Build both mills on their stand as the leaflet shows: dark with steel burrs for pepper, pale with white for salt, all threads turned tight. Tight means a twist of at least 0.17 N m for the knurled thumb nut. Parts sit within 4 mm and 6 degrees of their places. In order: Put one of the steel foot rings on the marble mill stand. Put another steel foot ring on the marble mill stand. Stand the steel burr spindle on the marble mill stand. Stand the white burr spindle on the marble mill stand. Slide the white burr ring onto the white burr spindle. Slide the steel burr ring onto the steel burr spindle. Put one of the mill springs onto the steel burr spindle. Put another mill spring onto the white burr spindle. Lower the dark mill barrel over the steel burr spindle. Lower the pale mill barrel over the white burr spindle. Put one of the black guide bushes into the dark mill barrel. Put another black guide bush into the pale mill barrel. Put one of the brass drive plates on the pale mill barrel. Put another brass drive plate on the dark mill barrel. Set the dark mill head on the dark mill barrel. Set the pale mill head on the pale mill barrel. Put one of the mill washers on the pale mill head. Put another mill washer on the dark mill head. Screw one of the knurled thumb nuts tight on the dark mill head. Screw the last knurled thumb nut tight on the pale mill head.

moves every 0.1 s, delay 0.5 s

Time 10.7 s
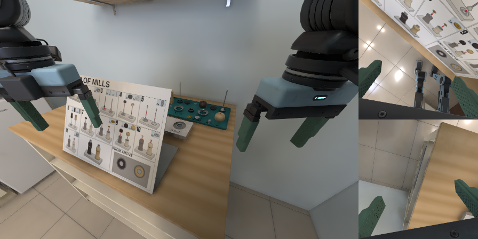C535 R543544292501600500400501490110e614511275 L435541305500600500600500509110e379508256 E495535

hold
E492500
E470500
E439499
E406499
E378499
E360499
E354499
E360498
E376498
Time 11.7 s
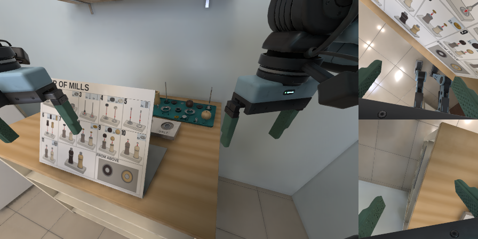C535 R528544300501600500405501469110e602512299 L420541290500600500596500530110e376508230 E482535

E403499
E438500
hold
hold
hold
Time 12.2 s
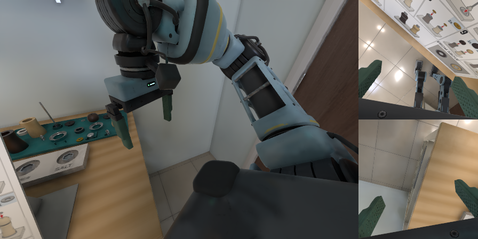C534 R470544302501600500452501412110e525512351 L399541220500600500549500587110e408508146 E439534

hold
hold
hold
hold
R500496500e490511501 L500496500e494508502
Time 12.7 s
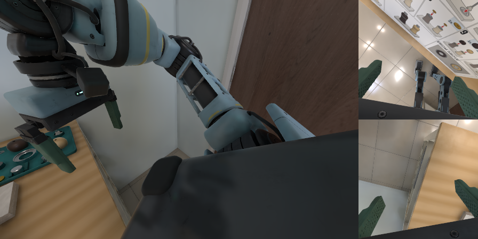C534 R455544294501600500472501404110e498512354 L403541199500600500529500596110e427508129 E427534

R501488500e477522500 L501488500e486517505
R500482500e474520497 L500481500e484516509
R500478500e484503496 L500477500500500501500e488506510
R500478500e496486497 L500479500e496493506
R500483500e502482499 L500483500500500500500e500485502
R500492500e501489500 L500492500500500499500e501489501
R499499500 L499500501
hold
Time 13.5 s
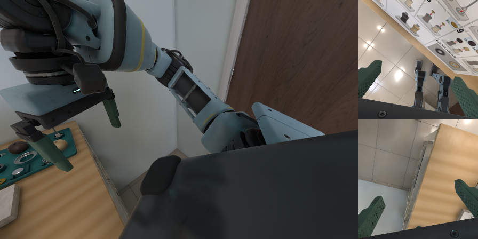C534 R454543295500600500472500404110e489523354 L402540199500600501529499596110e421519132 E427534

hold
hold
hold
B500499501
B499497505
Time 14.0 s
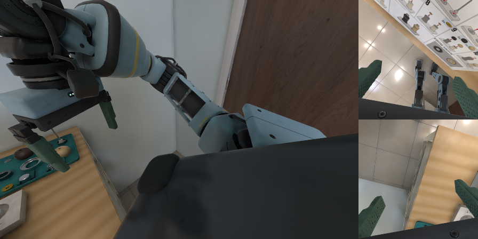C534 R452545295501600500472500404110e487526354 L399542200500600501529499596110e419523133 E427534

B498494511
B497492516
B496489520
B495486525
B494483530
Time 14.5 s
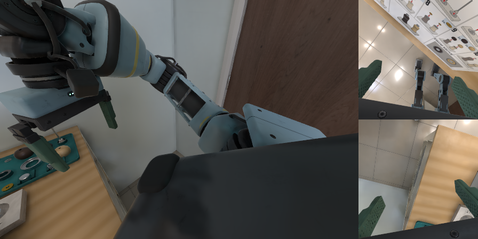C534 R452545295500600500472500404110e487525355 L399542200500600501529499596110e419522134 E427534

B494480535
B493478540
B493476544
B492473547
B491471551
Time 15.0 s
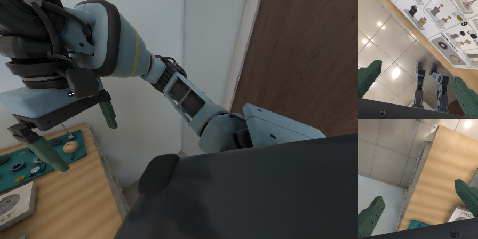C534 R452545295500600500472501404110e487525355 L399542200500600501529499596110e419522134 E427534

B491469555
B490468558
B490466560
B490464563
B490463565
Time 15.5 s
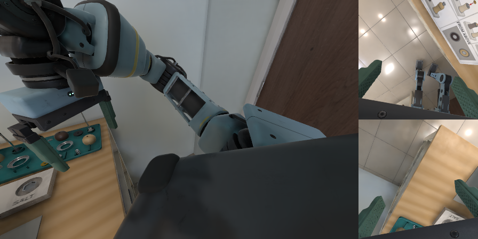C534 R452545295500600500472501404110e487525355 L399542200500600501529499596110e419522134 E427534

B489463566
B489462568
B489461569
B489461570
B489461571
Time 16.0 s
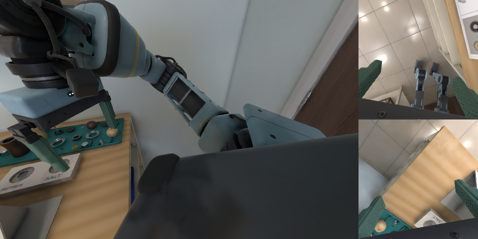C534 R452545295500600500472500404110e487525354 L399542200500600501529499596110e418522133 E427534

B489460571
B488460570
B488461569
B489462568
B490462567
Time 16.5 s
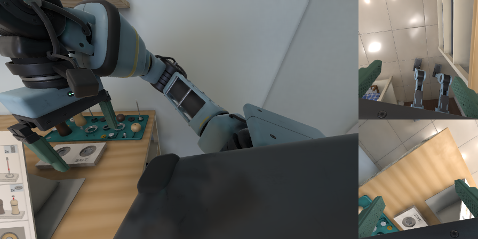C534 R452545295500600500472500404110e487525354 L399542200500600501529499596110e418522133 E427534

B490464564
B490466561
B490466560
B490468557
B491470554
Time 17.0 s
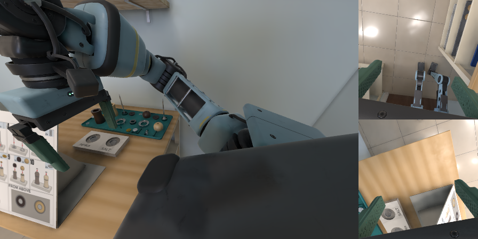C534 R452545295500600500472501404110e487525355 L399542200500600501529499596110e418522134 E427534

B492472550
B492474546
B492477542
B493479538
B494482533
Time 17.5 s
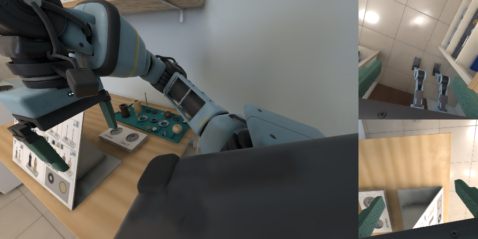C534 R452545295500600500472500404110e487525354 L399541200500600501529499596110e418522133 E427534

B495484528
B496487524
B497489519
B497492514
B498495509
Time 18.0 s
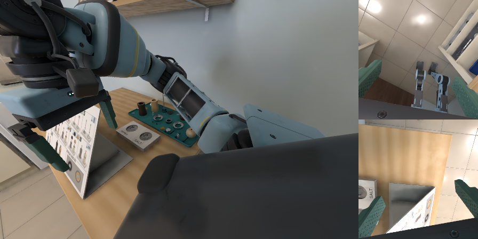C534 R452545295500600500472500404110e487525354 L399541200500600501529499596110e418522133 E427534

hold
hold
hold
E507499
E525499
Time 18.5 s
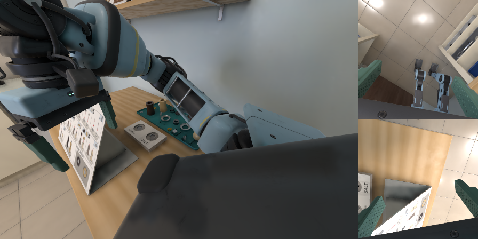C534 R452545295500600500472500404110e487525354 L399541200500600501529499596110e418522133 E427534

E545499
E551500
E537500
hold
hold
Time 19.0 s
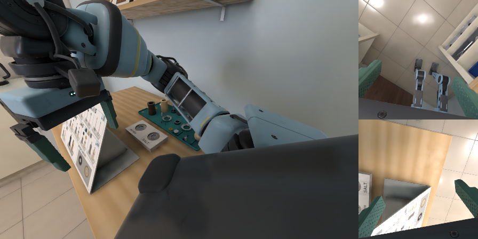C534 R454545297500600500469500405110e491525355 L399542203500600501533499595110e415522136 E429534

hold
hold
hold
hold
R500490500e501491498
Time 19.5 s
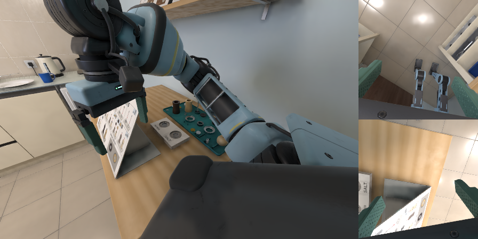C534 R467545303500600500452500412110e514525354 L396542222500600501549499587110e400522152 E439534

R500479500e504481496
R500466500e508468492
R501455502e513458488
R505451509e524454486
R509455517500501500500e533456485
R511471523499508500500e533474492
R513490526499515500464e529492500
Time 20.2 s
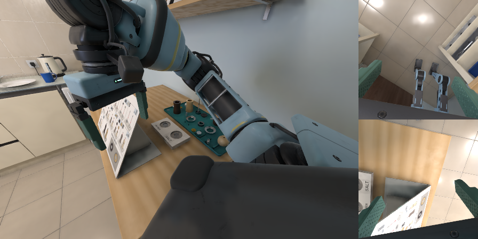C534 R467539303501600500452501412110e516517352 L396542222500600501549499587110e400522153 E439534

R514506531499519500500e528507508
R516515535499519500500e529515511
R518523538499519500500e530522513
R520527540499519499500e530526513
R520529541499519499500e530526511
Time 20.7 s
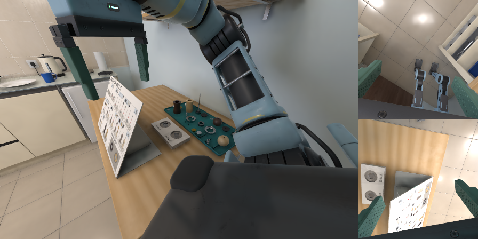C534 R471518311501600499445500417109e531500347 L396542222500600501549499587110e400522153 E439534

R520529541499519500500e530527509
R520529541499519500500e528526506
R520530541499519499500
R520529541499519499500
R519528541499518499500
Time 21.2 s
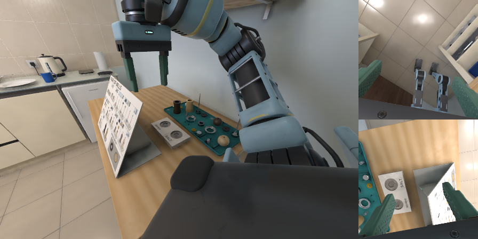C534 R481528332501600497418499442074e548512353 L396541222500600501549499587110e400522153 E439534

R520529541499518499500
R520529541500519500500
R520529541500519500500
R520529541499519499500
R520529541499519499500
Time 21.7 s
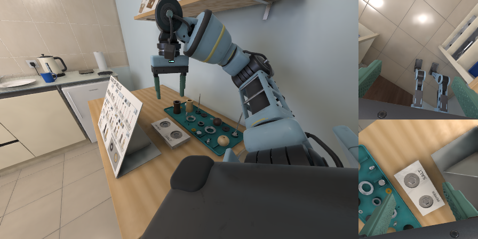C534 R492545355499600494403498476074e561527356 L396542222500600501549499587110e400522153 E439534

R520529541500519500500
R519529540500519500500
R518528539500518499500
R516529535499518499500
R513531530499518500500
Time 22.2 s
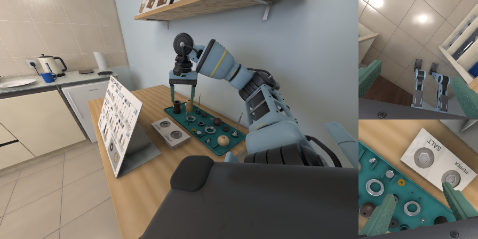C534 R502561378498600492401499512074e570538355 L396542222500600501549499587110e400522153 E439534

R511535524500512500500
R509536518501505500500
R505529511
R501520505
R500510501
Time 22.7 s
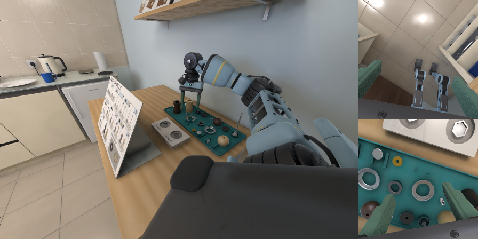C534 R512577399496599491411501546074e571542354 L396542222500600501549499587110e400522153 E439534

hold
hold
R499500500
R499501500
R497509498
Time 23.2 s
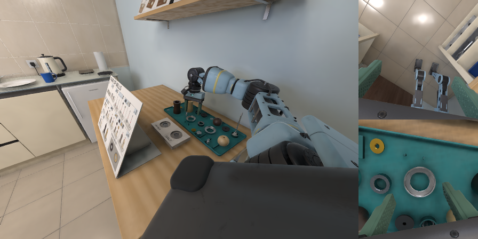C534 R515592406495600491415500553074e572543354 L396542222500600501549499587110e400522153 E439534

R496517496
R496519496
R498517498
R499510500
R500503500
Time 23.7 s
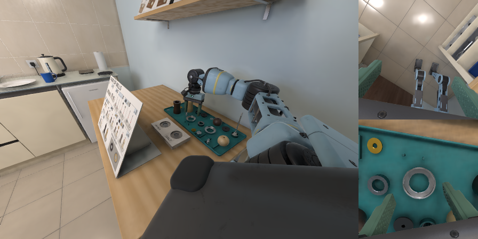C534 R515594405495600492415500553074e572544354 L396542222500600501549499587110e400522153 E439534

hold
R500499500500500500477
hold
R500500500
hold
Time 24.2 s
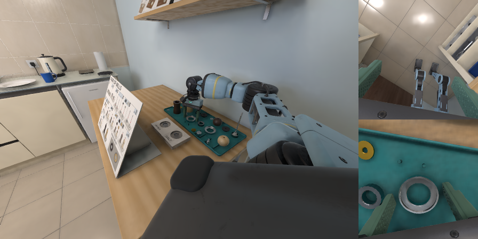C534 R514601404495600491415500553074e572544354 L396542222500600501549499587110e400522153 E439534

R500499500
R500492500
R498483499500501500490
R491475495500502500500
R480472491500504500500
R467481486500506500500
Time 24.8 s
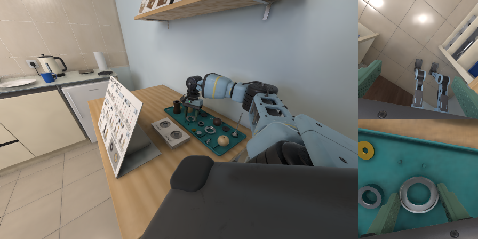C534 R514601404495599491415500553059e572544354 L396542222500600501549499587110e400522153 E439534

R457493481500508500500
R453499479500509500500
R453499479500509501500
R456499481500509501500
R462500483500508500500
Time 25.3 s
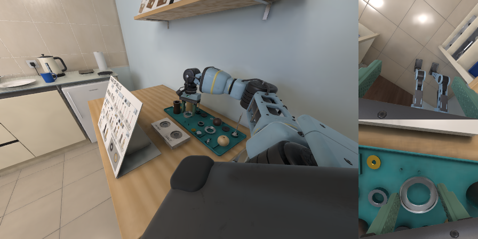C534 R505590400494600492419500558059e568542356 L396542222500600501549499587110e400522153 E439534

R472500487500506500500
R482499492
R492499496500502501500
hold
R500500500500500500500
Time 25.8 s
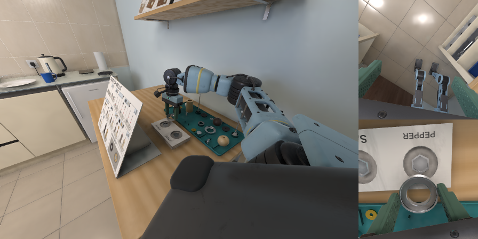C534 R481589389494600493429500571059e555538359 L396542222500600501549499587110e400522153 E439534

hold
R500501500
R500506499
R499511497
R499512497
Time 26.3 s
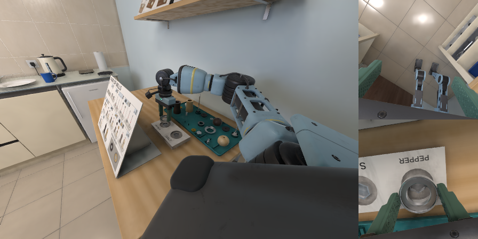C534 R476589387493600493432500573059e551538359 L396542222500600501549499587110e400522153 E439534

R499511498
R499510499
R500509500
R500508500
R500507500
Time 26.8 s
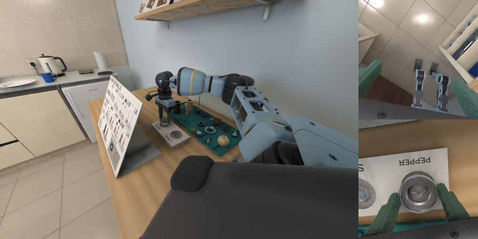C534 R476593386493600493432500573059e552539359 L396542222500600501549499587110e400522153 E439534

R500504500
hold
hold
R500500500500500500513
hold
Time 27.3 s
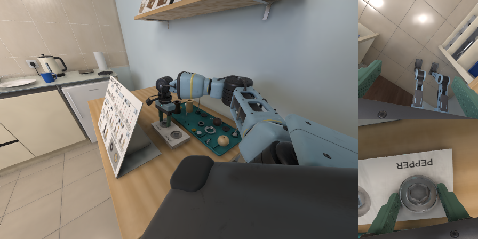C534 R476598386493600493432500573059e551540359 L396542222500600501549499587110e400522153 E439534

hold
hold
hold
hold
hold
hold
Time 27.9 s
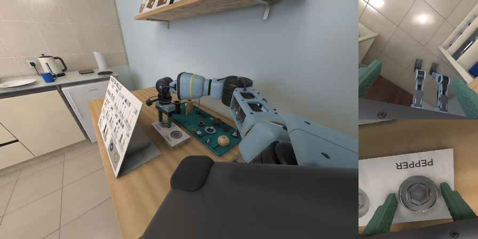C534 R476598386493600493432500573072e551540359 L396542222500600501549499587110e400522153 E439534

Re501507500 Le500500500
Re500511500
Re500510500
Re500508500
Re499510500
hold
Re499509500
R500500500e499511500
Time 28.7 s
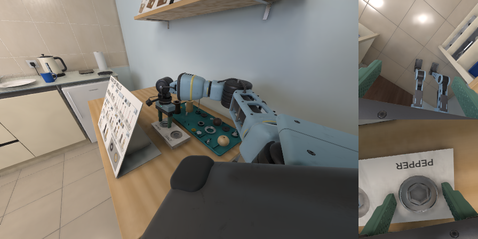C534 R476598386493600493432500573072e551544360 L396542222500600501549499587110e400522153 E439534

Re499509500
hold
R500500500e499505500
hold
hold
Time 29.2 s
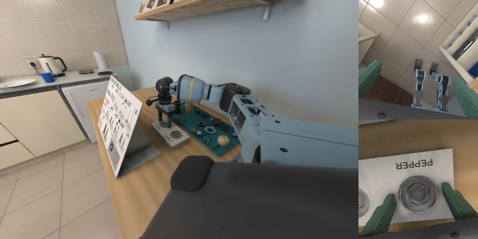C534 R476598386493599493432500573072e551549360 L396542222500600501549499587110e400522153 E439534

hold
R501492500
R503483500500501500500
R511481498500505500500
R521484496500509500503
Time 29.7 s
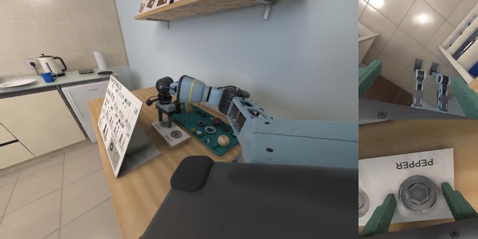C534 R476598386493599493432500573072e551550359 L396541222500600501549499587110e400522153 E439534

R532490495500513500500
R539497495500517500500
R542501494500518500500
R541501494500517500500
R541500494500517500500
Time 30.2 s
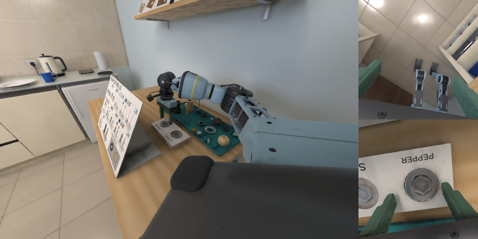C534 R481591385492600494437500578074e556548359 L396541222500600501549499587110e400522153 E439534

R541500494499517500500
R542501494499518500500
R541501494500518500500
R541500494500517500500e533490474
R541500494500517500500e529491474
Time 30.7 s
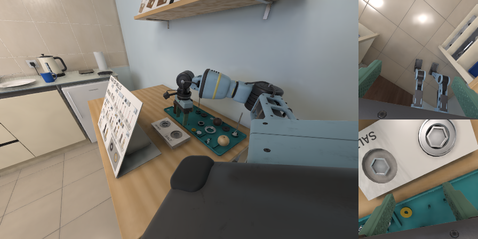C534 R503590382491600497466499594075e579543351 L396541222500600501549499587110e400522153 E439534

R538501494500516500500e526492474
R534501495499514499500
R524500497499510500500
R516501498500506500500
R508501499500503500500
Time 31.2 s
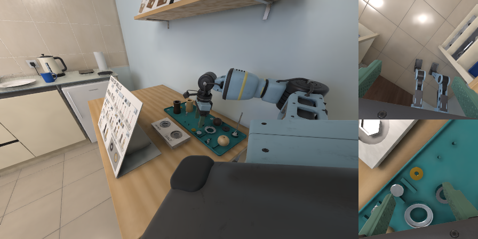C534 R526591379490599500499499600075e597536337 L396542222500600501549499587110e400522153 E439534

hold
hold
R499499500
R499500500
R500506499
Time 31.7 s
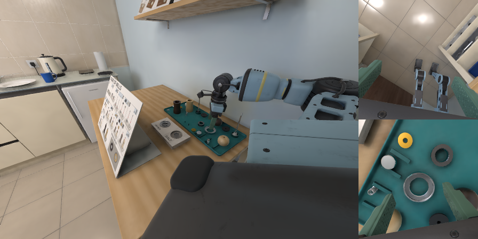C534 R538591377490600502516500599075e605533329 L396541222500600501549499587110e400522153 E439534

R500512499
R500517500
R500521500
R500518500
R500511500
R500506500
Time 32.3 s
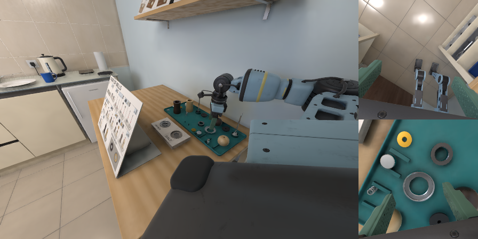C534 R538593377490600501516500599075e605533329 L396541222500600501549499587110e400522153 E439534

hold
hold
R500499500500500499477
Re501503500
R500500500
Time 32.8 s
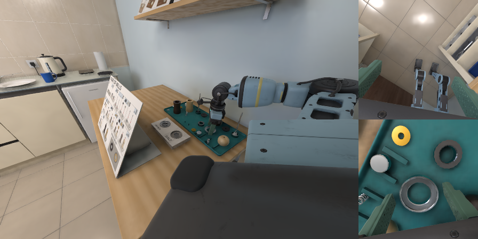C534 R538601377490600501516500599075e604533330 L396541222500600501549499587110e400522153 E439534

hold
R500499500
R500491500
R498481499500500501490
R487474496
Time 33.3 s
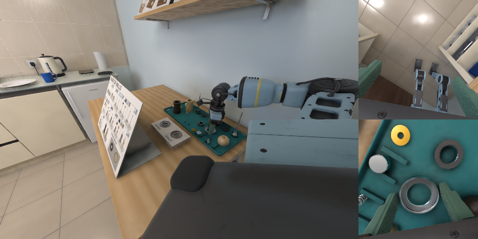C534 R538602377491600501516500599059e604534330 L396542222500600501549499587110e400522153 E439534

R473473493
R459483489e481507522
R449494486e474510528
R446499486e467511531
R447499485e465515530
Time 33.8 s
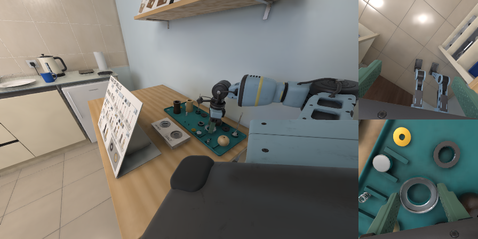C534 R537596376490600501517500599059e604534330 L396542222500600501549499587110e400522153 E439534

R450499485e463515527
R454499487
R466500491
R478499494
R490499497
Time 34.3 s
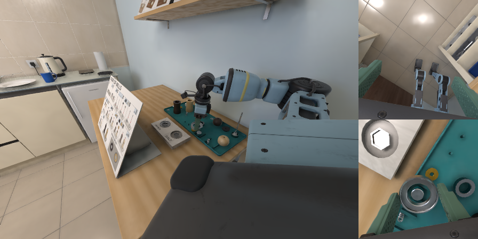C534 R512590370491600501516500599059e589539345 L396541222500600501549499587110e400522153 E439534

R497500499
hold
hold
R499506500
R498512501
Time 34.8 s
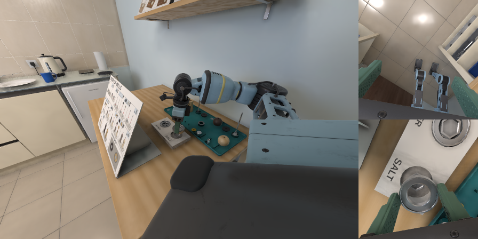C534 R493589364491600501516500599059e575544353 L396541222500600501549499587110e400522153 E439534

R498513501
R499511500
R499510500501500500500
R500509500
R500508500
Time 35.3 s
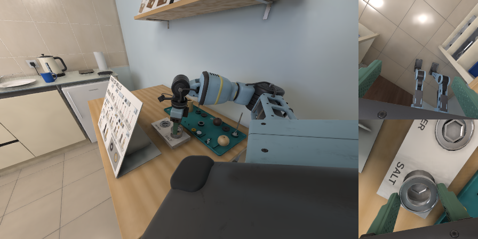C534 R493592364490600501516500599059e575544353 L396541222500600501549499587110e400522153 E439534

R500507500
R500504500
hold
hold
R500501500500500500513
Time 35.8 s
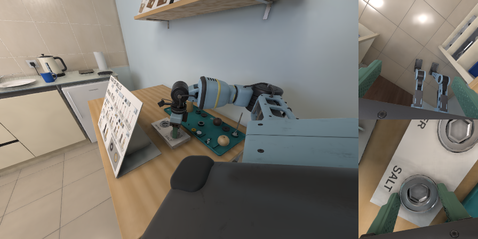C534 R492597364491600502516500599059e575545353 L396541222500600501549499587110e400522153 E439534

hold
hold
hold
R500496500
R500488500
R503480506500502501500
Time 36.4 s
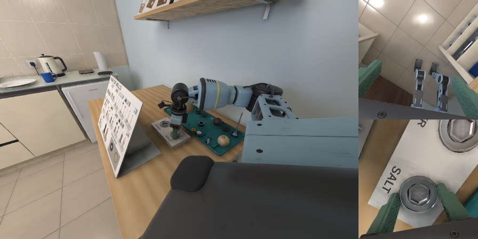C534 R492598364491600502516500599066e575545353 L396541222500600501549499587110e400522153 E439534

R510474517500505501500
R517473528501507502460
R521477535501508502460
R523481539501510502460
R523481541502510503470
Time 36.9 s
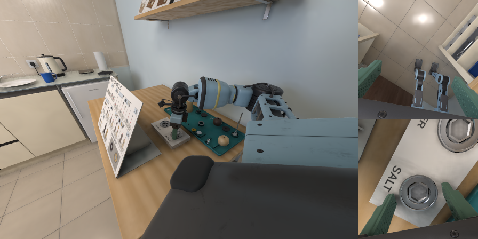C534 R493595364490600502517500599072e575544353 L396541222500600501549499587110e400522153 E439534

R524482541502510503500
R524482541502510503500
R524482541502510502500
R524481541502510502500
R524481541501510503500
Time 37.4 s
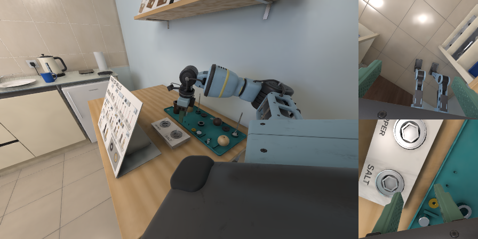C534 R503582382487599505532499595035e581541350 L396541222500600501549499587110e400522153 E439534

R524482540501510503500
R522483539502510502500
R520484536502509502500
R516487529502507501500
R511491520501505500500
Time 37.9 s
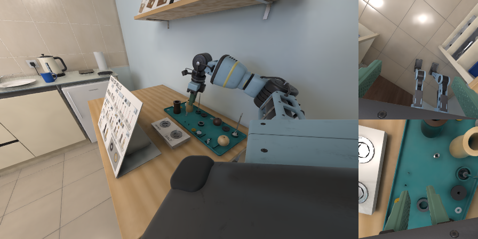C534 R516572405483598511549499587026e580541350 L396541222500600501549499587110e400522153 E439534

R506495511501503500500
R502498504
hold
hold
hold
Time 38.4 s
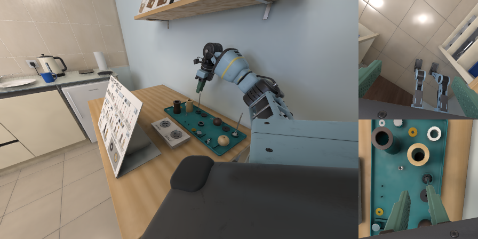C534 R527563424481597515562500578026e571542355 L396541222500600501549499587110e400522153 E439534

hold
hold
R499500501
hold
hold
hold
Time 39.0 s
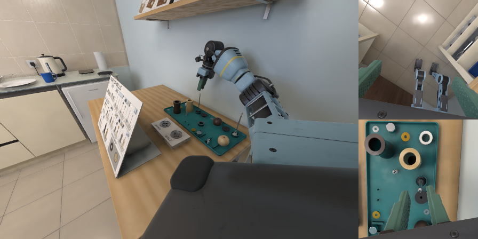C534 R528562426481597516564500577026e570542355 L396541222500600501549499587110e400522153 E439534

R500506500
R500514501
R500519501
R500521500
R500522500
R501521500
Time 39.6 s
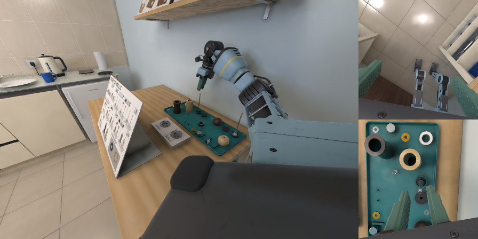C534 R527562426481597516564500577026e570542355 L396541222500600501549499587110e400522153 E439534

R501518500
R500513500
R500507500
hold
hold
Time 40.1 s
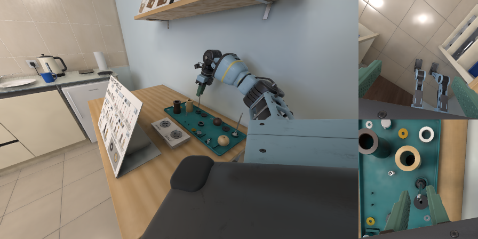C534 R527574426481597516564500577026e575542353 L396541222500600501549499587110e400522153 E439534

R500500500500500500474
hold
hold
hold
hold
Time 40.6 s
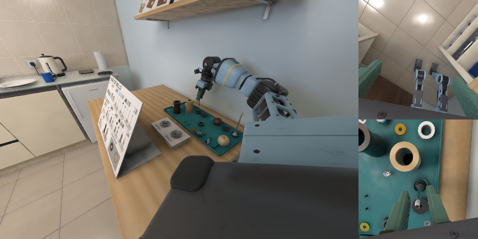C534 R527579426481597516564500577026e576542352 L396541222500600501549499587110e400522153 E439534

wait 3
R500498500
R500491500
R498483499
R492476493
R484474485
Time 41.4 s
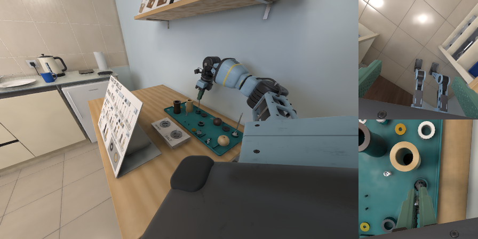C534 R527579426481597516564500577005e576542352 L396541222500600501549499587110e400522153 E439534

R473483476
R465496470500499500500
R462501467500499501500
R461502466
R462502466
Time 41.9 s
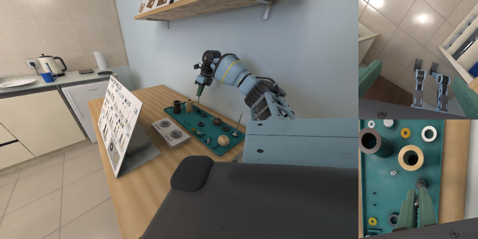C534 R524569423481597516564500577005e574542353 L396541222500600501549499587110e400522153 E439534

R461502466500499500500
R461502466
R462502466499499500500
R464502468
R469501472e482505506
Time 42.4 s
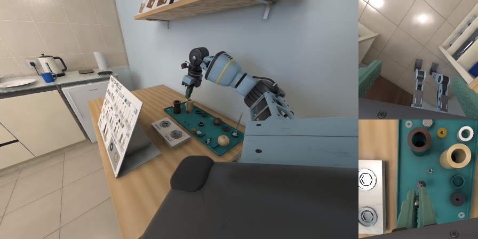C534 R503568405480597517563500577005e573543354 L396541222500600501549499587110e400522153 E439534

R477501480e486501504
R485500487
R493500494
R498500498500499501500
hold
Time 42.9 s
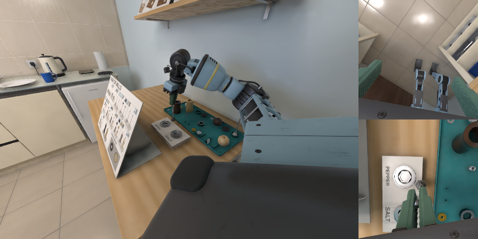C534 R484569387481597516562500578005e563546357 L396541222500600501549499587110e400522153 E439534

R501500500500500500500
R500500501
R495502504
R491504507
R491506507
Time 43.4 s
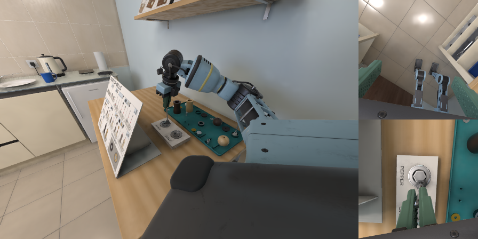C534 R480569383480597516562500579005e560547358 L396542222500600501549499587110e400522153 E439534

R493507506
R496507504
R498507501
R500507500
R501506500
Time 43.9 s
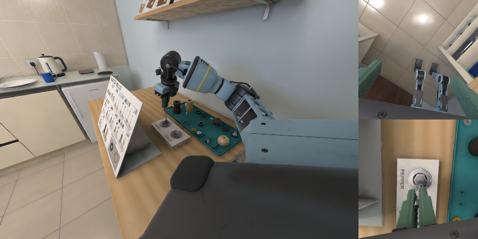C534 R477571386480597516562500579005e557548359 L396542222500600501549499587110e400522153 E439534

R500503500
hold
hold
R500501500500500500517
hold
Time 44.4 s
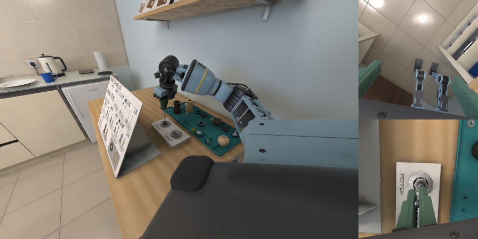C534 R476575387480597516562500579005e557549359 L396542222500600501549499587110e400522153 E439534

R500501500
hold
R500495500
R500486500
R500474500
R501462499
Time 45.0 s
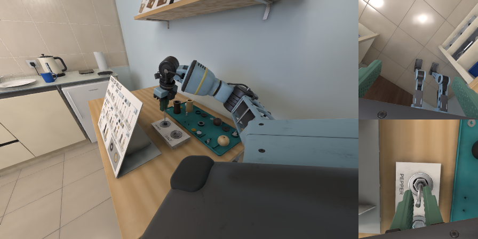C534 R476575386480597516562500579022e557549359 L396542222500600501549499587110e400522153 E439534

R510459497
R525463495
R539477493500500499504
R548493491
R552503490499501500500
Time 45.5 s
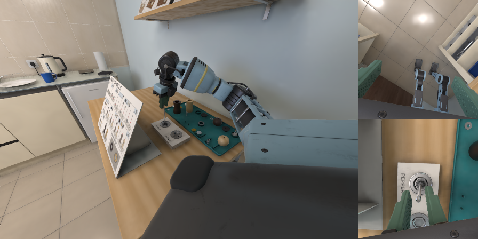C534 R476567387480597516562500579022e553547359 L396542222500600501549499587110e400522153 E439534

R552505490
R551505490e556485470
R552505489500500500500e553486465
R553505490e549491462
R552506490
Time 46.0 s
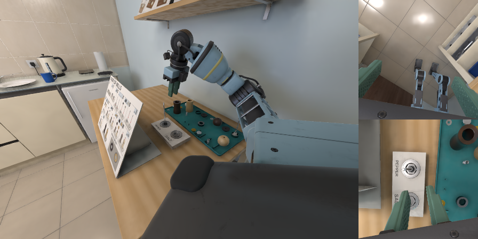C534 R495554383480597516562499578026e572542354 L396542222500600501549499587110e400522153 E439534

R552506490
R552506489
R552506489500501500500e530504458
R552506490e524508461
R550506491499501499500e521508462
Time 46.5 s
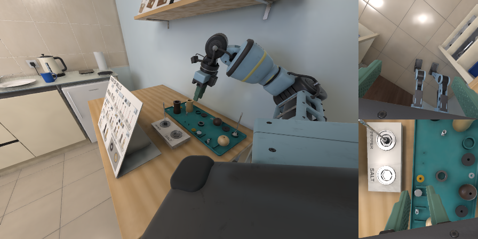C534 R523557378480597517563500578026e600535334 L396541222500600501549499587110e400522153 E439534

R547505491e516507466
R538504492e512507472
R526503494
R515502497
hold
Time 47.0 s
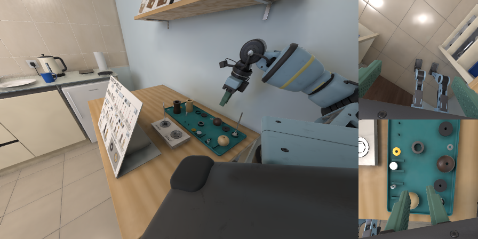C534 R552560372480597517563500577026e616537311 L396541222500600501549499587110e400522153 E439534

hold
hold
R501507501
R502514501
R502519501
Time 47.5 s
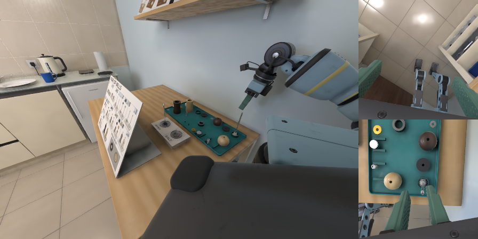C534 R567562369481597516564500577026e620540302 L396541222500600501549499587110e400522153 E439534

R501522501
R500522500e502510495
R500521499e502511495
R500518500
R500514500
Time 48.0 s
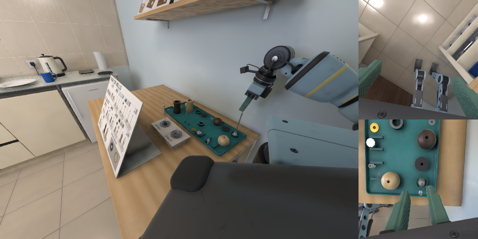C534 R568566369481597516564500577026e620541301 L396541222500600501549499587110e400522153 E439534

R500507500
R500502500
hold
R500500500500500500474
hold
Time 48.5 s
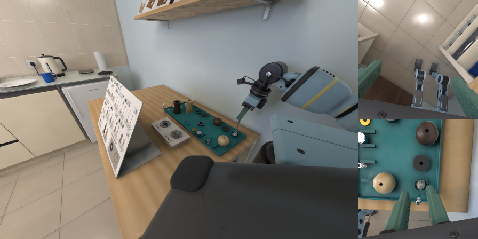C534 R568578369481597516564500577026e621545299 L396541222500600501549499587110e400522153 E439534

hold
hold
hold
hold
R500499500
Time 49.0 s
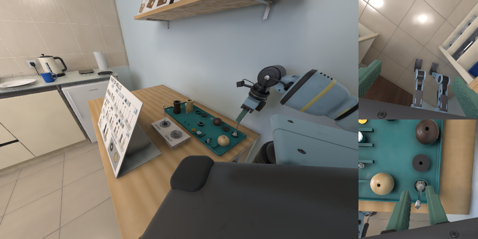C534 R568579369481597516564500577009e621545298 L396541222500600501549499587110e400522153 E439534

R500491500
R499481500
R495470499e497491509
R487463499e495488515
R472472498e492488522
R457486496
R450497495500499501500
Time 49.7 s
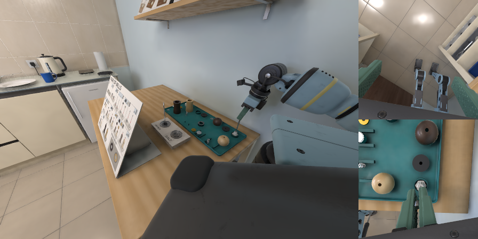C534 R568575369481597516564500577005e621544299 L396541222500600501549499587110e400522153 E439534

R448503495
R449506495e482496533
R448506495e479499536
R448505495500499500500e475499538
R449506495e471499538
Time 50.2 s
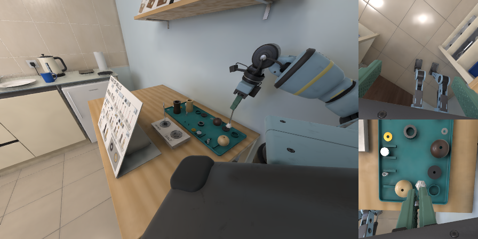C534 R551563367481597516563500577005e616538311 L396541222500600501549499587110e400522153 E439534

R449506494e467502538
R450506494e463506537
R452505495
R458505496500499500500
R469503497
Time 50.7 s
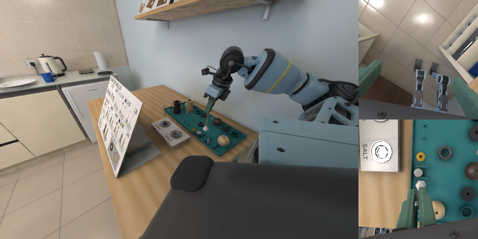C534 R522566364481597516563500578005e603536331 L396541222500600501549499587110e400522153 E439534

R480502498
R491501499
hold
hold
hold
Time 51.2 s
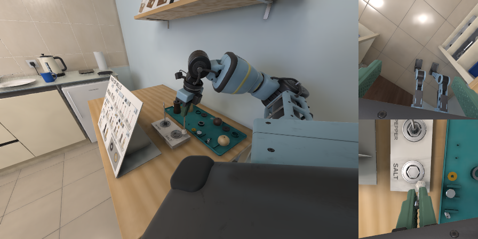C534 R499569362481597515562500578005e583540348 L396541222500600501549499587110e400522153 E439534

hold
hold
R501500499
hold
R500500500
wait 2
R495502504
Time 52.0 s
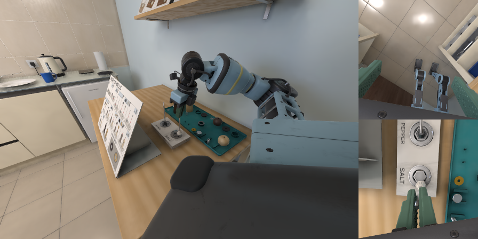C534 R496569361480597516562500578005e581540350 L396541222500600501549499587110e400522153 E439534

R491503508
R491505509
R492507507501500501500
R496508504
R499507501
R500507500
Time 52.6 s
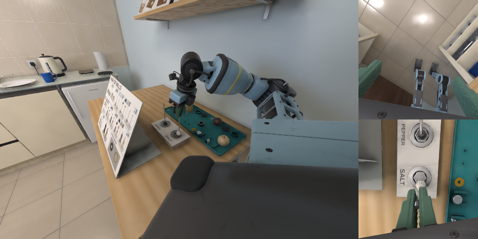C534 R494570363480597515562500579005e579541351 L396541222500600501549499587110e400522153 E439534

R501507500
hold
hold
hold
R499500500500500499517
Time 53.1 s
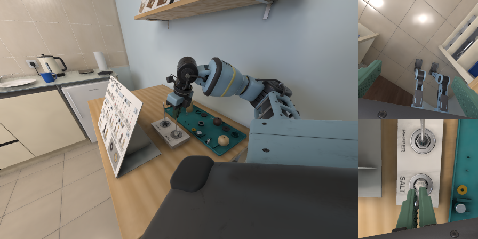C534 R492574365480597516562500579005e578541351 L396541222500600501549499587110e400522153 E439534

hold
R500500500
hold
R500495500
R500487500
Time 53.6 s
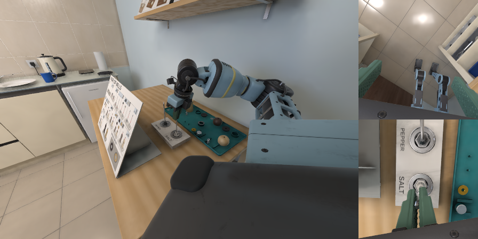C534 R492575365480597516562500578012e578541351 L396541222500600501549499587110e400522153 E439534

R500475500
R501462501
R504461504500502500500
R510470510501507500500
R515482514501512500530
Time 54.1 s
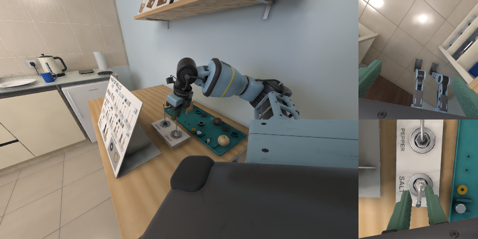C534 R492572365480597516562500578022e577541352 L396541222500600501549499587110e400522153 E439534

R516493515502515499500
R517501516503517499500
R519506517502518499500
R521508519502518499500
R521509519503518499500
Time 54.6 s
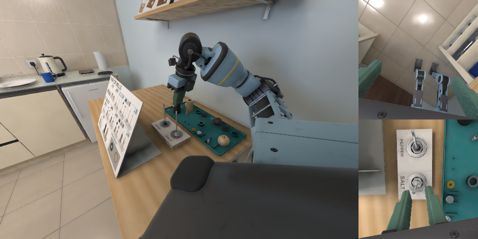C534 R496555369482596519570499572029e573541353 L396541222500600501549499587110e400522153 E439534

R521509519503518499500
R521509519503518499500
R521510518502518499500e510500495
R521509518502518499500e507501496
R521509519503518499500
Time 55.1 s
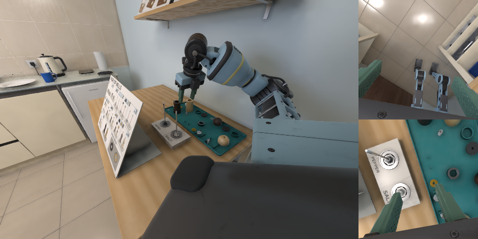C534 R507558379491596528589495544052e580540350 L396541222500600501549499587110e400522153 E439534

R522509518503518499500
R522509518503518499500
R521509518503518499500
R520509517502517499500
R519508516502516499500
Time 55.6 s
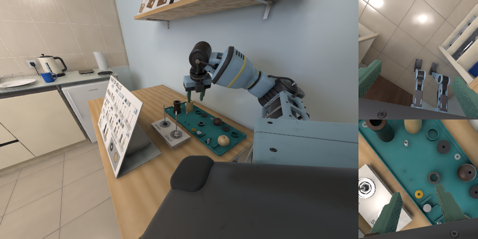C534 R518564389504594533599492511052e585539347 L396541222500600501549499587110e400522153 E439534

R516506513502513499500
R511504508502509499500
R506502504501505500500
R502501502
hold
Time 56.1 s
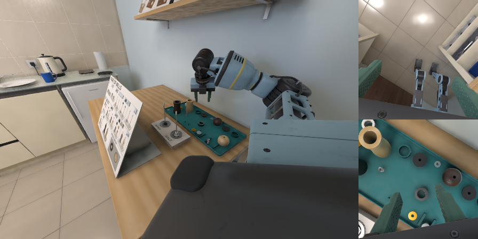C534 R530569399517593534597491477052e587538346 L396541222500600501549499587110e400522153 E439534

hold
hold
hold
hold
R499499500
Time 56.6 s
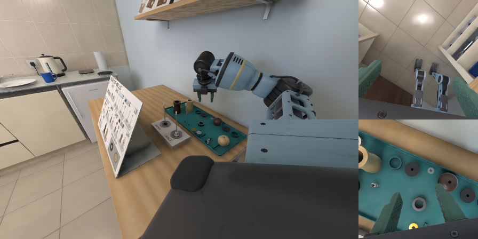C534 R533570401520592533594491468052e587538346 L396541222500600501549499587110e400522153 E439534

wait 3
B499498505
B496493517
B493486534
B491479549
B489474559
B487472564
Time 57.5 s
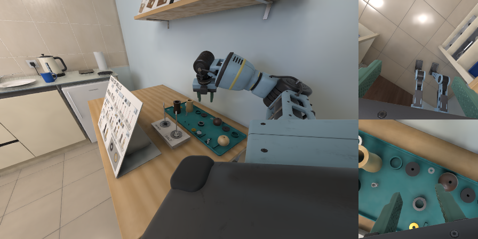C534 R533570401520592533594491469052e587538346 L396541222500600501549499587110e401522152 E439534

B488472563
B489475557
B491481545
B494488531
B498495513
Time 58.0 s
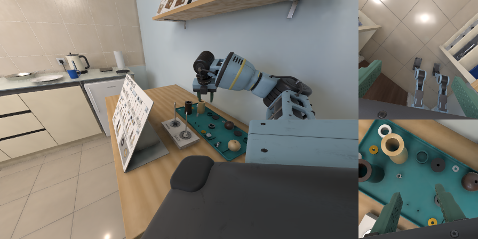C534 R533570401520592533594491469052e585538348 L396541222500600501549499587110e403522150 E439534

hold
R499500500
hold
hold
R504501503500503500500
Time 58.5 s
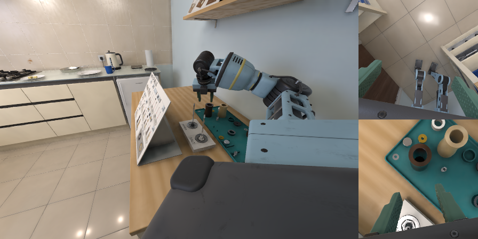C534 R533570401520592533594491469052e586538346 L396541222500600501549499587110e400522152 E439534

R508502507501507500500
R513503511502511499500
R518504515502515499500
R520505517502518499500
R520505517503518499500
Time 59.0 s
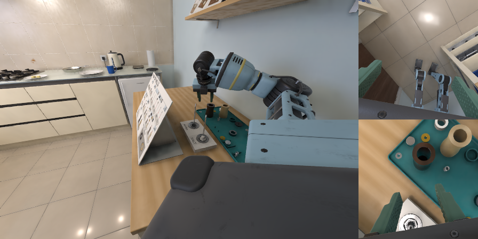C534 R533570402520592533594491468052e587538346 L396541222500600501549499587110e400522153 E439534

R520505517503518499500
R521505517503519499500
R521504518503519499500
R521504517503518499500
R520505517502518499500
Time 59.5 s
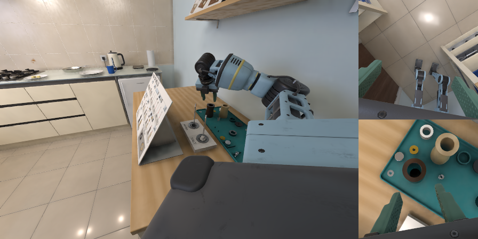C534 R541572409530591529582491444052e585539347 L396541222500600501549499587110e400522153 E439534

R520505517502518499500
R520505517503518499500
R520505517503518499500
R520505517503518499500
R520505517503518499500
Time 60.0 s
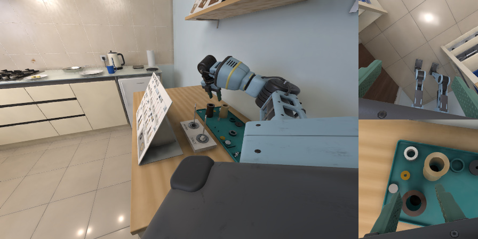C534 R553575419541589521557493418052e580541350 L396541222500600501549499587110e400522153 E439534

R519504516503517498500
R516504514503515498500
R512503511502512499500
R507502507501507499500
R503500503501503499500
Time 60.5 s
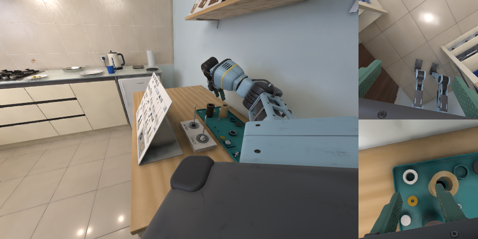C534 R564578429547588509525497403052e569545355 L396541222500600501549499587110e400522153 E439534

hold
hold
R500500501
hold
hold
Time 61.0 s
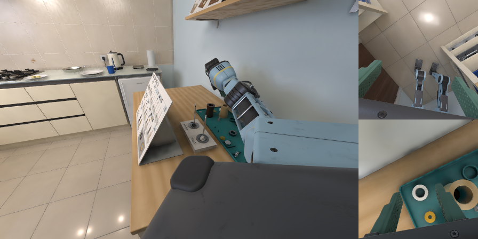C534 R571580434549587500503499400052e556545359 L396541222500600501549499587110e400522153 E439534

R500508500
R501517500
R503526501
R503533501
R502533501501500501500
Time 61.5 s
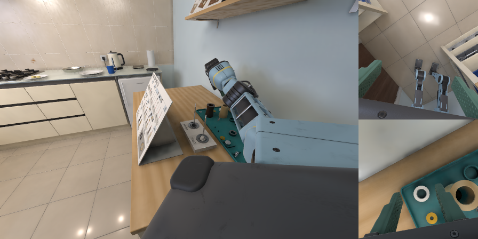C534 R571579434550587501502500400052e556545359 L396541222500600501549499587110e400522153 E439534

R502530501
R501523501
R500515501
R499508500
hold
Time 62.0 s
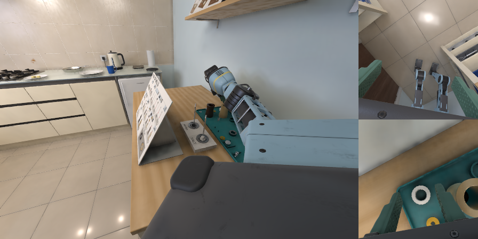C534 R572592435550587501502500400052e559550358 L396541222500600501549499587110e400522153 E439534

hold
R500499500500500500477
hold
hold
hold
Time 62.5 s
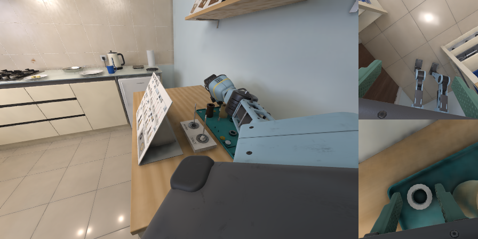C534 R572602435549587501502500400052e559553358 L396541222500600501549499587110e400522153 E439534

R500499500
R500491500
R500480500500500500490
R500467500
R499457498
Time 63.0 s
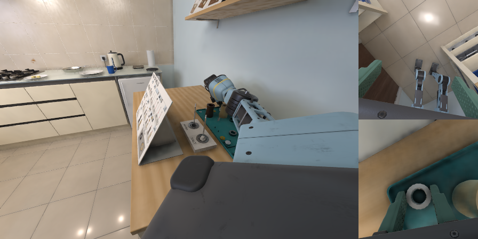C534 R572602435549587501502500400037e559553358 L396541222500600501549499587110e400522153 E439534

R494457493500498500500
R489461489500494499500
R486473487499489499500
R482485485499484500500
R478493482500482500500
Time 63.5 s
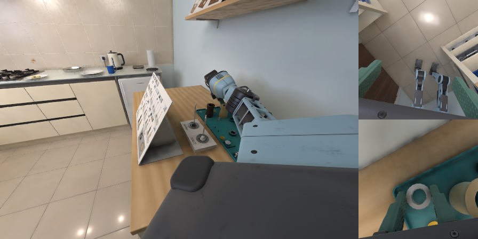C534 R572590435549587502502500400037e559548358 L396541222500600501549499587110e400522153 E439534

R476496478500481500500
R474498477499481501500
R473499477499481501500e520493490
R473500477499481500500
R473500477499482500500
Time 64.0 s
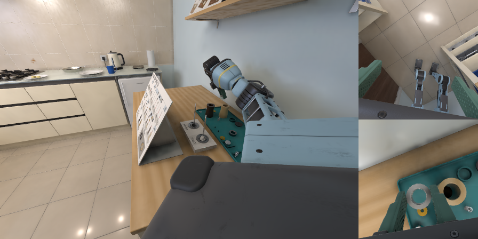C534 R565575428549587512522501402037e573543353 L396541222500600501549499587110e400522153 E439534

R473500476499482500500
R473500476499481501500
R473500477499481501500
R474499477499481500500
R474499478499482500500
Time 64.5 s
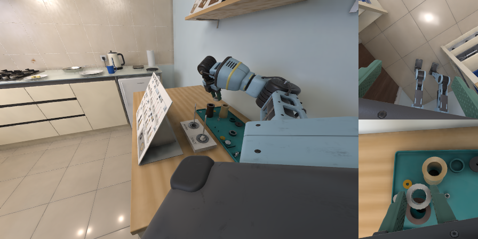C534 R550573416542586528555501417037e584539348 L396541222500600501549499587110e400522153 E439534

R477499480499485500500
R483499486500488500500
R489500491500492500500
R495500495
hold
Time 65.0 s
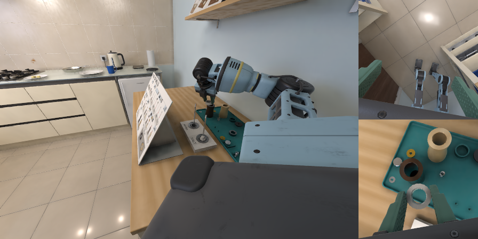C534 R536573403529587541581500441037e588537345 L396541222500600501549499587110e400522153 E439534

hold
hold
hold
hold
hold
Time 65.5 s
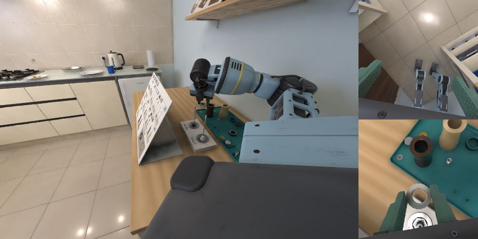C534 R529572397523587544589500455037e589536344 L396541222500600501549499587110e400522153 E439534

hold
B501502496
B504506486
B507511471
B510516456
B513520445
B516523437
B517525431
B517525430
R500500500 B516523434
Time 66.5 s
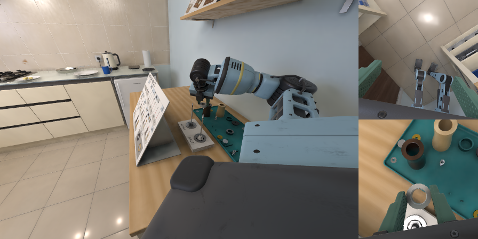C534 R529572397523587544589500455037e590536342 L396541222500600501549499587110e398522154 E439534

B515521439
B513518449
B509514461
B506509475
B502504490
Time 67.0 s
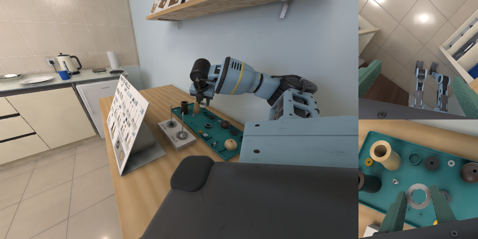C534 R530572397523587544589500455037e591536342 L396541222500600501549499587110e397522155 E439534

hold
hold
hold
hold
R495498496500497500500
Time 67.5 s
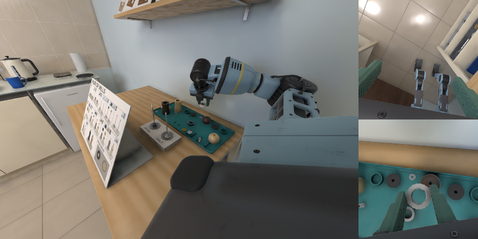C534 R530572397523587544589500455037e589536345 L396541222500600501549499587110e400522153 E439534

R490497491500493500500
R483495485500488500500
R477492480500485500500
R473491477500483500500
R472492476500482500500
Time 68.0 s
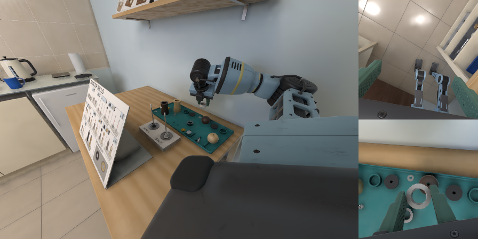C534 R529572397523587544589500455037e589536344 L396541222500600501549499587110e400522153 E439534

R473492476499481500500
R473492476499481500500
R472492476500482500500
R472491476500482500500
R472491475499481500500
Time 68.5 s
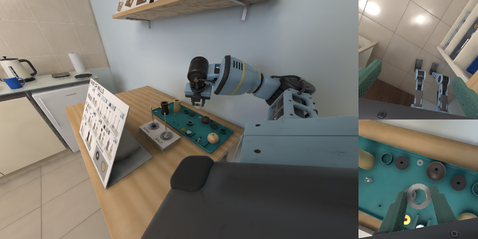C534 R518569386510586549598500480037e587537346 L396541222500600501549499587110e400522153 E439534

R472492475500481501500
R472492474500482501500
R473492475500482500500
R474492476499482500500
R477493479499485500500
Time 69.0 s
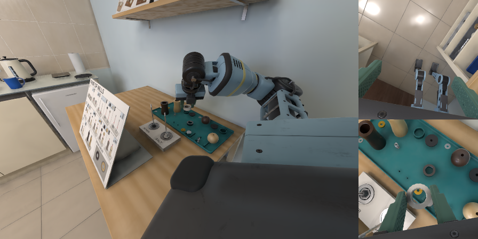C534 R503564373493587549599499516037e580540350 L396541222500600501549499587110e400522153 E439534

R483495484500489500500
R489497490500493500500e490500504
R495498495500496500500
hold
hold
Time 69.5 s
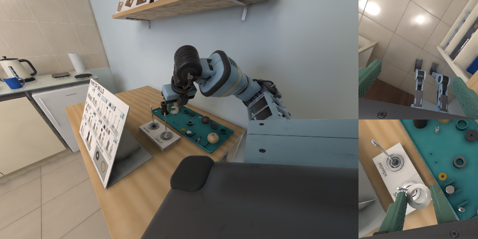C534 R488559359476587543587500548037e568544356 L396541222500600501549499587110e400522153 E439534

hold
R496502508
R492505516
R491513517
R493521514
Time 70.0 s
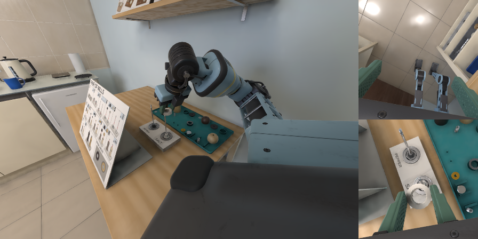C534 R484558355472587541582500557037e565544356 L396542222500600501549499587110e400522153 E439534

R497529507
R499536501
R500539499
R500539500
R500538500
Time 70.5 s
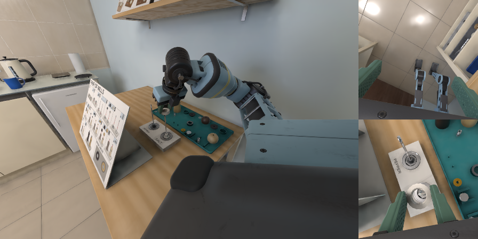C534 R481564362472587541582500557037e566545356 L396542222500600501549499587110e400522153 E439534

R501537499
R501529499
R500521500
R500514500
R500510500
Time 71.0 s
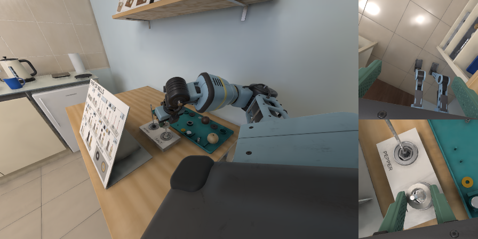C534 R480585362472587541583500556037e571546354 L396542222500600501549499587110e400522153 E439534

R500505499
hold
hold
R500501500500500500513
hold
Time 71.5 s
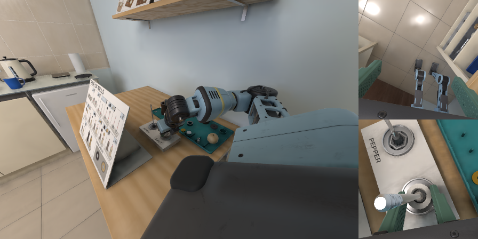C534 R480596362472587541583500556037e572547354 L396542222500600501549499587110e400522153 E439534

hold
R500500500
R500499500
R500491500
R500480500
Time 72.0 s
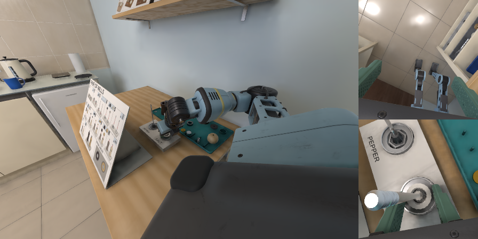C534 R481597362472587541583500556050e572547354 L396542222500600501549499587110e400522153 E439534

R500468500
R500458500
R499451500
R500449500
R502449502
R505452506e488496505
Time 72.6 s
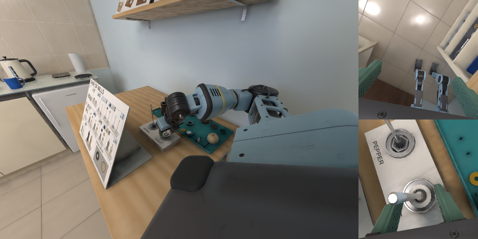C534 R481588362472587541583500556050e572546354 L396542222500600501549499587110e400522153 E439534

R515469516
R526490526500500500503
R530513530e543487481
R528528529e543488477
R526535527
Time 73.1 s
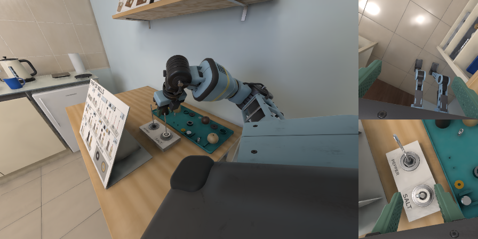C534 R482561363472587541582500557050e566545356 L396542222500600501549499587110e400522153 E439534

R526537526
R527539526
R526538526
R524535524
R521531521
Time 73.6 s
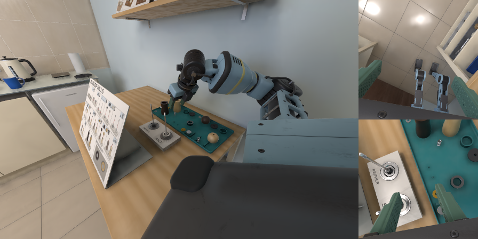C534 R496567378472587541582500557053e586537346 L396541222500600501549499587110e400522153 E439534

R516522516501499499500
R510515510
R505507505500500500500e501504500
hold
hold
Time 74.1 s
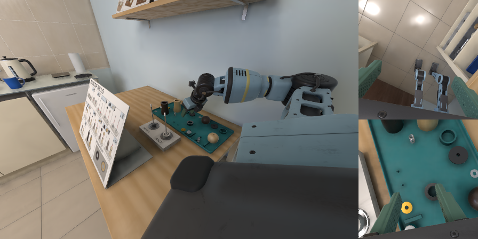C534 R509587391471587541582501557053e596532338 L396541222500600501549499587110e400522153 E439534

R500501499
R500501499
R500506499
R499512498
R499517498
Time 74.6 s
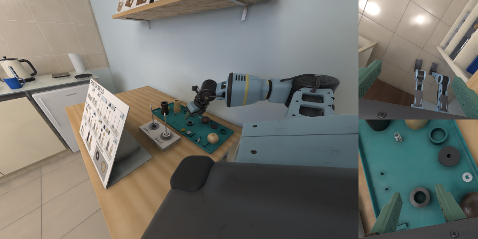C534 R512592394471587541582500557053e596533338 L396542222500600501549499587110e400522153 E439534

R499519499
R499516500
R500512500
R500506500
hold
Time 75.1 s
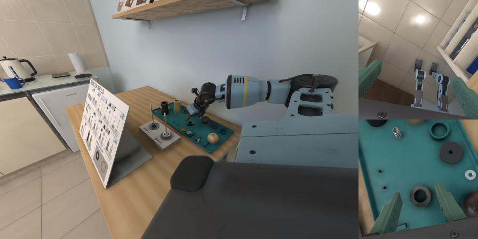C534 R512597394472587541582500557053e596533338 L396542222500600501549499587110e400522153 E439534

hold
R500500499500500500476
hold
hold
hold
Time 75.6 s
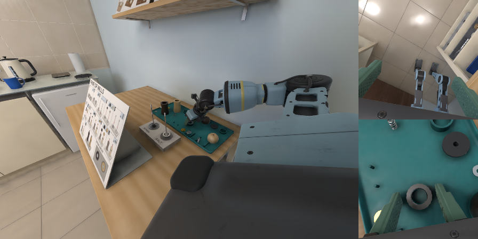C534 R511602394472587541582500557053e595533339 L396541222500600501549499587110e400522153 E439534

R500499501
R500492501
R499482500
R497470499500500500490
R493461497
R485460495500495500500
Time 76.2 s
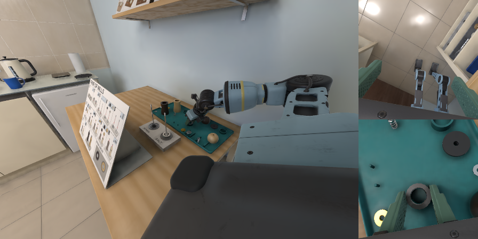C534 R511602393472587541582500557036e595533339 L396541222500600501549499587110e400522153 E439534

R477465493500489500500e492507508
R469471490500485500500e485512514
R463474488500483500500
R461476487500483500500
R460476487500483500500
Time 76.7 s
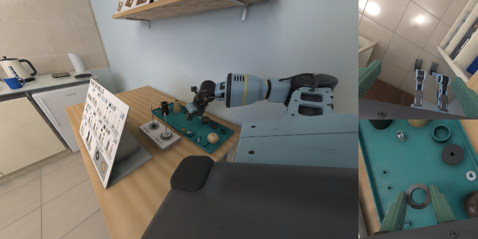C534 R509587393471587541581500558036e595532339 L396541222500600501549499587110e400522153 E439534

R459476487500483500500
R460477486500483500500
R464479487500484500500
R468481489500486500500
R477486492500490500500
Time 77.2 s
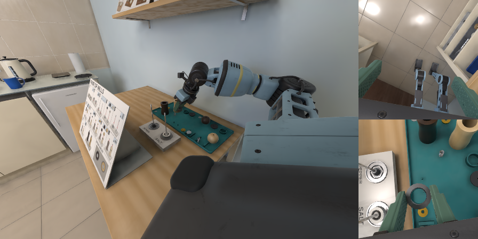C534 R491572386461587530561500580036e583539348 L396541222500600501549499587110e400522153 E439534

R485491495500494500500
R493496497500497500500
R498499499
hold
hold
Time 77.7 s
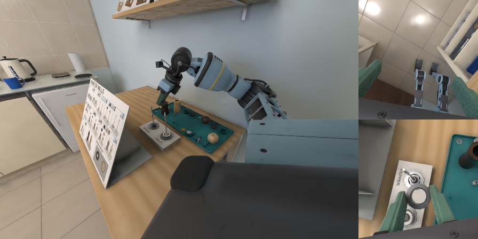C534 R471560379454587517534500594036e565545357 L396541222500600501549499587110e400522153 E439534

R492502503
R484505506
R482513506
R485522505
R492531503
R498536501
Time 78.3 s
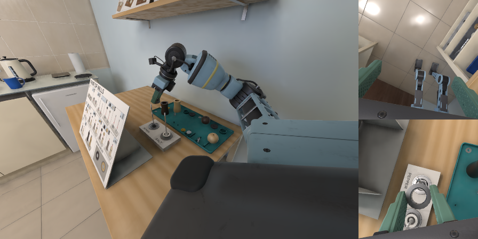C534 R468558379453587515531500595036e561546358 L396541222500600501549499587110e400522153 E439534

R501538500
R500538499
R500538499
R500536500
R500529500
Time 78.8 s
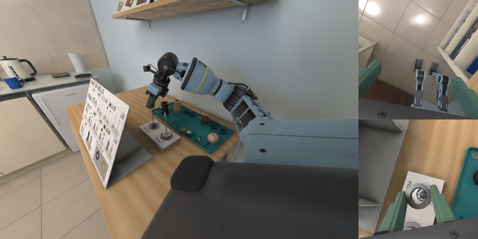C534 R461570381453587515531500595036e558550358 L396541222500600501549499587110e400522153 E439534

R500520500
R501514500
R501510500
R500505500
hold
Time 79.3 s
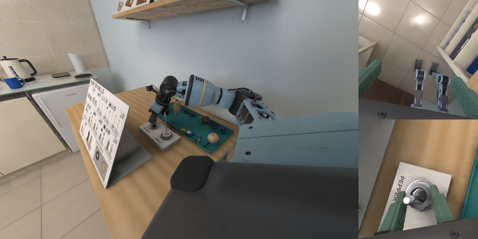C534 R461591381453587515531500595036e562552357 L396541222500600501549499587110e400522153 E439534

hold
R500501500500499500514
hold
hold
hold
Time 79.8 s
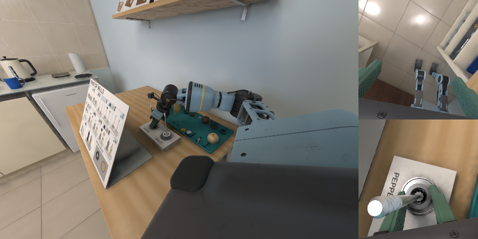C534 R461596381453587515531500595036e562553357 L396541222500600501549499587110e400522153 E439534

R500495500e499495501
R500486500
R500472500
R499459499
R499451499
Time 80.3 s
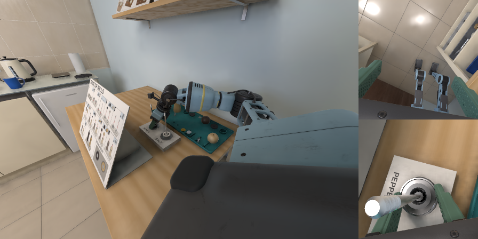C534 R461597381453587515530500595050e563553357 L396541222500600501549499587110e400522153 E439534

R500448500500501500500
R501446502
R502447504
R510462513
R521488527
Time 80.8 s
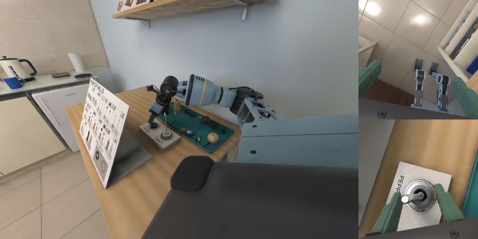C534 R461582381453587515530500595050e561549358 L396541222500600501549499587110e400522153 E439534

R528510537500500500476
R530523540
R529528538
R528529537
R528528536
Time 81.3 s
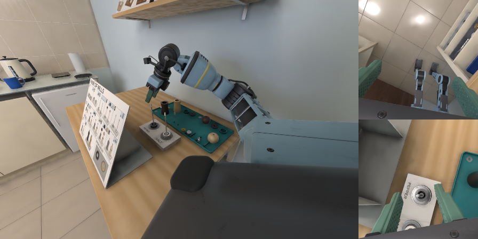C534 R464557385453587516531500595050e557546359 L396541222500600501549499587110e400522153 E439534

R526525534
R522521528
R515515519
R508508511
R503503504
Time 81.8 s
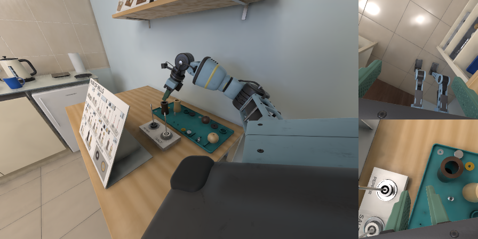C534 R480570406453587515530500595026e567546356 L396541222500600501549499587110e400522153 E439534

hold
R500500500
hold
R500504500
R500512500500499500500
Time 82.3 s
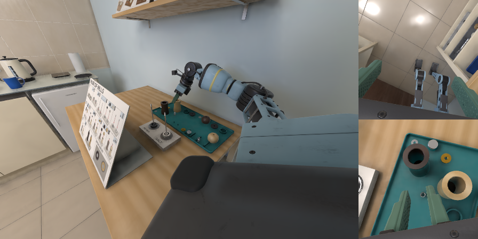C534 R488578418452587515531500595026e568547356 L396541222500600501549499587110e400522153 E439534

R500523500
R499532499
R499535499500500499500
R500532500
R500526500
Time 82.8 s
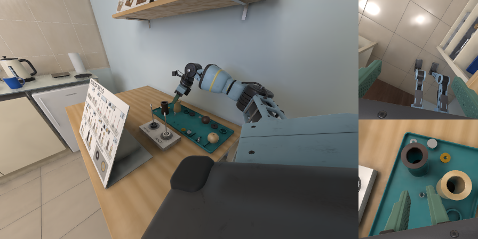C534 R488581418452587515530500595026e569547355 L396541222500600501549499587110e400522153 E439534

R500520500
R500512500
hold
R500501500
R500500500500500500482
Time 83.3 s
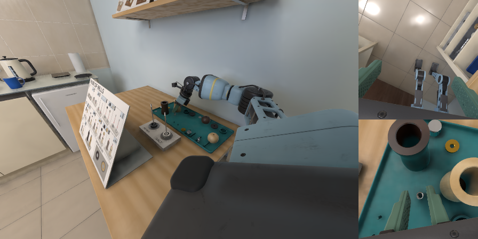C534 R488598417453587515530500595026e569549355 L396541222500600501549499587110e400522153 E439534

hold
hold
hold
R500498500
R500490500500500500496
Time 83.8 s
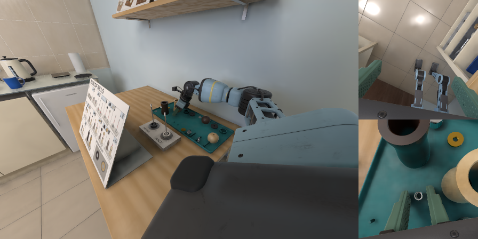C534 R488601417453587515530500595017e569549355 L396541222500600501549499587110e400522153 E439534

R500480499500500500504
R498467495
R495458490
R490457481
R484460471
R480466464
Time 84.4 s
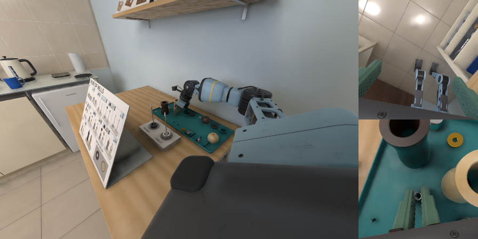C534 R488598417453587515530500595011e569549355 L396541222500600501549499587110e400522153 E439534

R478470460e499495501
R478473458
R478473459
R479475461
R481476465
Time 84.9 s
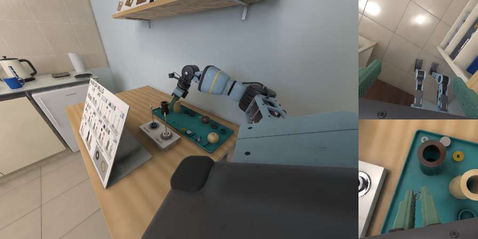C534 R483577407453587515530500595011e570546355 L396541222500600501549499587110e400522153 E439534

R486482474499500501500
R491489483e492497503
R496495492
R499498498
hold
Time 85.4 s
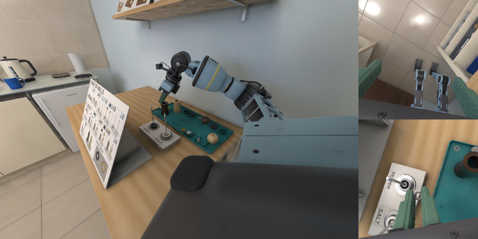C534 R471562385453587515530499595011e564547357 L396542222500600501549499587110e400522153 E439534

hold
R493503503
R486505506
R484507507501500500500
R486508506501500500500
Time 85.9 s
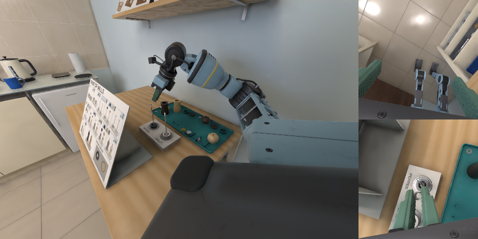C534 R468557378453587515530500595011e561545358 L396541222500600501549499587110e400522153 E439534

R492509503
R498509501
R500510500
R500513500
R500521500
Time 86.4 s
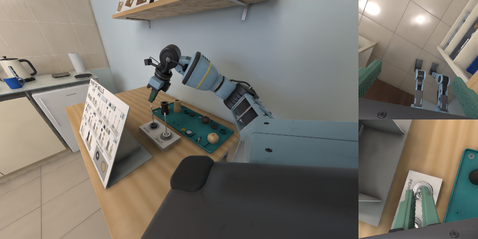C534 R462560381453587515530500595011e556547359 L396541222500600501549499587110e400522153 E439534

R500529500
R500534500
R500535499
R500534499
R500532500
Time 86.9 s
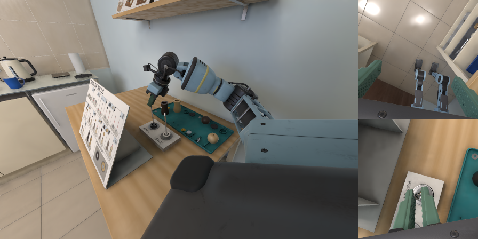C534 R461568381453587515530500595011e558549358 L396541222500600501549499587110e400522153 E439534

R500524500
R500517500
R500511500
R500508500
R500505500
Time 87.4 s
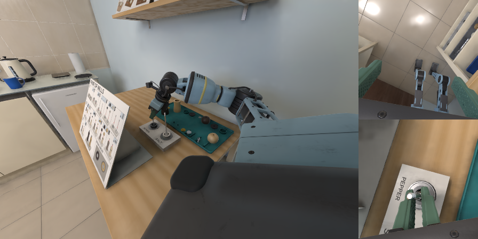C534 R461587381453587515530500595011e562551357 L396541222500600501549499587110e400522153 E439534

hold
hold
R500501500500500499513
hold
hold
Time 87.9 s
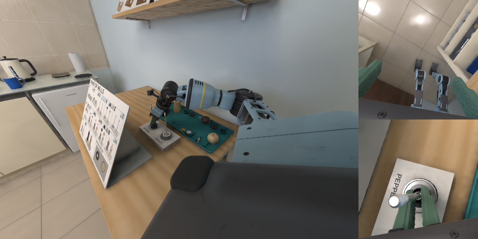C534 R461593381453587515530500595011e562552357 L396541222500600501549499587110e400522153 E439534

hold
R500494500
R500485500
R500473500
R500461500
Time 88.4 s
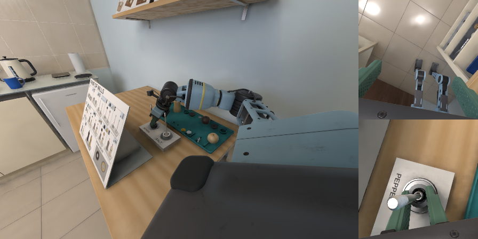C534 R461593381453587515530500595024e562552357 L396541222500600501549499587110e400522153 E439534

R500452500
R499448499
R502447499e488491503
R506448497e488486503
R517458493500498500500e502488500
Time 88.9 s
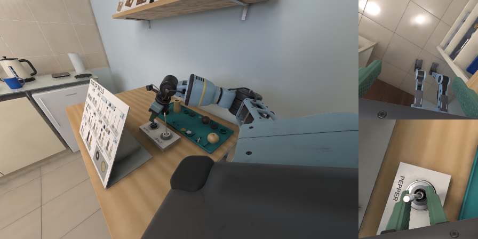C534 R461582381453587515530500595024e561551358 L396541222500600501549499587110e400522153 E439534

R532478486500493500500
R542500483500491501503
R543519483500491500500
R541530483499491500500
R540534483499491500500
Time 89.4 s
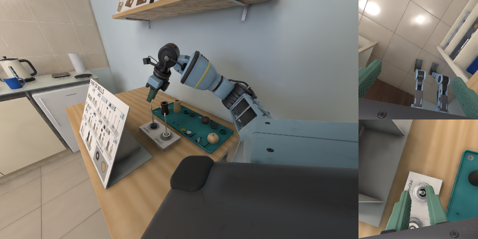C534 R465554379453587515529499596024e556545359 L396542222500600501549499587110e400522153 E439534

R540534483500492500500
R540534483500492500500e541484465
R540535483499492500500e536489465
R540534484499492500500e532491465
R539533484500493499500e527494467
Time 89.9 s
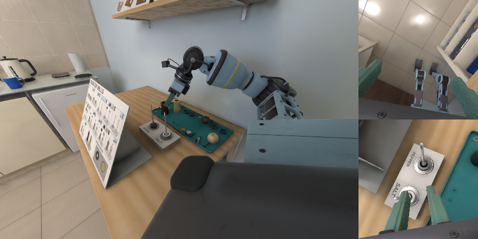C534 R487564370451587507512499599027e586537346 L396541222500600501549499587110e400522153 E439534

R536531485500493499500
R530526487500494500500
R520517492500496500500
R511509495
R504504498
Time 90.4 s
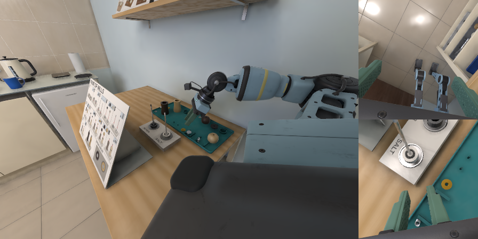C534 R509582361450587499498499600027e606531327 L396541222500600501549499587110e400522153 E439534

R501501500
hold
hold
hold
R501506501
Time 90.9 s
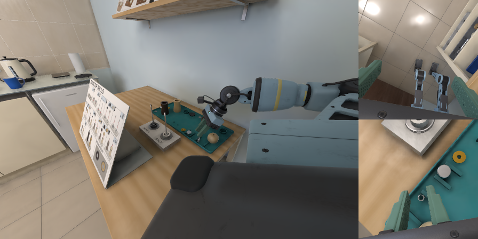C534 R519591357450587496491499600027e611530319 L396541222500600501549499587110e400522153 E439534

R502512501499499500500
R502516500
R502519500
R501517500
R500511500
R500506500
hold
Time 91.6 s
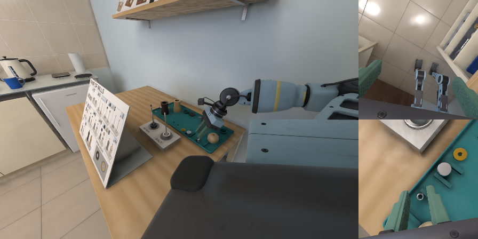C534 R519594357450587495491500600027e611531319 L396541222500600501549499587110e400522153 E439534

R501501500500500499481
Re501503500
R500501499500500500500
hold
R499499499
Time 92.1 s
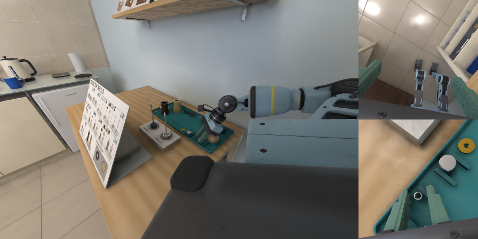C534 R519601357450587495491500600027e610531321 L396541222500600501549499587110e400522153 E439534

R499492500500500500497
R499483501
R499471500
R496461500
R489456501e498501504
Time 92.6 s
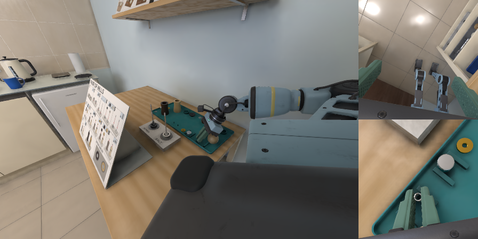C534 R520601357451587496491500600011e610532320 L396541222500600501549499587110e400522153 E439534

R482456503
R474458504
R468464505
R462469505
R460474506
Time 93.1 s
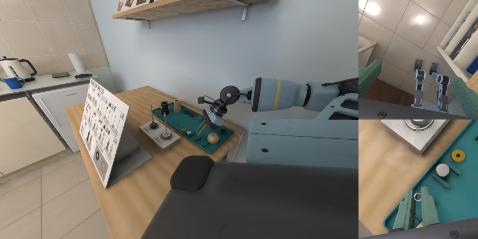C534 R518586357451587496491500600011e610530320 L396541222500600501549499587110e400522153 E439534

R461478506
R465481505e466517532
R474486503
R484491502
R493496501
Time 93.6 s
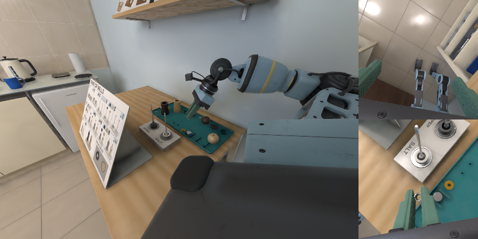C534 R502566359451587496490500600011e598531336 L396541222500600501549499587110e400522153 E439534

hold
hold
R492501500
R484502499499500501500
R482505499
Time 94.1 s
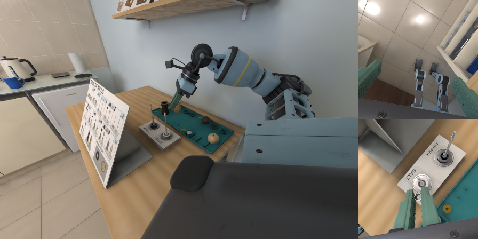C534 R487558361451587496490500600011e585537347 L396541222500600501549499587110e400522153 E439534

R485506499
R492507500
R498509500
R500511500
R500513500
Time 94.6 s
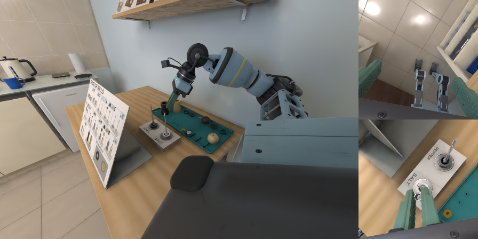C534 R483558361450587495490500600011e580539350 L396541222500600501549499587110e400522153 E439534

R500521500
R500529500
R500534500
R500535500
R500534500
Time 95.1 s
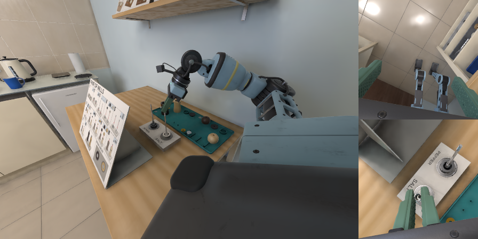C534 R480563361450587495491500600011e580540350 L396541222500600501549499587110e400522153 E439534

R501532500
R501524499
R500516500
R500511500
R500509500501500499500
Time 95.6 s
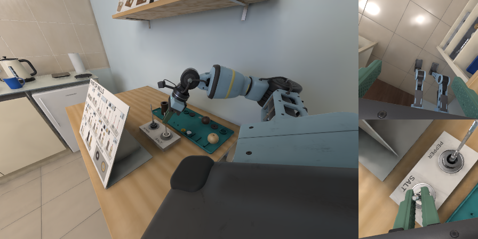C534 R479580361450587495491501600011e583538348 L396541222500600501549499587110e400522153 E439534

R500505500
R500502500500500500500
hold
hold
R500499500500500500513
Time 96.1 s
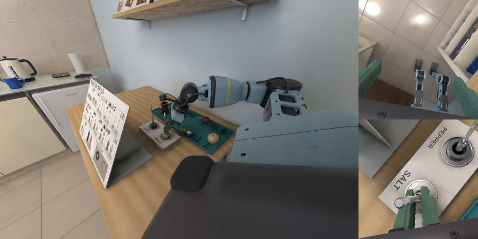C534 R480591361450587495491501600011e583538348 L396541222500600501549499587110e400522153 E439534

hold
hold
hold
R500499500
R500492500
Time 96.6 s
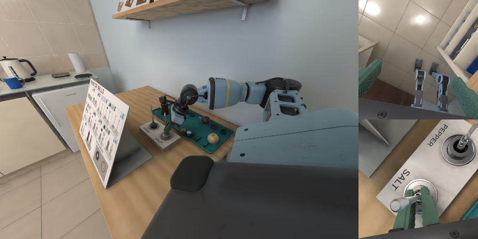C534 R480592361451587495491500600011e583538348 L396541222500600501549499587110e400522153 E439534

R500481500
R500468500
R500459500
R499452500
R499449500
R499448500499500500500
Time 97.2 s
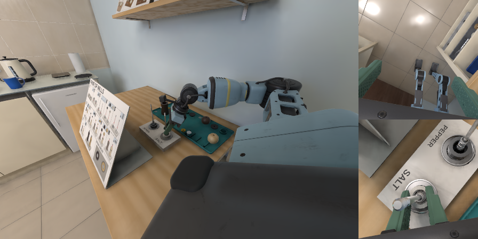C534 R480589361450587495491500600024e583538348 L396541222500600501549499587110e400522153 E439534

R499452504499501500500
R498466520500504500500
R496482536500506500540
R494502544500508500500
R494517547500509500500
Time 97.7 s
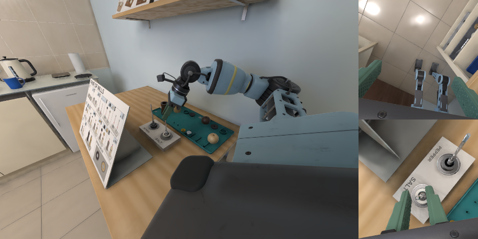C534 R480564361450587495491500600024e579540351 L396541222500600501549499587110e400522153 E439534

R494524548501509500500e491505504
R495525548501508500500e489503505
R495524548501508500500
R495524549501509500500
R495525548501509499500
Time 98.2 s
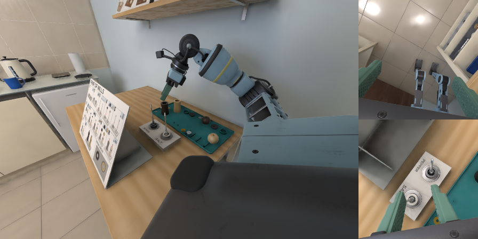C534 R478554377450587500501501600055e568545355 L396541222500600501549499587110e400522153 E439534

R495525548501509499500
R495522545501508500500
R496520540501508500500
R497516530502506500500
R498510519502504500500
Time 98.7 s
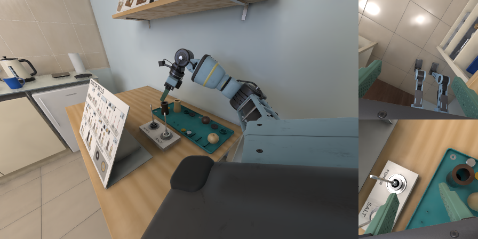C534 R474566403451587507516501599064e559548358 L396541222500600501549499587110e400522153 E439534

R500505510
hold
hold
R500500500
R500501500
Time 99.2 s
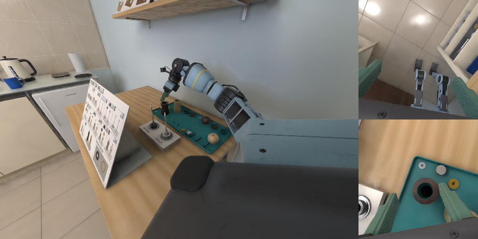C534 R472576423452587513529501596064e546551360 L396541222500600501549499587110e400522153 E439534

R499506499
R498512498
R499516498
R500518499
R500516500
R500512500
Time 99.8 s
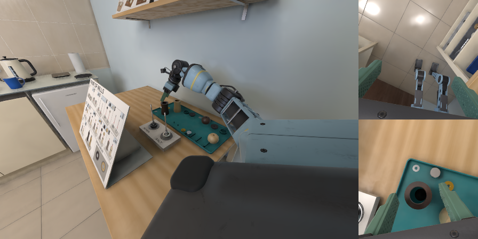C534 R472578425453587515530500595064e546552360 L396541222500600501549499587110e400522153 E439534

R500507500
R500502500
hold
R500500500500500500478
R500500500
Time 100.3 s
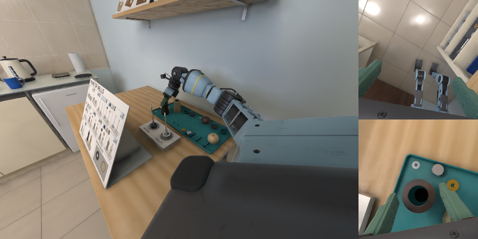C534 R471586424452587515530500595064e548555359 L396541222500600501549499587110e400522153 E439534

hold
hold
R500498500
R500492500500500500492
R500483499
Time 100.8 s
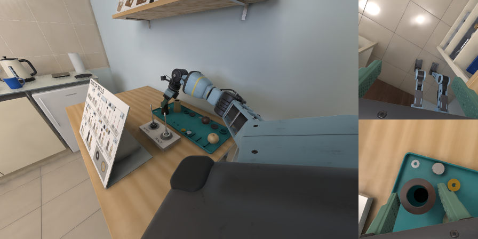C534 R471587424453587515530500595048e548555359 L396541222500600501549499587110e400522153 E439534

R500471497
R500462493
R501460483
R502462473
R503467464
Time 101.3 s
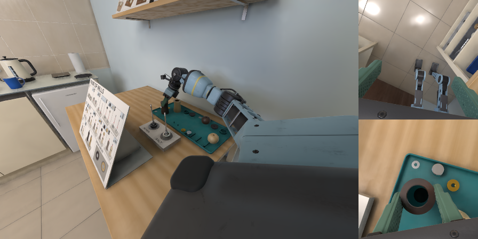C534 R471584424452587515530500595047e548554359 L396541222500600501549499587110e400522153 E439534

R503472459
R503476457
R502477456
R502477456
R503477456
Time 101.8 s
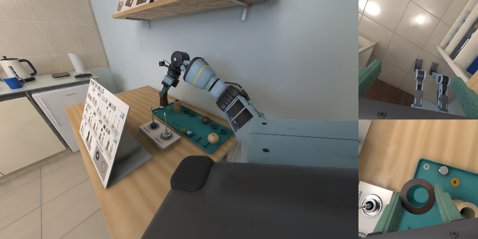C534 R472563412453587516530499595047e553548359 L396541222500600501549499587110e400522153 E439534

R503479459
R502481465
R501486474
R500491483
R500496492
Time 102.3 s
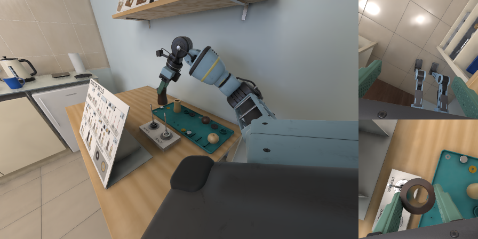C534 R474550388453587516530499595047e561545358 L396541222500600501549499587110e400522153 E439534

hold
hold
hold
R491501503
R482502506
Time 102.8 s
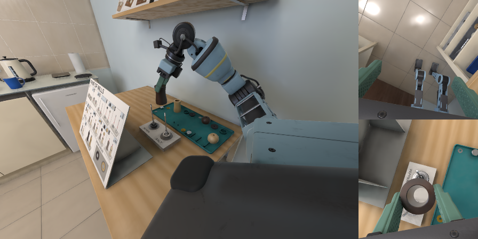C534 R475544376453587515530499595047e561544358 L396541222500600501549499587110e400522153 E439534

R474504508e476500505
R471505508500500501500e475501504
R476512507
R485521505
R493530503
R498536501
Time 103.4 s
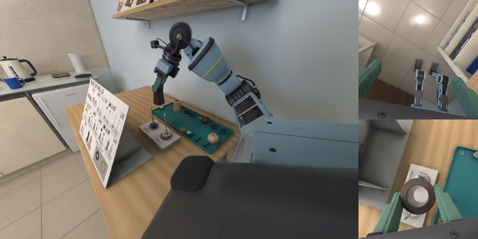C534 R470544378453587515530500596047e554545359 L396541222500600501549499587110e400522153 E439534

R500539500
R501539500
R501538500
R500536499
R500529500
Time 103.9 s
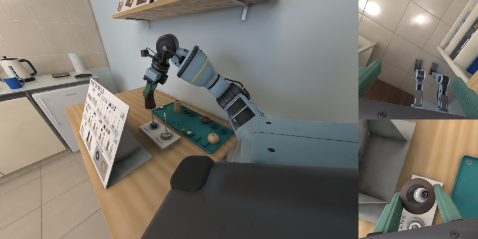C534 R461556380452587515530500595047e553549359 L396541222500600501549499587110e400522153 E439534

R500521500
R501514500
R502513500500500499500
R500511501
hold
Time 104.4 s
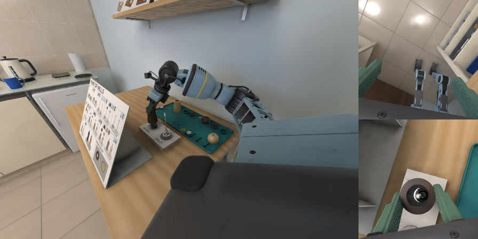C534 R461576380452587514530501595047e560551358 L396541222500600501549499587110e400522153 E439534

hold
R500500500500500499515
hold
hold
hold
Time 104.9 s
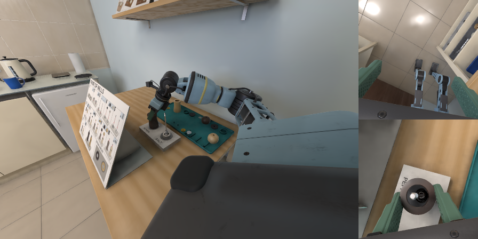C534 R461582380452586514530501595047e561552357 L396541222500600501549499587110e400522153 E439534

R500498500
R500491500
R500480500
R500467500
R500456501
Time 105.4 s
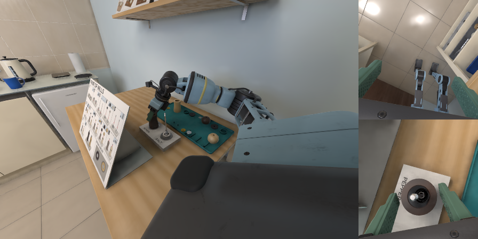C534 R461582380453587515530500595062e561552357 L396541222500600501549499587110e400522153 E439534

R503452505e487492503
R507455512e487489503
R515476526500502500500
R523500539500504500500
R527513544500504500500
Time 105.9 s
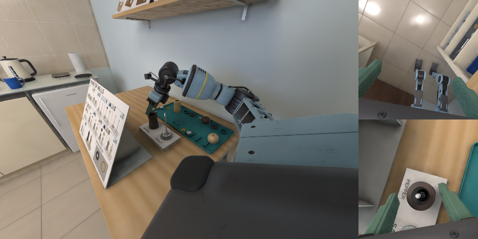C534 R461568381453587515530500596062e557551358 L396541222500600501549499587110e400522153 E439534

R527519544500503500500
R526521543500503500500
R526521543501503500500
R526520543501503500500
R526520543500504500500
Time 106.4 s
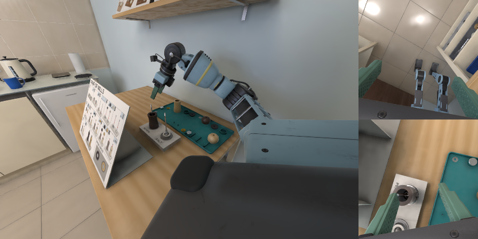C534 R470559396453587516533500594062e558548358 L396541222500600501549499587110e400522153 E439534

R524519540500504500500
R521518536
R516513527501502499500
R509508516
R504503508501501500500
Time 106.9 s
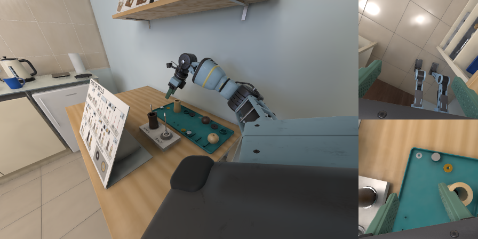C534 R484571420454587519539501592062e560549358 L396541222500600501549499587110e400522153 E439534

R501501502
R500500500
hold
R500501500
R500506499
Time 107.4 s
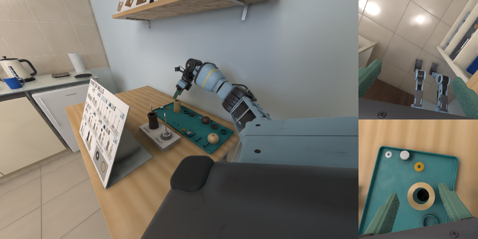C534 R491577433455587520542500591062e556550359 L396541222500600501549499587110e400522153 E439534

R500512498
R500517499
R501519499
R501517499
R500512500
R499506500
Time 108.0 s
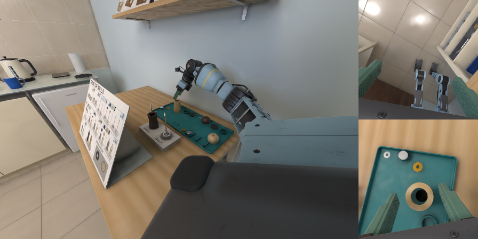C534 R492579433455587521542500591062e557551358 L396541222500600501549499587110e400522153 E439534

R499502500
hold
R500500500500500500479
hold
hold
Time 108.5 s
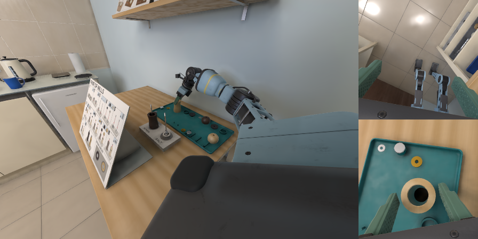C534 R492587433455587521542500591062e559552358 L396541222500600501549499587110e400522153 E439534

hold
hold
hold
R500496500500500500490
R500488500
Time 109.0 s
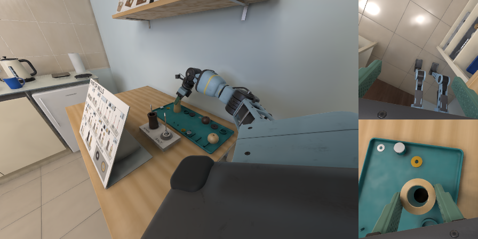C534 R492587433455587521542500591048e559552358 L396541222500600501549499587110e400522153 E439534

R500477496
R500468489
R501466479500499500500
R501473466500498500500
R501478456500497500500
R501480453499497500500
R501480453
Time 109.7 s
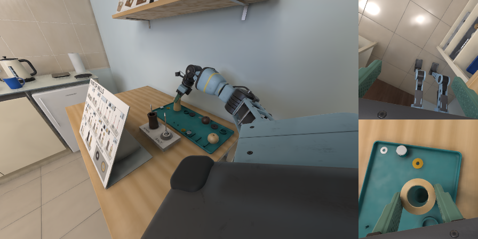C534 R492580431455587521542500591048e560550358 L396541222500600501549499587110e400522153 E439534

R501481454499498500500
R501481453499497500500e522487488
R501481453499497501500e519493489
R501480454499497501500e515492490
R500480454499497500500e512494492
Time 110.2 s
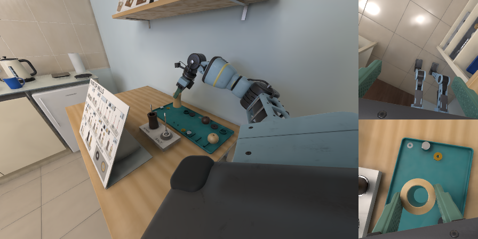C534 R492566411454587520539499592048e576542352 L396541222500600501549499587110e400522153 E439534

R500481454499497500500
R500480453
R501481456500498500500
R501483460500497500500
R500486467
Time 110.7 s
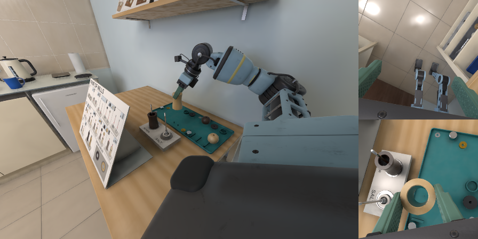C534 R493555385453587518535500594048e586536346 L396541222500600501549499587110e400522153 E439534

R499490477499499500500
R499495487499499500500
R500498495
hold
hold
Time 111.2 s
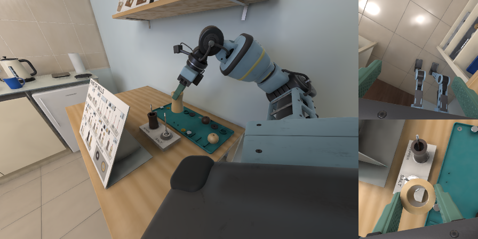C534 R494546361453587516531499595048e588535345 L396541222500600501549499587110e400522153 E439534

hold
R491501503
R482502506
R474504509
R472506510
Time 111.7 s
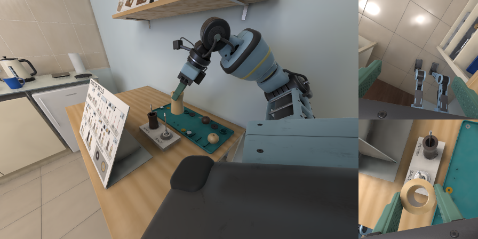C534 R494544356453587515530500595048e587535346 L396541222500600501549499587110e400522153 E439534

R477513507
R485521505
R493530502
R498536501
R501539500
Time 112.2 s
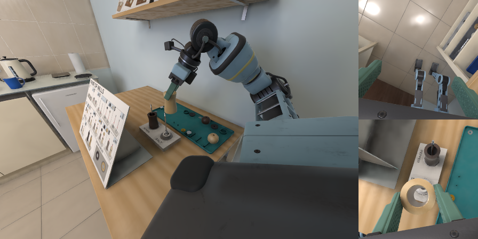C534 R484545360453587514530500595048e574541353 L396541222500600501549499587110e400522153 E439534

R501539500
R500538500
R500536500e509496495
R501529500e505499497
R501520500e504499498
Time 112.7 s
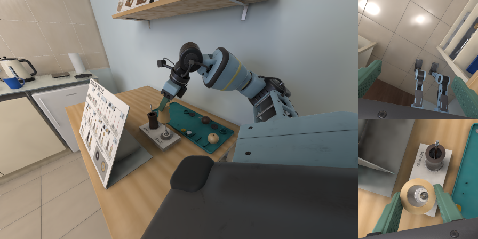C534 R480562361453587515530500595048e579539350 L396541222500600501549499587110e400522153 E439534

R500513500501500500500e502499499
R500510499e500501500
R500505500
R500501500
hold
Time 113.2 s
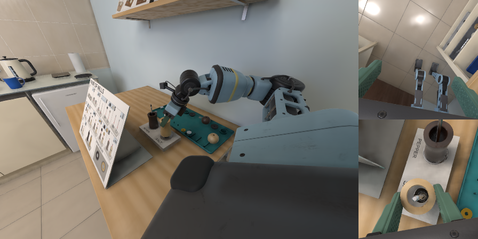C534 R480580361452587515530500595048e583536348 L396541222500600501549499587110e400522153 E439534

hold
R500501500500500500514
hold
hold
hold
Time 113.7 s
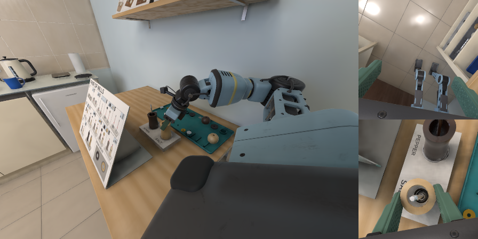C534 R480582361452587515530500595048e583537348 L396541222500600501549499587110e400522153 E439534

R500498500
R500490500
R500481500
R499468500
R500457501
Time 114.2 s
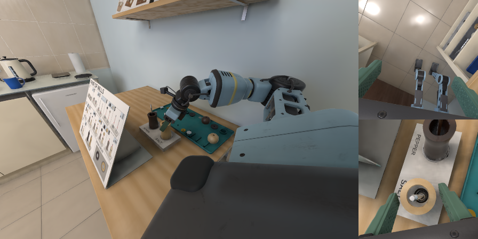C534 R480583361452587515530500595062e583537348 L396541222500600501549499587110e400522153 E439534

R503452505499500499500
R507457511499499498494
R515480524499497495500
R523506535498495492500
R527522540498494490500
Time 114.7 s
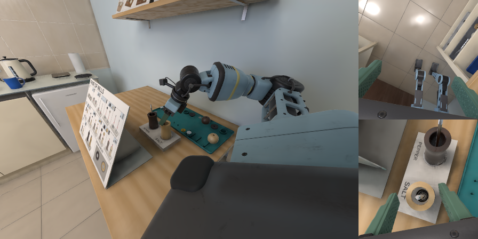C534 R480569361452586515530500595062e582537349 L396541222500600501549499587110e400522153 E439534

R527526539499495491500
R526529538499495491500
R526528539499495491500
R525528539499495492500
R525528538499495492500
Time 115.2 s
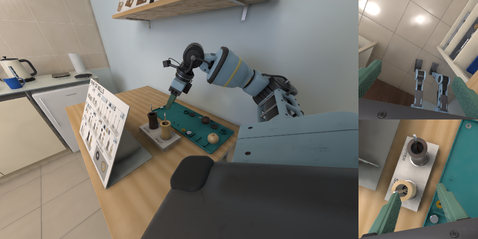C534 R489562376461592510523499597056e580538350 L396541222500600501549499587110e400522153 E439534

R526528538499495491500
R526527538499495491500
R524526536499496492500
R521523532500496493500
R515517524500497494500
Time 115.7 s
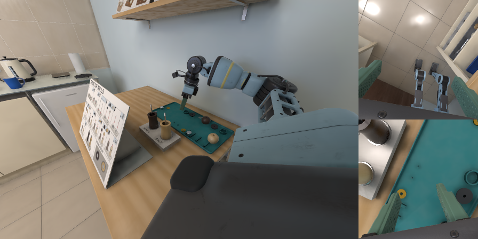C534 R503578397475597504513500599056e579540351 L396541222500600501549499587110e400522153 E439534

R510510515500498496500
R504504507
hold
hold
hold
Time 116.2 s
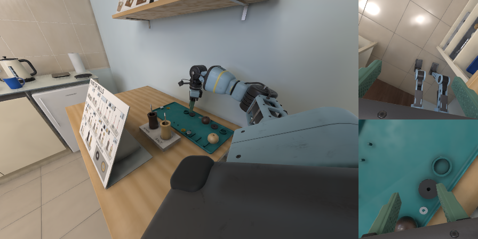C534 R515591415488599500505501600056e569548355 L396541222500600501549499587110e400522153 E439534

hold
hold
R501506500
R501512500
R501517500500500499500
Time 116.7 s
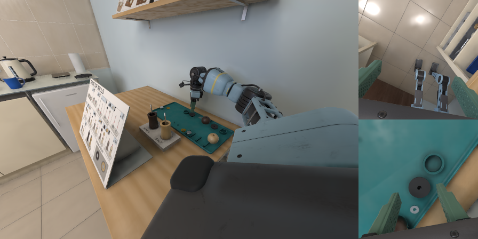C534 R516592417490599500504500600056e568549356 L396541222500600501549499587110e400522153 E439534

R502520500
R501518500
R501512500
R500506500
hold
hold
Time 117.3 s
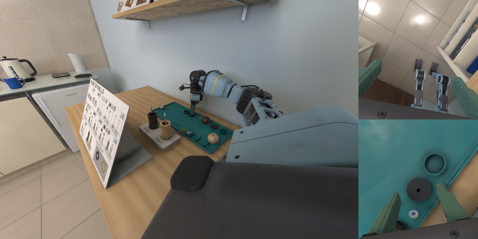C534 R517599417491600500504500600056e569549355 L396541222500600501549499587110e400522153 E439534

R500500500501500500477
hold
R500500500500500500500
hold
hold
R500499500500500500494
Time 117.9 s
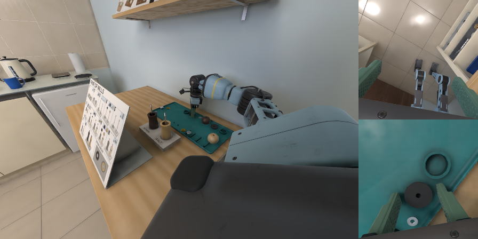C534 R517602417490600500504500600056e569550355 L396541222500600501549499587110e400522153 E439534

R500498500
R500490500
R499481499
R492470494
R482463487
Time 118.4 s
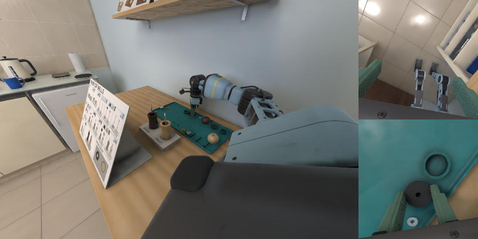C534 R517602417491600501504500600038e569550355 L396541222500600501549499587110e400522153 E439534

R471466479e490499504
R463472474e485501505
R460475472499500500500e480503506
R460476472e476505506
R460475471
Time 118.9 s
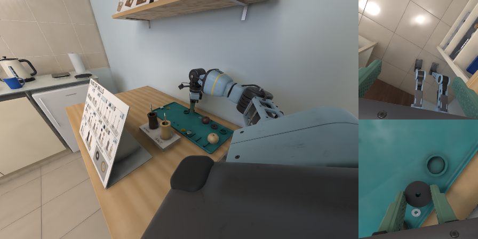C534 R513590414490600501504499600038e568549356 L396541222500600501549499587110e400522153 E439534

R460475471
R460475471e470493505
R461475472e474486503
R463476473500500501500e476483502
R466479475e477482501
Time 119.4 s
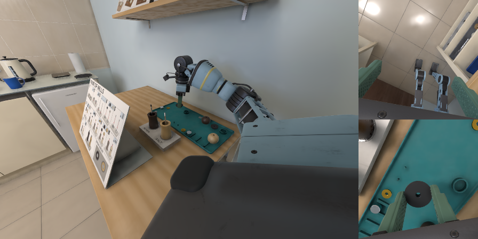C534 R492575399491600501504500600038e556550359 L396541222500600501549499587110e400522153 E439534

R474484482e482484500
R483490489e488487500
R493496495
hold
R500500500
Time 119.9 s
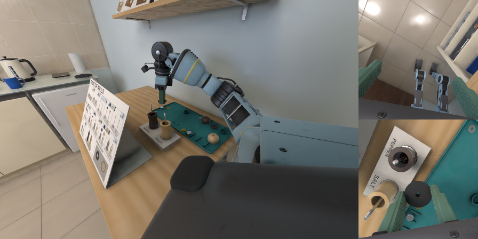C534 R472561384491600501504499600038e541543360 L396541222500600501549499587110e400522153 E439534

hold
hold
hold
R493502501e495496500
R486504502499500500500e491494499
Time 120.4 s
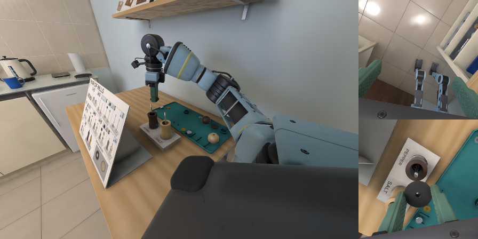C534 R467558380490600501504499600038e538539360 L396541222500600501549499587110e400522153 E439534

R486506501e492497499
R490508500
R496509501
R499509501
R500511500
R500513499
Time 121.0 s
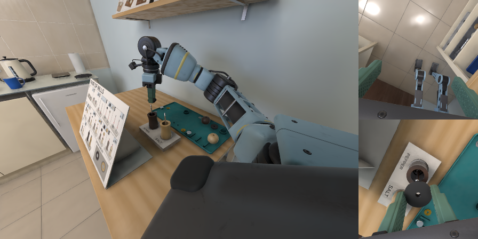C534 R463560381491600500504500600038e535538360 L396542222500600501549499587110e400522153 E439534

R501520499
R501526500
R500524500
R500517500
R500512500
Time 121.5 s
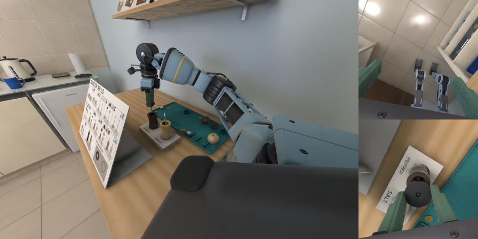C534 R461566381491600500504500600038e536541360 L396541222500600501549499587110e400522153 E439534

R500509500
R500505500
hold
hold
R500501500500500500516
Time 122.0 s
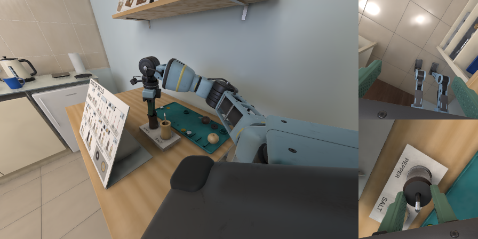C534 R462577381490600500504501600038e539545360 L396541222500600501549499587110e400522153 E439534

hold
hold
hold
R500495500
R501486500
R512484500
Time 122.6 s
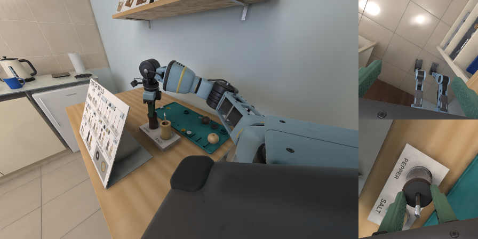C534 R462578381490600500504500600052e539545360 L396541222500600501549499587110e400522153 E439534

R530491501
R545500502
R552508502
R553512502
R553513502
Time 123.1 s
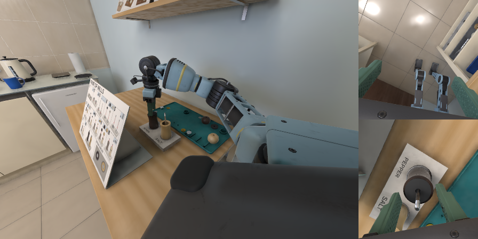C534 R464574381490600500504500600054e540544360 L396541222500600501549499587110e400522153 E439534

R553514502
R554514502
R553514502
R553514502e542496475
R554514502e539498473
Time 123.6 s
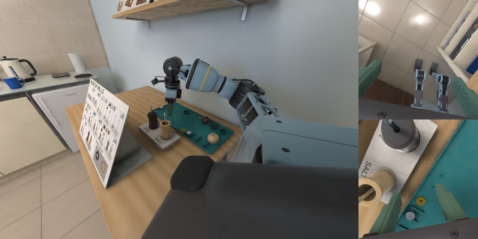C534 R491578382490600500504500600054e567544356 L396541222500600501549499587110e400522153 E439534

R553513502
R552513502
R549513502
R540510501e520498478
R528507501e513500485
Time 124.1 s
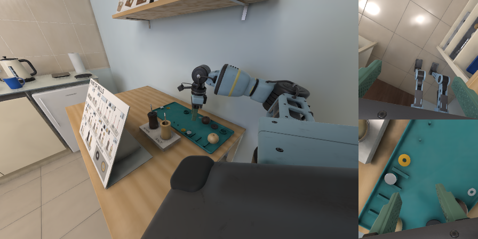C534 R521586383490599500504500600054e592541343 L396541222500600501549499587110e400522153 E439534

R515504501e507501492
hold
hold
R500500500
hold
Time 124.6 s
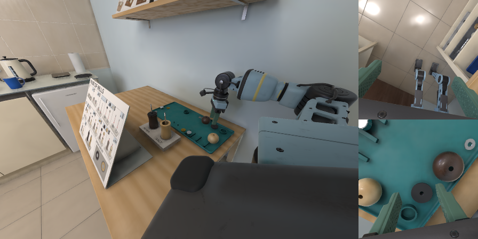C534 R544591384490599500504501600054e605539330 L396541222500600501549499587110e400522153 E439534

R500503500
R500508500
R500513500
R500518500501500500500
R500518500
R501513500
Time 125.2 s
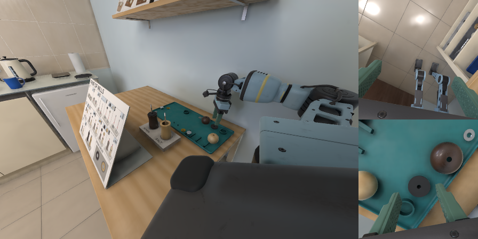C534 R545593384490600500504500600054e605539329 L396541222500600501549499587110e400522153 E439534

R500508500
R500503500
R500501500
R500500500500500500479
hold
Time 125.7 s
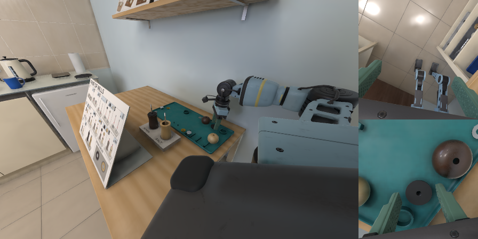C534 R546601384490600501504500600054e605539329 L396541222500600501549499587110e400522153 E439534

hold
hold
R500499500
R500492500500500500494
R499483499e500502500
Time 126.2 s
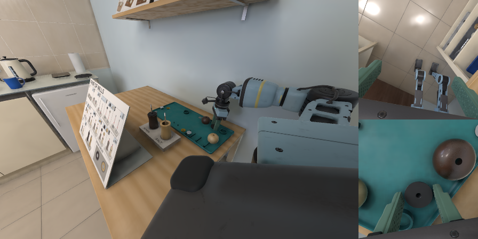C534 R545602384490600501504500600038e605539329 L396541222500600501549499587110e400522153 E439534

R494472497e499501501
R486465495e496500505
R474468490500501499500
R462474486500503500500
R458478484499503500500
R458478483499502500500
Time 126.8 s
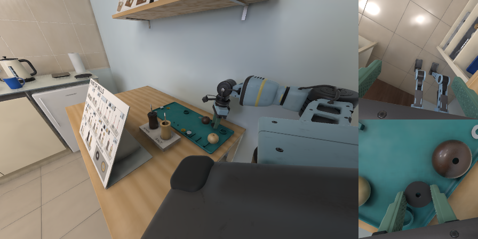C534 R545596384490600501504500600038e605539329 L396541222500600501549499587110e400522153 E439534

R458478483500503500500
R457478483500503500500
R458478484500502501500
R458478483500502501500
R458478483499503500500
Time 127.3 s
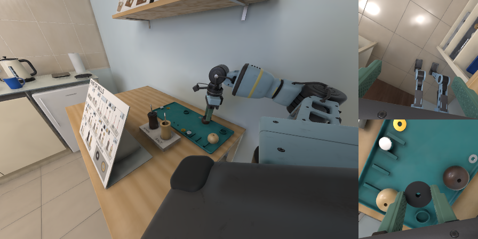C534 R528581377491600501508500600038e597539338 L396541222500600501549499587110e400522153 E439534

R458478483499503500500
R461479485500502500500
R466482487500502500500
R475487490e471497509
R485492494500501500500
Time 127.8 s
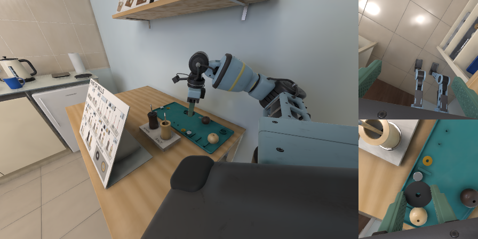C534 R505568368490600502513499599038e578541351 L396541222500600501549499587110e400522153 E439534

R494496497
R498500499
hold
hold
R493502502
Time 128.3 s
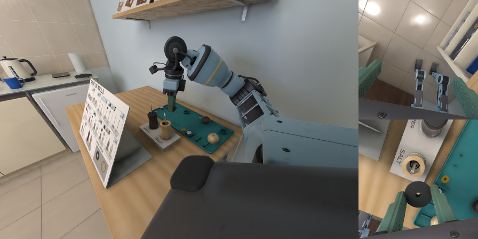C534 R487559361491600502516500599038e559542358 L395542222500600501549499587110e400522153 E439534

R487505504
R488508503
R492510502
R496509501501500501500
R499509500
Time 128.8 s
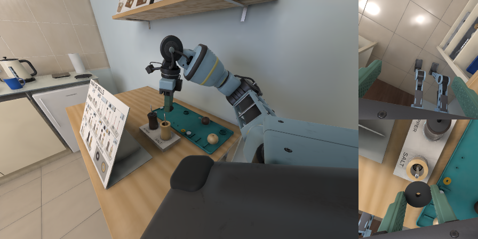C534 R485559361491600502517500599038e557543359 L395542222500600501549499587110e400523153 E439534

R500510500
R500514500
R500521500
R499527500
R499523500
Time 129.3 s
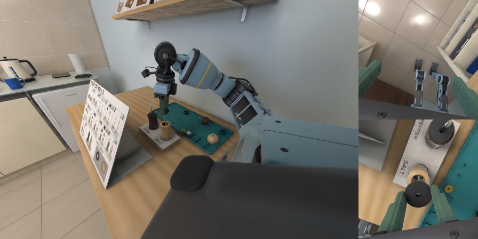C534 R481564361490600502517499599038e556544359 L395542222500600501549499587110e400523153 E439534

R500517500
R500512500
R500509500
R500504500
hold
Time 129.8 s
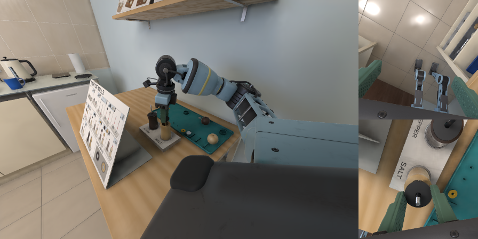C534 R480576361490600502517500599038e559546358 L395542222500600501549499587110e400523153 E439534

hold
R500501500500500500516
hold
hold
hold
R500496500
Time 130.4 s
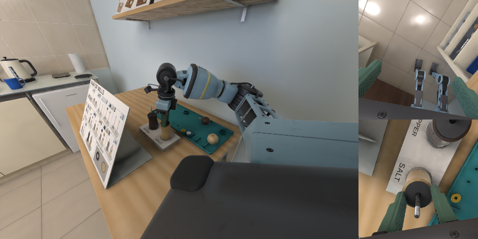C534 R480579361490599502517500599038e560547358 L395542222500600501549499587110e400523153 E439534

R500488500
R500476500500500500500
R500465500
R504463503500502500500e491491502 Le500501500
R510469508500506500500e499491501
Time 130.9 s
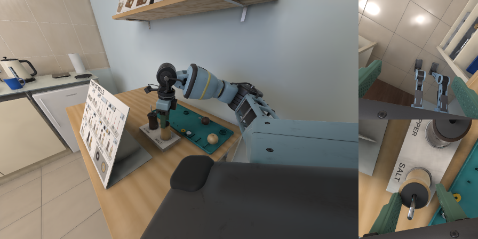C534 R480579361490599502517500599054e560547358 L395542222500600501549499587110e400523153 E439534

R515481512500511500486e506494499
R516495514500514500500
R518506516500517500500
R520512517500518500500
R521514518501517501500
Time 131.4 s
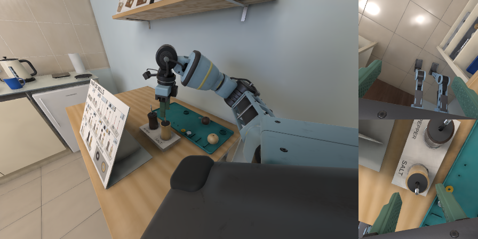C534 R483561363490599502521500598054e557542359 L396542222500600501549499587110e400522153 E439534

R520516517501517501500
R518518515500518500500
R516520513500517500500
R514526512501514500500
R514534512501510500500
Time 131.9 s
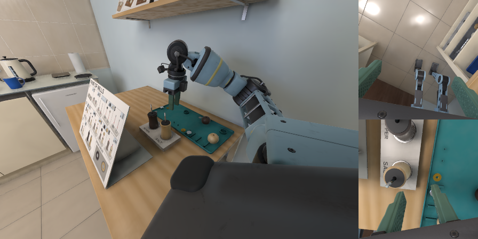C534 R493564372491599506550500587040e567542356 L396541222500600501549499587110e400522153 E439534

R512538509500505500500
R507540506
R503535503
R501524501
R501513500
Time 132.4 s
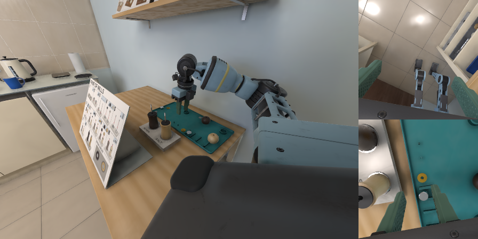C534 R502578379492599509572500569040e577542352 L396541222500600501549499587110e400522153 E439534

hold
hold
hold
hold
R496504498500500500460
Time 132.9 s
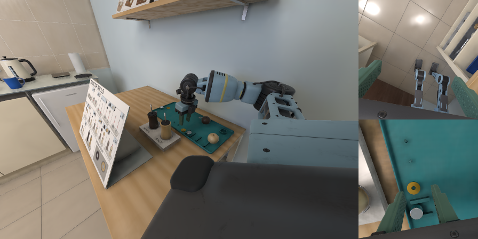C534 R504594381493599508573500568040e581542350 L396541222500600501549499587110e400522153 E439534

R493509497
R494512497
R496513498
R498513499
R499512499
R500510500
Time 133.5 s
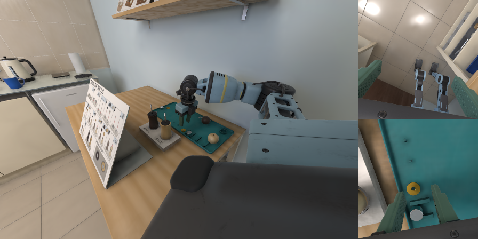C534 R502595380492599508573500568029e580543350 L396541222500600501549499587110e400522153 E439534

R500507500
R500503500
R500501500
hold
hold
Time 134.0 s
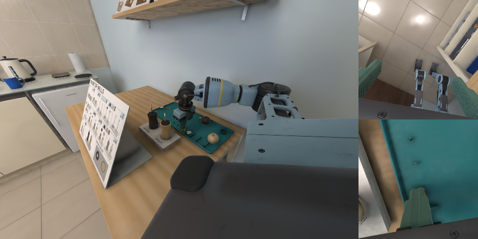C534 R501602379492599508573500568000e579543351 L396541222500600501549499587110e400522153 E439534

hold
R501502501
R503502503
R505502504
R506502505
R506502505
hold
R501501501501500500500
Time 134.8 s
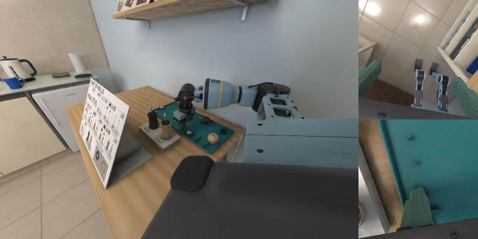C534 R501603380492599508573500568000e579543351 L396541222500600501549499587110e400522153 E439534

R500496500
R501490500
R501485500
R500483500500500500540
R500485499
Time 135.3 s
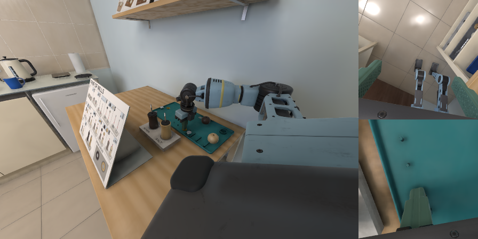C534 R503603381492599509573500568000e580543350 L396541222500600501549499587110e400522153 E439534

R500488499
R501493500
hold
hold
hold
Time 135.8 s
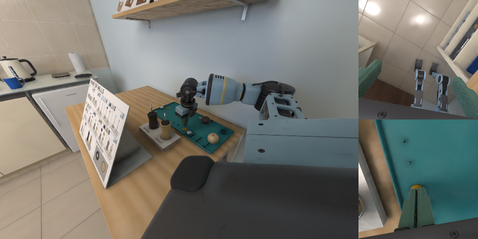C534 R503595381492599509573500568016e581542350 L396541222500600501549499587110e400522153 E439534

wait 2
R499505499
R499511499
R499517499500501500500
R499520499
R499516499
R500511499
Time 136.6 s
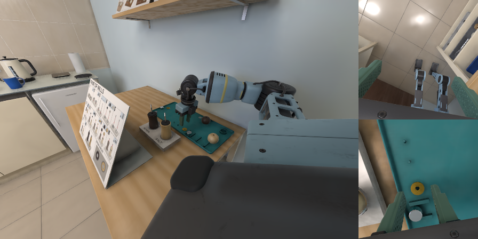C534 R504594381492599509573500568040e581542350 L396541222500600501549499587110e400522153 E439534

hold
R500501500
hold
R499500500500500500478
hold
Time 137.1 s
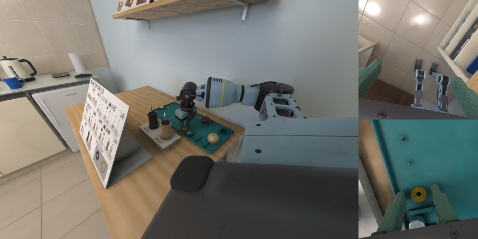C534 R503602381492599509574500568040e580542350 L396541222500600501549499587110e400522153 E439534

hold
hold
R500496500
R500488500500500501492
R500477500
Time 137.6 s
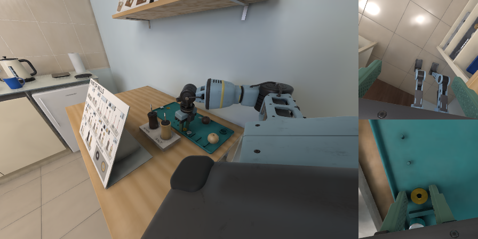C534 R503603380492599509574500568025e580543350 L396541222500600501549499587110e400522153 E439534

R500466499
R498459497
R494455494
R489456489499498499500
R484459483499496499500
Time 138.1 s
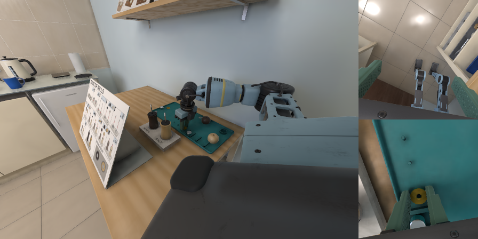C534 R503598380491599509574500568024e581542350 L396541222500600501549499587110e400522153 E439534

R480463478500492500500
R476467474500489500500e473500511 Le501500500
R474474472500488500500
R474480472500489500500
R478487477499491500500
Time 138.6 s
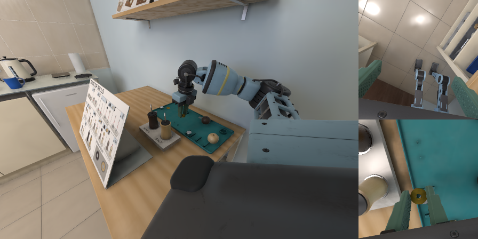C534 R499574376492599508572500570024e575542353 L396541222500600501549499587110e400522153 E439534

R485492485499494500500
R492496491500497500500
R497498496500499500500
hold
hold
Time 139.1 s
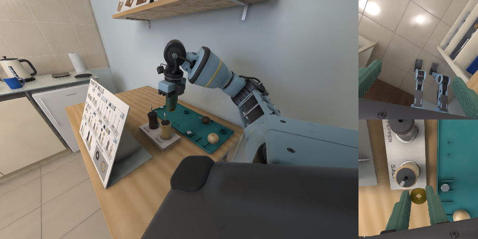C534 R486561361490599507556500583024e560542358 L396541222500600501549499587110e400522153 E439534

hold
R495504505
R490507509
R491509507
R496510503
R499509501
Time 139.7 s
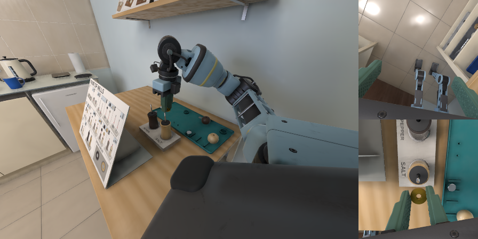C534 R484560359490599506554500584024e557542358 L396541222500600501549499587110e400522153 E439534

R500510501
R500516500
R500522500
R501522500
R501518500
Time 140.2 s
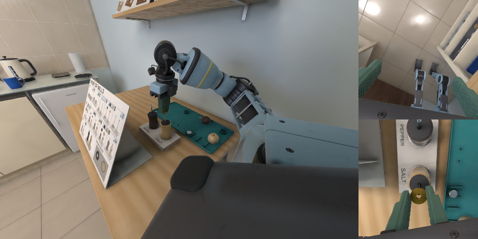C534 R480564362490599506554500584024e556543359 L396541222500600501549499587110e400522153 E439534

R500513500
R499510500
hold
hold
R500501500
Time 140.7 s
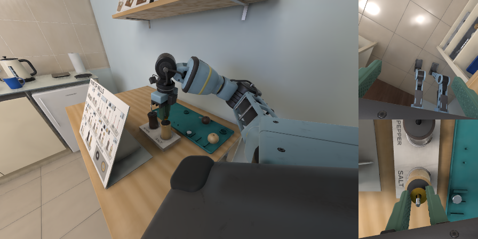C534 R480574362490599506554500584024e559545358 L396541222500600501549499587110e400522153 E439534

hold
R500501500500500500514
hold
hold
hold
R500499500
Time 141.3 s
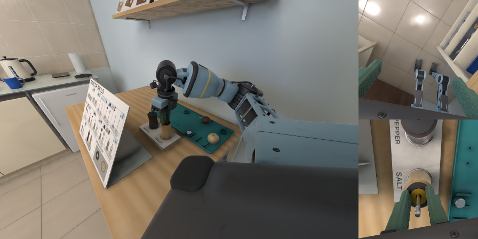C534 R480577362490599506554500584024e560546358 L396541222500600501549499587110e400522153 E439534

R500492500
R501483500
R505472500
R510464499
R522464498
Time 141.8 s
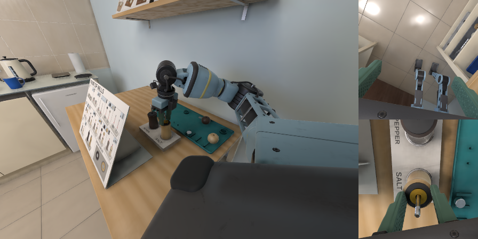C534 R480577362490599506554500584038e560546358 L396541222500600501549499587110e400522153 E439534

R534471498
R543483497
R546495499
R545502508
R542505519
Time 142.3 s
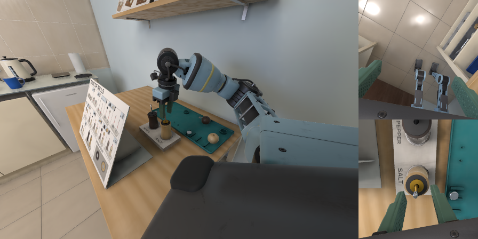C534 R484564361490599506554500584038e560543358 L396541222500600501549499587110e400522153 E439534

R532507531e526500486
R521507541e509503495
R511507547
R506506548
R501505544
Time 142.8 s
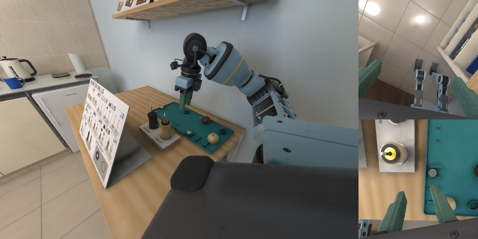C534 R507558364490599507554500584038e583540349 L396541222500600501549499587110e400522153 E439534

R498505540
R497503529
R497502518
R498501509
hold
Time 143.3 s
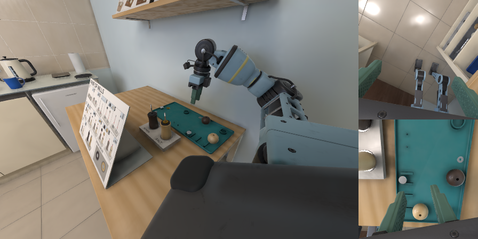C534 R516562387490599506554501584038e581541349 L396541222500600501549499587110e400522153 E439534

hold
hold
B499498504
B498495516
B496490531
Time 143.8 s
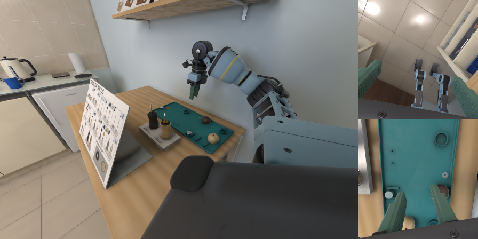C534 R515563398490599506554501584038e576542352 L396541222500600501549499587110e400522153 E439534

B493485546
B492481557
B491478564
B491478566
B491479564
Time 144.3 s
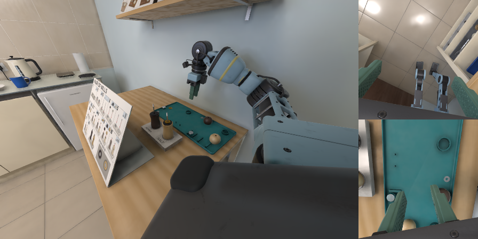C534 R515563398490599506554500584038e577542352 L396542222500600501549499587110e400522153 E439534

B492481558
B494484548
B495489535
B497494519
hold
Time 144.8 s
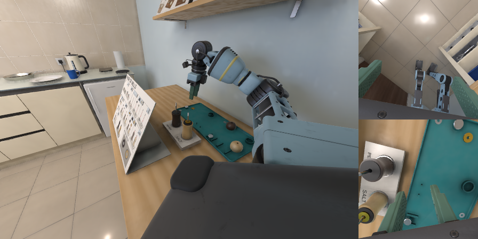C534 R515563398490599506554500584038e576542352 L396541222500600501549499587110e400522152 E439534

hold
hold
hold
hold
R505504505
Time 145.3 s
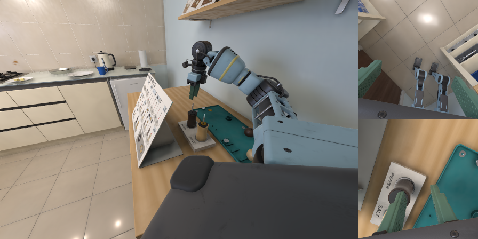C534 R515563398490599506554500584038e576542352 L396541222500600501549499587110e400522153 E439534

R510509511
R517516518
R523521524
R527523528
R528525530
R528525530
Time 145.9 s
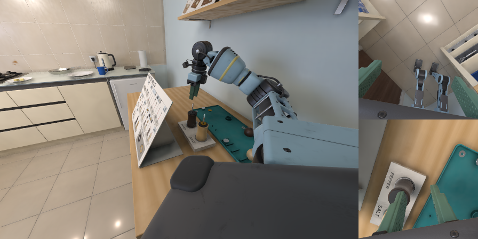C534 R516564400489599506554500584038e577542352 L396541222500600501549499587110e400522153 E439534

R528525531
R529526531501499499500
R528525530
R526523527
R522520524
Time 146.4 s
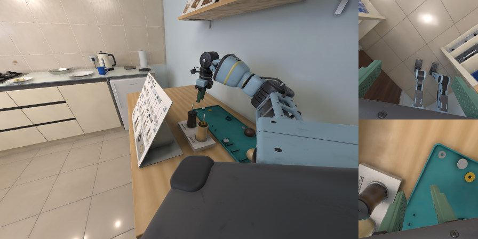C534 R529577414489599506554501584038e579542351 L396541222500600501549499587110e400522153 E439534

R516515518
R509509511500500500500
R504504506
hold
hold
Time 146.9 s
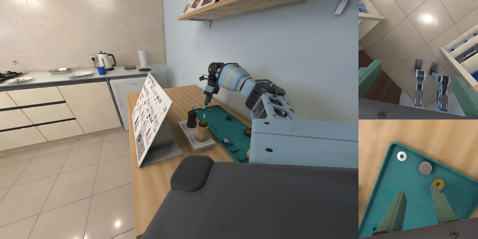C534 R544590430490599506553500585038e572544354 L396541222500600501549499587110e400522153 E439534

hold
R501505500
R502512500
R502517500
R502519500501500499500
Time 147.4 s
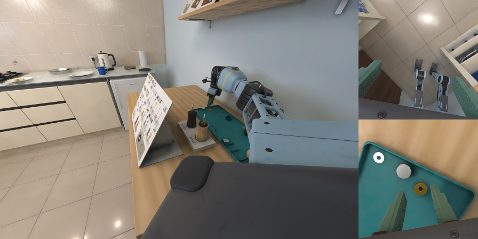C534 R548594435489599506553501585038e568546356 L396541222500600501549499587110e400522153 E439534

R501517500
R500511500
R500505500
hold
hold
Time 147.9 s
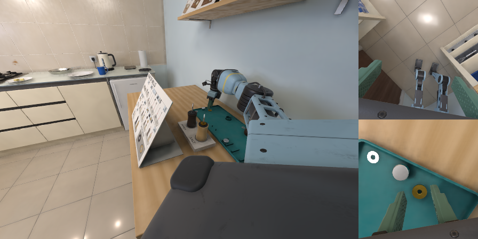C534 R549601435490599507553500585038e569547355 L396541222500600501549499587110e400522153 E439534

R500500500500500500480
hold
hold
hold
R500499500
R500492500500500500492
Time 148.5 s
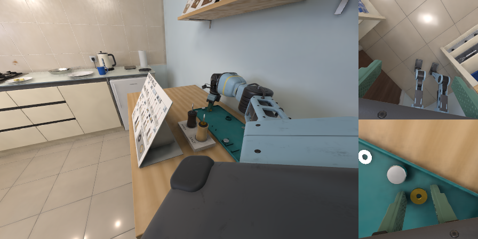C534 R549604435490599507553500585038e569547355 L396541222500600501549499587110e400522153 E439534

R500483500
R498471498
R495461494
R490460485499499500500
R485464476499498500500
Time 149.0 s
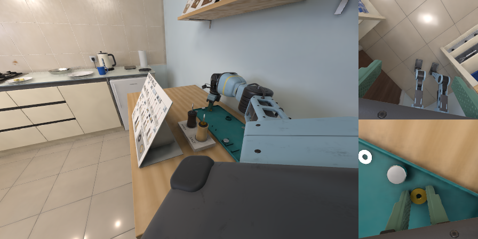C534 R549602435490599507553499585025e569547355 L396541222500600501549499587110e400522153 E439534

R479470468500498500500
R476477462500497501500
R475481460499497501500e521498490
R474482460499497501500
R473482461499497500500
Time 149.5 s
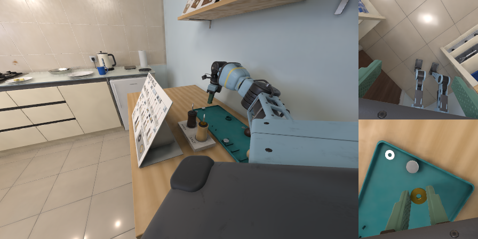C534 R545583429490599507552499586025e574543353 L396541222500600501549499587110e400522153 E439534

R473483460498497500500
R474482460498497501500
R474482461499497501500
R476483463499497500500
R478486467499498500500
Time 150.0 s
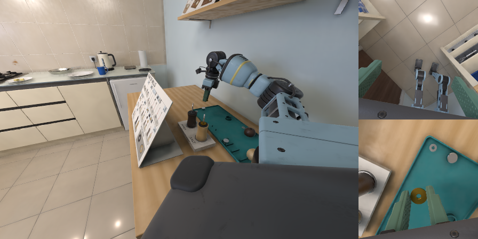C534 R531571407490599507547498588025e585541347 L396541222500600501549499587110e400522153 E439534

R483490476499498500500
R490493485
R495497493
R498500498
hold
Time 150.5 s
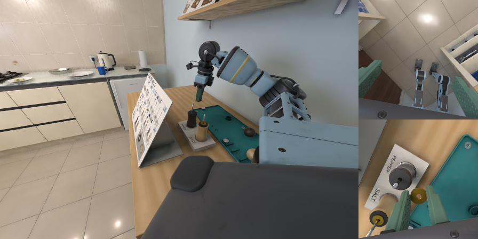C534 R519562387490599506543499590025e585540347 L396541222500600501549499587110e400522153 E439534

R500500500
R499500501
R494503503
R490506505500500501500
R492509505
R497510502
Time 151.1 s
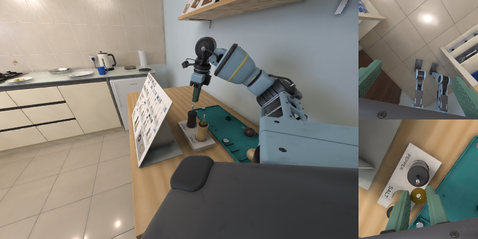C534 R516560383490599505542500591025e583540348 L396541222500600501549499587110e400522153 E439534

R499510500
R500510500
R500516500
R500522500
R500521500e506502497
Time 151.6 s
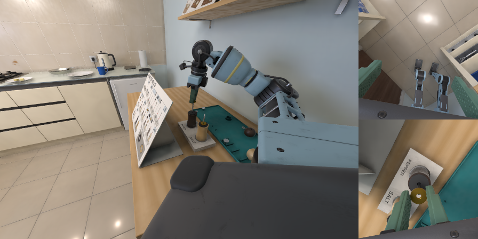C534 R513563384489599505542500591025e582541349 L396541222500600501549499587110e400522153 E439534

R500517500e504503498
R500513500
R501509500
R501505500
hold
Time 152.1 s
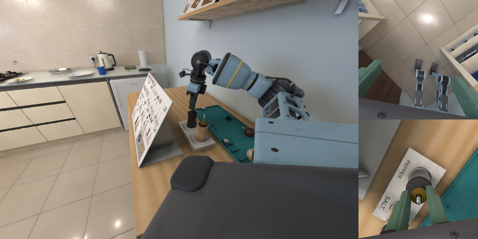C534 R513573384489599505542500591025e585541347 L396541222500600501549499587110e400522153 E439534

hold
R500501500500500500513
hold
hold
hold
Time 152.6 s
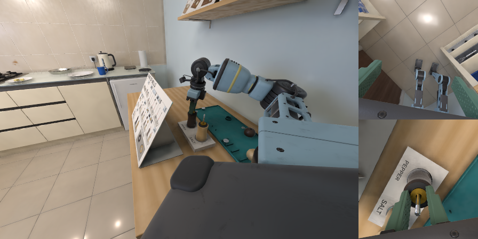C534 R513577384489599505542500591025e586541347 L396542222500600501549499587110e400522153 E439534

R500495500
R500487500
R507484499500497499500
R518487497500492499500
R530494495500488499529
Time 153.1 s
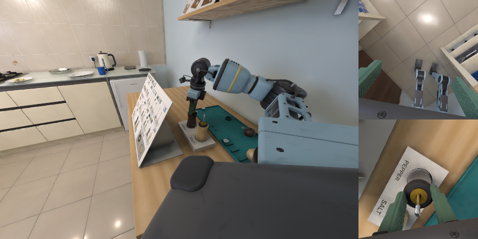C534 R513578384489599505542500591038e586541347 L396542222500600501549499587110e400522153 E439534

R539503493500485498500
R543510492500483497500e531498474
R544512492500483498500e529501473
R544512493500483498500
R545512492500483497500
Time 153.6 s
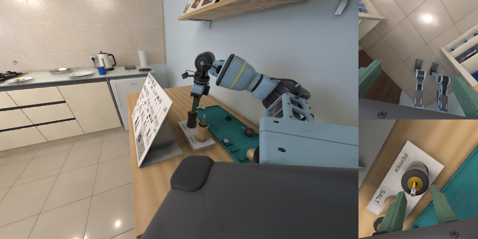C534 R520571383489599504532500595046e590540344 L396542222500600501549499587110e400522153 E439534

R544511492500483497500
R544511492500482498500e521502470
R544512492500482498500e518504472
R545512493500483497500e516505473
R545511493500483497500
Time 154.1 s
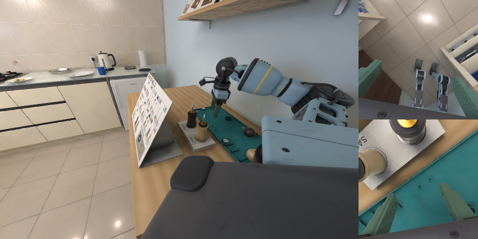C534 R544578379493600502500498600067e606539328 L396542222500600501549499587110e400522153 E439534

R544511492500482498500
R543511492500483498500
R539510494500485498500e508505480
R531508495500488498500
R521506496500491498500
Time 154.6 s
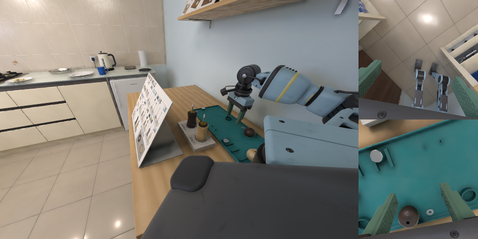C534 R569584375497600500467499594067e616540313 L396541222500600501549499587110e400522153 E439534

R512503498500495499500
hold
R501500500
hold
hold
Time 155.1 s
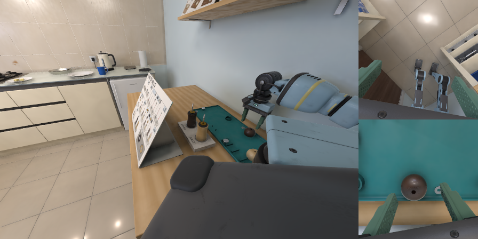C534 R588589372499600500443500582067e620542302 L396542222500600501549499587110e400522153 E439534

R500509499
R501518498500500499500
R501522499e500508500
R500524500e500510500
R500522500e500507500
R500517499e500505500
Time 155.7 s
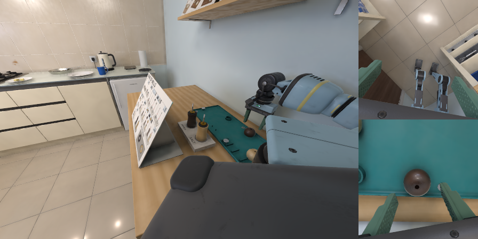C534 R589591372500600500442500582067e620542301 L396542222500600501549499587110e400522153 E439534

R500509500
hold
R500500500
R500500500500500500477
hold
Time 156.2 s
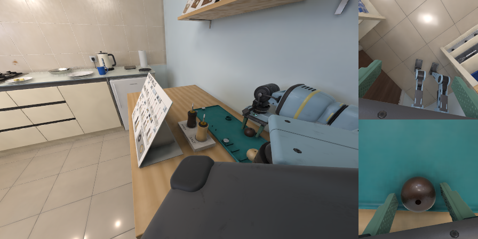C534 R589602371500600500442500582067e620546300 L396541222500600501549499587110e400522153 E439534

hold
hold
R500498500
R500491500
R499482500
R492471501500503500500e498491505
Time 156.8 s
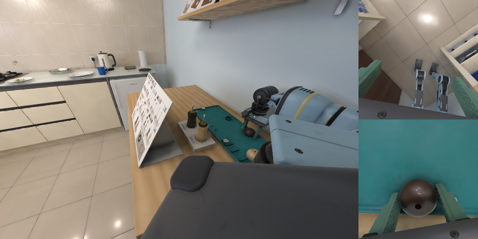C534 R589603372500600500442500582053e620546301 L396542222500600501549499587110e400522153 E439534

R481464503500506500500e496492512
R468467506500510500500e493491520
R457475508500514500500e489491528
R453478508499516500500e485490533
R453477508500515500500e484481530
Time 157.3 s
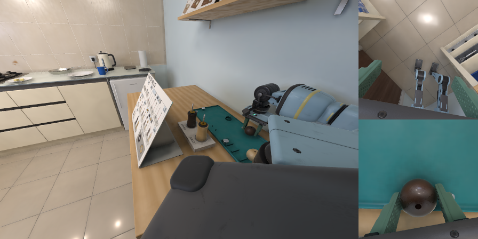C534 R589597372500600500443500582052e620543301 L396542222500600501549499587110e400522153 E439534

R452478508500515501500
R452479508500516501500
R453478509500516501500e476487532
R453478509501515500500e474484530
R453478508501515500500e470487531
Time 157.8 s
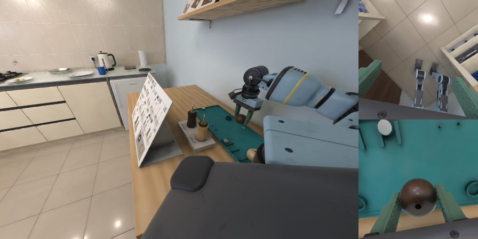C534 R568581375501600500464501593052e614536316 L396541222500600501549499587110e400522153 E439534

R453478508500515500500e468491530
R456479508500514501500e467493528
R460482507500513500500e468501526
R471487504501510500500e476505519
R481492503501506501500e484505512
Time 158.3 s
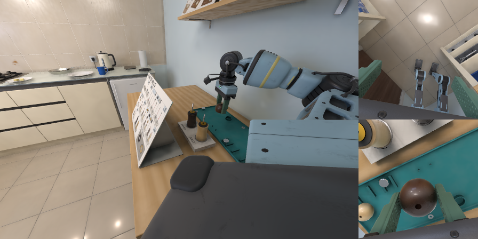C534 R542569379501600500492500600052e599529334 L396541222500600501549499587110e400522153 E439534

R491495502e493502505
R498498500500501500500e497500502
hold
hold
R492503502e494502504
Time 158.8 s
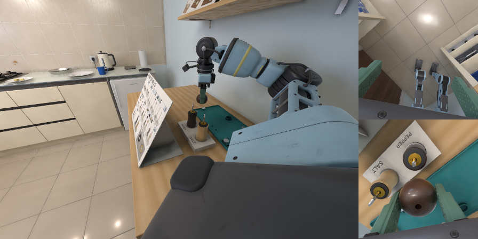C534 R522560382501600500516500599052e585529346 L396541222500600501549499587110e400522153 E439534

R485505503e488505508
R484508503e489504507
R487509503e492498504
R492508502e498495500
R497508500e502495498
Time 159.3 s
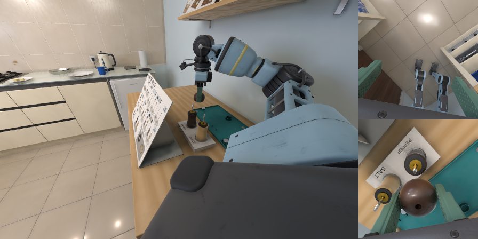C534 R520559383500600500518500598052e583530347 L396541222500600501549499587110e400522153 E439534

R500508500e503494497
R500510500e504493496
R500516500
R501520500
R501519500
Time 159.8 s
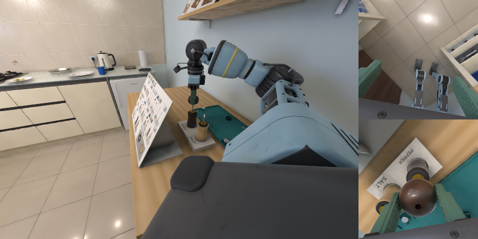C534 R514564384500600500518500598052e579529349 L396541222500600501549499587110e400522153 E439534

R500516500
R500512501
R500509500
R500505500
hold
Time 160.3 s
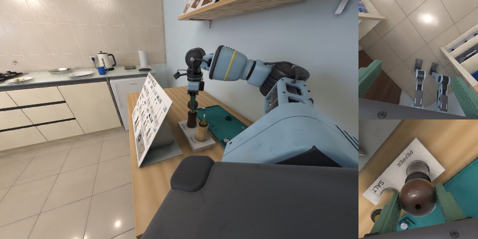C534 R514572384500600500518500598052e581527347 L396541222500600501549499587110e400522153 E439534

hold
R500500500500499500513
hold
hold
hold
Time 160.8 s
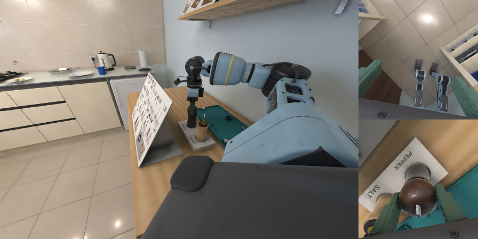C534 R514577384500600500518500598052e581527347 L396541222500600501549499587110e400522153 E439534

R500495500
R500486500
R501474499
R504462496e500483495
R511459490500501500500
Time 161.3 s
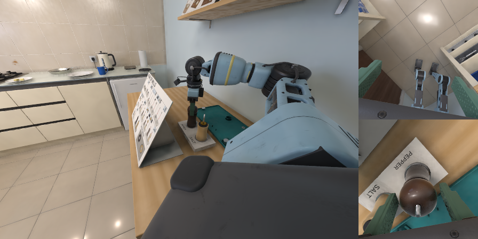C534 R514577384500600500517500599065e581527347 L396541222500600501549499587110e400522153 E439534

R522466480500502500500
R532482473500503500500
R537502470500504500500
R538517469500505500500
R538524469500505500500
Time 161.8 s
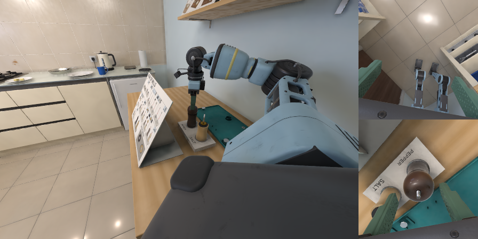C534 R515563383500600500517500599065e582521345 L396541222500600501549499587110e400522152 E439534

R536526469499504500500
R535527469499503500500
R534528471499503500500
R531528475500503500500
R523525481500503500500
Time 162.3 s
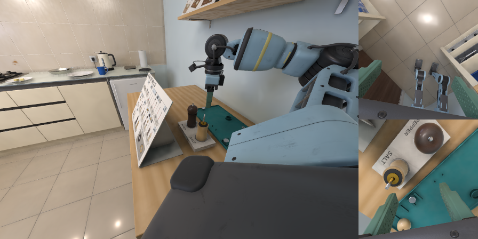C534 R533562368500600501524499597065e601513324 L396541222500600501549499587110e400522153 E439534

R513520489
R505512496
R501505499
hold
hold
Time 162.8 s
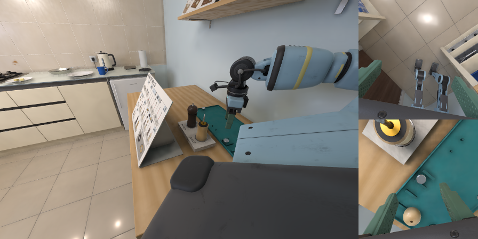C534 R551577352500600500530500595065e613513304 L396541222500600501549499587110e400522153 E439534

B500501499
B502503489
B506508473
B510513456
B512516445
B512517442
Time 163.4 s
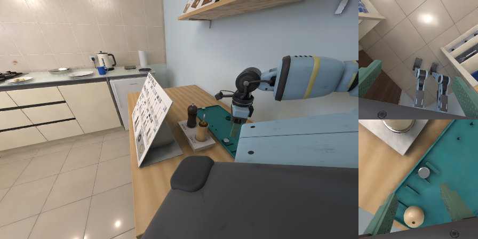C534 R554581350500600500531500595065e613514302 L396541222500600501549499587110e400522153 E439534

B511516445
B509512456
B506507473
hold
hold
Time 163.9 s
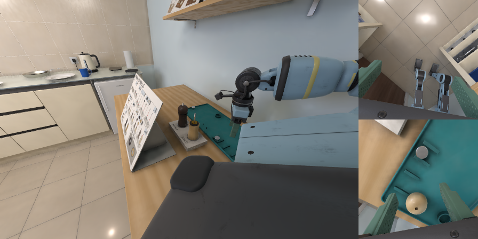C534 R554581350500600500531500595065e615514300 L396541222500600501549499587110e398522155 E439534

hold
hold
hold
hold
hold
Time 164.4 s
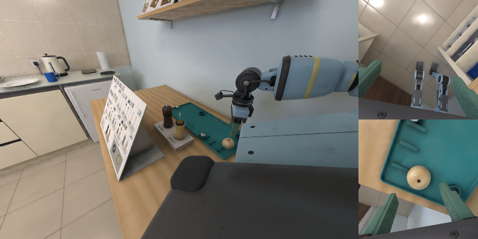C534 R554581350500600500531500595065e614514302 L396541222500600501549499587110e401522153 E439534

R501508500
R502516500500501500500
R502518500
R502515500
R501509500
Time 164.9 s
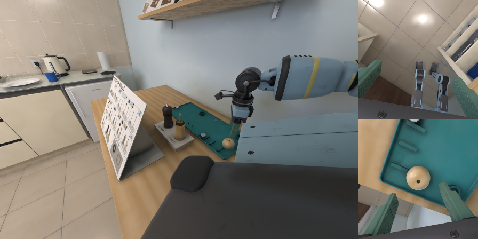C534 R554581350500600500531500595065e614514302 L396541222500600501549499587110e400522153 E439534

hold
hold
hold
R499508499
R498517499
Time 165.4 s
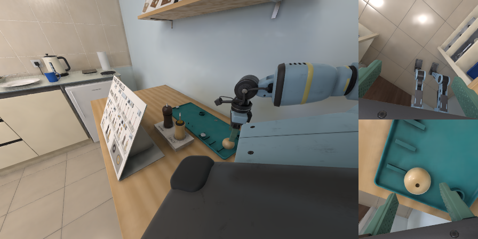C534 R555589350500600500532500595065e613515303 L396541222500600501549499587110e400522153 E439534

R499522500
R500524500
R500521500e498507509
R500516500e500506506
R500509500
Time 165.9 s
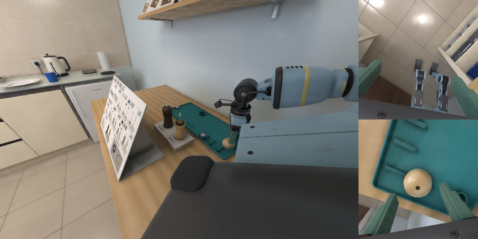C534 R554593350500600500532500595065e613515305 L396541222500600501549499587110e400522153 E439534

hold
hold
R500499500500500500479
hold
R500500500
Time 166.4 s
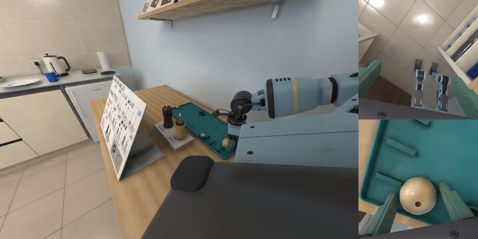C534 R554603350500600500532500595065e613518309 L396541222500600501549499587110e400522153 E439534

hold
R500499500
R500492500500500500492
R499482500
R496470500
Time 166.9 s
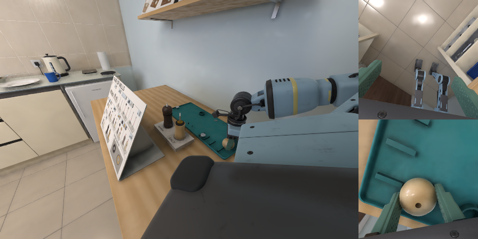C534 R554603350500600500532500595051e613518309 L396541222500600501549499587110e400522153 E439534

R492461501e500495495
R482459503e495497507
R471463506e489497521
R462470508e483498533
R456475508e478501540
R455477508e474504542
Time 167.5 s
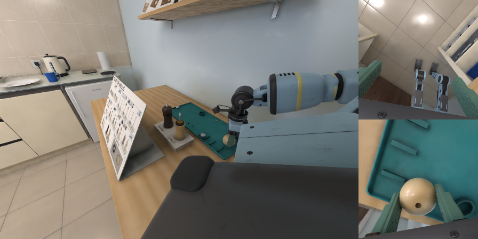C534 R553592350500600500532500595050e613515306 L396541222500600501549499587110e400522153 E439534

R455477508e470507543
R454477508e468512543
R456478507e466517542
R464483506
R472487505
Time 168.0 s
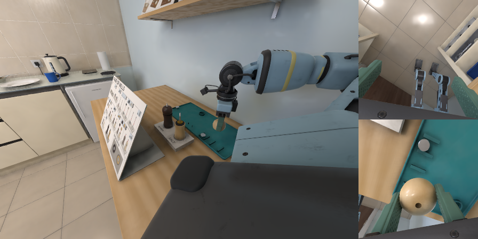C534 R534574353500600500531500595050e603515323 L396541222500600501549499587110e400522153 E439534

R477488504e475513521
R481490503e480499512
R485492503e487483502
R490495502
R496498500
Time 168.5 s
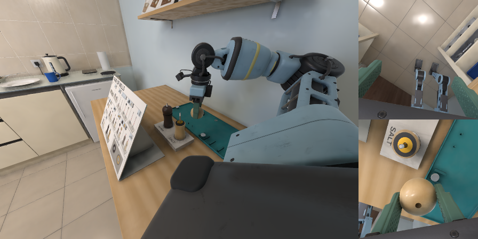C534 R513563357500600500532500595050e586524344 L396541222500600501549499587110e400522153 E439534

hold
hold
R492501502
R485503505
R484506505
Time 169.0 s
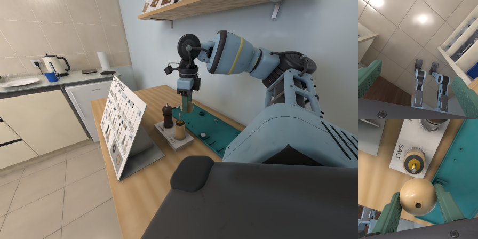C534 R505559359500600500532500595050e579520346 L396541222500600501549499587110e400522153 E439534

R488508504
R494509502
R498509500
R500509500
R500510500
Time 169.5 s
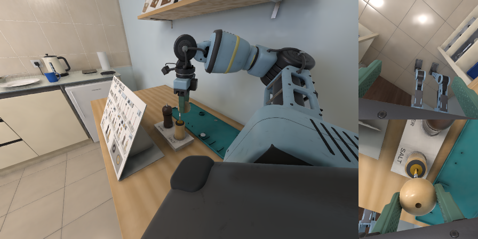C534 R501560360500600500532500595050e575516347 L396541222500600501549499587110e400522153 E439534

R500515500
R500521500
R500520500
R501516500
R500512500
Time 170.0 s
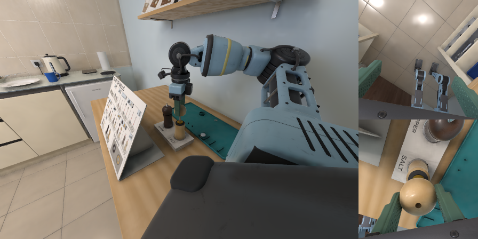C534 R498565361500600500532500595050e574517348 L396541222500600501549499587110e400522153 E439534

R500508500
R500505500
hold
hold
R500500500500500499515
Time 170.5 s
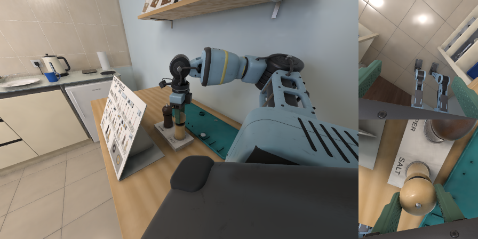C534 R498575360500600500532500595050e575523350 L396541222500600501549499587110e400522153 E439534

hold
hold
hold
R500498500
R500490500
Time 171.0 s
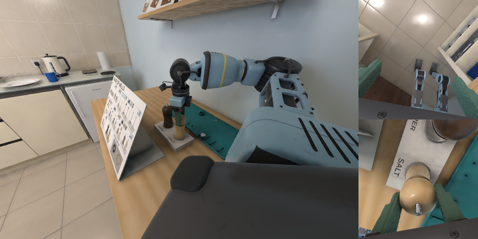C534 R498576361500600500532500595050e574523350 L396541222500600501549499587110e400522153 E439534

R501480501
R507469505
R515464510500498500468
R523476518500491501500e516500492
R529496523500485501500e521507491
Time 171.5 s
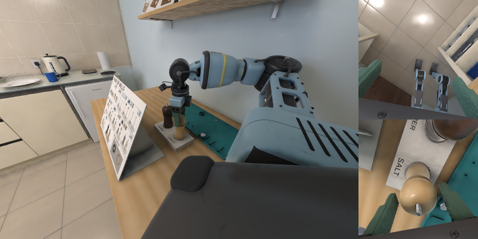C534 R498576361501600500532500595065e574522349 L396541222500600501549499587110e400522153 E439534

R532511524500484500500e522498486
R532518523500486500500e520492484
R533521524500487500500e518494485
R536525527500485500500
R539527529501484500500
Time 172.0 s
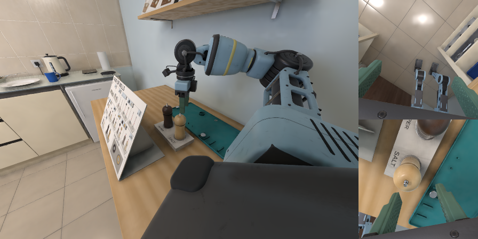C534 R506562367499600500523500597040e581521346 L396541222500600501549499587110e400522153 E439534

R539527529501484500500
R539527529500484500500
R538527528500484500500
R537526528500485500500
R535525526501485500500
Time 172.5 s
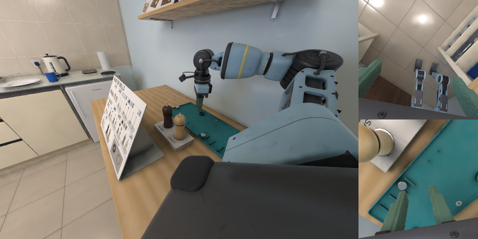C534 R524573381498600499494501600033e591518338 L396541222500600501549499587110e400522153 E439534

R528520521501488500500
R519513515500492500500
R510508508500495500500
R504503503
hold
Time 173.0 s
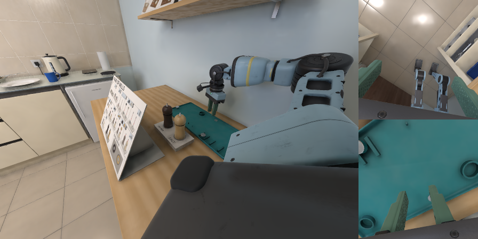C534 R545588397497600498465500594033e593521337 L396541222500600501549499587110e400522153 E439534

hold
hold
R499506500
R499513500
R499519499
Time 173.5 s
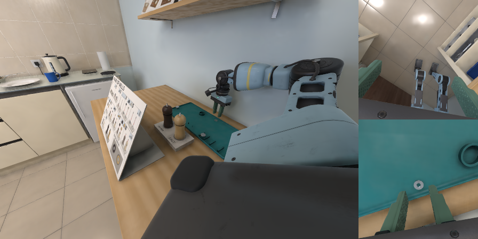C534 R552594402497600498455500589033e593523338 L396541222500600501549499587110e400522153 E439534

R499521500
R500518500
R501512500
R500506500
hold
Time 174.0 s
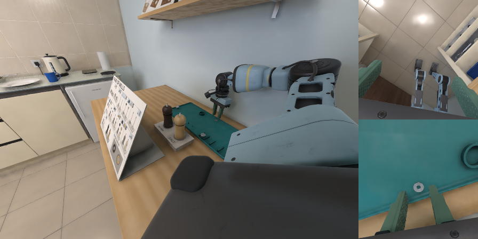C534 R552599402497600499455500589033e592524338 L396541222500600501549499587110e400522153 E439534

R500501499500500499500
hold
hold
hold
R499501500500500500481
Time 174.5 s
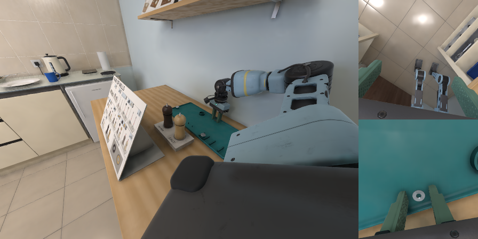C534 R552604402497600499455500589033e592525340 L396541222500600501549499587110e400522153 E439534

hold
hold
hold
R500499500
R500492500500500501494
R499482500e504498496
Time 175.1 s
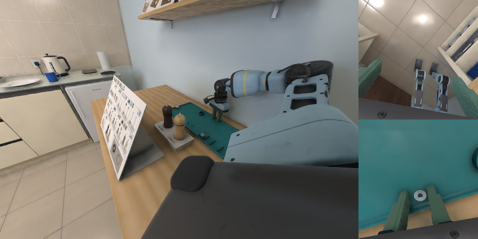C534 R552604402498600499455500589018e591525340 L396541222500600501549499587110e400522153 E439534

R495471496e505496495
R489465491
R478467483
R467474475
R464477473
R463478472
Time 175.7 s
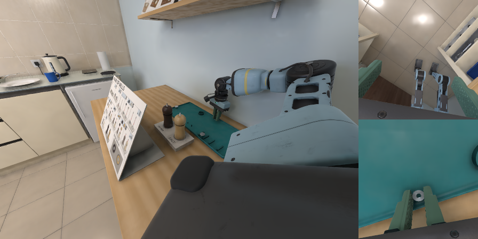C534 R551599402497600499455500589018e593524338 L396541222500600501549499587110e400522153 E439534

R464478473e495502505
R463478472e493505508
R463478472e490505510
R463478472e486509514
R463478472e483516518
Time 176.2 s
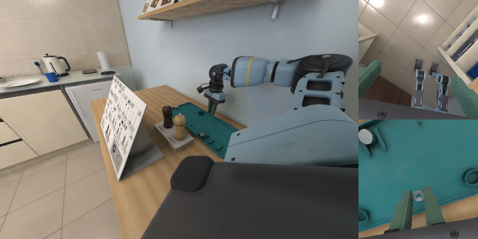C534 R537583390498600499455500589018e593519337 L396541222500600501549499587110e400522153 E439534

R465479474
R474484481
R482490486e483519514
R486492490e486511510
R487492490e489500506
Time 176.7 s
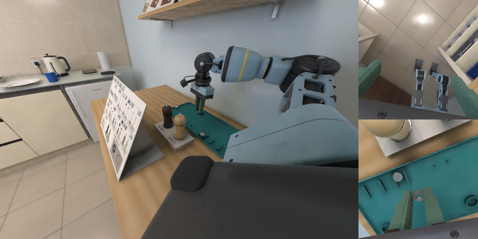C534 R517570375498600499455500589018e587524343 L396541222500600501549499587110e400522153 E439534

R487492490e492485501
R487492491
R490494493
hold
R499499500
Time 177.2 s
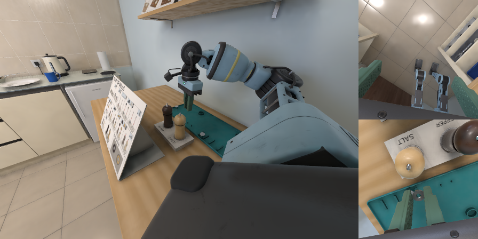C534 R505563365498600499455500589018e577531350 L396541222500600501549499587110e400522153 E439534

hold
R500500500
R497502498
R492505496
R491507496
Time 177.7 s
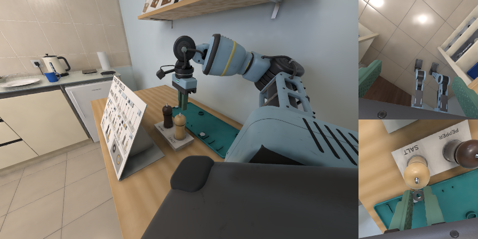C534 R501560362498600499455500589018e576523349 L396541222500600501549499587110e400522153 E439534

R494509497500500501500
R497510499
R499511500
R500511500
R500510500
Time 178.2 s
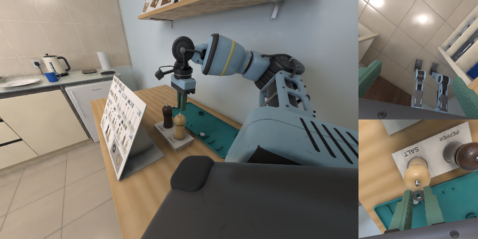C534 R498561361498600499455500589018e574521349 L396541222500600501549499587110e400522153 E439534

R500507500
hold
hold
hold
R500500500500500500513
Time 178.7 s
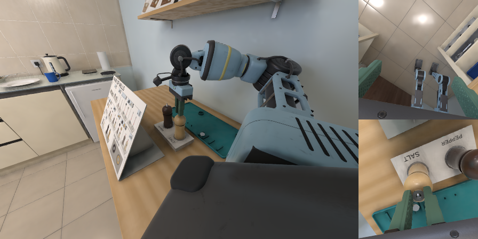C534 R497567360497600499455500589018e574525350 L396541222500600501549499587110e400522153 E439534

hold
hold
hold
R500495500
R501487501
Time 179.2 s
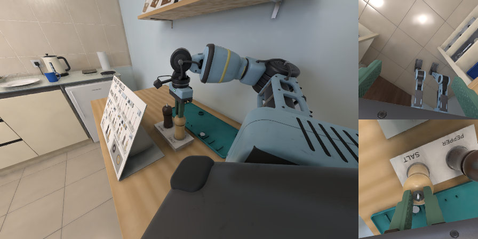C534 R497568360497600499455500589026e574525350 L396541222500600501549499587110e400522153 E439534

R503484504500503500500
R508487510500508500500
R512493516500512500496
R515502521500515500500e507509499
R516508523500517500500e509499495
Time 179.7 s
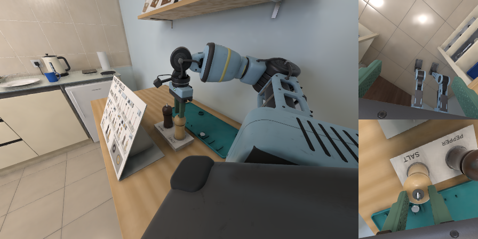C534 R497566361497600499455500589031e574523350 L396541222500600501549499587110e400522153 E439534

R517509523500518500500e511490491
R518508523500518500500e511490491
R518508523500518500500e509494493
R518509524501518500500e507496495
R518510523501518499500
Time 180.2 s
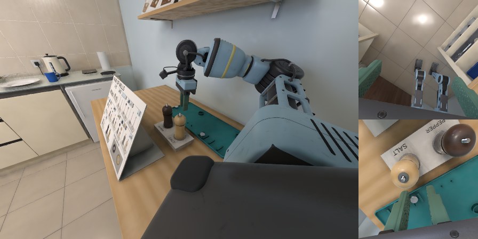C534 R504564370496600499478500597027e578525349 L396541222500600501549499587110e400522152 E439534

R517509523500518500500
R517509523500518500500
R517508524501518500500
R517509524501518500500
R517509523500517500500
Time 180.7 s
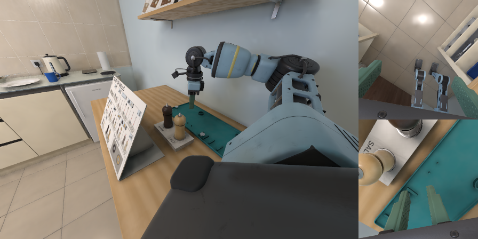C534 R513569382497600500512500599027e582522345 L396541222500600501549499587110e400522153 E439534

R517509523500517500500
R517509522500518500500
R517509522501518500500
R516509522501517500500
R515508520500515500500
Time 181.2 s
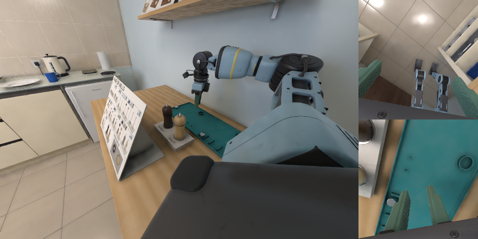C534 R522574396497600501545500589027e583521345 L396541222500600501549499587110e400522153 E439534

R512506517500512499500
R509504512501509499500
R505502506501505500500
hold
R500500500
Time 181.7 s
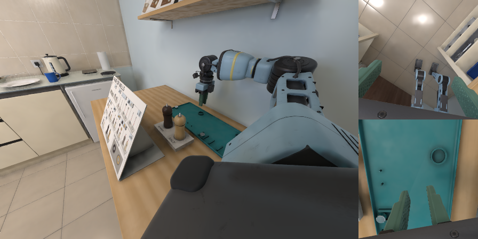C534 R531579408497600502571501570027e581523346 L396541222500600501549499587110e400522153 E439534

hold
hold
B499499504
B497495516
B493490533
B490486548
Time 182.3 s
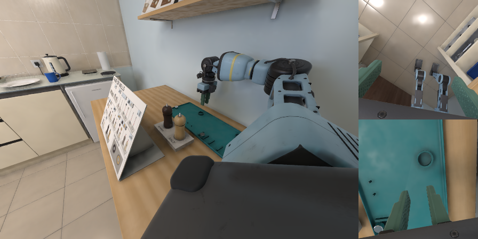C534 R534580411498600503577500563027e581524347 L396541222500600501549499587110e400522153 E439534

B489483558
B488481564
B487481565
B488482559
B490485551
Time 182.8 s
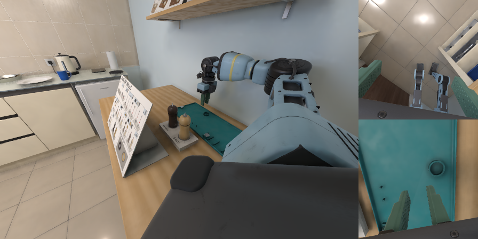C534 R534580411498600503577500564027e581524347 L396541222500600501549499587110e400522153 E439534

B493489537
B496494521
hold
hold
hold
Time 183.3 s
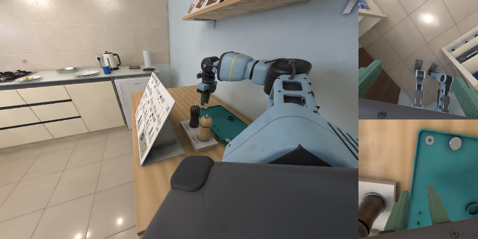C534 R534580411498600503577500564027e580524347 L396541222500600501549499587110e400522152 E439534

hold
hold
R503503504500503500500
R505507508500506500500
R508511513500510500500
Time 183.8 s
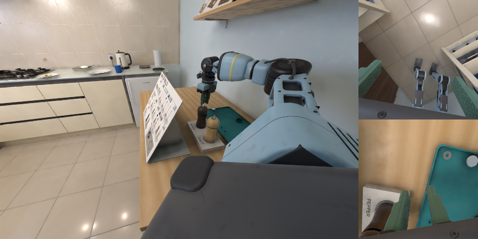C534 R534580411498600503577500564027e581524347 L396541222500600501549499587110e400522153 E439534

R511514518500513500500
R513517521500515500500
R513518522501516500500
R511516519501514500500
R509512516501511500500e490542508 Le499500500
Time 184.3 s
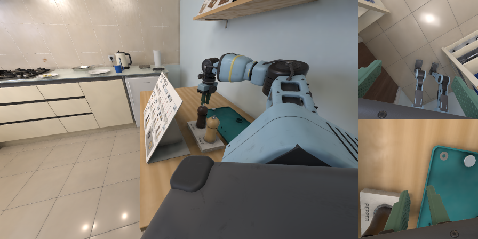C534 R536583414498600503583500556027e580526348 L396541222500600501549499587110e400522153 E439534

R509510513500510500500e488549507 Le500500500
R506509509500508500500e488534505
R505507505500505499500e492516503
Re496505502
R499500501
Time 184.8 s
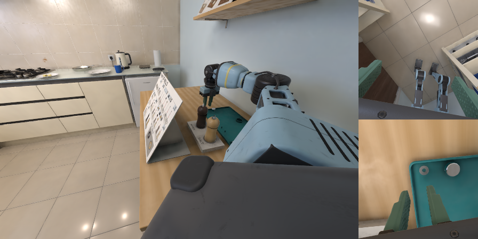C534 R543591425499600504595500533027e575541353 L396541222500600501549499587110e400522153 E439534

hold
hold
R499505503500500500473
R498510506
R497514506
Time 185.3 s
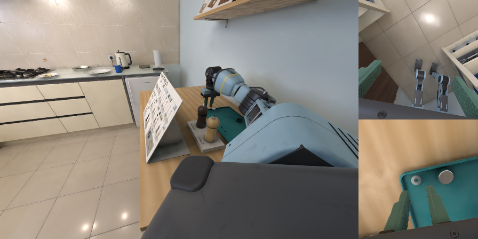C534 R544594428499600504597500525027e571551354 L396541222500600501549499587110e400522153 E439534

R497514505
R498514503
R500513501
R500510500
R500507500
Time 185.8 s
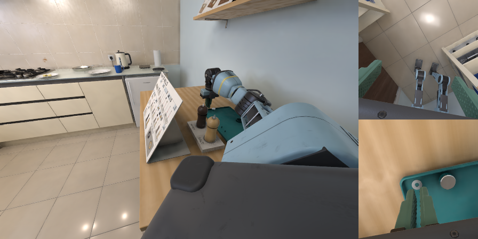C534 R544598430499600503597500525000e568554355 L396541222500600501549499587110e400522153 E439534

hold
hold
hold
hold
R501502500
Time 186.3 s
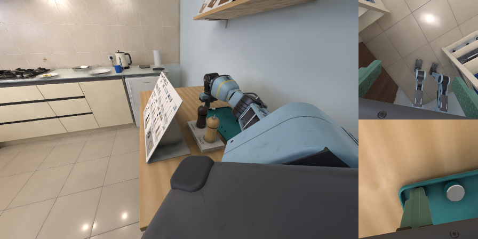C534 R543604431499600504597500525000e567557355 L396541222500600501549499587110e400522153 E439534

R503502499
R505502497
hold
R502501499
R501496500
R501490500
R500483500
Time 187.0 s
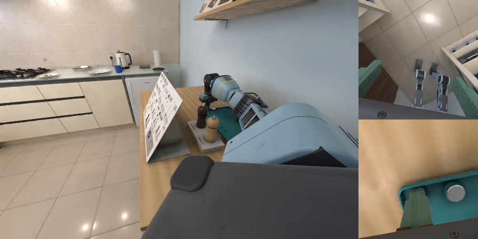C534 R544604430499600504597500525000e569555355 L396541222500600501549499587110e400522153 E439534

R500482499500500500527
R500483499
R501487499
R501492500
R500498500
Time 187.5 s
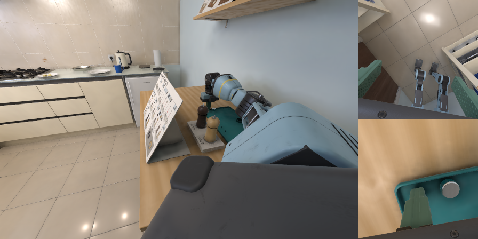C534 R545601430499600503597500525000e569554355 L396541222500600501549499587110e400522153 E439534

hold
R500500500
hold
hold
hold
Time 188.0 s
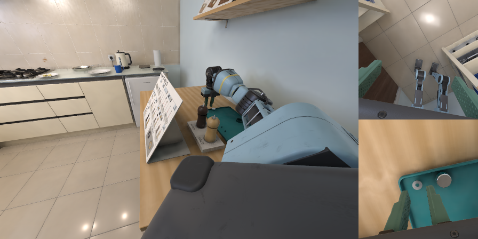C534 R545594429499600504597500525027e569552355 L396541222500600501549499587110e400522153 E439534

R499506500
R499512501
R499518501
R499521501500501500500
R499518500
R499512500
R500505500
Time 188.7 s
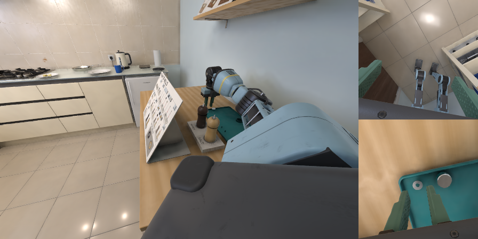C534 R545596429499600504597500525027e569553355 L396541222500600501549499587110e400522153 E439534

R500502500
hold
hold
hold
R500501500500500499487
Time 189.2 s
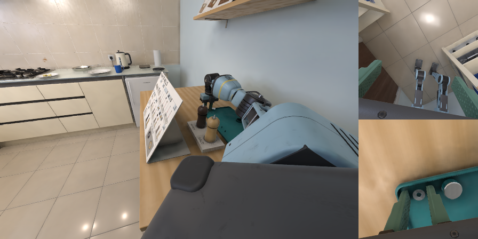C534 R544604430499600504597500524027e569555355 L396541222500600501549499587110e400522153 E439534

hold
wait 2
R500499500
R500492500500500500496
R500481500
R499467496
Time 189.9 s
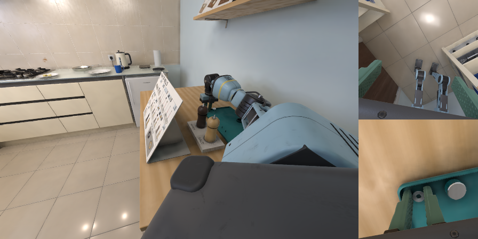C534 R544604430500600504597500524017e569555355 L396541222500600501549499587110e400522153 E439534

R497458492
R495459485
R491467478e524453489
R488470472e524442485
R487472464e523450481
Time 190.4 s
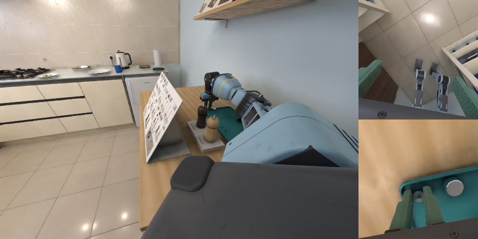C534 R544599429500600504597500524017e569552355 L396541222500600501549499587110e400522153 E439534

R485474458e522462479
R485474455
R484474455499500501500
R484473456
R484474456
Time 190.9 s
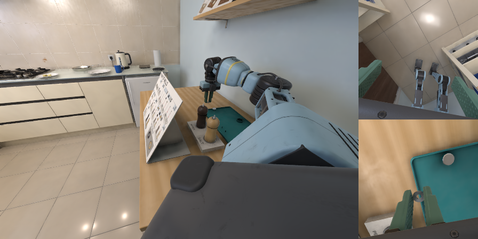C534 R540579418501600504597498524017e580530349 L396541222500600501549499587110e400522153 E439534

R484478458499500501500
R486485463
R490496475e505498495
R494504487
hold
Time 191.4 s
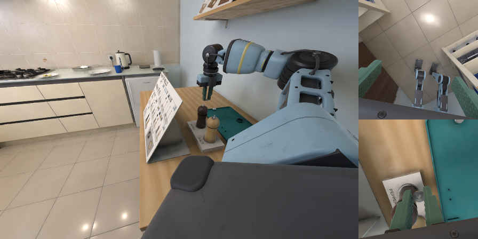C534 R531564394500600504597499524017e588516338 L396541222500600501549499587110e400522153 E439534

hold
R500500499
hold
R500500500
R500501503
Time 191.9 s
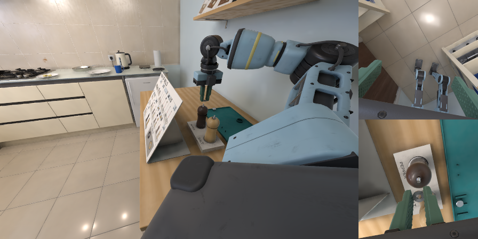C534 R526560380500600504597500524017e591513335 L396541222500600501549499587110e400522153 E439534

R500505510
R500508513
R501510510
R501511505
R500511501
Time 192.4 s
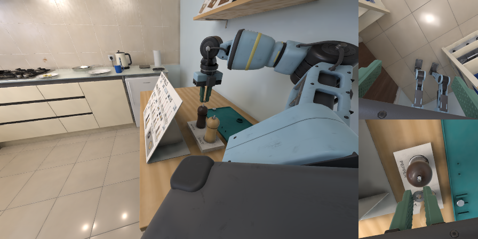C534 R526560379499600503597500524017e591514335 L396541222500600501549499587110e400522153 E439534

R500511500
R500510500
R500508500
hold
R500501500
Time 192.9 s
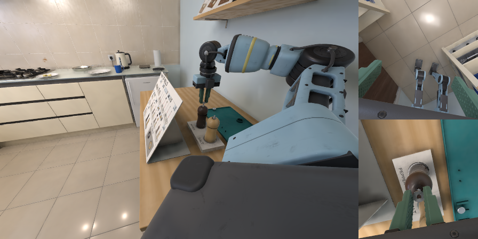C534 R526565384499600503597500524017e590515337 L396541222500600501549499587110e400522153 E439534

hold
hold
R500500500500500500514
hold
hold
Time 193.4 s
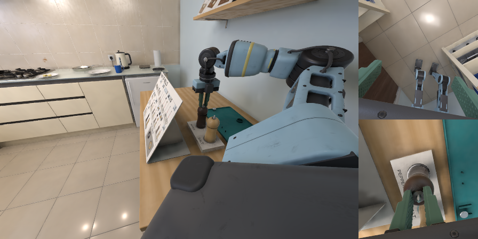C534 R526569384499600503597500524017e590516337 L396541222500600501549499587110e400522153 E439534

hold
R500497500
R500488500
R502476503
R505465509
R511465518e493499505
R519480531499500500500
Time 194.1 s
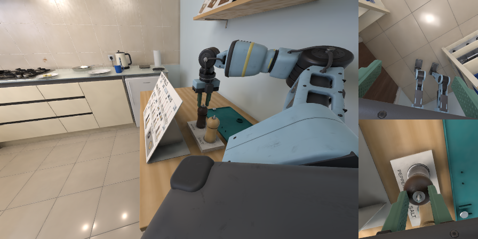C534 R526569384499600503597500524031e590516337 L396541222500600501549499587110e400522153 E439534

R525497542498501500508
R527511545499501499500
R527519544500500499500
R526521544500500499500
R524520541
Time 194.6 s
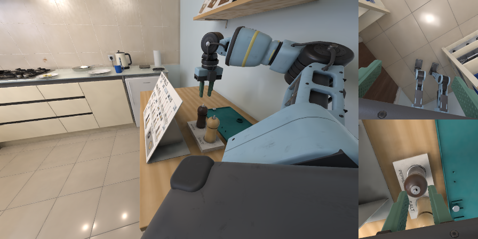C534 R530554390499600503597500524031e587515339 L396541222500600501549499587110e400522153 E439534

R519519532500500499500e483515514
R515517525e484513513
R513517523
R511520520
R510523518500500499500e481500508
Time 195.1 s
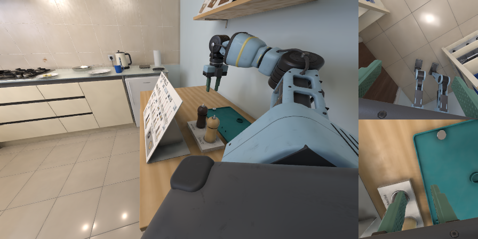C534 R544561414499600500597501523039e579522347 L396541222500600501549499587110e400522153 E439534

R509526516e479499508
R507529515e479503508
R505537512
R503538508
R502530504
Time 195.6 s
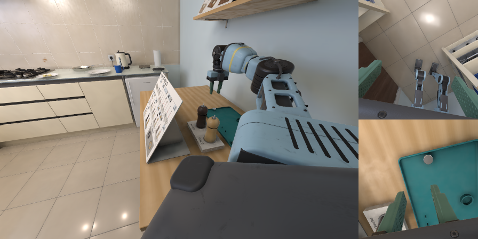C534 R552572427500600500597500523039e569525353 L396541222500600501549499587110e400522153 E439534

R501518502
R500508501
hold
hold
hold
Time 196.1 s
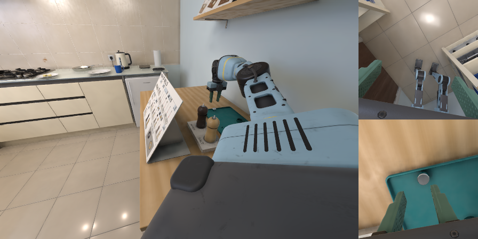C534 R555590433500600500597500522039e562531356 L396541222500600501549499587110e400522153 E439534

R503506499
R505512499
R506517500
R504519500
R502517500
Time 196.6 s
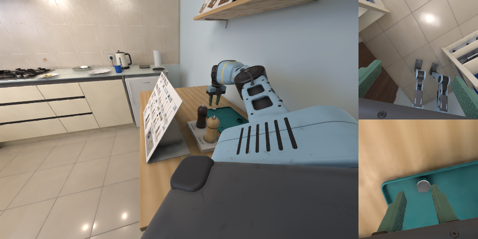C534 R556593433500600500597500522039e562532356 L396541222500600501549499587110e400522153 E439534

R501512500
R500507500
hold
R500500500
R500499500500500500477
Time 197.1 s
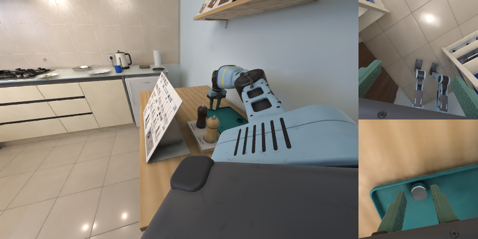C534 R558602433500600500598500522039e563535357 L396541222500600501549499587110e400522153 E439534

hold
R500500500
hold
R500499500
R500492500
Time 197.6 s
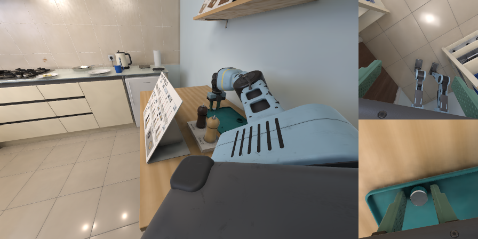C534 R558604433500600500598500522031e563536357 L396541222500600501549499587110e400522153 E439534

R500483500500499500490
R499476497500498500500
R498473493500497500500e516492495
R497476491500495500500
R496484490499492500500
R494489489499490500500e513495494
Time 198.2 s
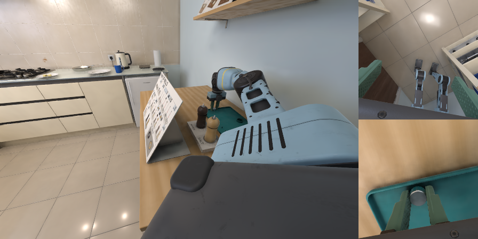C534 R558601433500600500597500522024e563534356 L396541222500600501549499587110e400522153 E439534

R493491488500489500500e514490492
R491488484500486500500e515483489
R490486480500483500500
R489486478499483500500
R489486478499483500500
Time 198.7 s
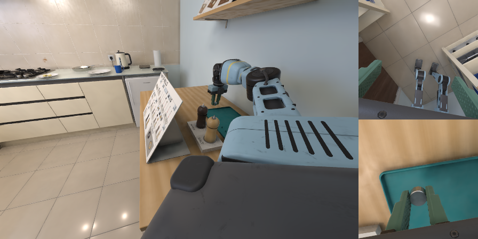C534 R556590429500600500594500533024e572531353 L396541222500600501549499587110e400522153 E439534

R489486479499482500500
R488486479499482500500
R488486479500482500500
R488486479500482500500
R488486479499483500500
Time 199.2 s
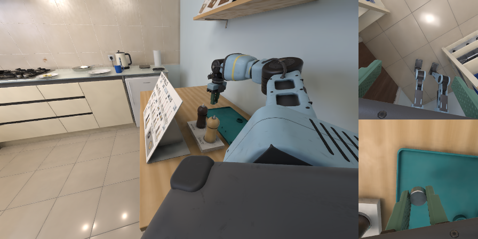C534 R550583419501600500581500559024e579521347 L396541222500600501549499587110e400522153 E439534

R488486479499483500500
R488486479499483500500
R488486479500482500500
R488486479500482500500
R488486479499483500500
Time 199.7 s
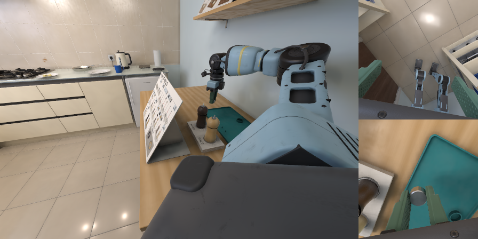C534 R544575407501600500555499583024e584513340 L396541222500600501549499587110e400522153 E439534

R488486479499483500500
R488486479499482500500
R489487480499484500500
R490488483500486501500
R493492488500490500500
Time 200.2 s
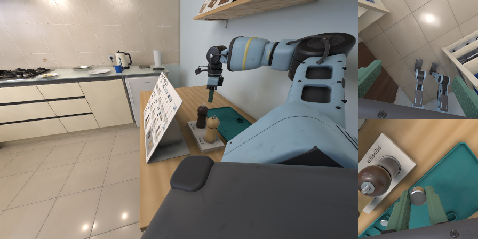C534 R537567395501600501525499597024e587509336 L396541222500600501549499587110e400522153 E439534

R496495493500494500500
R498498497500497500500
hold
hold
R494503499499500500500
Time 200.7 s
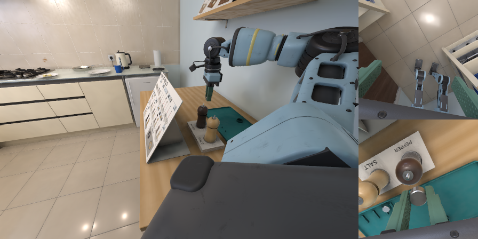C534 R531560385500600500494500600024e589507333 L396541222500600501549499587110e400522153 E439534

R488506498
R490509499
R495510500
R498510500
R499510499
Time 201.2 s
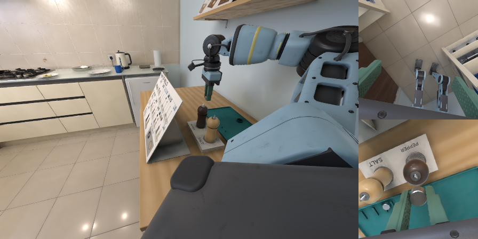C534 R530559383500600500490500600024e588507333 L396541222500600501549499587110e400522153 E439534

R499509500
R500507500
R501504500
hold
R500501500
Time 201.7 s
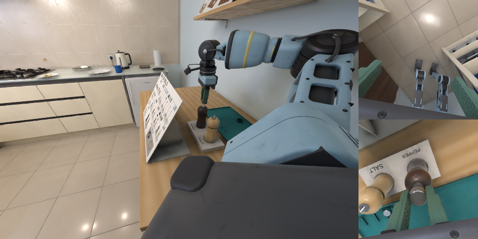C534 R526564383500600500490500600024e587508335 L396541222500600501549499587110e400522153 E439534

hold
R500501500500504500500
R500501500500522500500
R500501501500541500500
R500501501501550501500
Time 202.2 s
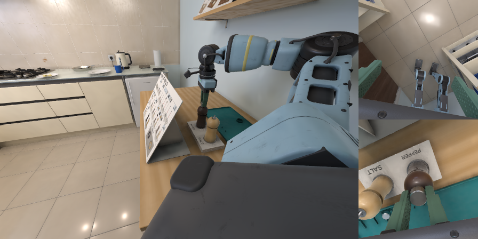C534 R526567383500600500490500600024e588509336 L396541222500600501549499587110e400522153 E439534

R500501500501552501500
R500501500501552500500
R500501500500552500500e491485495
R500501501500552501500
R500500501500552501500
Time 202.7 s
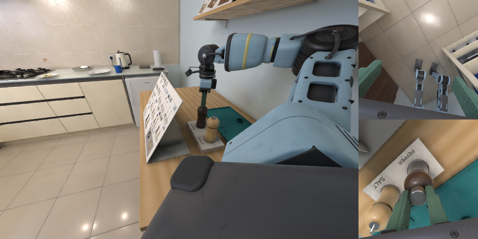C534 R526567383500600499541501591024e586504334 L396541222500600501549499587110e400522153 E439534

R500500500500552501500
R499500500501552500500
R499500500501551500500
R499500500500551501500
R500500500500551502500e487487494
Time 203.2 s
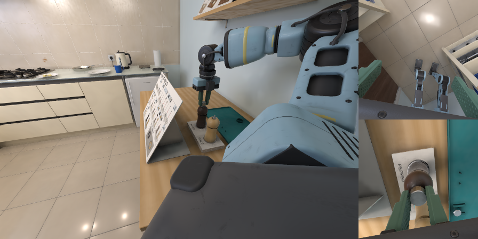C534 R526567383500600500599501514024e581495330 L396541222500600501549499587110e400522153 E439534

R500500500501550501500e492493496
R499500500501549501500e498498499
R499500501500549501500e501501501
R500500501500550501500
R500500500501550501500e483487493
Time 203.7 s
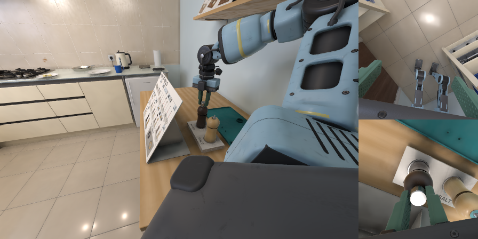C534 R527567383500600500566500425024e572485326 L396541222500600501549499587110e400522153 E439534

R500500500501533501500
R500500500501513500500
hold
hold
R500500501500500500510
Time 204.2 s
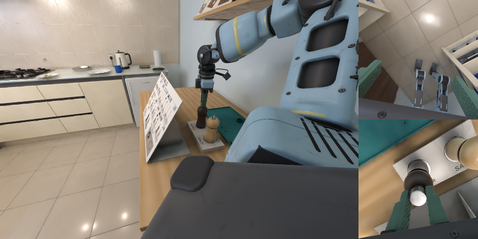C534 R526567383500600500477500403024e567482324 L396541222500600501549499587110e400522153 E439534

R500500501500500500508
hold
hold
R500500500500498500500
R500500499500482500500e522516508
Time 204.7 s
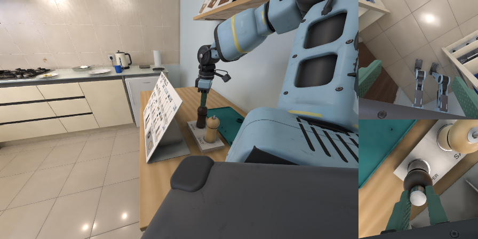C534 R526567383500600500466500406024e566481324 L396541222500600501549499587110e400522153 E439534

R500500500500462499500e538531514
R501501501500452499500
R501501500500450499500
R499500499500450499500
R499500500499449499500
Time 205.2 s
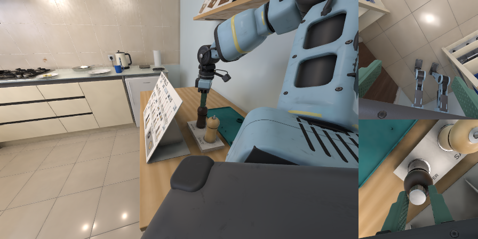C534 R526567383500600500478500403032e570483325 L396542222500600501549499587110e400522153 E439534

R500501500499449499500e514522510
R501501500500449500500
R500500500500450500500
R500500500500449499500
R500500500500449499500
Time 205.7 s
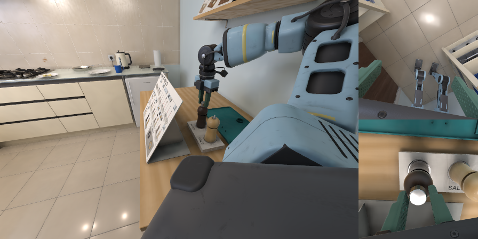C534 R526567383500600500566500425032e581496331 L396541222500600501549499587110e400522153 E439534

R500500500500449499500
R500501500499449499500
R500501500499449499500
R500500500500449500500
R500500500500449500500
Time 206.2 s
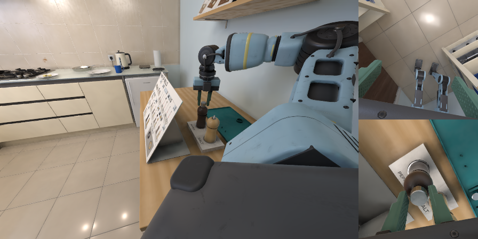C534 R526567383500600500599500513032e587506334 L396542222500600501549499587110e400522153 E439534

R500500500500449499500
R500501500500449499500
R500500500500449499500
R500500500499449499500
R500500500499450499500
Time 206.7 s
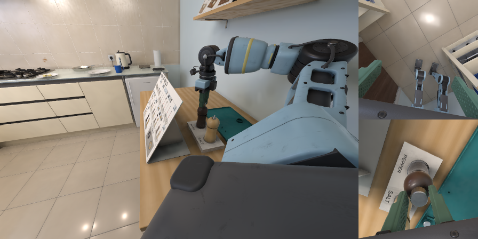C534 R526567383500600500544500590032e589514337 L396542222500600501549499587110e400522153 E439534

R500501500500449500500
R500500500500449500500
R500500500500449499500
R500500500499449499500
R500500500499449499500e500510503
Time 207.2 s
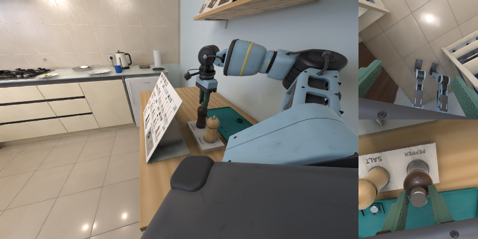C534 R526567383501600500450500587032e589519339 L396542222500600501549499587110e400522153 E439534

R500500500500449500500
R500500500500450500500
R500500500500467499500
R500501500500487499500
hold
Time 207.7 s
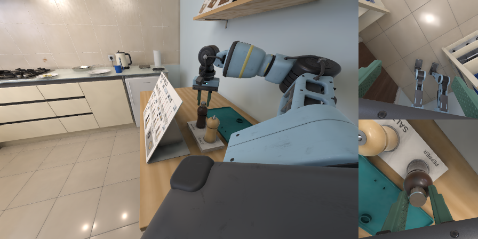C534 R526567383500600500400500507032e590523340 L396541222500600501549499587110e400522153 E439534

hold
R500500500500500500484
hold
R500500500
hold
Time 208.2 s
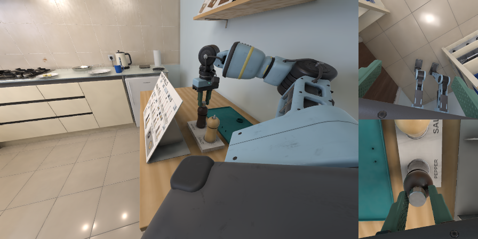C534 R526567383500600500409501458032e590524341 L396541222500600501549499587110e400522153 E439534

R500500500500502500500
R500500500500519501500
R500500500500541501500e500496499
R500500500500552501500
R500500500500553501500
R500500500500554501500e500495498
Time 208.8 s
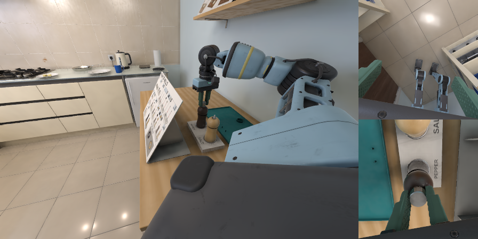C534 R526567383501600500409501459024e590524341 L396541222500600501549499587110e400522153 E439534

R499500500500555500500
R499500500500554500500
R500500500501554501500
R500499500501554501500
R500499500501554501500
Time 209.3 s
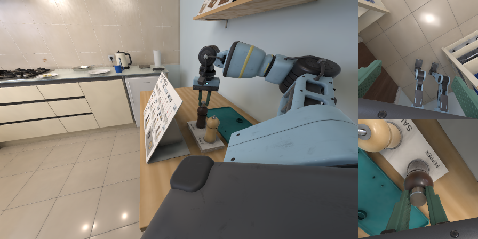C534 R527567383500600500408500539024e590521340 L396541222500600501549499587110e400522153 E439534

R500499500501554501500e499490496
R500499500501554501500
R500499500500555500500
R500499500500554500500
R500499500501554500500
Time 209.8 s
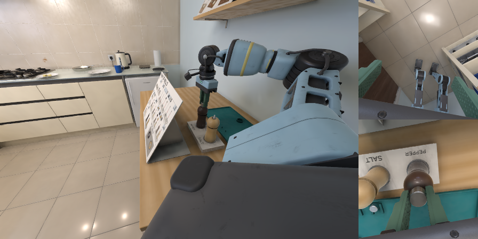C534 R526567383500600499486501599024e589516338 L396541222500600501549499587110e400522153 E439534

R500499500501554501500
R500499500501554501500
R499499500500554501500e493485495
R499499500500554501500
R500499500500554501500
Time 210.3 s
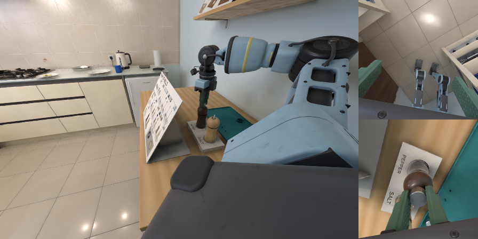C534 R526567383500600499579500562024e587508335 L396541222500600501549499587110e400522153 E439534

R500499500500555501500
R499499500500554500500
R499499500500554500500
R500499500501554501500e486481492
R500499500501554501500
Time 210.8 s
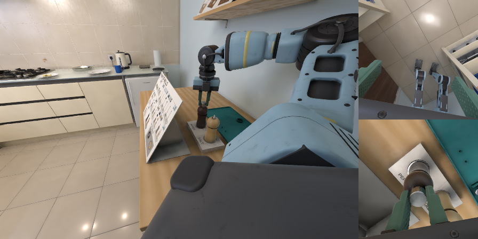C534 R526568383500600500593500464024e583499331 L396541222500600501549499587110e400522153 E439534

R500499500501554501500
R500498500501554501500
R500498500500553501500
R500498500500535500500
R500499500500513500500
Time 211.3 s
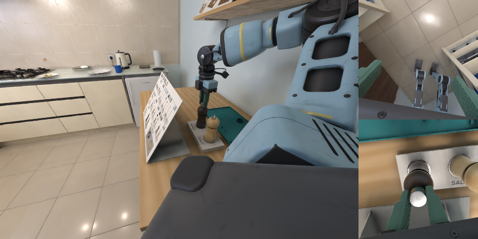C534 R526568383500600500516500401024e574488327 L396542222500600501549499587110e400522153 E439534

R500499500500503500490
hold
hold
hold
hold
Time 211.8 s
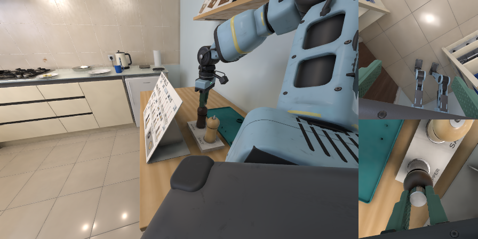C534 R526568383500600500438500422024e565480324 L396542222500600501549499587110e400522153 E439534

hold
hold
R500498499
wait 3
R500499500500500500510
R500499500500500500508
hold
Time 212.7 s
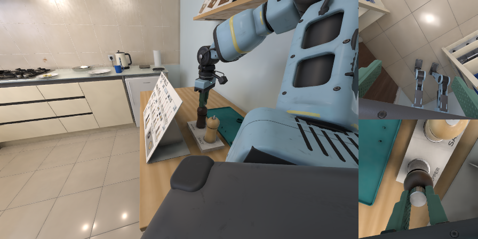C534 R526568383500600500437500423024e565480323 L396542222500600501549499587110e400522152 E439534

hold
R500501500500491500500
R500501500500470499500e519514507
R501501499499453499500e534527512
R501500500499447499500
R501500501500446499500
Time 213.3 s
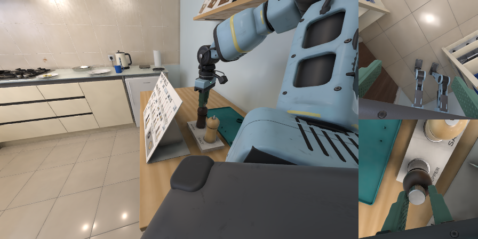C534 R526567383500600500437500423032e565480323 L396542222500600501549499587110e400522153 E439534

R500500500500446499500e519522509
R499501499499447499500
R500501500500447499500
R501500501500446500500
R500500500499446500500
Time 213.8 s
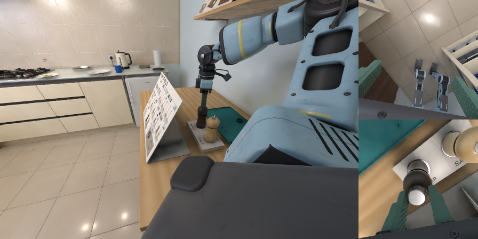C534 R526567383500600500504500400032e577491328 L396541222500600501549499587110e400522153 E439534

R500501500500446499500
R500501500500446499500
R500500499500446499500e507519507
R500500500500446499500
R500500500500447499500
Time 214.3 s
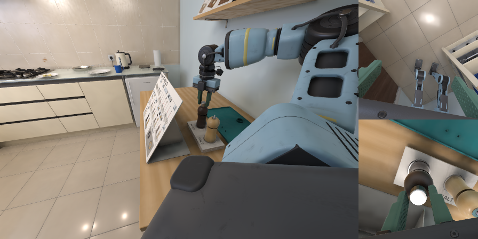C534 R526567383499600500588501453032e585502333 L396541222500600501549499587110e400522153 E439534

R500500500499447499500
R500501500499448500500e502508503
R500500500500447500500
R500500500500446499500
R500500500500446499500
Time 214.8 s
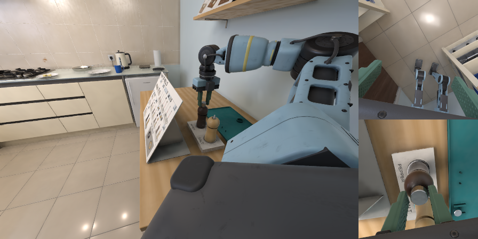C534 R526567383500600500586500552032e588511336 L396541222500600501549499587110e400522153 E439534

R500501500499446500500
R501501500499447499500
R500500500500447499500
R500500500500446500500e501510503
R500500500500445500500
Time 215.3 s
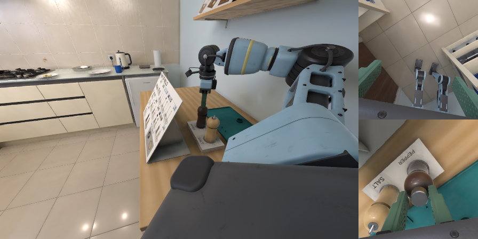C534 R526567383500600500500500600032e589517338 L396541222500600501549499587110e400522153 E439534

R500500500500446499500
R500500500500446499500
R500500500500446499500
R500500500499453499500e500508503
R500500500499473500500
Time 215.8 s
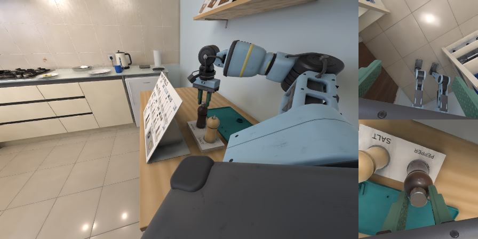C534 R526567383500600500414500552032e590522340 L396541222500600501549499587110e400522153 E439534

R500501500500492500500
hold
hold
R500499500500500500484
hold
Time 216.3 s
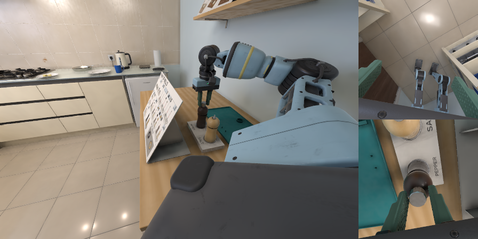C534 R526567383500600500408500461032e590525341 L396541222500600501549499587110e400522153 E439534

R500500500
hold
R500500500500507500500
R500500500500528500500
R500500500500546500500
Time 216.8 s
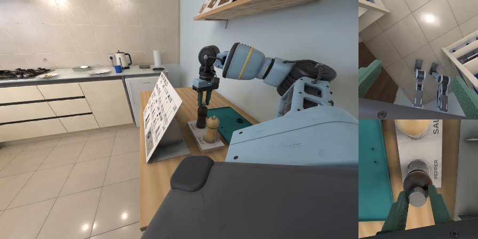C534 R526567383500600500409500458024e590525341 L396542222500600501549499587110e400522153 E439534

R500500500500553501490
R500500500500554501500e500495498
R500500500500555500500
R500500500500554500500
R500500500501554501500
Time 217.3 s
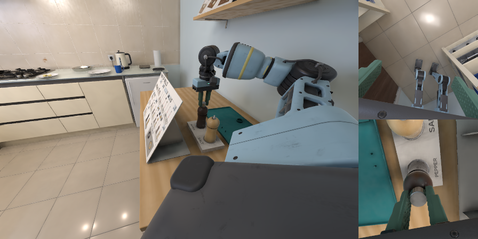C534 R526567383500600500401500486024e590524340 L396542222500600501549499587110e400522153 E439534

R500500500501554501500e500493497
R500500500500554501500
R499500500500554500500
R499500500500555500500
R500500500501554501500
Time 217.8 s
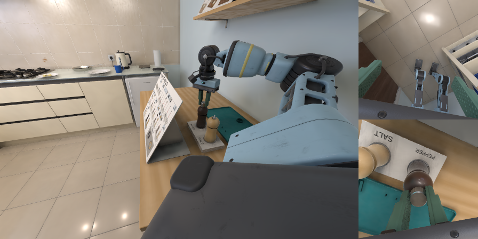C534 R526567383500600500437501578024e590519339 L396541222500600501549499587110e400522153 E439534

R500500500501555501500
R500500500500554501500e497488496
R500499500500554500500
R500499500500555500500
R500499500501554501500
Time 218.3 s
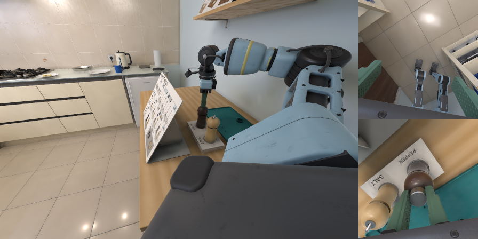C534 R526567383500600499536500593024e589513337 L396541222500600501549499587110e400522153 E439534

R500499500501554501500
R499499500500554501500
R499499500500554501500e491484494
R499499500500554501500
R500499500501554501500
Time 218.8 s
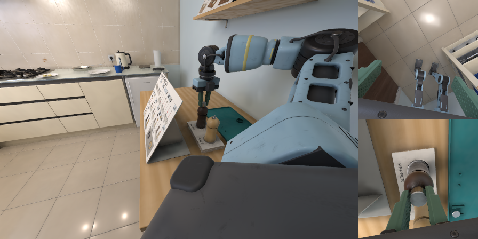C534 R526568383500600500599500516024e586505334 L396541222500600501549499587110e400522153 E439534

R500499500501554501500
R500499500500554501500
R500499500500554501500
R500499500500554500500e481481492
R499499500500554500500
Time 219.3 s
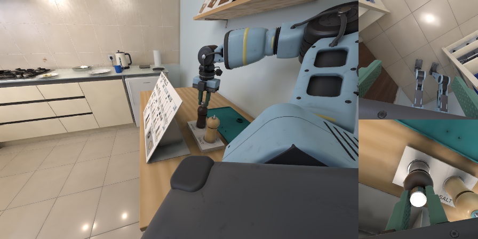C534 R526568383500600500564500423024e580494330 L396541222500600501549499587110e400522153 E439534

R500499500500547500500
R500499500500526500500
hold
hold
R500499500500500500510
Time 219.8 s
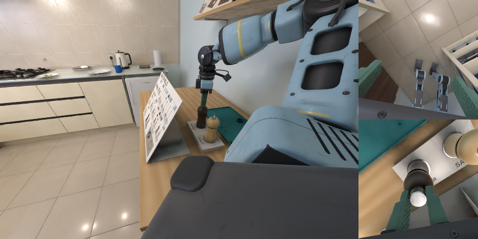C534 R526568383500600500466500406024e570484325 L396541222500600501549499587110e400522153 E439534

R500499500500500500508
hold
hold
hold
R500500500500485500500
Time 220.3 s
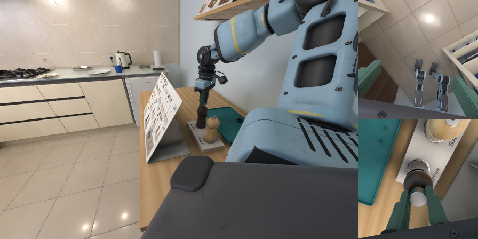C534 R526568383500600500437500422024e566481324 L396542222500600501549499587110e400522153 E439534

R500500499500464500500
R500500499500452499500e523518508
R500500500500449499500
R500501501500449499500
R500501500500450499500
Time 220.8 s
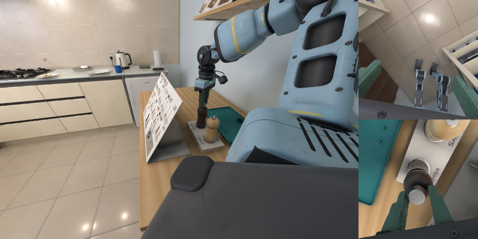C534 R526568383500600500444500417032e568482325 L396542222500600501549499587110e400522153 E439534

R500500500499450499500
R500500500499450500500
R500501500500449500500
R500501500500449499500e512521508
R500500500500450499500
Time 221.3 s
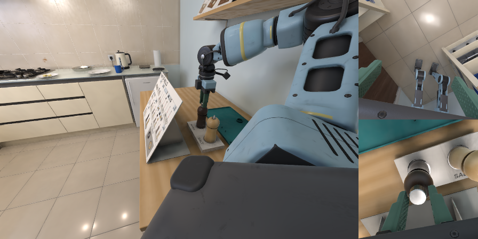C534 R526568383500600500536500407032e579492329 L396542222500600501549499587110e400522153 E439534

R500500500500450500500
R500500500500450500500
R500500500500449499500
R500500500500449499500
R500501500500450499500
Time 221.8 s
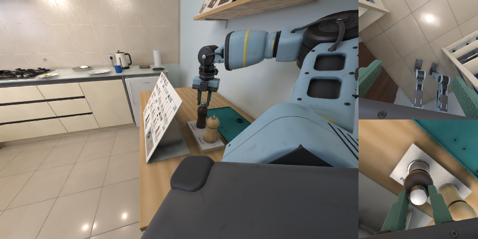C534 R526567383500600500597500477032e585503333 L396541222500600501549499587110e400522153 E439534

R501501500500450499500
R500500500499450499500
R500500500499449499500e502515506
R500501500500449500500
R500500500500449500500
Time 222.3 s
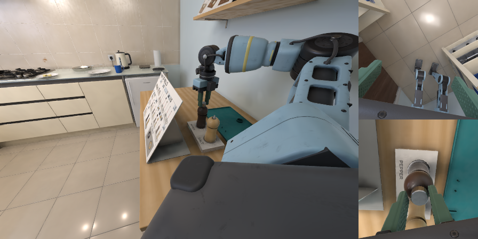C534 R526567383500600500574500567032e588511336 L396541222500600501549499587110e400522153 E439534

R500500499500450499500
R500500500500450499500
R500500500499449499500
R500500500499449499500
R500500500500449500500e501510503
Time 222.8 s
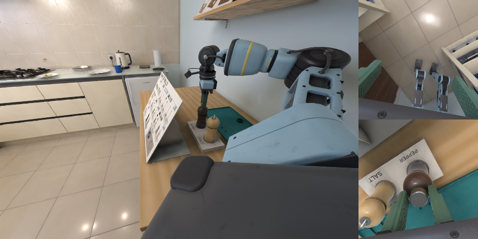C534 R526567383500600500486500599032e590518338 L396541222500600501549499587110e400522153 E439534

R500500500500449500500
R500500500500450500500
R500501500500449499500
R500501500500449499500
R500500500500465499500
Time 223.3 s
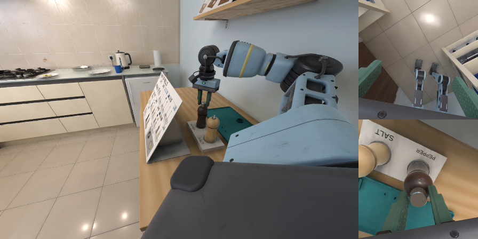C534 R526567383500600500410500544032e590522340 L396541222500600501549499587110e400522153 E439534

R500500500500486500500
hold
R500500500500500500500
hold
hold
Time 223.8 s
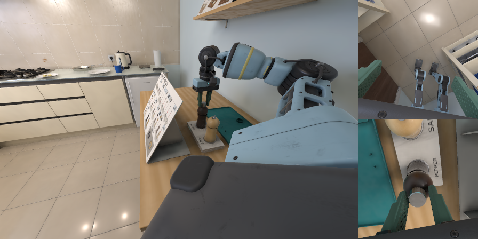C534 R526568383500600501409500459032e590525341 L396541222500600501549499587110e400522153 E439534

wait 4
R500500500500500500484
hold
hold
hold
R500500500500506500500
R500500500500526500500e499501501
R500500500500543500490
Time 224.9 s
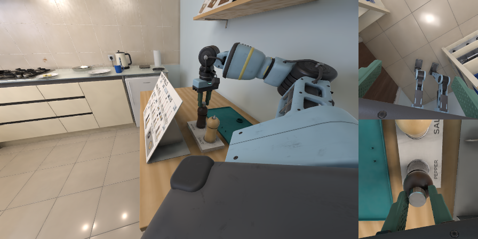C534 R526568383500600500410500457024e590525341 L396541222500600501549499587110e400522153 E439534

R500500500500550500500
R500500500500551501500
R500500500500550501500
R500500500500550501500
R500500500500551501500e500495498
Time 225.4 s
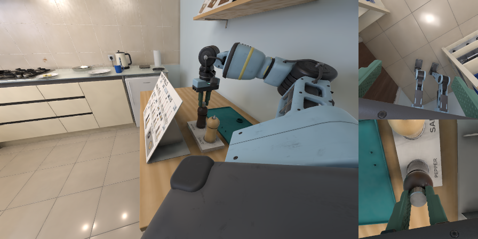C534 R526568383500600500402500482024e590525341 L396541222500600501549499587110e400522153 E439534

R500500500500551501500
R500500500500550500500
R500500500500551500500
R500500500500551500500
R500500500501551501500
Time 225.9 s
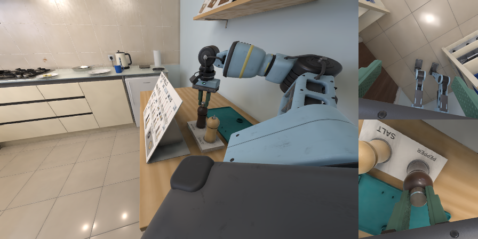C534 R526568383500600500430500571024e590521339 L396541222500600501549499587110e400522153 E439534

R500500500501551501500e499491497
R500500500500551500500
R500500500500551500500
R500499500500551501500
R500499500500550501500
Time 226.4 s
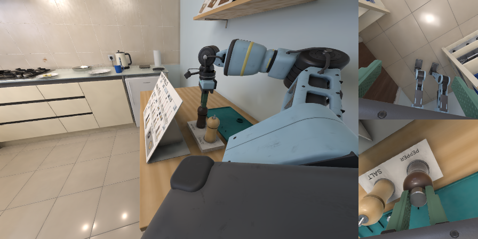C534 R526568383500600500519500598024e589515337 L396541222500600501549499587110e400522153 E439534

R499499500500551501500
R499499500500551500500
R499499500501551501500e494486494
R500499500501551501500
R500499500500551501500
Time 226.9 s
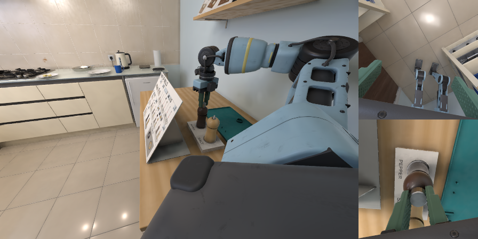C534 R526568383500600500592500539024e587508335 L396542222500600501549499587110e400522153 E439534

R500499500500551501500
R499499500501551501500
R499499500501550501500
R500499500500550501500
R500499500500551501500e485483493
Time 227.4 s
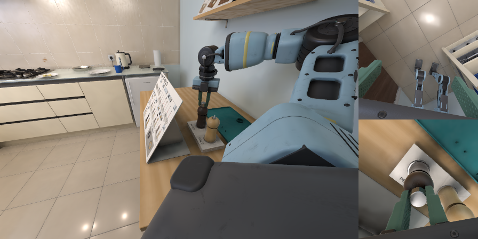C534 R526568383500600500584500446024e583499332 L396541222500600501549499587110e400522153 E439534

R500499500500551500500
R500499500500551500500
R500499500501544500500
R500499500500525500500
hold
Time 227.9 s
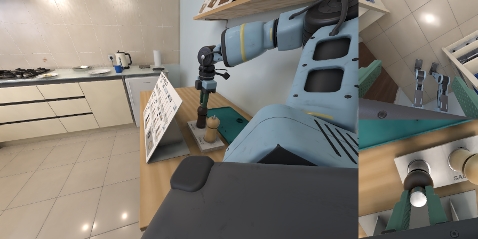C534 R526568383499600500503500400024e576489328 L396541222500600501549499587110e400522153 E439534

hold
hold
hold
hold
R500498499
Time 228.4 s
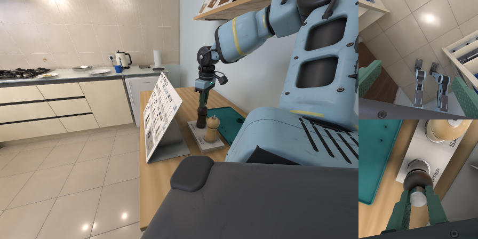C534 R526568383500600500437500423024e568482325 L396541222500600501549499587110e400522153 E439534

hold
hold
R500499499500500500510
R500499499500500500508
hold
hold
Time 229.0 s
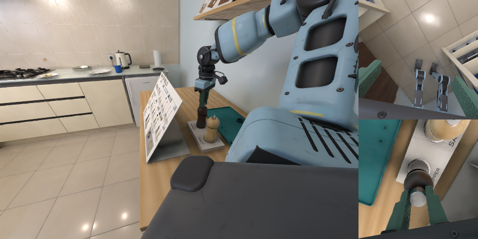C534 R526568383500600500437500422024e568482325 L396541222500600501549499587110e400522153 E439534

hold
R500501500500485500500
R500501500500464500500e519515507
R500500500500452499500
R501500500500450499500
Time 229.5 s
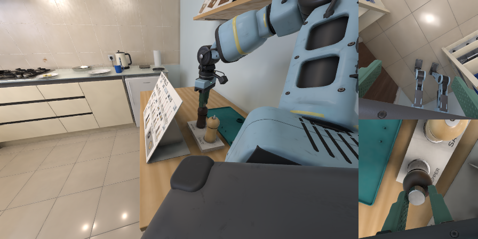C534 R526567383500600500437500422032e568482324 L396541222500600501549499587110e400522153 E439534

R500500500499449499500
R500500500499449499500
R500501500500450499500e516521509
R500501500500449500500
R500500500500449500500
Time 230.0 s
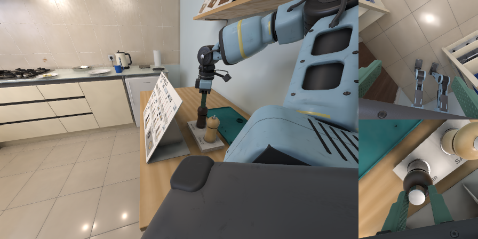C534 R526568382500600501497501400032e576489327 L396541222500600501549499587110e400522153 E439534

R500500500500450499500
R500500500500450499500
R500501500500449499500
R500501500500449499500
R500500500499450499500
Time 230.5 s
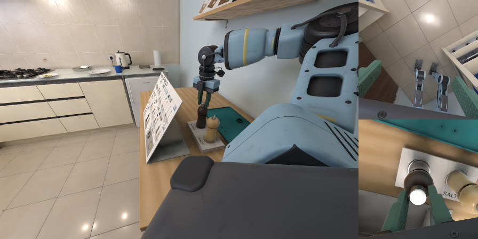C534 R526568383499600500581501442032e584500332 L396541222500600501549499587110e400522153 E439534

R501500500499450499500e505517506
R500500500500449500500
R500500500500450500500
R501500500500450499500
R500501500500450499500
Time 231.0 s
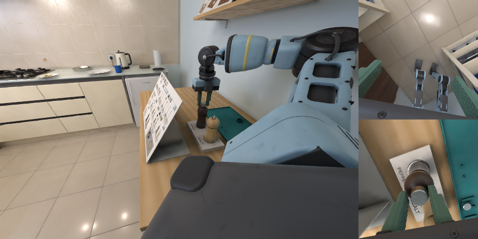C534 R526568383500600500594500534032e587509335 L396542222500600501549499587110e400522153 E439534

R500501500500449499500
R500500500499449500500
R500500500499449500500e501511504
R500500500500449499500
R500500500500449499500
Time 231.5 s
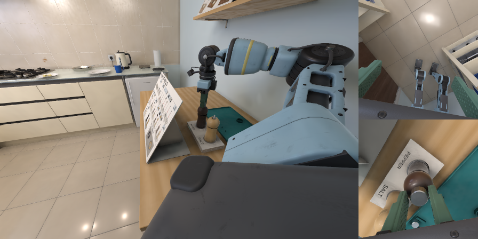C534 R526568383500600500525500597032e589516338 L396541222500600501549499587110e400522153 E439534

R500500500500450500500
R500501500500450500500e501510503
R500500499500449499500
R500500500500449499500
R500500500500449499500
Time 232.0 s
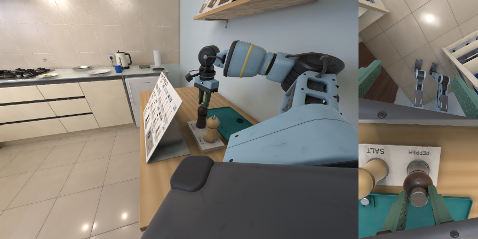C534 R526567383500600500434500575032e590521339 L396541222500600501549499587110e400522153 E439534

R500500500499450499500
R500500500499465500500
R500500500500486500500
hold
hold
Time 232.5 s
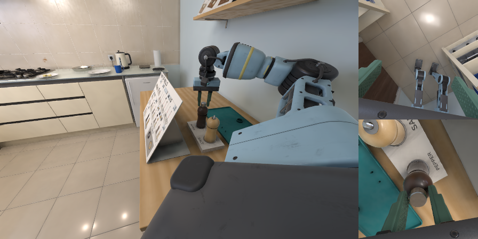C534 R526568383500600500401500487032e590525340 L396542222500600501549499587110e400522153 E439534

R500500500500500500500
hold
R500500500500500500485
hold
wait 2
R500500500500507500500
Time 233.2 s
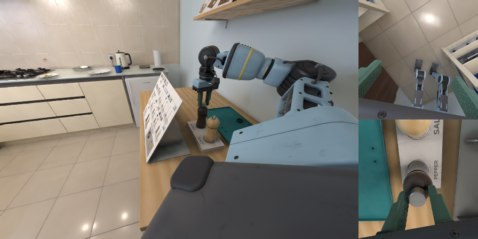C534 R526568383500600500410500457032e590525341 L396542222500600501549499587110e400522153 E439534

R500500500500526500500
R500500500500544500490e500498499
R500500500500551501500
R500500500500551501500
R500500500500551500500
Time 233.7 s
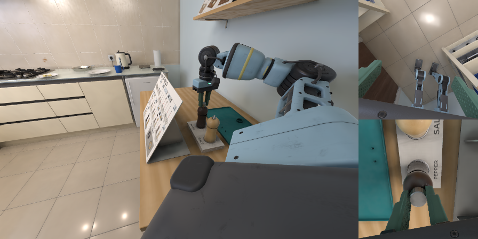C534 R526568383500600500409500458024e590525341 L396542222500600501549499587110e400522153 E439534

R500500500500551500500e500496499
R500500500500552500500
R500500500500552500500
R500500500501552500500
R500500500501551500500
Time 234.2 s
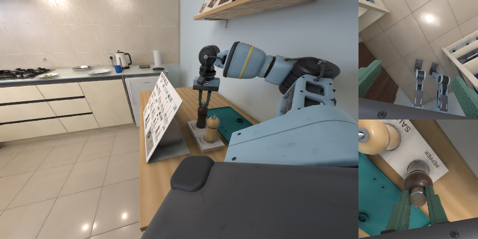C534 R526567383500600500408500540024e590522340 L396541222500600501549499587110e400522153 E439534

R500500500500552501500
R500500500500552501500e499492497
R500500500500552501500
R499500500501552500500
R499500500500551500500
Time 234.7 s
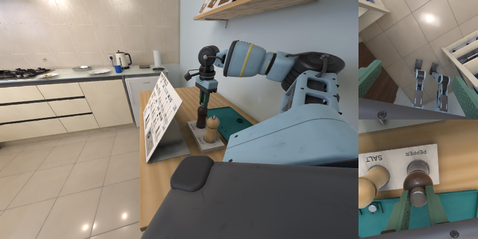C534 R526568383500600500484500599024e590518339 L396541222500600501549499587110e400522153 E439534

R500500500500551501500
R500500500501551501500e497488495
R500500500501551500500
R500499500500552501500
R500499500500552501500
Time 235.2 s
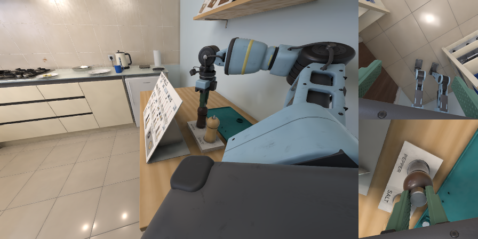C534 R526568383500600500574500568024e588512337 L396541222500600501549499587110e400522153 E439534

R499499500500552501500
R499499500500552501500
R499499500500552501500
R500499500501552500500e490483493
R500499500501551500500
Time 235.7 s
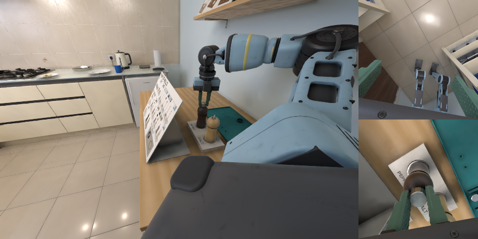C534 R527568383500600500597500476024e586503333 L396541222500600501549499587110e400522153 E439534

R500499500500551501500
R499499500500552501500
R500499500501546501500
R500499500501526501500
hold
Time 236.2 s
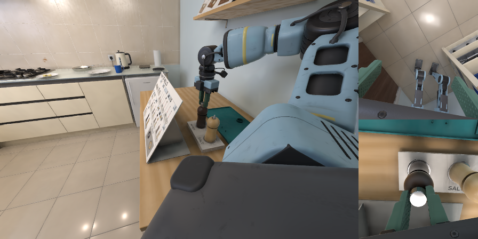C534 R526568383500600500533500406024e579493330 L396541222500600501549499587110e400522153 E439534

hold
hold
R500499500500500500513
hold
hold
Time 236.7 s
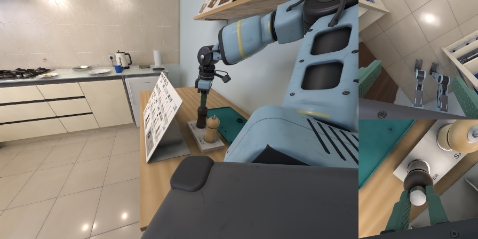C534 R526568383500600500463500407024e573486326 L396541222500600501549499587110e400522153 E439534

hold
hold
hold
hold
hold
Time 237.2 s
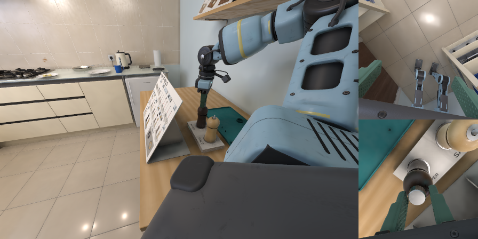C534 R526568383499600500463500407037e573486326 L396541222500600501549499587110e400522153 E439534

R500501500
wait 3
Re507508504
Re517518508
Re521524511
R501501500e520527512
Re518528512
R500501500500501500500e515529512
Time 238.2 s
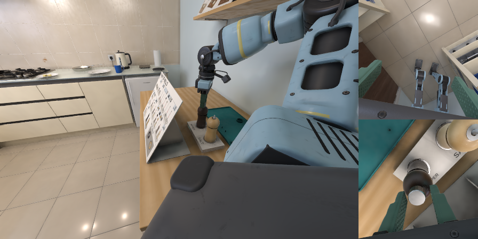C534 R526568383500600500463500407037e575488327 L396541222500600501549499587110e400522153 E439534

Re512528511
hold
hold
hold
R500491500
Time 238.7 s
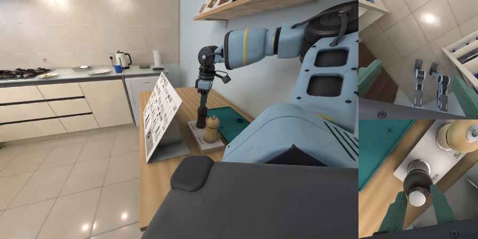C534 R526568383499600501463500407037e585503333 L396542222500600501549499587110e400522153 E439534

R501483499
R505476495500498500500
R510474491499496500503e507494489
R516487486500491500500e515499486
R521506481500486500500e521504482
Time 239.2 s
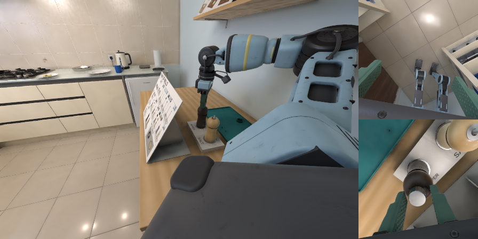C534 R526568383500600500462500407037e587506334 L396541222500600501549499587110e400522153 E439534

R526519477500483499500e525506478
R529526475499483499500
R529528475499483500500
R529528475500483500500
R529527475500483499500
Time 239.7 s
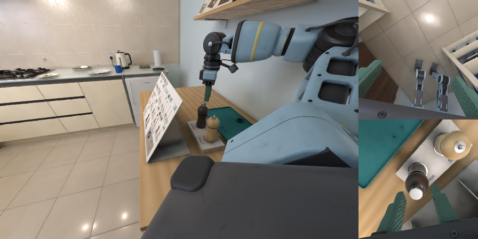C534 R532558378500600501472501404040e593504327 L396541222500600501549499587110e400522153 E439534

R528527475499483499500
R525526477499483500500e517511474
R522524480500484500500e515512477
R519523484500487500500
R516523486500492499500
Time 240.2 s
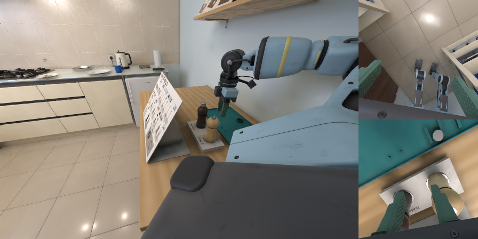C534 R547573364500600501505501400040e606508311 L396541222500600501549499587110e400522153 E439534

R510520490500496499500
R506514495
R503507498
hold
R500500500
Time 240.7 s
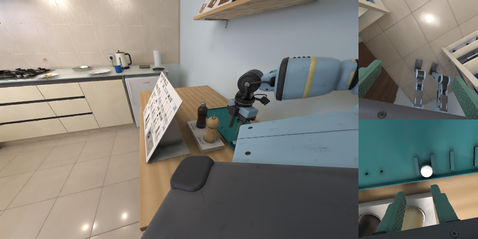C534 R560587353499600500533500406040e614512299 L396541222500600501549499587110e400522153 E439534

hold
R500501501
R500506500
R500512499
R500517499e501507505
R500519500
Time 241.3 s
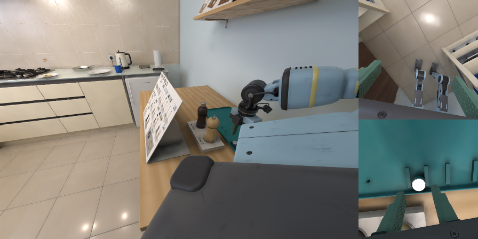C534 R562592351500600500535500406040e614513298 L396541222500600501549499587110e400522153 E439534

R500516500
R500511500
R500506499
hold
hold
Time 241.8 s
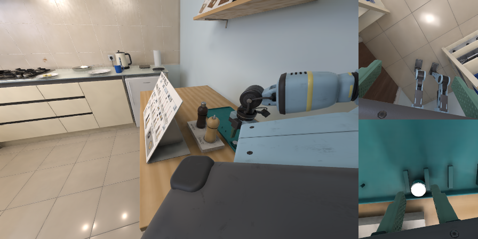C534 R562599351500600500535500406040e614515301 L396541222500600501549499587110e400522153 E439534

R500500500500500500476
hold
hold
hold
R501499500
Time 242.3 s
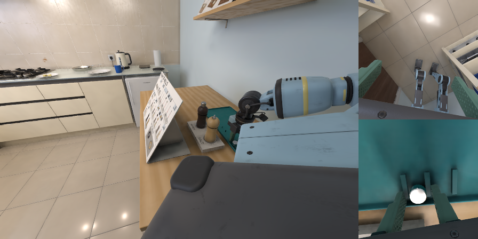C534 R562602351500600500535500406040e614515302 L396541222500600501549499587110e400522153 E439534

R500491500
R500482500500501500490
R498470500e501494490
R495460501e501493490
R490456501500498500500e501498496
R484455501499496500500e499499503
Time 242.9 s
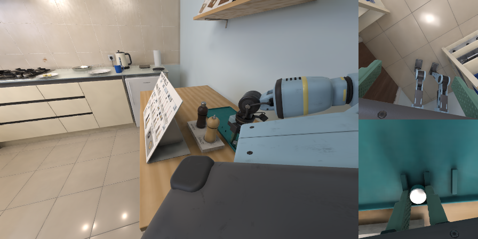C534 R562601351500600500535500406024e614515301 L396541222500600501549499587110e400522153 E439534

R479460502499491500500e496498511
R475466502499485500500
R470469503500483501500
R467473504500482501500
R467477503500482500500
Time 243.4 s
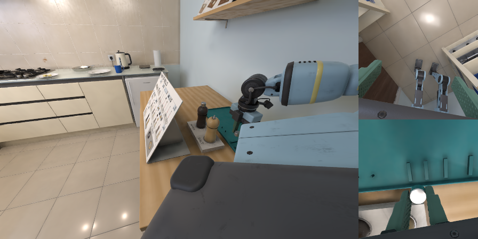C534 R559582351500600501536501407024e614512299 L396542222500600501549499587110e400522153 E439534

R468481503500483500500e485502531
R473486503500485500500
R477491502500488500500
R482498501500493500500
R488504501
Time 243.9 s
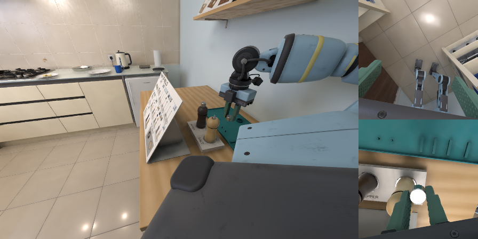C534 R544564352500600500562500421024e608510311 L396541222500600501549499587110e400522153 E439534

R494504501
hold
R500500499500500501500
hold
hold
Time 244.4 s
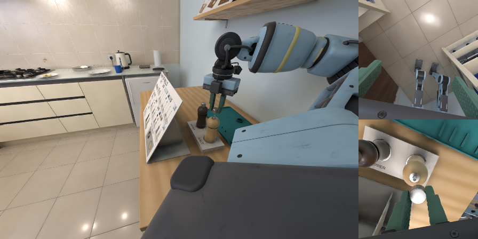C534 R531559353500600500577500436024e601511323 L396541222500600501549499587110e400522153 E439534

R505500505
R510502508
R510505507
R506507504500500499500
R502509502
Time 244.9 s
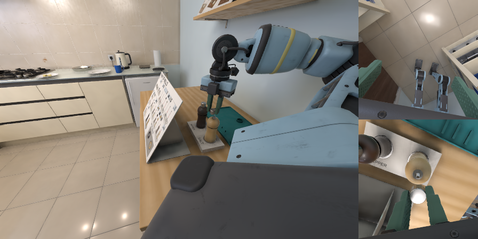C534 R530559353500600500577500436024e601511323 L396541222500600501549499587110e400522153 E439534

R500510501
R500509500
R500507500
R500504500
hold
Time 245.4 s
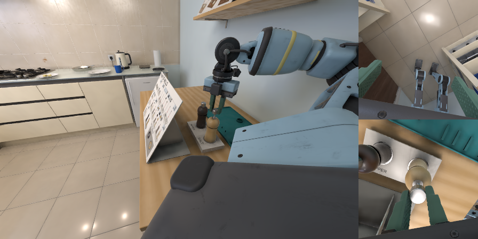C534 R534562356500600500577500436024e603512321 L396541222500600501549499587110e400522153 E439534

hold
R500501500500519500500e500496498
R500501500500538500500
R501501500500544500500
R501500500500545501500e496484491
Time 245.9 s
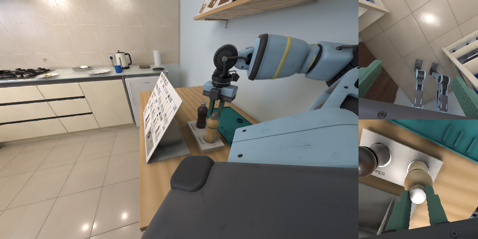C534 R534566356500600500577500436024e603512321 L396541222500600501549499587110e400522153 E439534

R500500500500545501500
R500500500500541500500
R500500500500525500500
hold
hold
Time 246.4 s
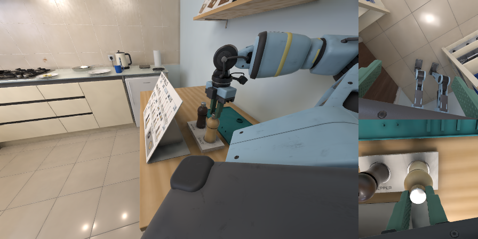C534 R534566356500600500525500403024e602506318 L396542222500600501549499587110e400522153 E439534

R500500500500500500510
R500500500500500500508
hold
hold
R500501500500497500500
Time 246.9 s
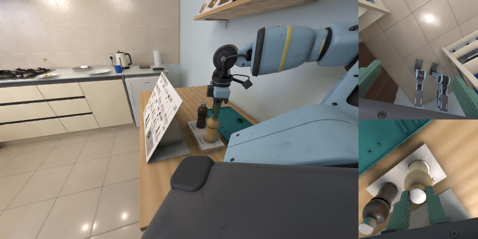C534 R534566356500600500486500401024e599501316 L396541222500600501549499587110e400522153 E439534

R500501500500478500500e505513506
R500501500500457500500
R500500501500448500500
R500500500500447499500e505521510
R500501500500447499500
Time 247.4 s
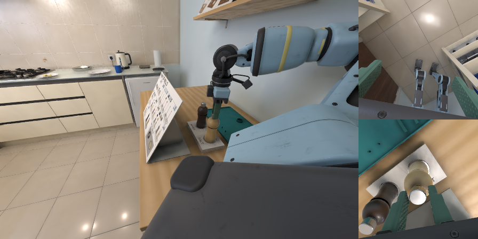C534 R534566356500600500488500401032e600501316 L396541222500600501549499587110e400522153 E439534

R500501500500447499500
R500501500500446499500e503518509
R500501500500447499500
R500501500500447500500
R500500500499446500500e501516507
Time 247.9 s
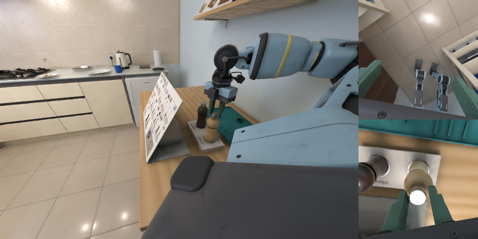C534 R534566356500600500572500431032e603512321 L396541222500600501549499587110e400522153 E439534

R500500500500446499500
R500501500500447499500
R500501500500447500500e500513505
R500500500500447500500
R500501500500447500500
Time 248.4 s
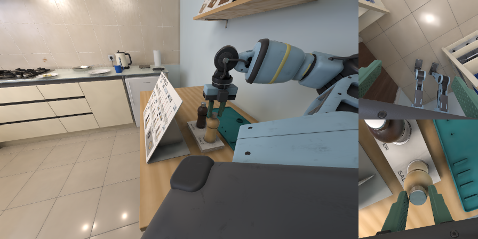C534 R534566356500600500597500526032e604521325 L396541222500600501549499587110e400522153 E439534

R500501500500447500500e500511504
R500500500500447499500
R500500500500447499500
R501501500500447500500e499510503
R501501500500447500500
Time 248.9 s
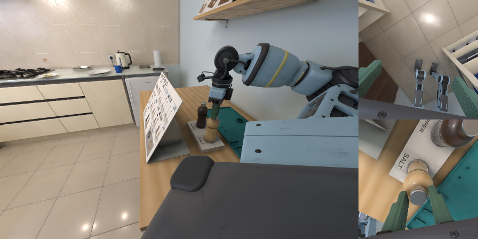C534 R534567356500600500528500596032e604527328 L396541222500600501549499587110e400522153 E439534

R500500500500446500500
R500500500500446499500
R500500500500447499500e500499500
R499501500500447500500
R500501500500447500500
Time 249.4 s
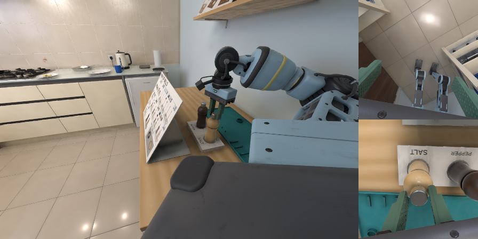C534 R534567356500600500433500575032e604533329 L396542222500600501549499587110e400522153 E439534

R500500500500447500500e500497499
R500500500500447500500
R500500500500450499500
R500500500500469499500
R500501500500489500500
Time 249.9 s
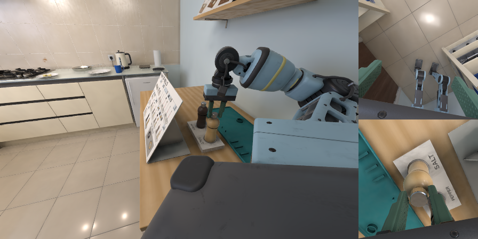C534 R534567356500600500402500482032e604534330 L396541222500600501549499587110e400522153 E439534

hold
hold
R500500500500501500485
hold
hold
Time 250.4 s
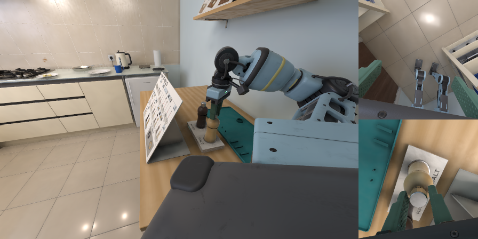C534 R534567356500600500435500424032e604534330 L396541222500600501549499587110e400522153 E439534

hold
R500500500500504500500
R500500500500523500500
R500500500500543500490e501495498
R500500500500552500500
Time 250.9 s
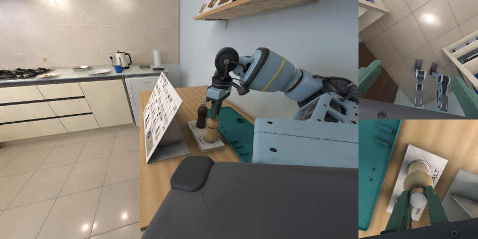C534 R534567356500600500435500424024e604534330 L396541222500600501549499587110e400522153 E439534

R500500500500554500500
R501499500500554500500e501493497
R501499500500555501500
R500500500500555500500
R500500500500554500500
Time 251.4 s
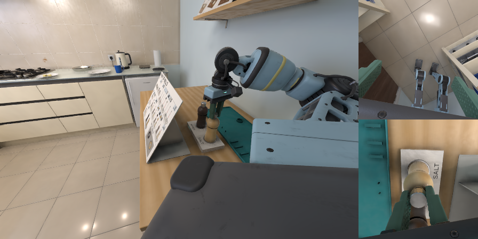C534 R534567356500600500405500469024e604532329 L396541222500600501549499587110e400522153 E439534

R500500500500555500500e500490496
R500499500500554500500
R500499501500554500500
R501499501501555500500e500488495
R500499500501555500500
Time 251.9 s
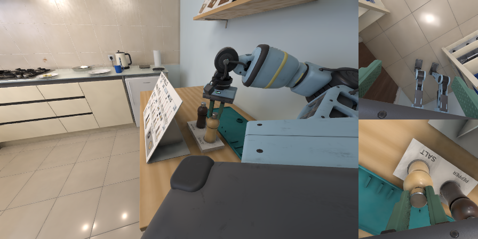C534 R534567356500600500425500566024e604526327 L396541222500600501549499587110e400522153 E439534

R500499500501554500500
R500499500501553500500
R500499500501554501500e498486493
R500499501501555501500
R500499501501554500500
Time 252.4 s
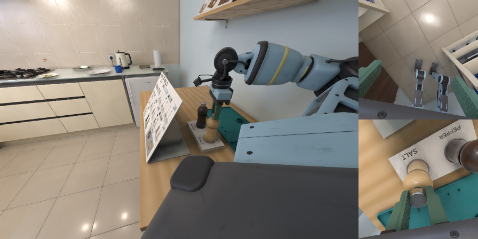C534 R534568356500600500520500598024e604520324 L396542222500600501549499587110e400522153 E439534

R501499500500554500500
R501499500500554500500
R500499500500554500500e493480491
R500499500501554500500
R500499500501555500500
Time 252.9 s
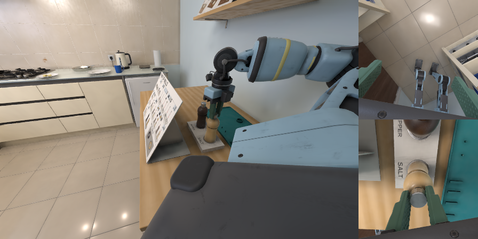C534 R534568356500600500594500533024e602510320 L396542222500600501549499587110e400522153 E439534

R500499500500555500500e488477490
R500499500500554501500
R500499500500554501500
R500499500501554501500
R500499500501550500500e482478489
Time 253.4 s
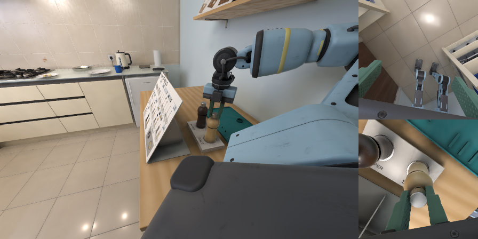C534 R534567356500600500576500435024e598498315 L396541222500600501549499587110e400522153 E439534

R500499501500531500500
R500499501500510500500
hold
R500499500501500500500
hold
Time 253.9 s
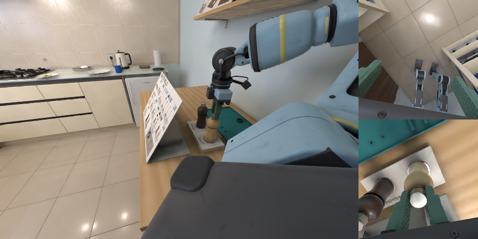C534 R534568356500600500485500401024e589485309 L396541222500600501549499587110e400522153 E439534

R500499500501500500510
R500499501501500500508
hold
R500500500500500500500
R500500499500496500500
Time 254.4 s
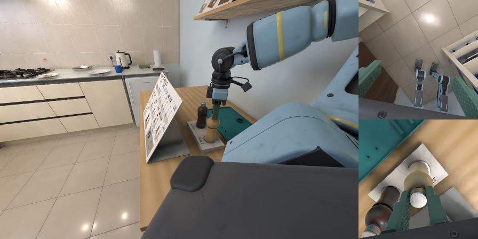C534 R534568356500600499476499403024e588484308 L396541222500600501549499587110e400522153 E439534

R501500499499478500500e525529513
R501501499499458500500e540556526
R500501501500449500500e529551524
R499501501500448499500
R499500500500448499500
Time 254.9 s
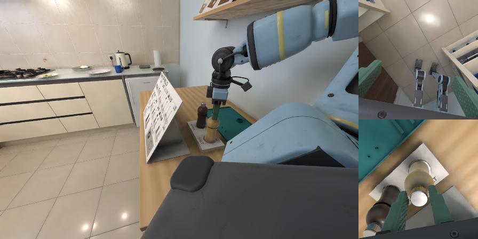C534 R534567356500600500478500402032e588484308 L396541222500600501549499587110e400522153 E439534

R500500499500448499500e507521509
R501501500500448499500
R500501500500447500500
R500500500500449500500
R500500499500449499500
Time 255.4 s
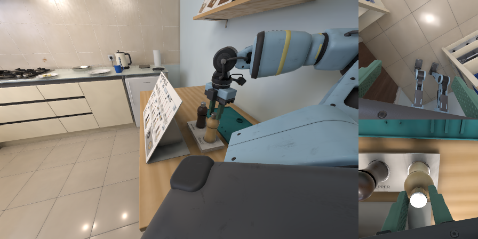C534 R534567356500600500564500423032e601505318 L396541222500600501549499587110e400522153 E439534

R500500500500449499500
R500500500500448500500
R500500500500448500500
R500500500500447499500
R500501500500447499500e500515507
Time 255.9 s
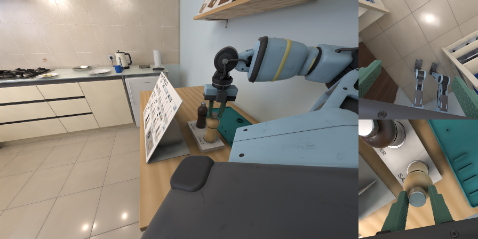C534 R534567356500600500599500512032e604515322 L396541222500600501549499587110e400522153 E439534

R500501500500448500500
R500500500500448500500
R500500500500448499500
R500500500500448499500e499512506
R499500500500447500500
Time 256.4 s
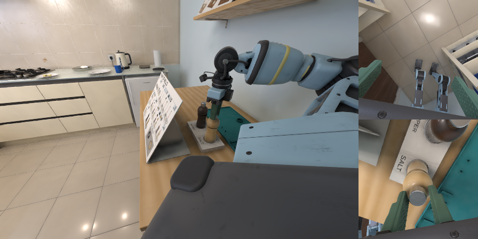C534 R534567356500600500543500590032e605522325 L396541222500600501549499587110e400522153 E439534

R500500500499448500500
R500500500500447499500e499510505
R500500500500447499500
R500500500500448500500e499499500
R500500500500448500500
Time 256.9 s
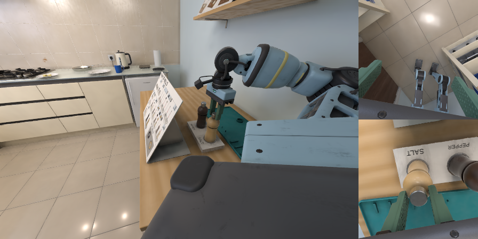C534 R534567356500600500448499585032e605528327 L396541222500600501549499587110e400522153 E439534

R500500499500447500500
R500500500500447499500e500498500
R500500500500450499500
R500500500500468500500
R500500500500489500500
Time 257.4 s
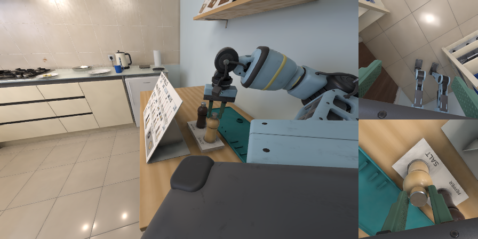C534 R534567356500600500400500501032e604531329 L396542222500600501549499587110e400522153 E439534

R501500500500498500500
hold
R500500500
R500500500500500500484
hold
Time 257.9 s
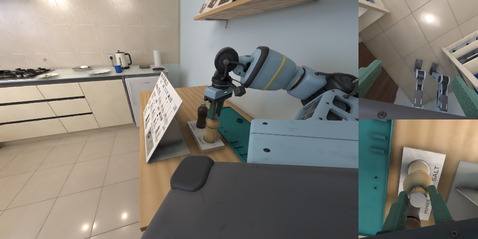C534 R534567356500600500423500437032e604531329 L396541222500600501549499587110e400522153 E439534

hold
hold
R500500500500503500500
R500500500500521500500
R500500500500542500500
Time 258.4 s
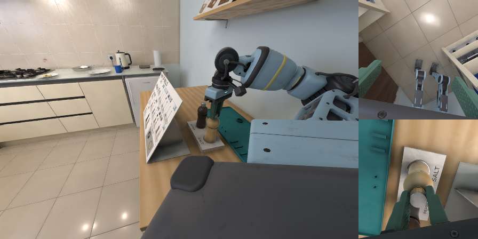C534 R534567356500600500423500436024e604531329 L396541222500600501549499587110e400522153 E439534

R500500500500552500500
R500500500500554500500
R500500501500554500500e500490496
R500500501501554500500
R500500500501555500500
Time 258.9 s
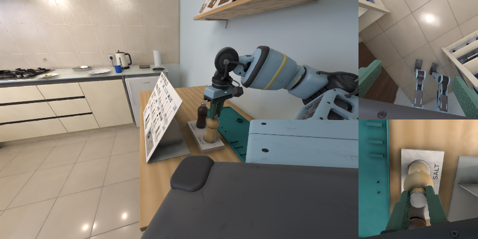C534 R534567356500600500406500465024e604529328 L396541222500600501549499587110e400522153 E439534

R500500500500555500500e500488495
R500500500500554501500
R500500500500554501500
R500500500500554500500e499486494
R500500501501554500500
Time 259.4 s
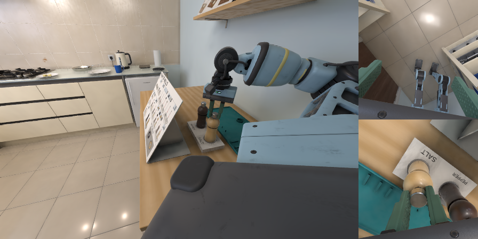C534 R534567356500600500422500563024e604522325 L396541222500600501549499587110e400522153 E439534

R500500501501554500500
R500500500501555500500
R501499500501554500500
R501499501501554500500e495482492
R500499501500554501500
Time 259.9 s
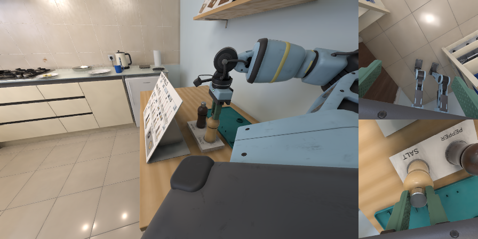C534 R534567356500600500514500599024e604514322 L396541222500600501549499587110e400522153 E439534

R500499500501554500500
R500499500501554500500
R500499500500554500500
R500499500500555500500
R500499500501555500500e485477489
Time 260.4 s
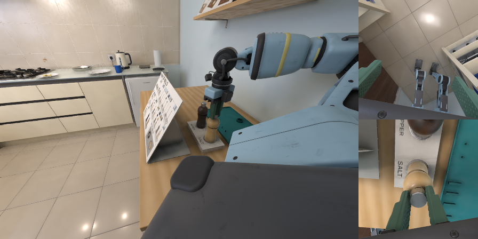C534 R534568356500600499593500538024e601504317 L396541222500600501549499587110e400522153 E439534

R500499500501553501500e489483491
R500499500500550501500e496493496
R500499500500549501500e499499499
R500499500500549501500
R500499500501550501500e485482491
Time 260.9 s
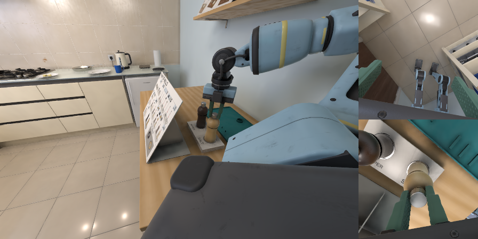C534 R534568356500600500579500439024e593490312 L396541222500600501549499587110e400522153 E439534

R499499500501552500500e487485493
R500499501501542500500e493493496
R500499501500520501500
hold
hold
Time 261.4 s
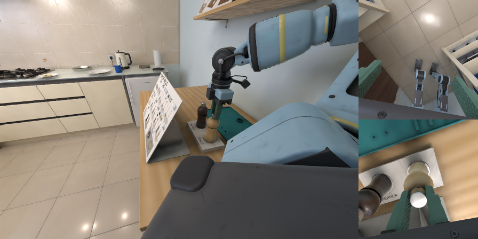C534 R534568356500600500496500400024e588485309 L396541222500600501549499587110e400522153 E439534

R500500500501500500500
hold
hold
R500499501500500500510
R500499501500500500508
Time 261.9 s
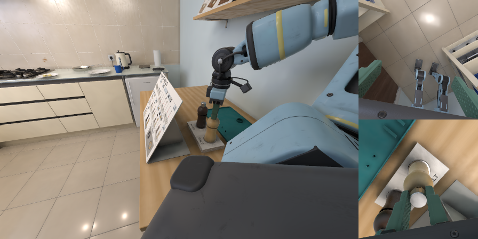C534 R534568356500600499459499409024e587483308 L396541222500600501549499587110e400522153 E439534

hold
hold
R500501499500497500500
R501501499500479499500e523526512
R501501500500459499500e535544521
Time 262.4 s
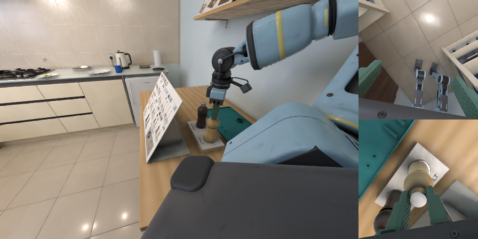C534 R534567356499600499459499409033e587483308 L396541222500600501549499587110e400522153 E439534

R500501501500448500500
R500500500500446499500e515527513
R499500499500446499500
R499500500500447499500
R501501500500447499500e508522510
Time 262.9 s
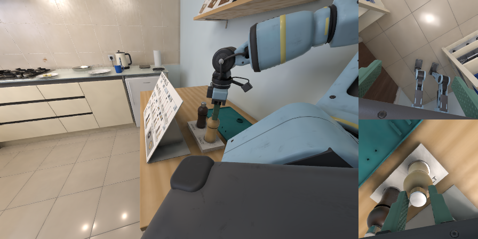C534 R534567356500600500490500400032e595493312 L396541222500600501549499587110e400522153 E439534

R501501500500446499500
R500500500500447499500
R499500500499448499500
R500500500499448500500
R500500500500447500500
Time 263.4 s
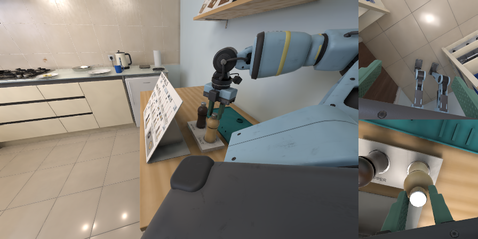C534 R534568356500600500580500440032e602507319 L396542222500600501549499587110e400522153 E439534

R500500500500446500500
R500501499500446499500
R500500500500446499500
R500500500500446500500e501516506
R500500500500446500500
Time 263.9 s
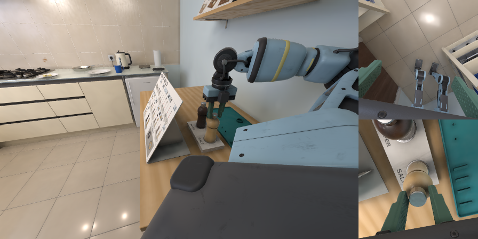C534 R534568356500600500593500537032e604515322 L396542222500600501549499587110e400522153 E439534

R500500500500446500500
R500501500500446499500
R500501500500447499500e500514506
R500500500500446500500
R500500500500446500500
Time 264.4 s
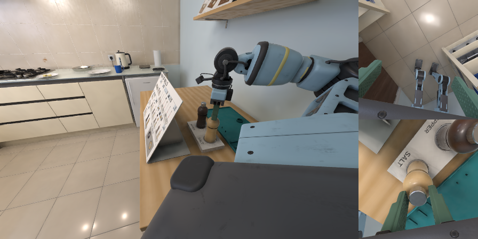C534 R534567356500600500515500599032e605523325 L396541222500600501549499587110e400522153 E439534

R500500500500446499500
R500500499500446499500e498510505
R500500500500446499500
R500500500500446500500
R500500500499446500500e500509503
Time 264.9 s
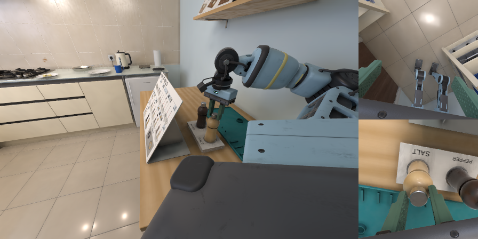C534 R534568356499600500423499563032e605529328 L396541222500600501549499587110e400522153 E439534

R500500500500448499500
R500501500500465499500
R500500500500486500500
hold
R500500500
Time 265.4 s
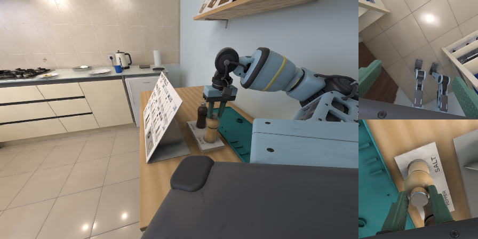C534 R534567356499600500406499466032e604534330 L396541222500600501549499587110e400522153 E439534

R500500500500501500484
hold
R500500500
hold
R500500500500501500500
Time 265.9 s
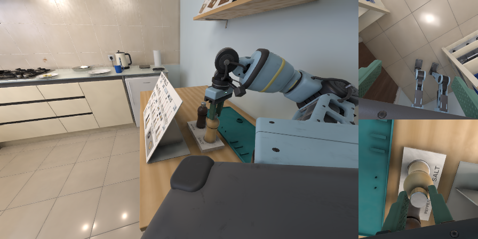C534 R534568356500600500422500438032e604535330 L396542222500600501549499587110e400522153 E439534

R500500500500519500490
R500500500500541500500e500496499
R500500500500551500500
R500500500500553500500
R500500500500554500500e501493497
R500500500500554500500
R501500500500555500500
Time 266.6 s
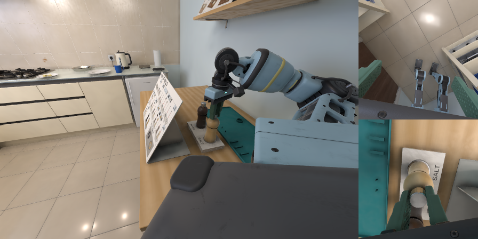C534 R534568356500600500410500456024e604534330 L396542222500600501549499587110e400522153 E439534

R501500500501555500500e501491496
R500500500501554500500
R500500501500554500500
R500500501500554501500e501490495
R500500500501554501500
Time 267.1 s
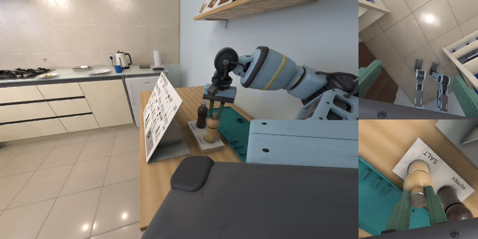C534 R534567356500600500416500554024e604528328 L396541222500600501549499587110e400522153 E439534

R500500500501555500500
R500500501501555500500e499487495
R500499501501554500500
R501499501501553500500
R501499500501554500500e498485493
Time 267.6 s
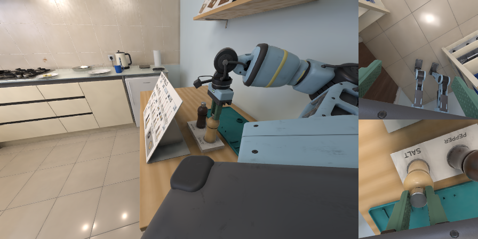C534 R534568356500600499504501600024e605523326 L396541222500600501549499587110e400522153 E439534

R500499500500555500500
R500499500500555500500
R500499500500555500500e496482492
R500499500501554500500
R500499500501554500500
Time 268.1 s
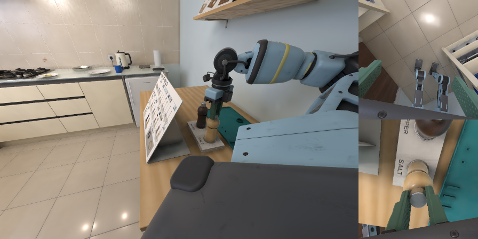C534 R534568356500600500588500547024e604515322 L396541222500600501549499587110e400522153 E439534

R500499500500554500500
R500499500500554501500e491479491
R500499500501554501500
R500499501501554501500
R500499501500554500500e486477490
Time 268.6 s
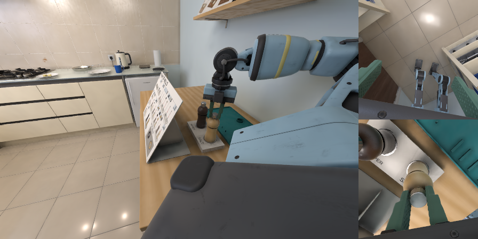C534 R534568356500600500585500448024e601504317 L396541222500600501549499587110e400522153 E439534

R500499501500553500500
R500499500501536500500
R500499500
R500499500501502500500
hold
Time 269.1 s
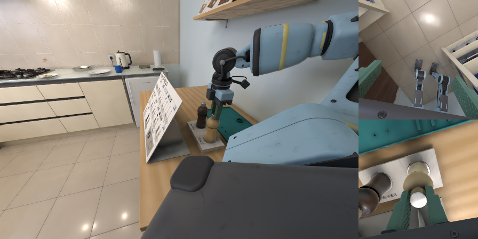C534 R534568356500600499498499400024e594492312 L396541222500600501549499587110e400522153 E439534

R500499501501500500510
R500499501501500500508
hold
hold
R500500500500499500500
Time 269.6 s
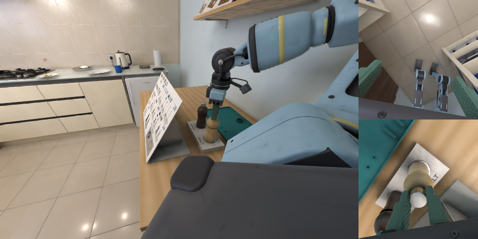C534 R534568356500600499457500410024e591487310 L396541222500600501549499587110e400522153 E439534

R500501499499483500500e512515507
R500501499499462500500e523533515
R501501501500452500500
R501500501500450499500e514526512
R500500499500449499500
R499500499500449499500
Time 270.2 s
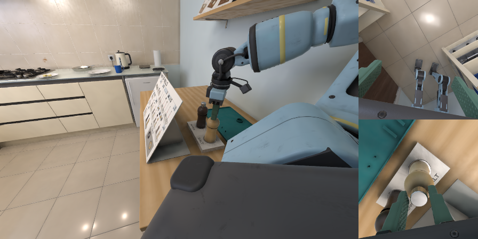C534 R534568356500600500461500408032e593490311 L396542222500600501549499587110e400522153 E439534

R500501500500449499500
R500501500500450499500e506521510
R500500500500450500500
R500500500500450500500
R500500500500449499500
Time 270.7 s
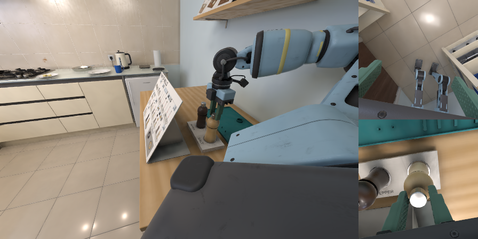C534 R534568356500600500550500414032e601504318 L396541222500600501549499587110e400522153 E439534

R500500500500449499500
R500500500500449499500
R500500500500450500500
R500500500500449500500
R500501500500449499500
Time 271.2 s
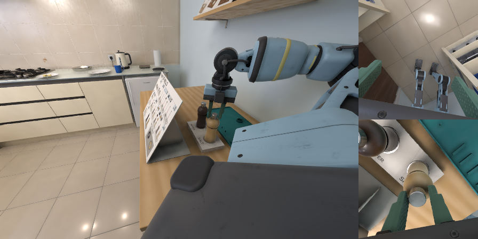C534 R534568356500600500600500492032e603514322 L396541222500600501549499587110e400522153 E439534

R500501500500450499500e500513506
R500500500500449500500
R500500500499449500500
R500500500500449499500e499512506
R500500500500449499500
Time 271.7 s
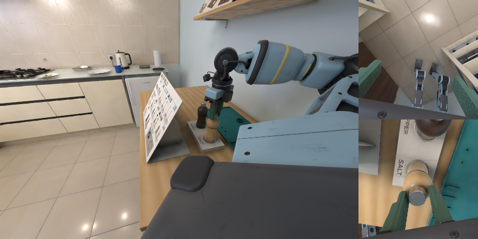C534 R534568356500600500562500578032e604521325 L396541222500600501549499587110e400522153 E439534

R500500499500449500500
R500500500500450500500
R500500500500449500500
R500500500500449499500e500501501
R500500500500449499500e500496499
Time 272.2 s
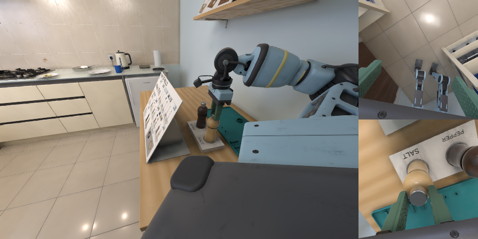C534 R534568356500600500470500595032e604527327 L396541222500600501549499587110e400522153 E439534

R500500500500449499500
R500500500500449500500
R500500500500449500500e500498499
R500500500500451499500
R500500500500467499500
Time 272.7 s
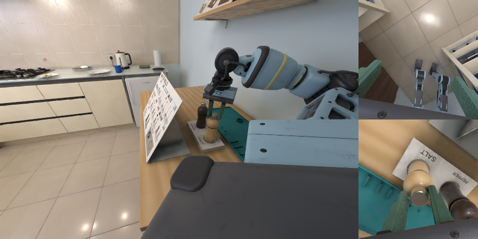C534 R534568356500600500404500529032e604529328 L396541222500600501549499587110e400522153 E439534

R500500500500487500500
hold
hold
R500500500500500500484
hold
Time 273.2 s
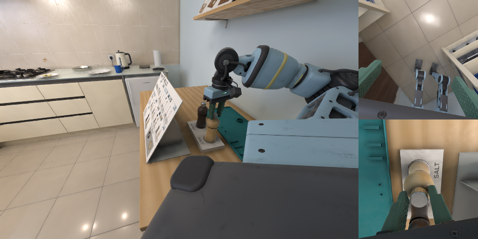C534 R534568356500600500419500441032e604529328 L396541222500600501549499587110e400522153 E439534

hold
hold
R500500500500502500500
R500500500500518500500
R500500500500538500500
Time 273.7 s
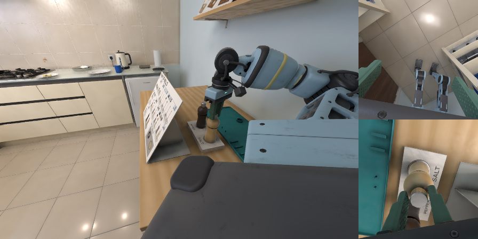C534 R534568356500600500423500436024e605529328 L396541222500600501549499587110e400522153 E439534

R500500500500548500500
R500500500500551501500
R500500500500551501500e500491496
R500500501500550500500
R500500501500550500500
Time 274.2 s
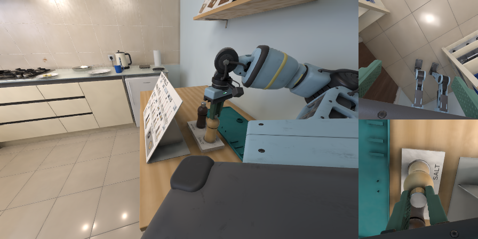C534 R534568356500600500408500461024e604527327 L396541222500600501549499587110e400522153 E439534

R500500500501551500500
R500500500501551500500e500488494
R501500500501551501500
R500500501501552501500
R500500501500551500500
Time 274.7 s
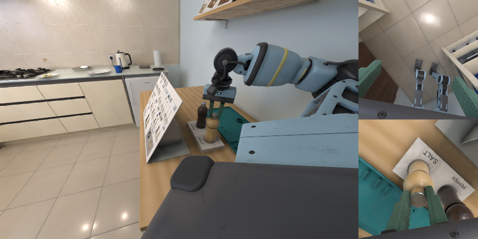C534 R534568356500600499416501554024e604521325 L396542222500600501549499587110e400522153 E439534

R500500501500551500500
R500500500501550501500e497485492
R500500500501550500500
R500499500501551500500
R500499501501551500500
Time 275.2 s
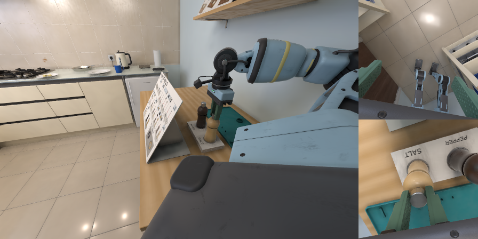C534 R534568356500600499498501600024e603513322 L396541222500600501549499587110e400522153 E439534

R501499501501551500500
R501499500501550500500
R500499500501549500500e493485493
R500499500501548500500e497495498
R500499500500548500500e501502501
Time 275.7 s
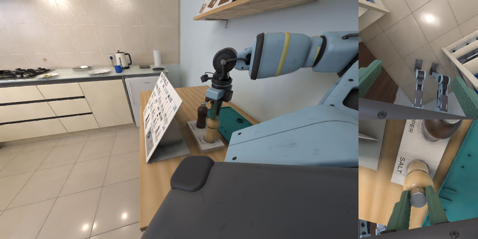C534 R534568356500600499581500558024e600503317 L396541222500600501549499587110e400522153 E439534

R500499500500548501500e500499499
R500499500500548501500e500499499
R500499500500548500500e502503501
R500499500500549500500e500500500
R500499500501549501500e500500499
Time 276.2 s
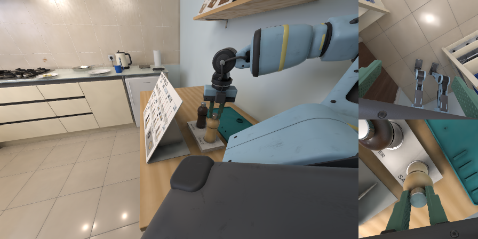C534 R534568356500600500595500468024e597497314 L396541222500600501549499587110e400522153 E439534

R500499500501549501500e497494497
R500499500500549501500
R499499501500549501500
R499499501501542500500e486481491
R500499500501522500500
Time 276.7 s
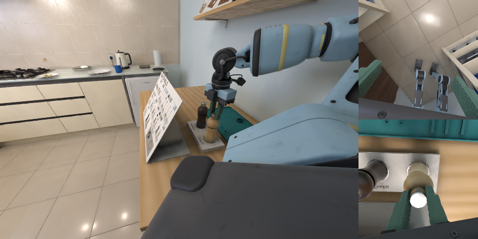C534 R534568356500600500532500405024e597497314 L396541222500600501549499587110e400522153 E439534

R500499500501506500500
hold
hold
R500499501500500500510
R501499501500500500508
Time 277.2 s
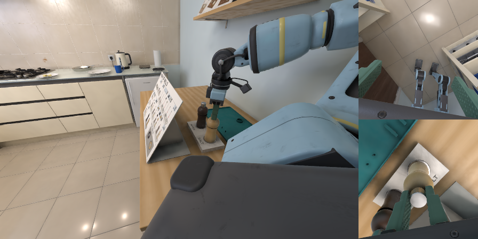C534 R534568356500600499458500409024e592488311 L396542222500600501549499587110e400522153 E439534

hold
hold
R500500499501492500500
R500500499500472500500
R500501500500455500500e521533516
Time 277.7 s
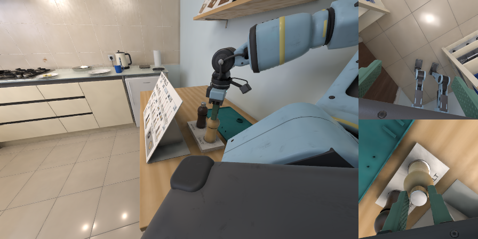C534 R534568357500600499457499410033e592488311 L396541222500600501549499587110e400522153 E439534

R500501501500449499500e522539518
R500501501500448499500
R500500499500448499500
R500500499500449499500e508521510
R500501500500449499500
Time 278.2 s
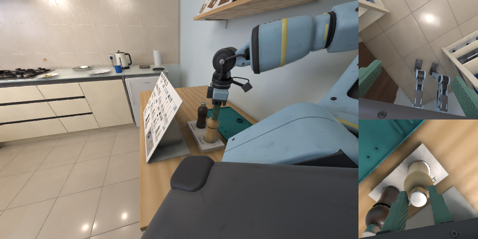C534 R534568356500600500495500400032e597495314 L396542222500600501549499587110e400522153 E439534

R500501501500449499500
R500500500500449499500
R500500499499448500500
R500500499499448500500
R500500500500448499500
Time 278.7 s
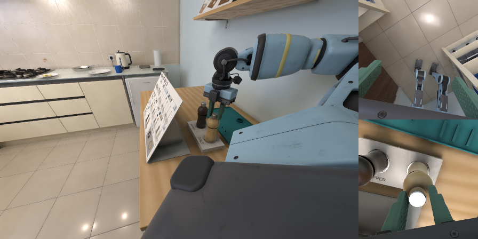C534 R534568356500600500581500441032e602509320 L396541222500600501549499587110e400522153 E439534

R500500500500449499500
R500500500500457500500
R500500500500477500500
R500501500500493500500
hold
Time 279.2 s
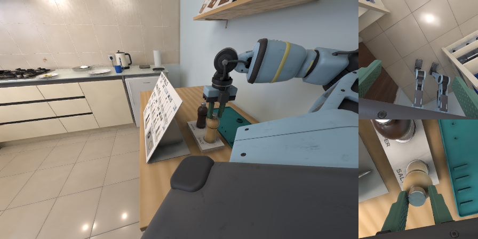C534 R534568356500600500593500536032e604517323 L396541222500600501549499587110e400522153 E439534

hold
R500499500500501500484
hold
R500500500
hold
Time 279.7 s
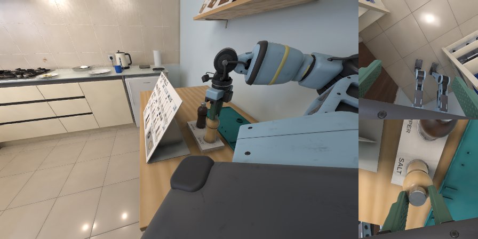C534 R534568356500600500572500570032e604519324 L396541222500600501549499587110e400522153 E439534

R500500500500508500500
R500500500500527500500e499495498
R500500500500543500500
R500500500500549500500
R500500500501550501500e497486494
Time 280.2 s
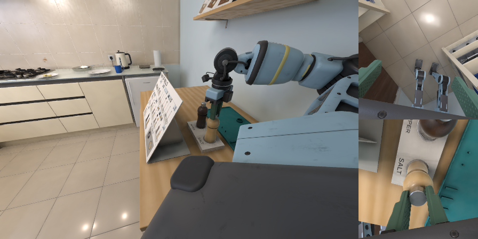C534 R534568356500600500572500569024e604519324 L396541222500600501549499587110e400522153 E439534

R500500501501549501500
R500500501500549500500
R500500500500550500500
R500500500501551500500e495482492
R500499500501550501500
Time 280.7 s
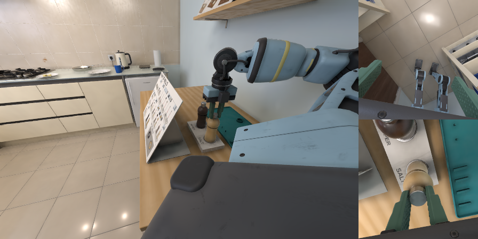C534 R534568356500600500600500501024e603513322 L396541222500600501549499587110e400522153 E439534

R500499500500550501500
R500499500500550501500
R500499501500542500500e492484492
R500500500500523500500
hold
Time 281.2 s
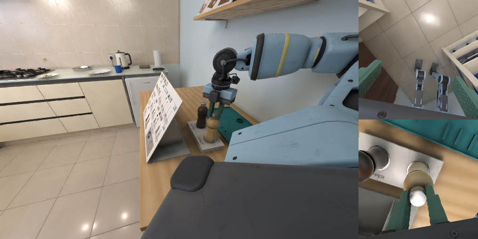C534 R534568356500600500560500420025e600504317 L396542222500600501549499587110e400522153 E439534

hold
hold
R500500500500501500513
hold
hold
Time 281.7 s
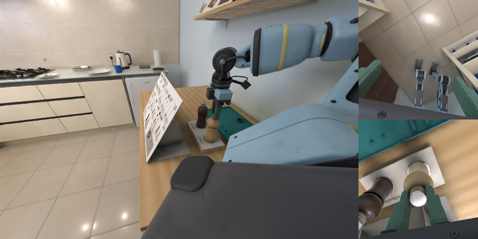C534 R534568356500600500506500400024e597496314 L396541222500600501549499587110e400522153 E439534

hold
R500497500
R500490500
R500481497e507507499
R501473490e511510496
R502472481500500500523e512508491
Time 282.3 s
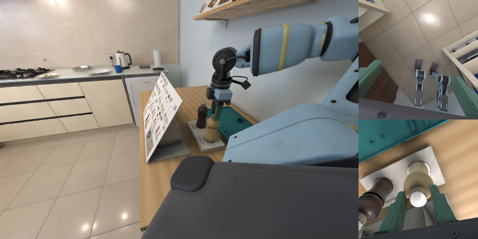C534 R534568356500600500506500400037e597496314 L396541222500600501549499587110e400522153 E439534

R502478467e516513489
R502485459e517512485
R502489460e515511487
R502491466499500500500e512513493
R501495476e508508495
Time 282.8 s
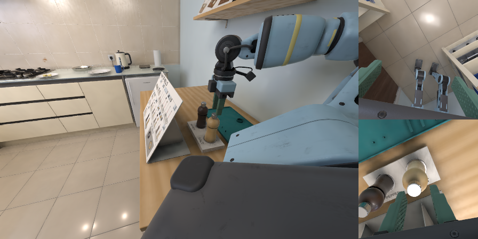C534 R535557352500600500505500400046e601499312 L396541222500600501549499587110e400522153 E439534

R501497486e504502495
R500499493
R500500498
hold
hold
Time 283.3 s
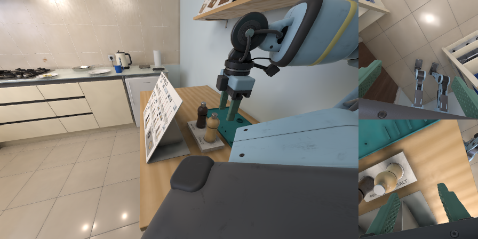C534 R536551333500600501506501400060e608505306 L396541222500600501549499587110e400522153 E439534

hold
hold
hold
hold
hold
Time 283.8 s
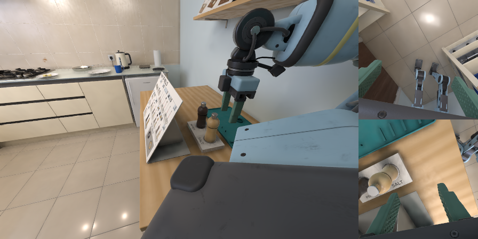C534 R536550331500600500506500400060e608505305 L396541222500600501549499587110e400522153 E439534

hold
hold
hold
hold
hold
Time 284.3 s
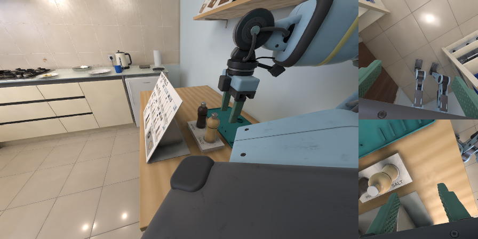C534 R536550331500600500506500400060e608505305 L396541222500600501549499587110e400522153 E439534

hold
hold
hold
hold
hold
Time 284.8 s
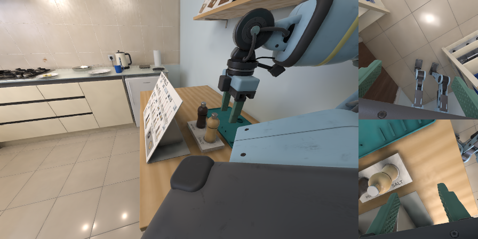C534 R536550331500600500506500400060e608505305 L396541222500600501549499587110e400522153 E439534

done
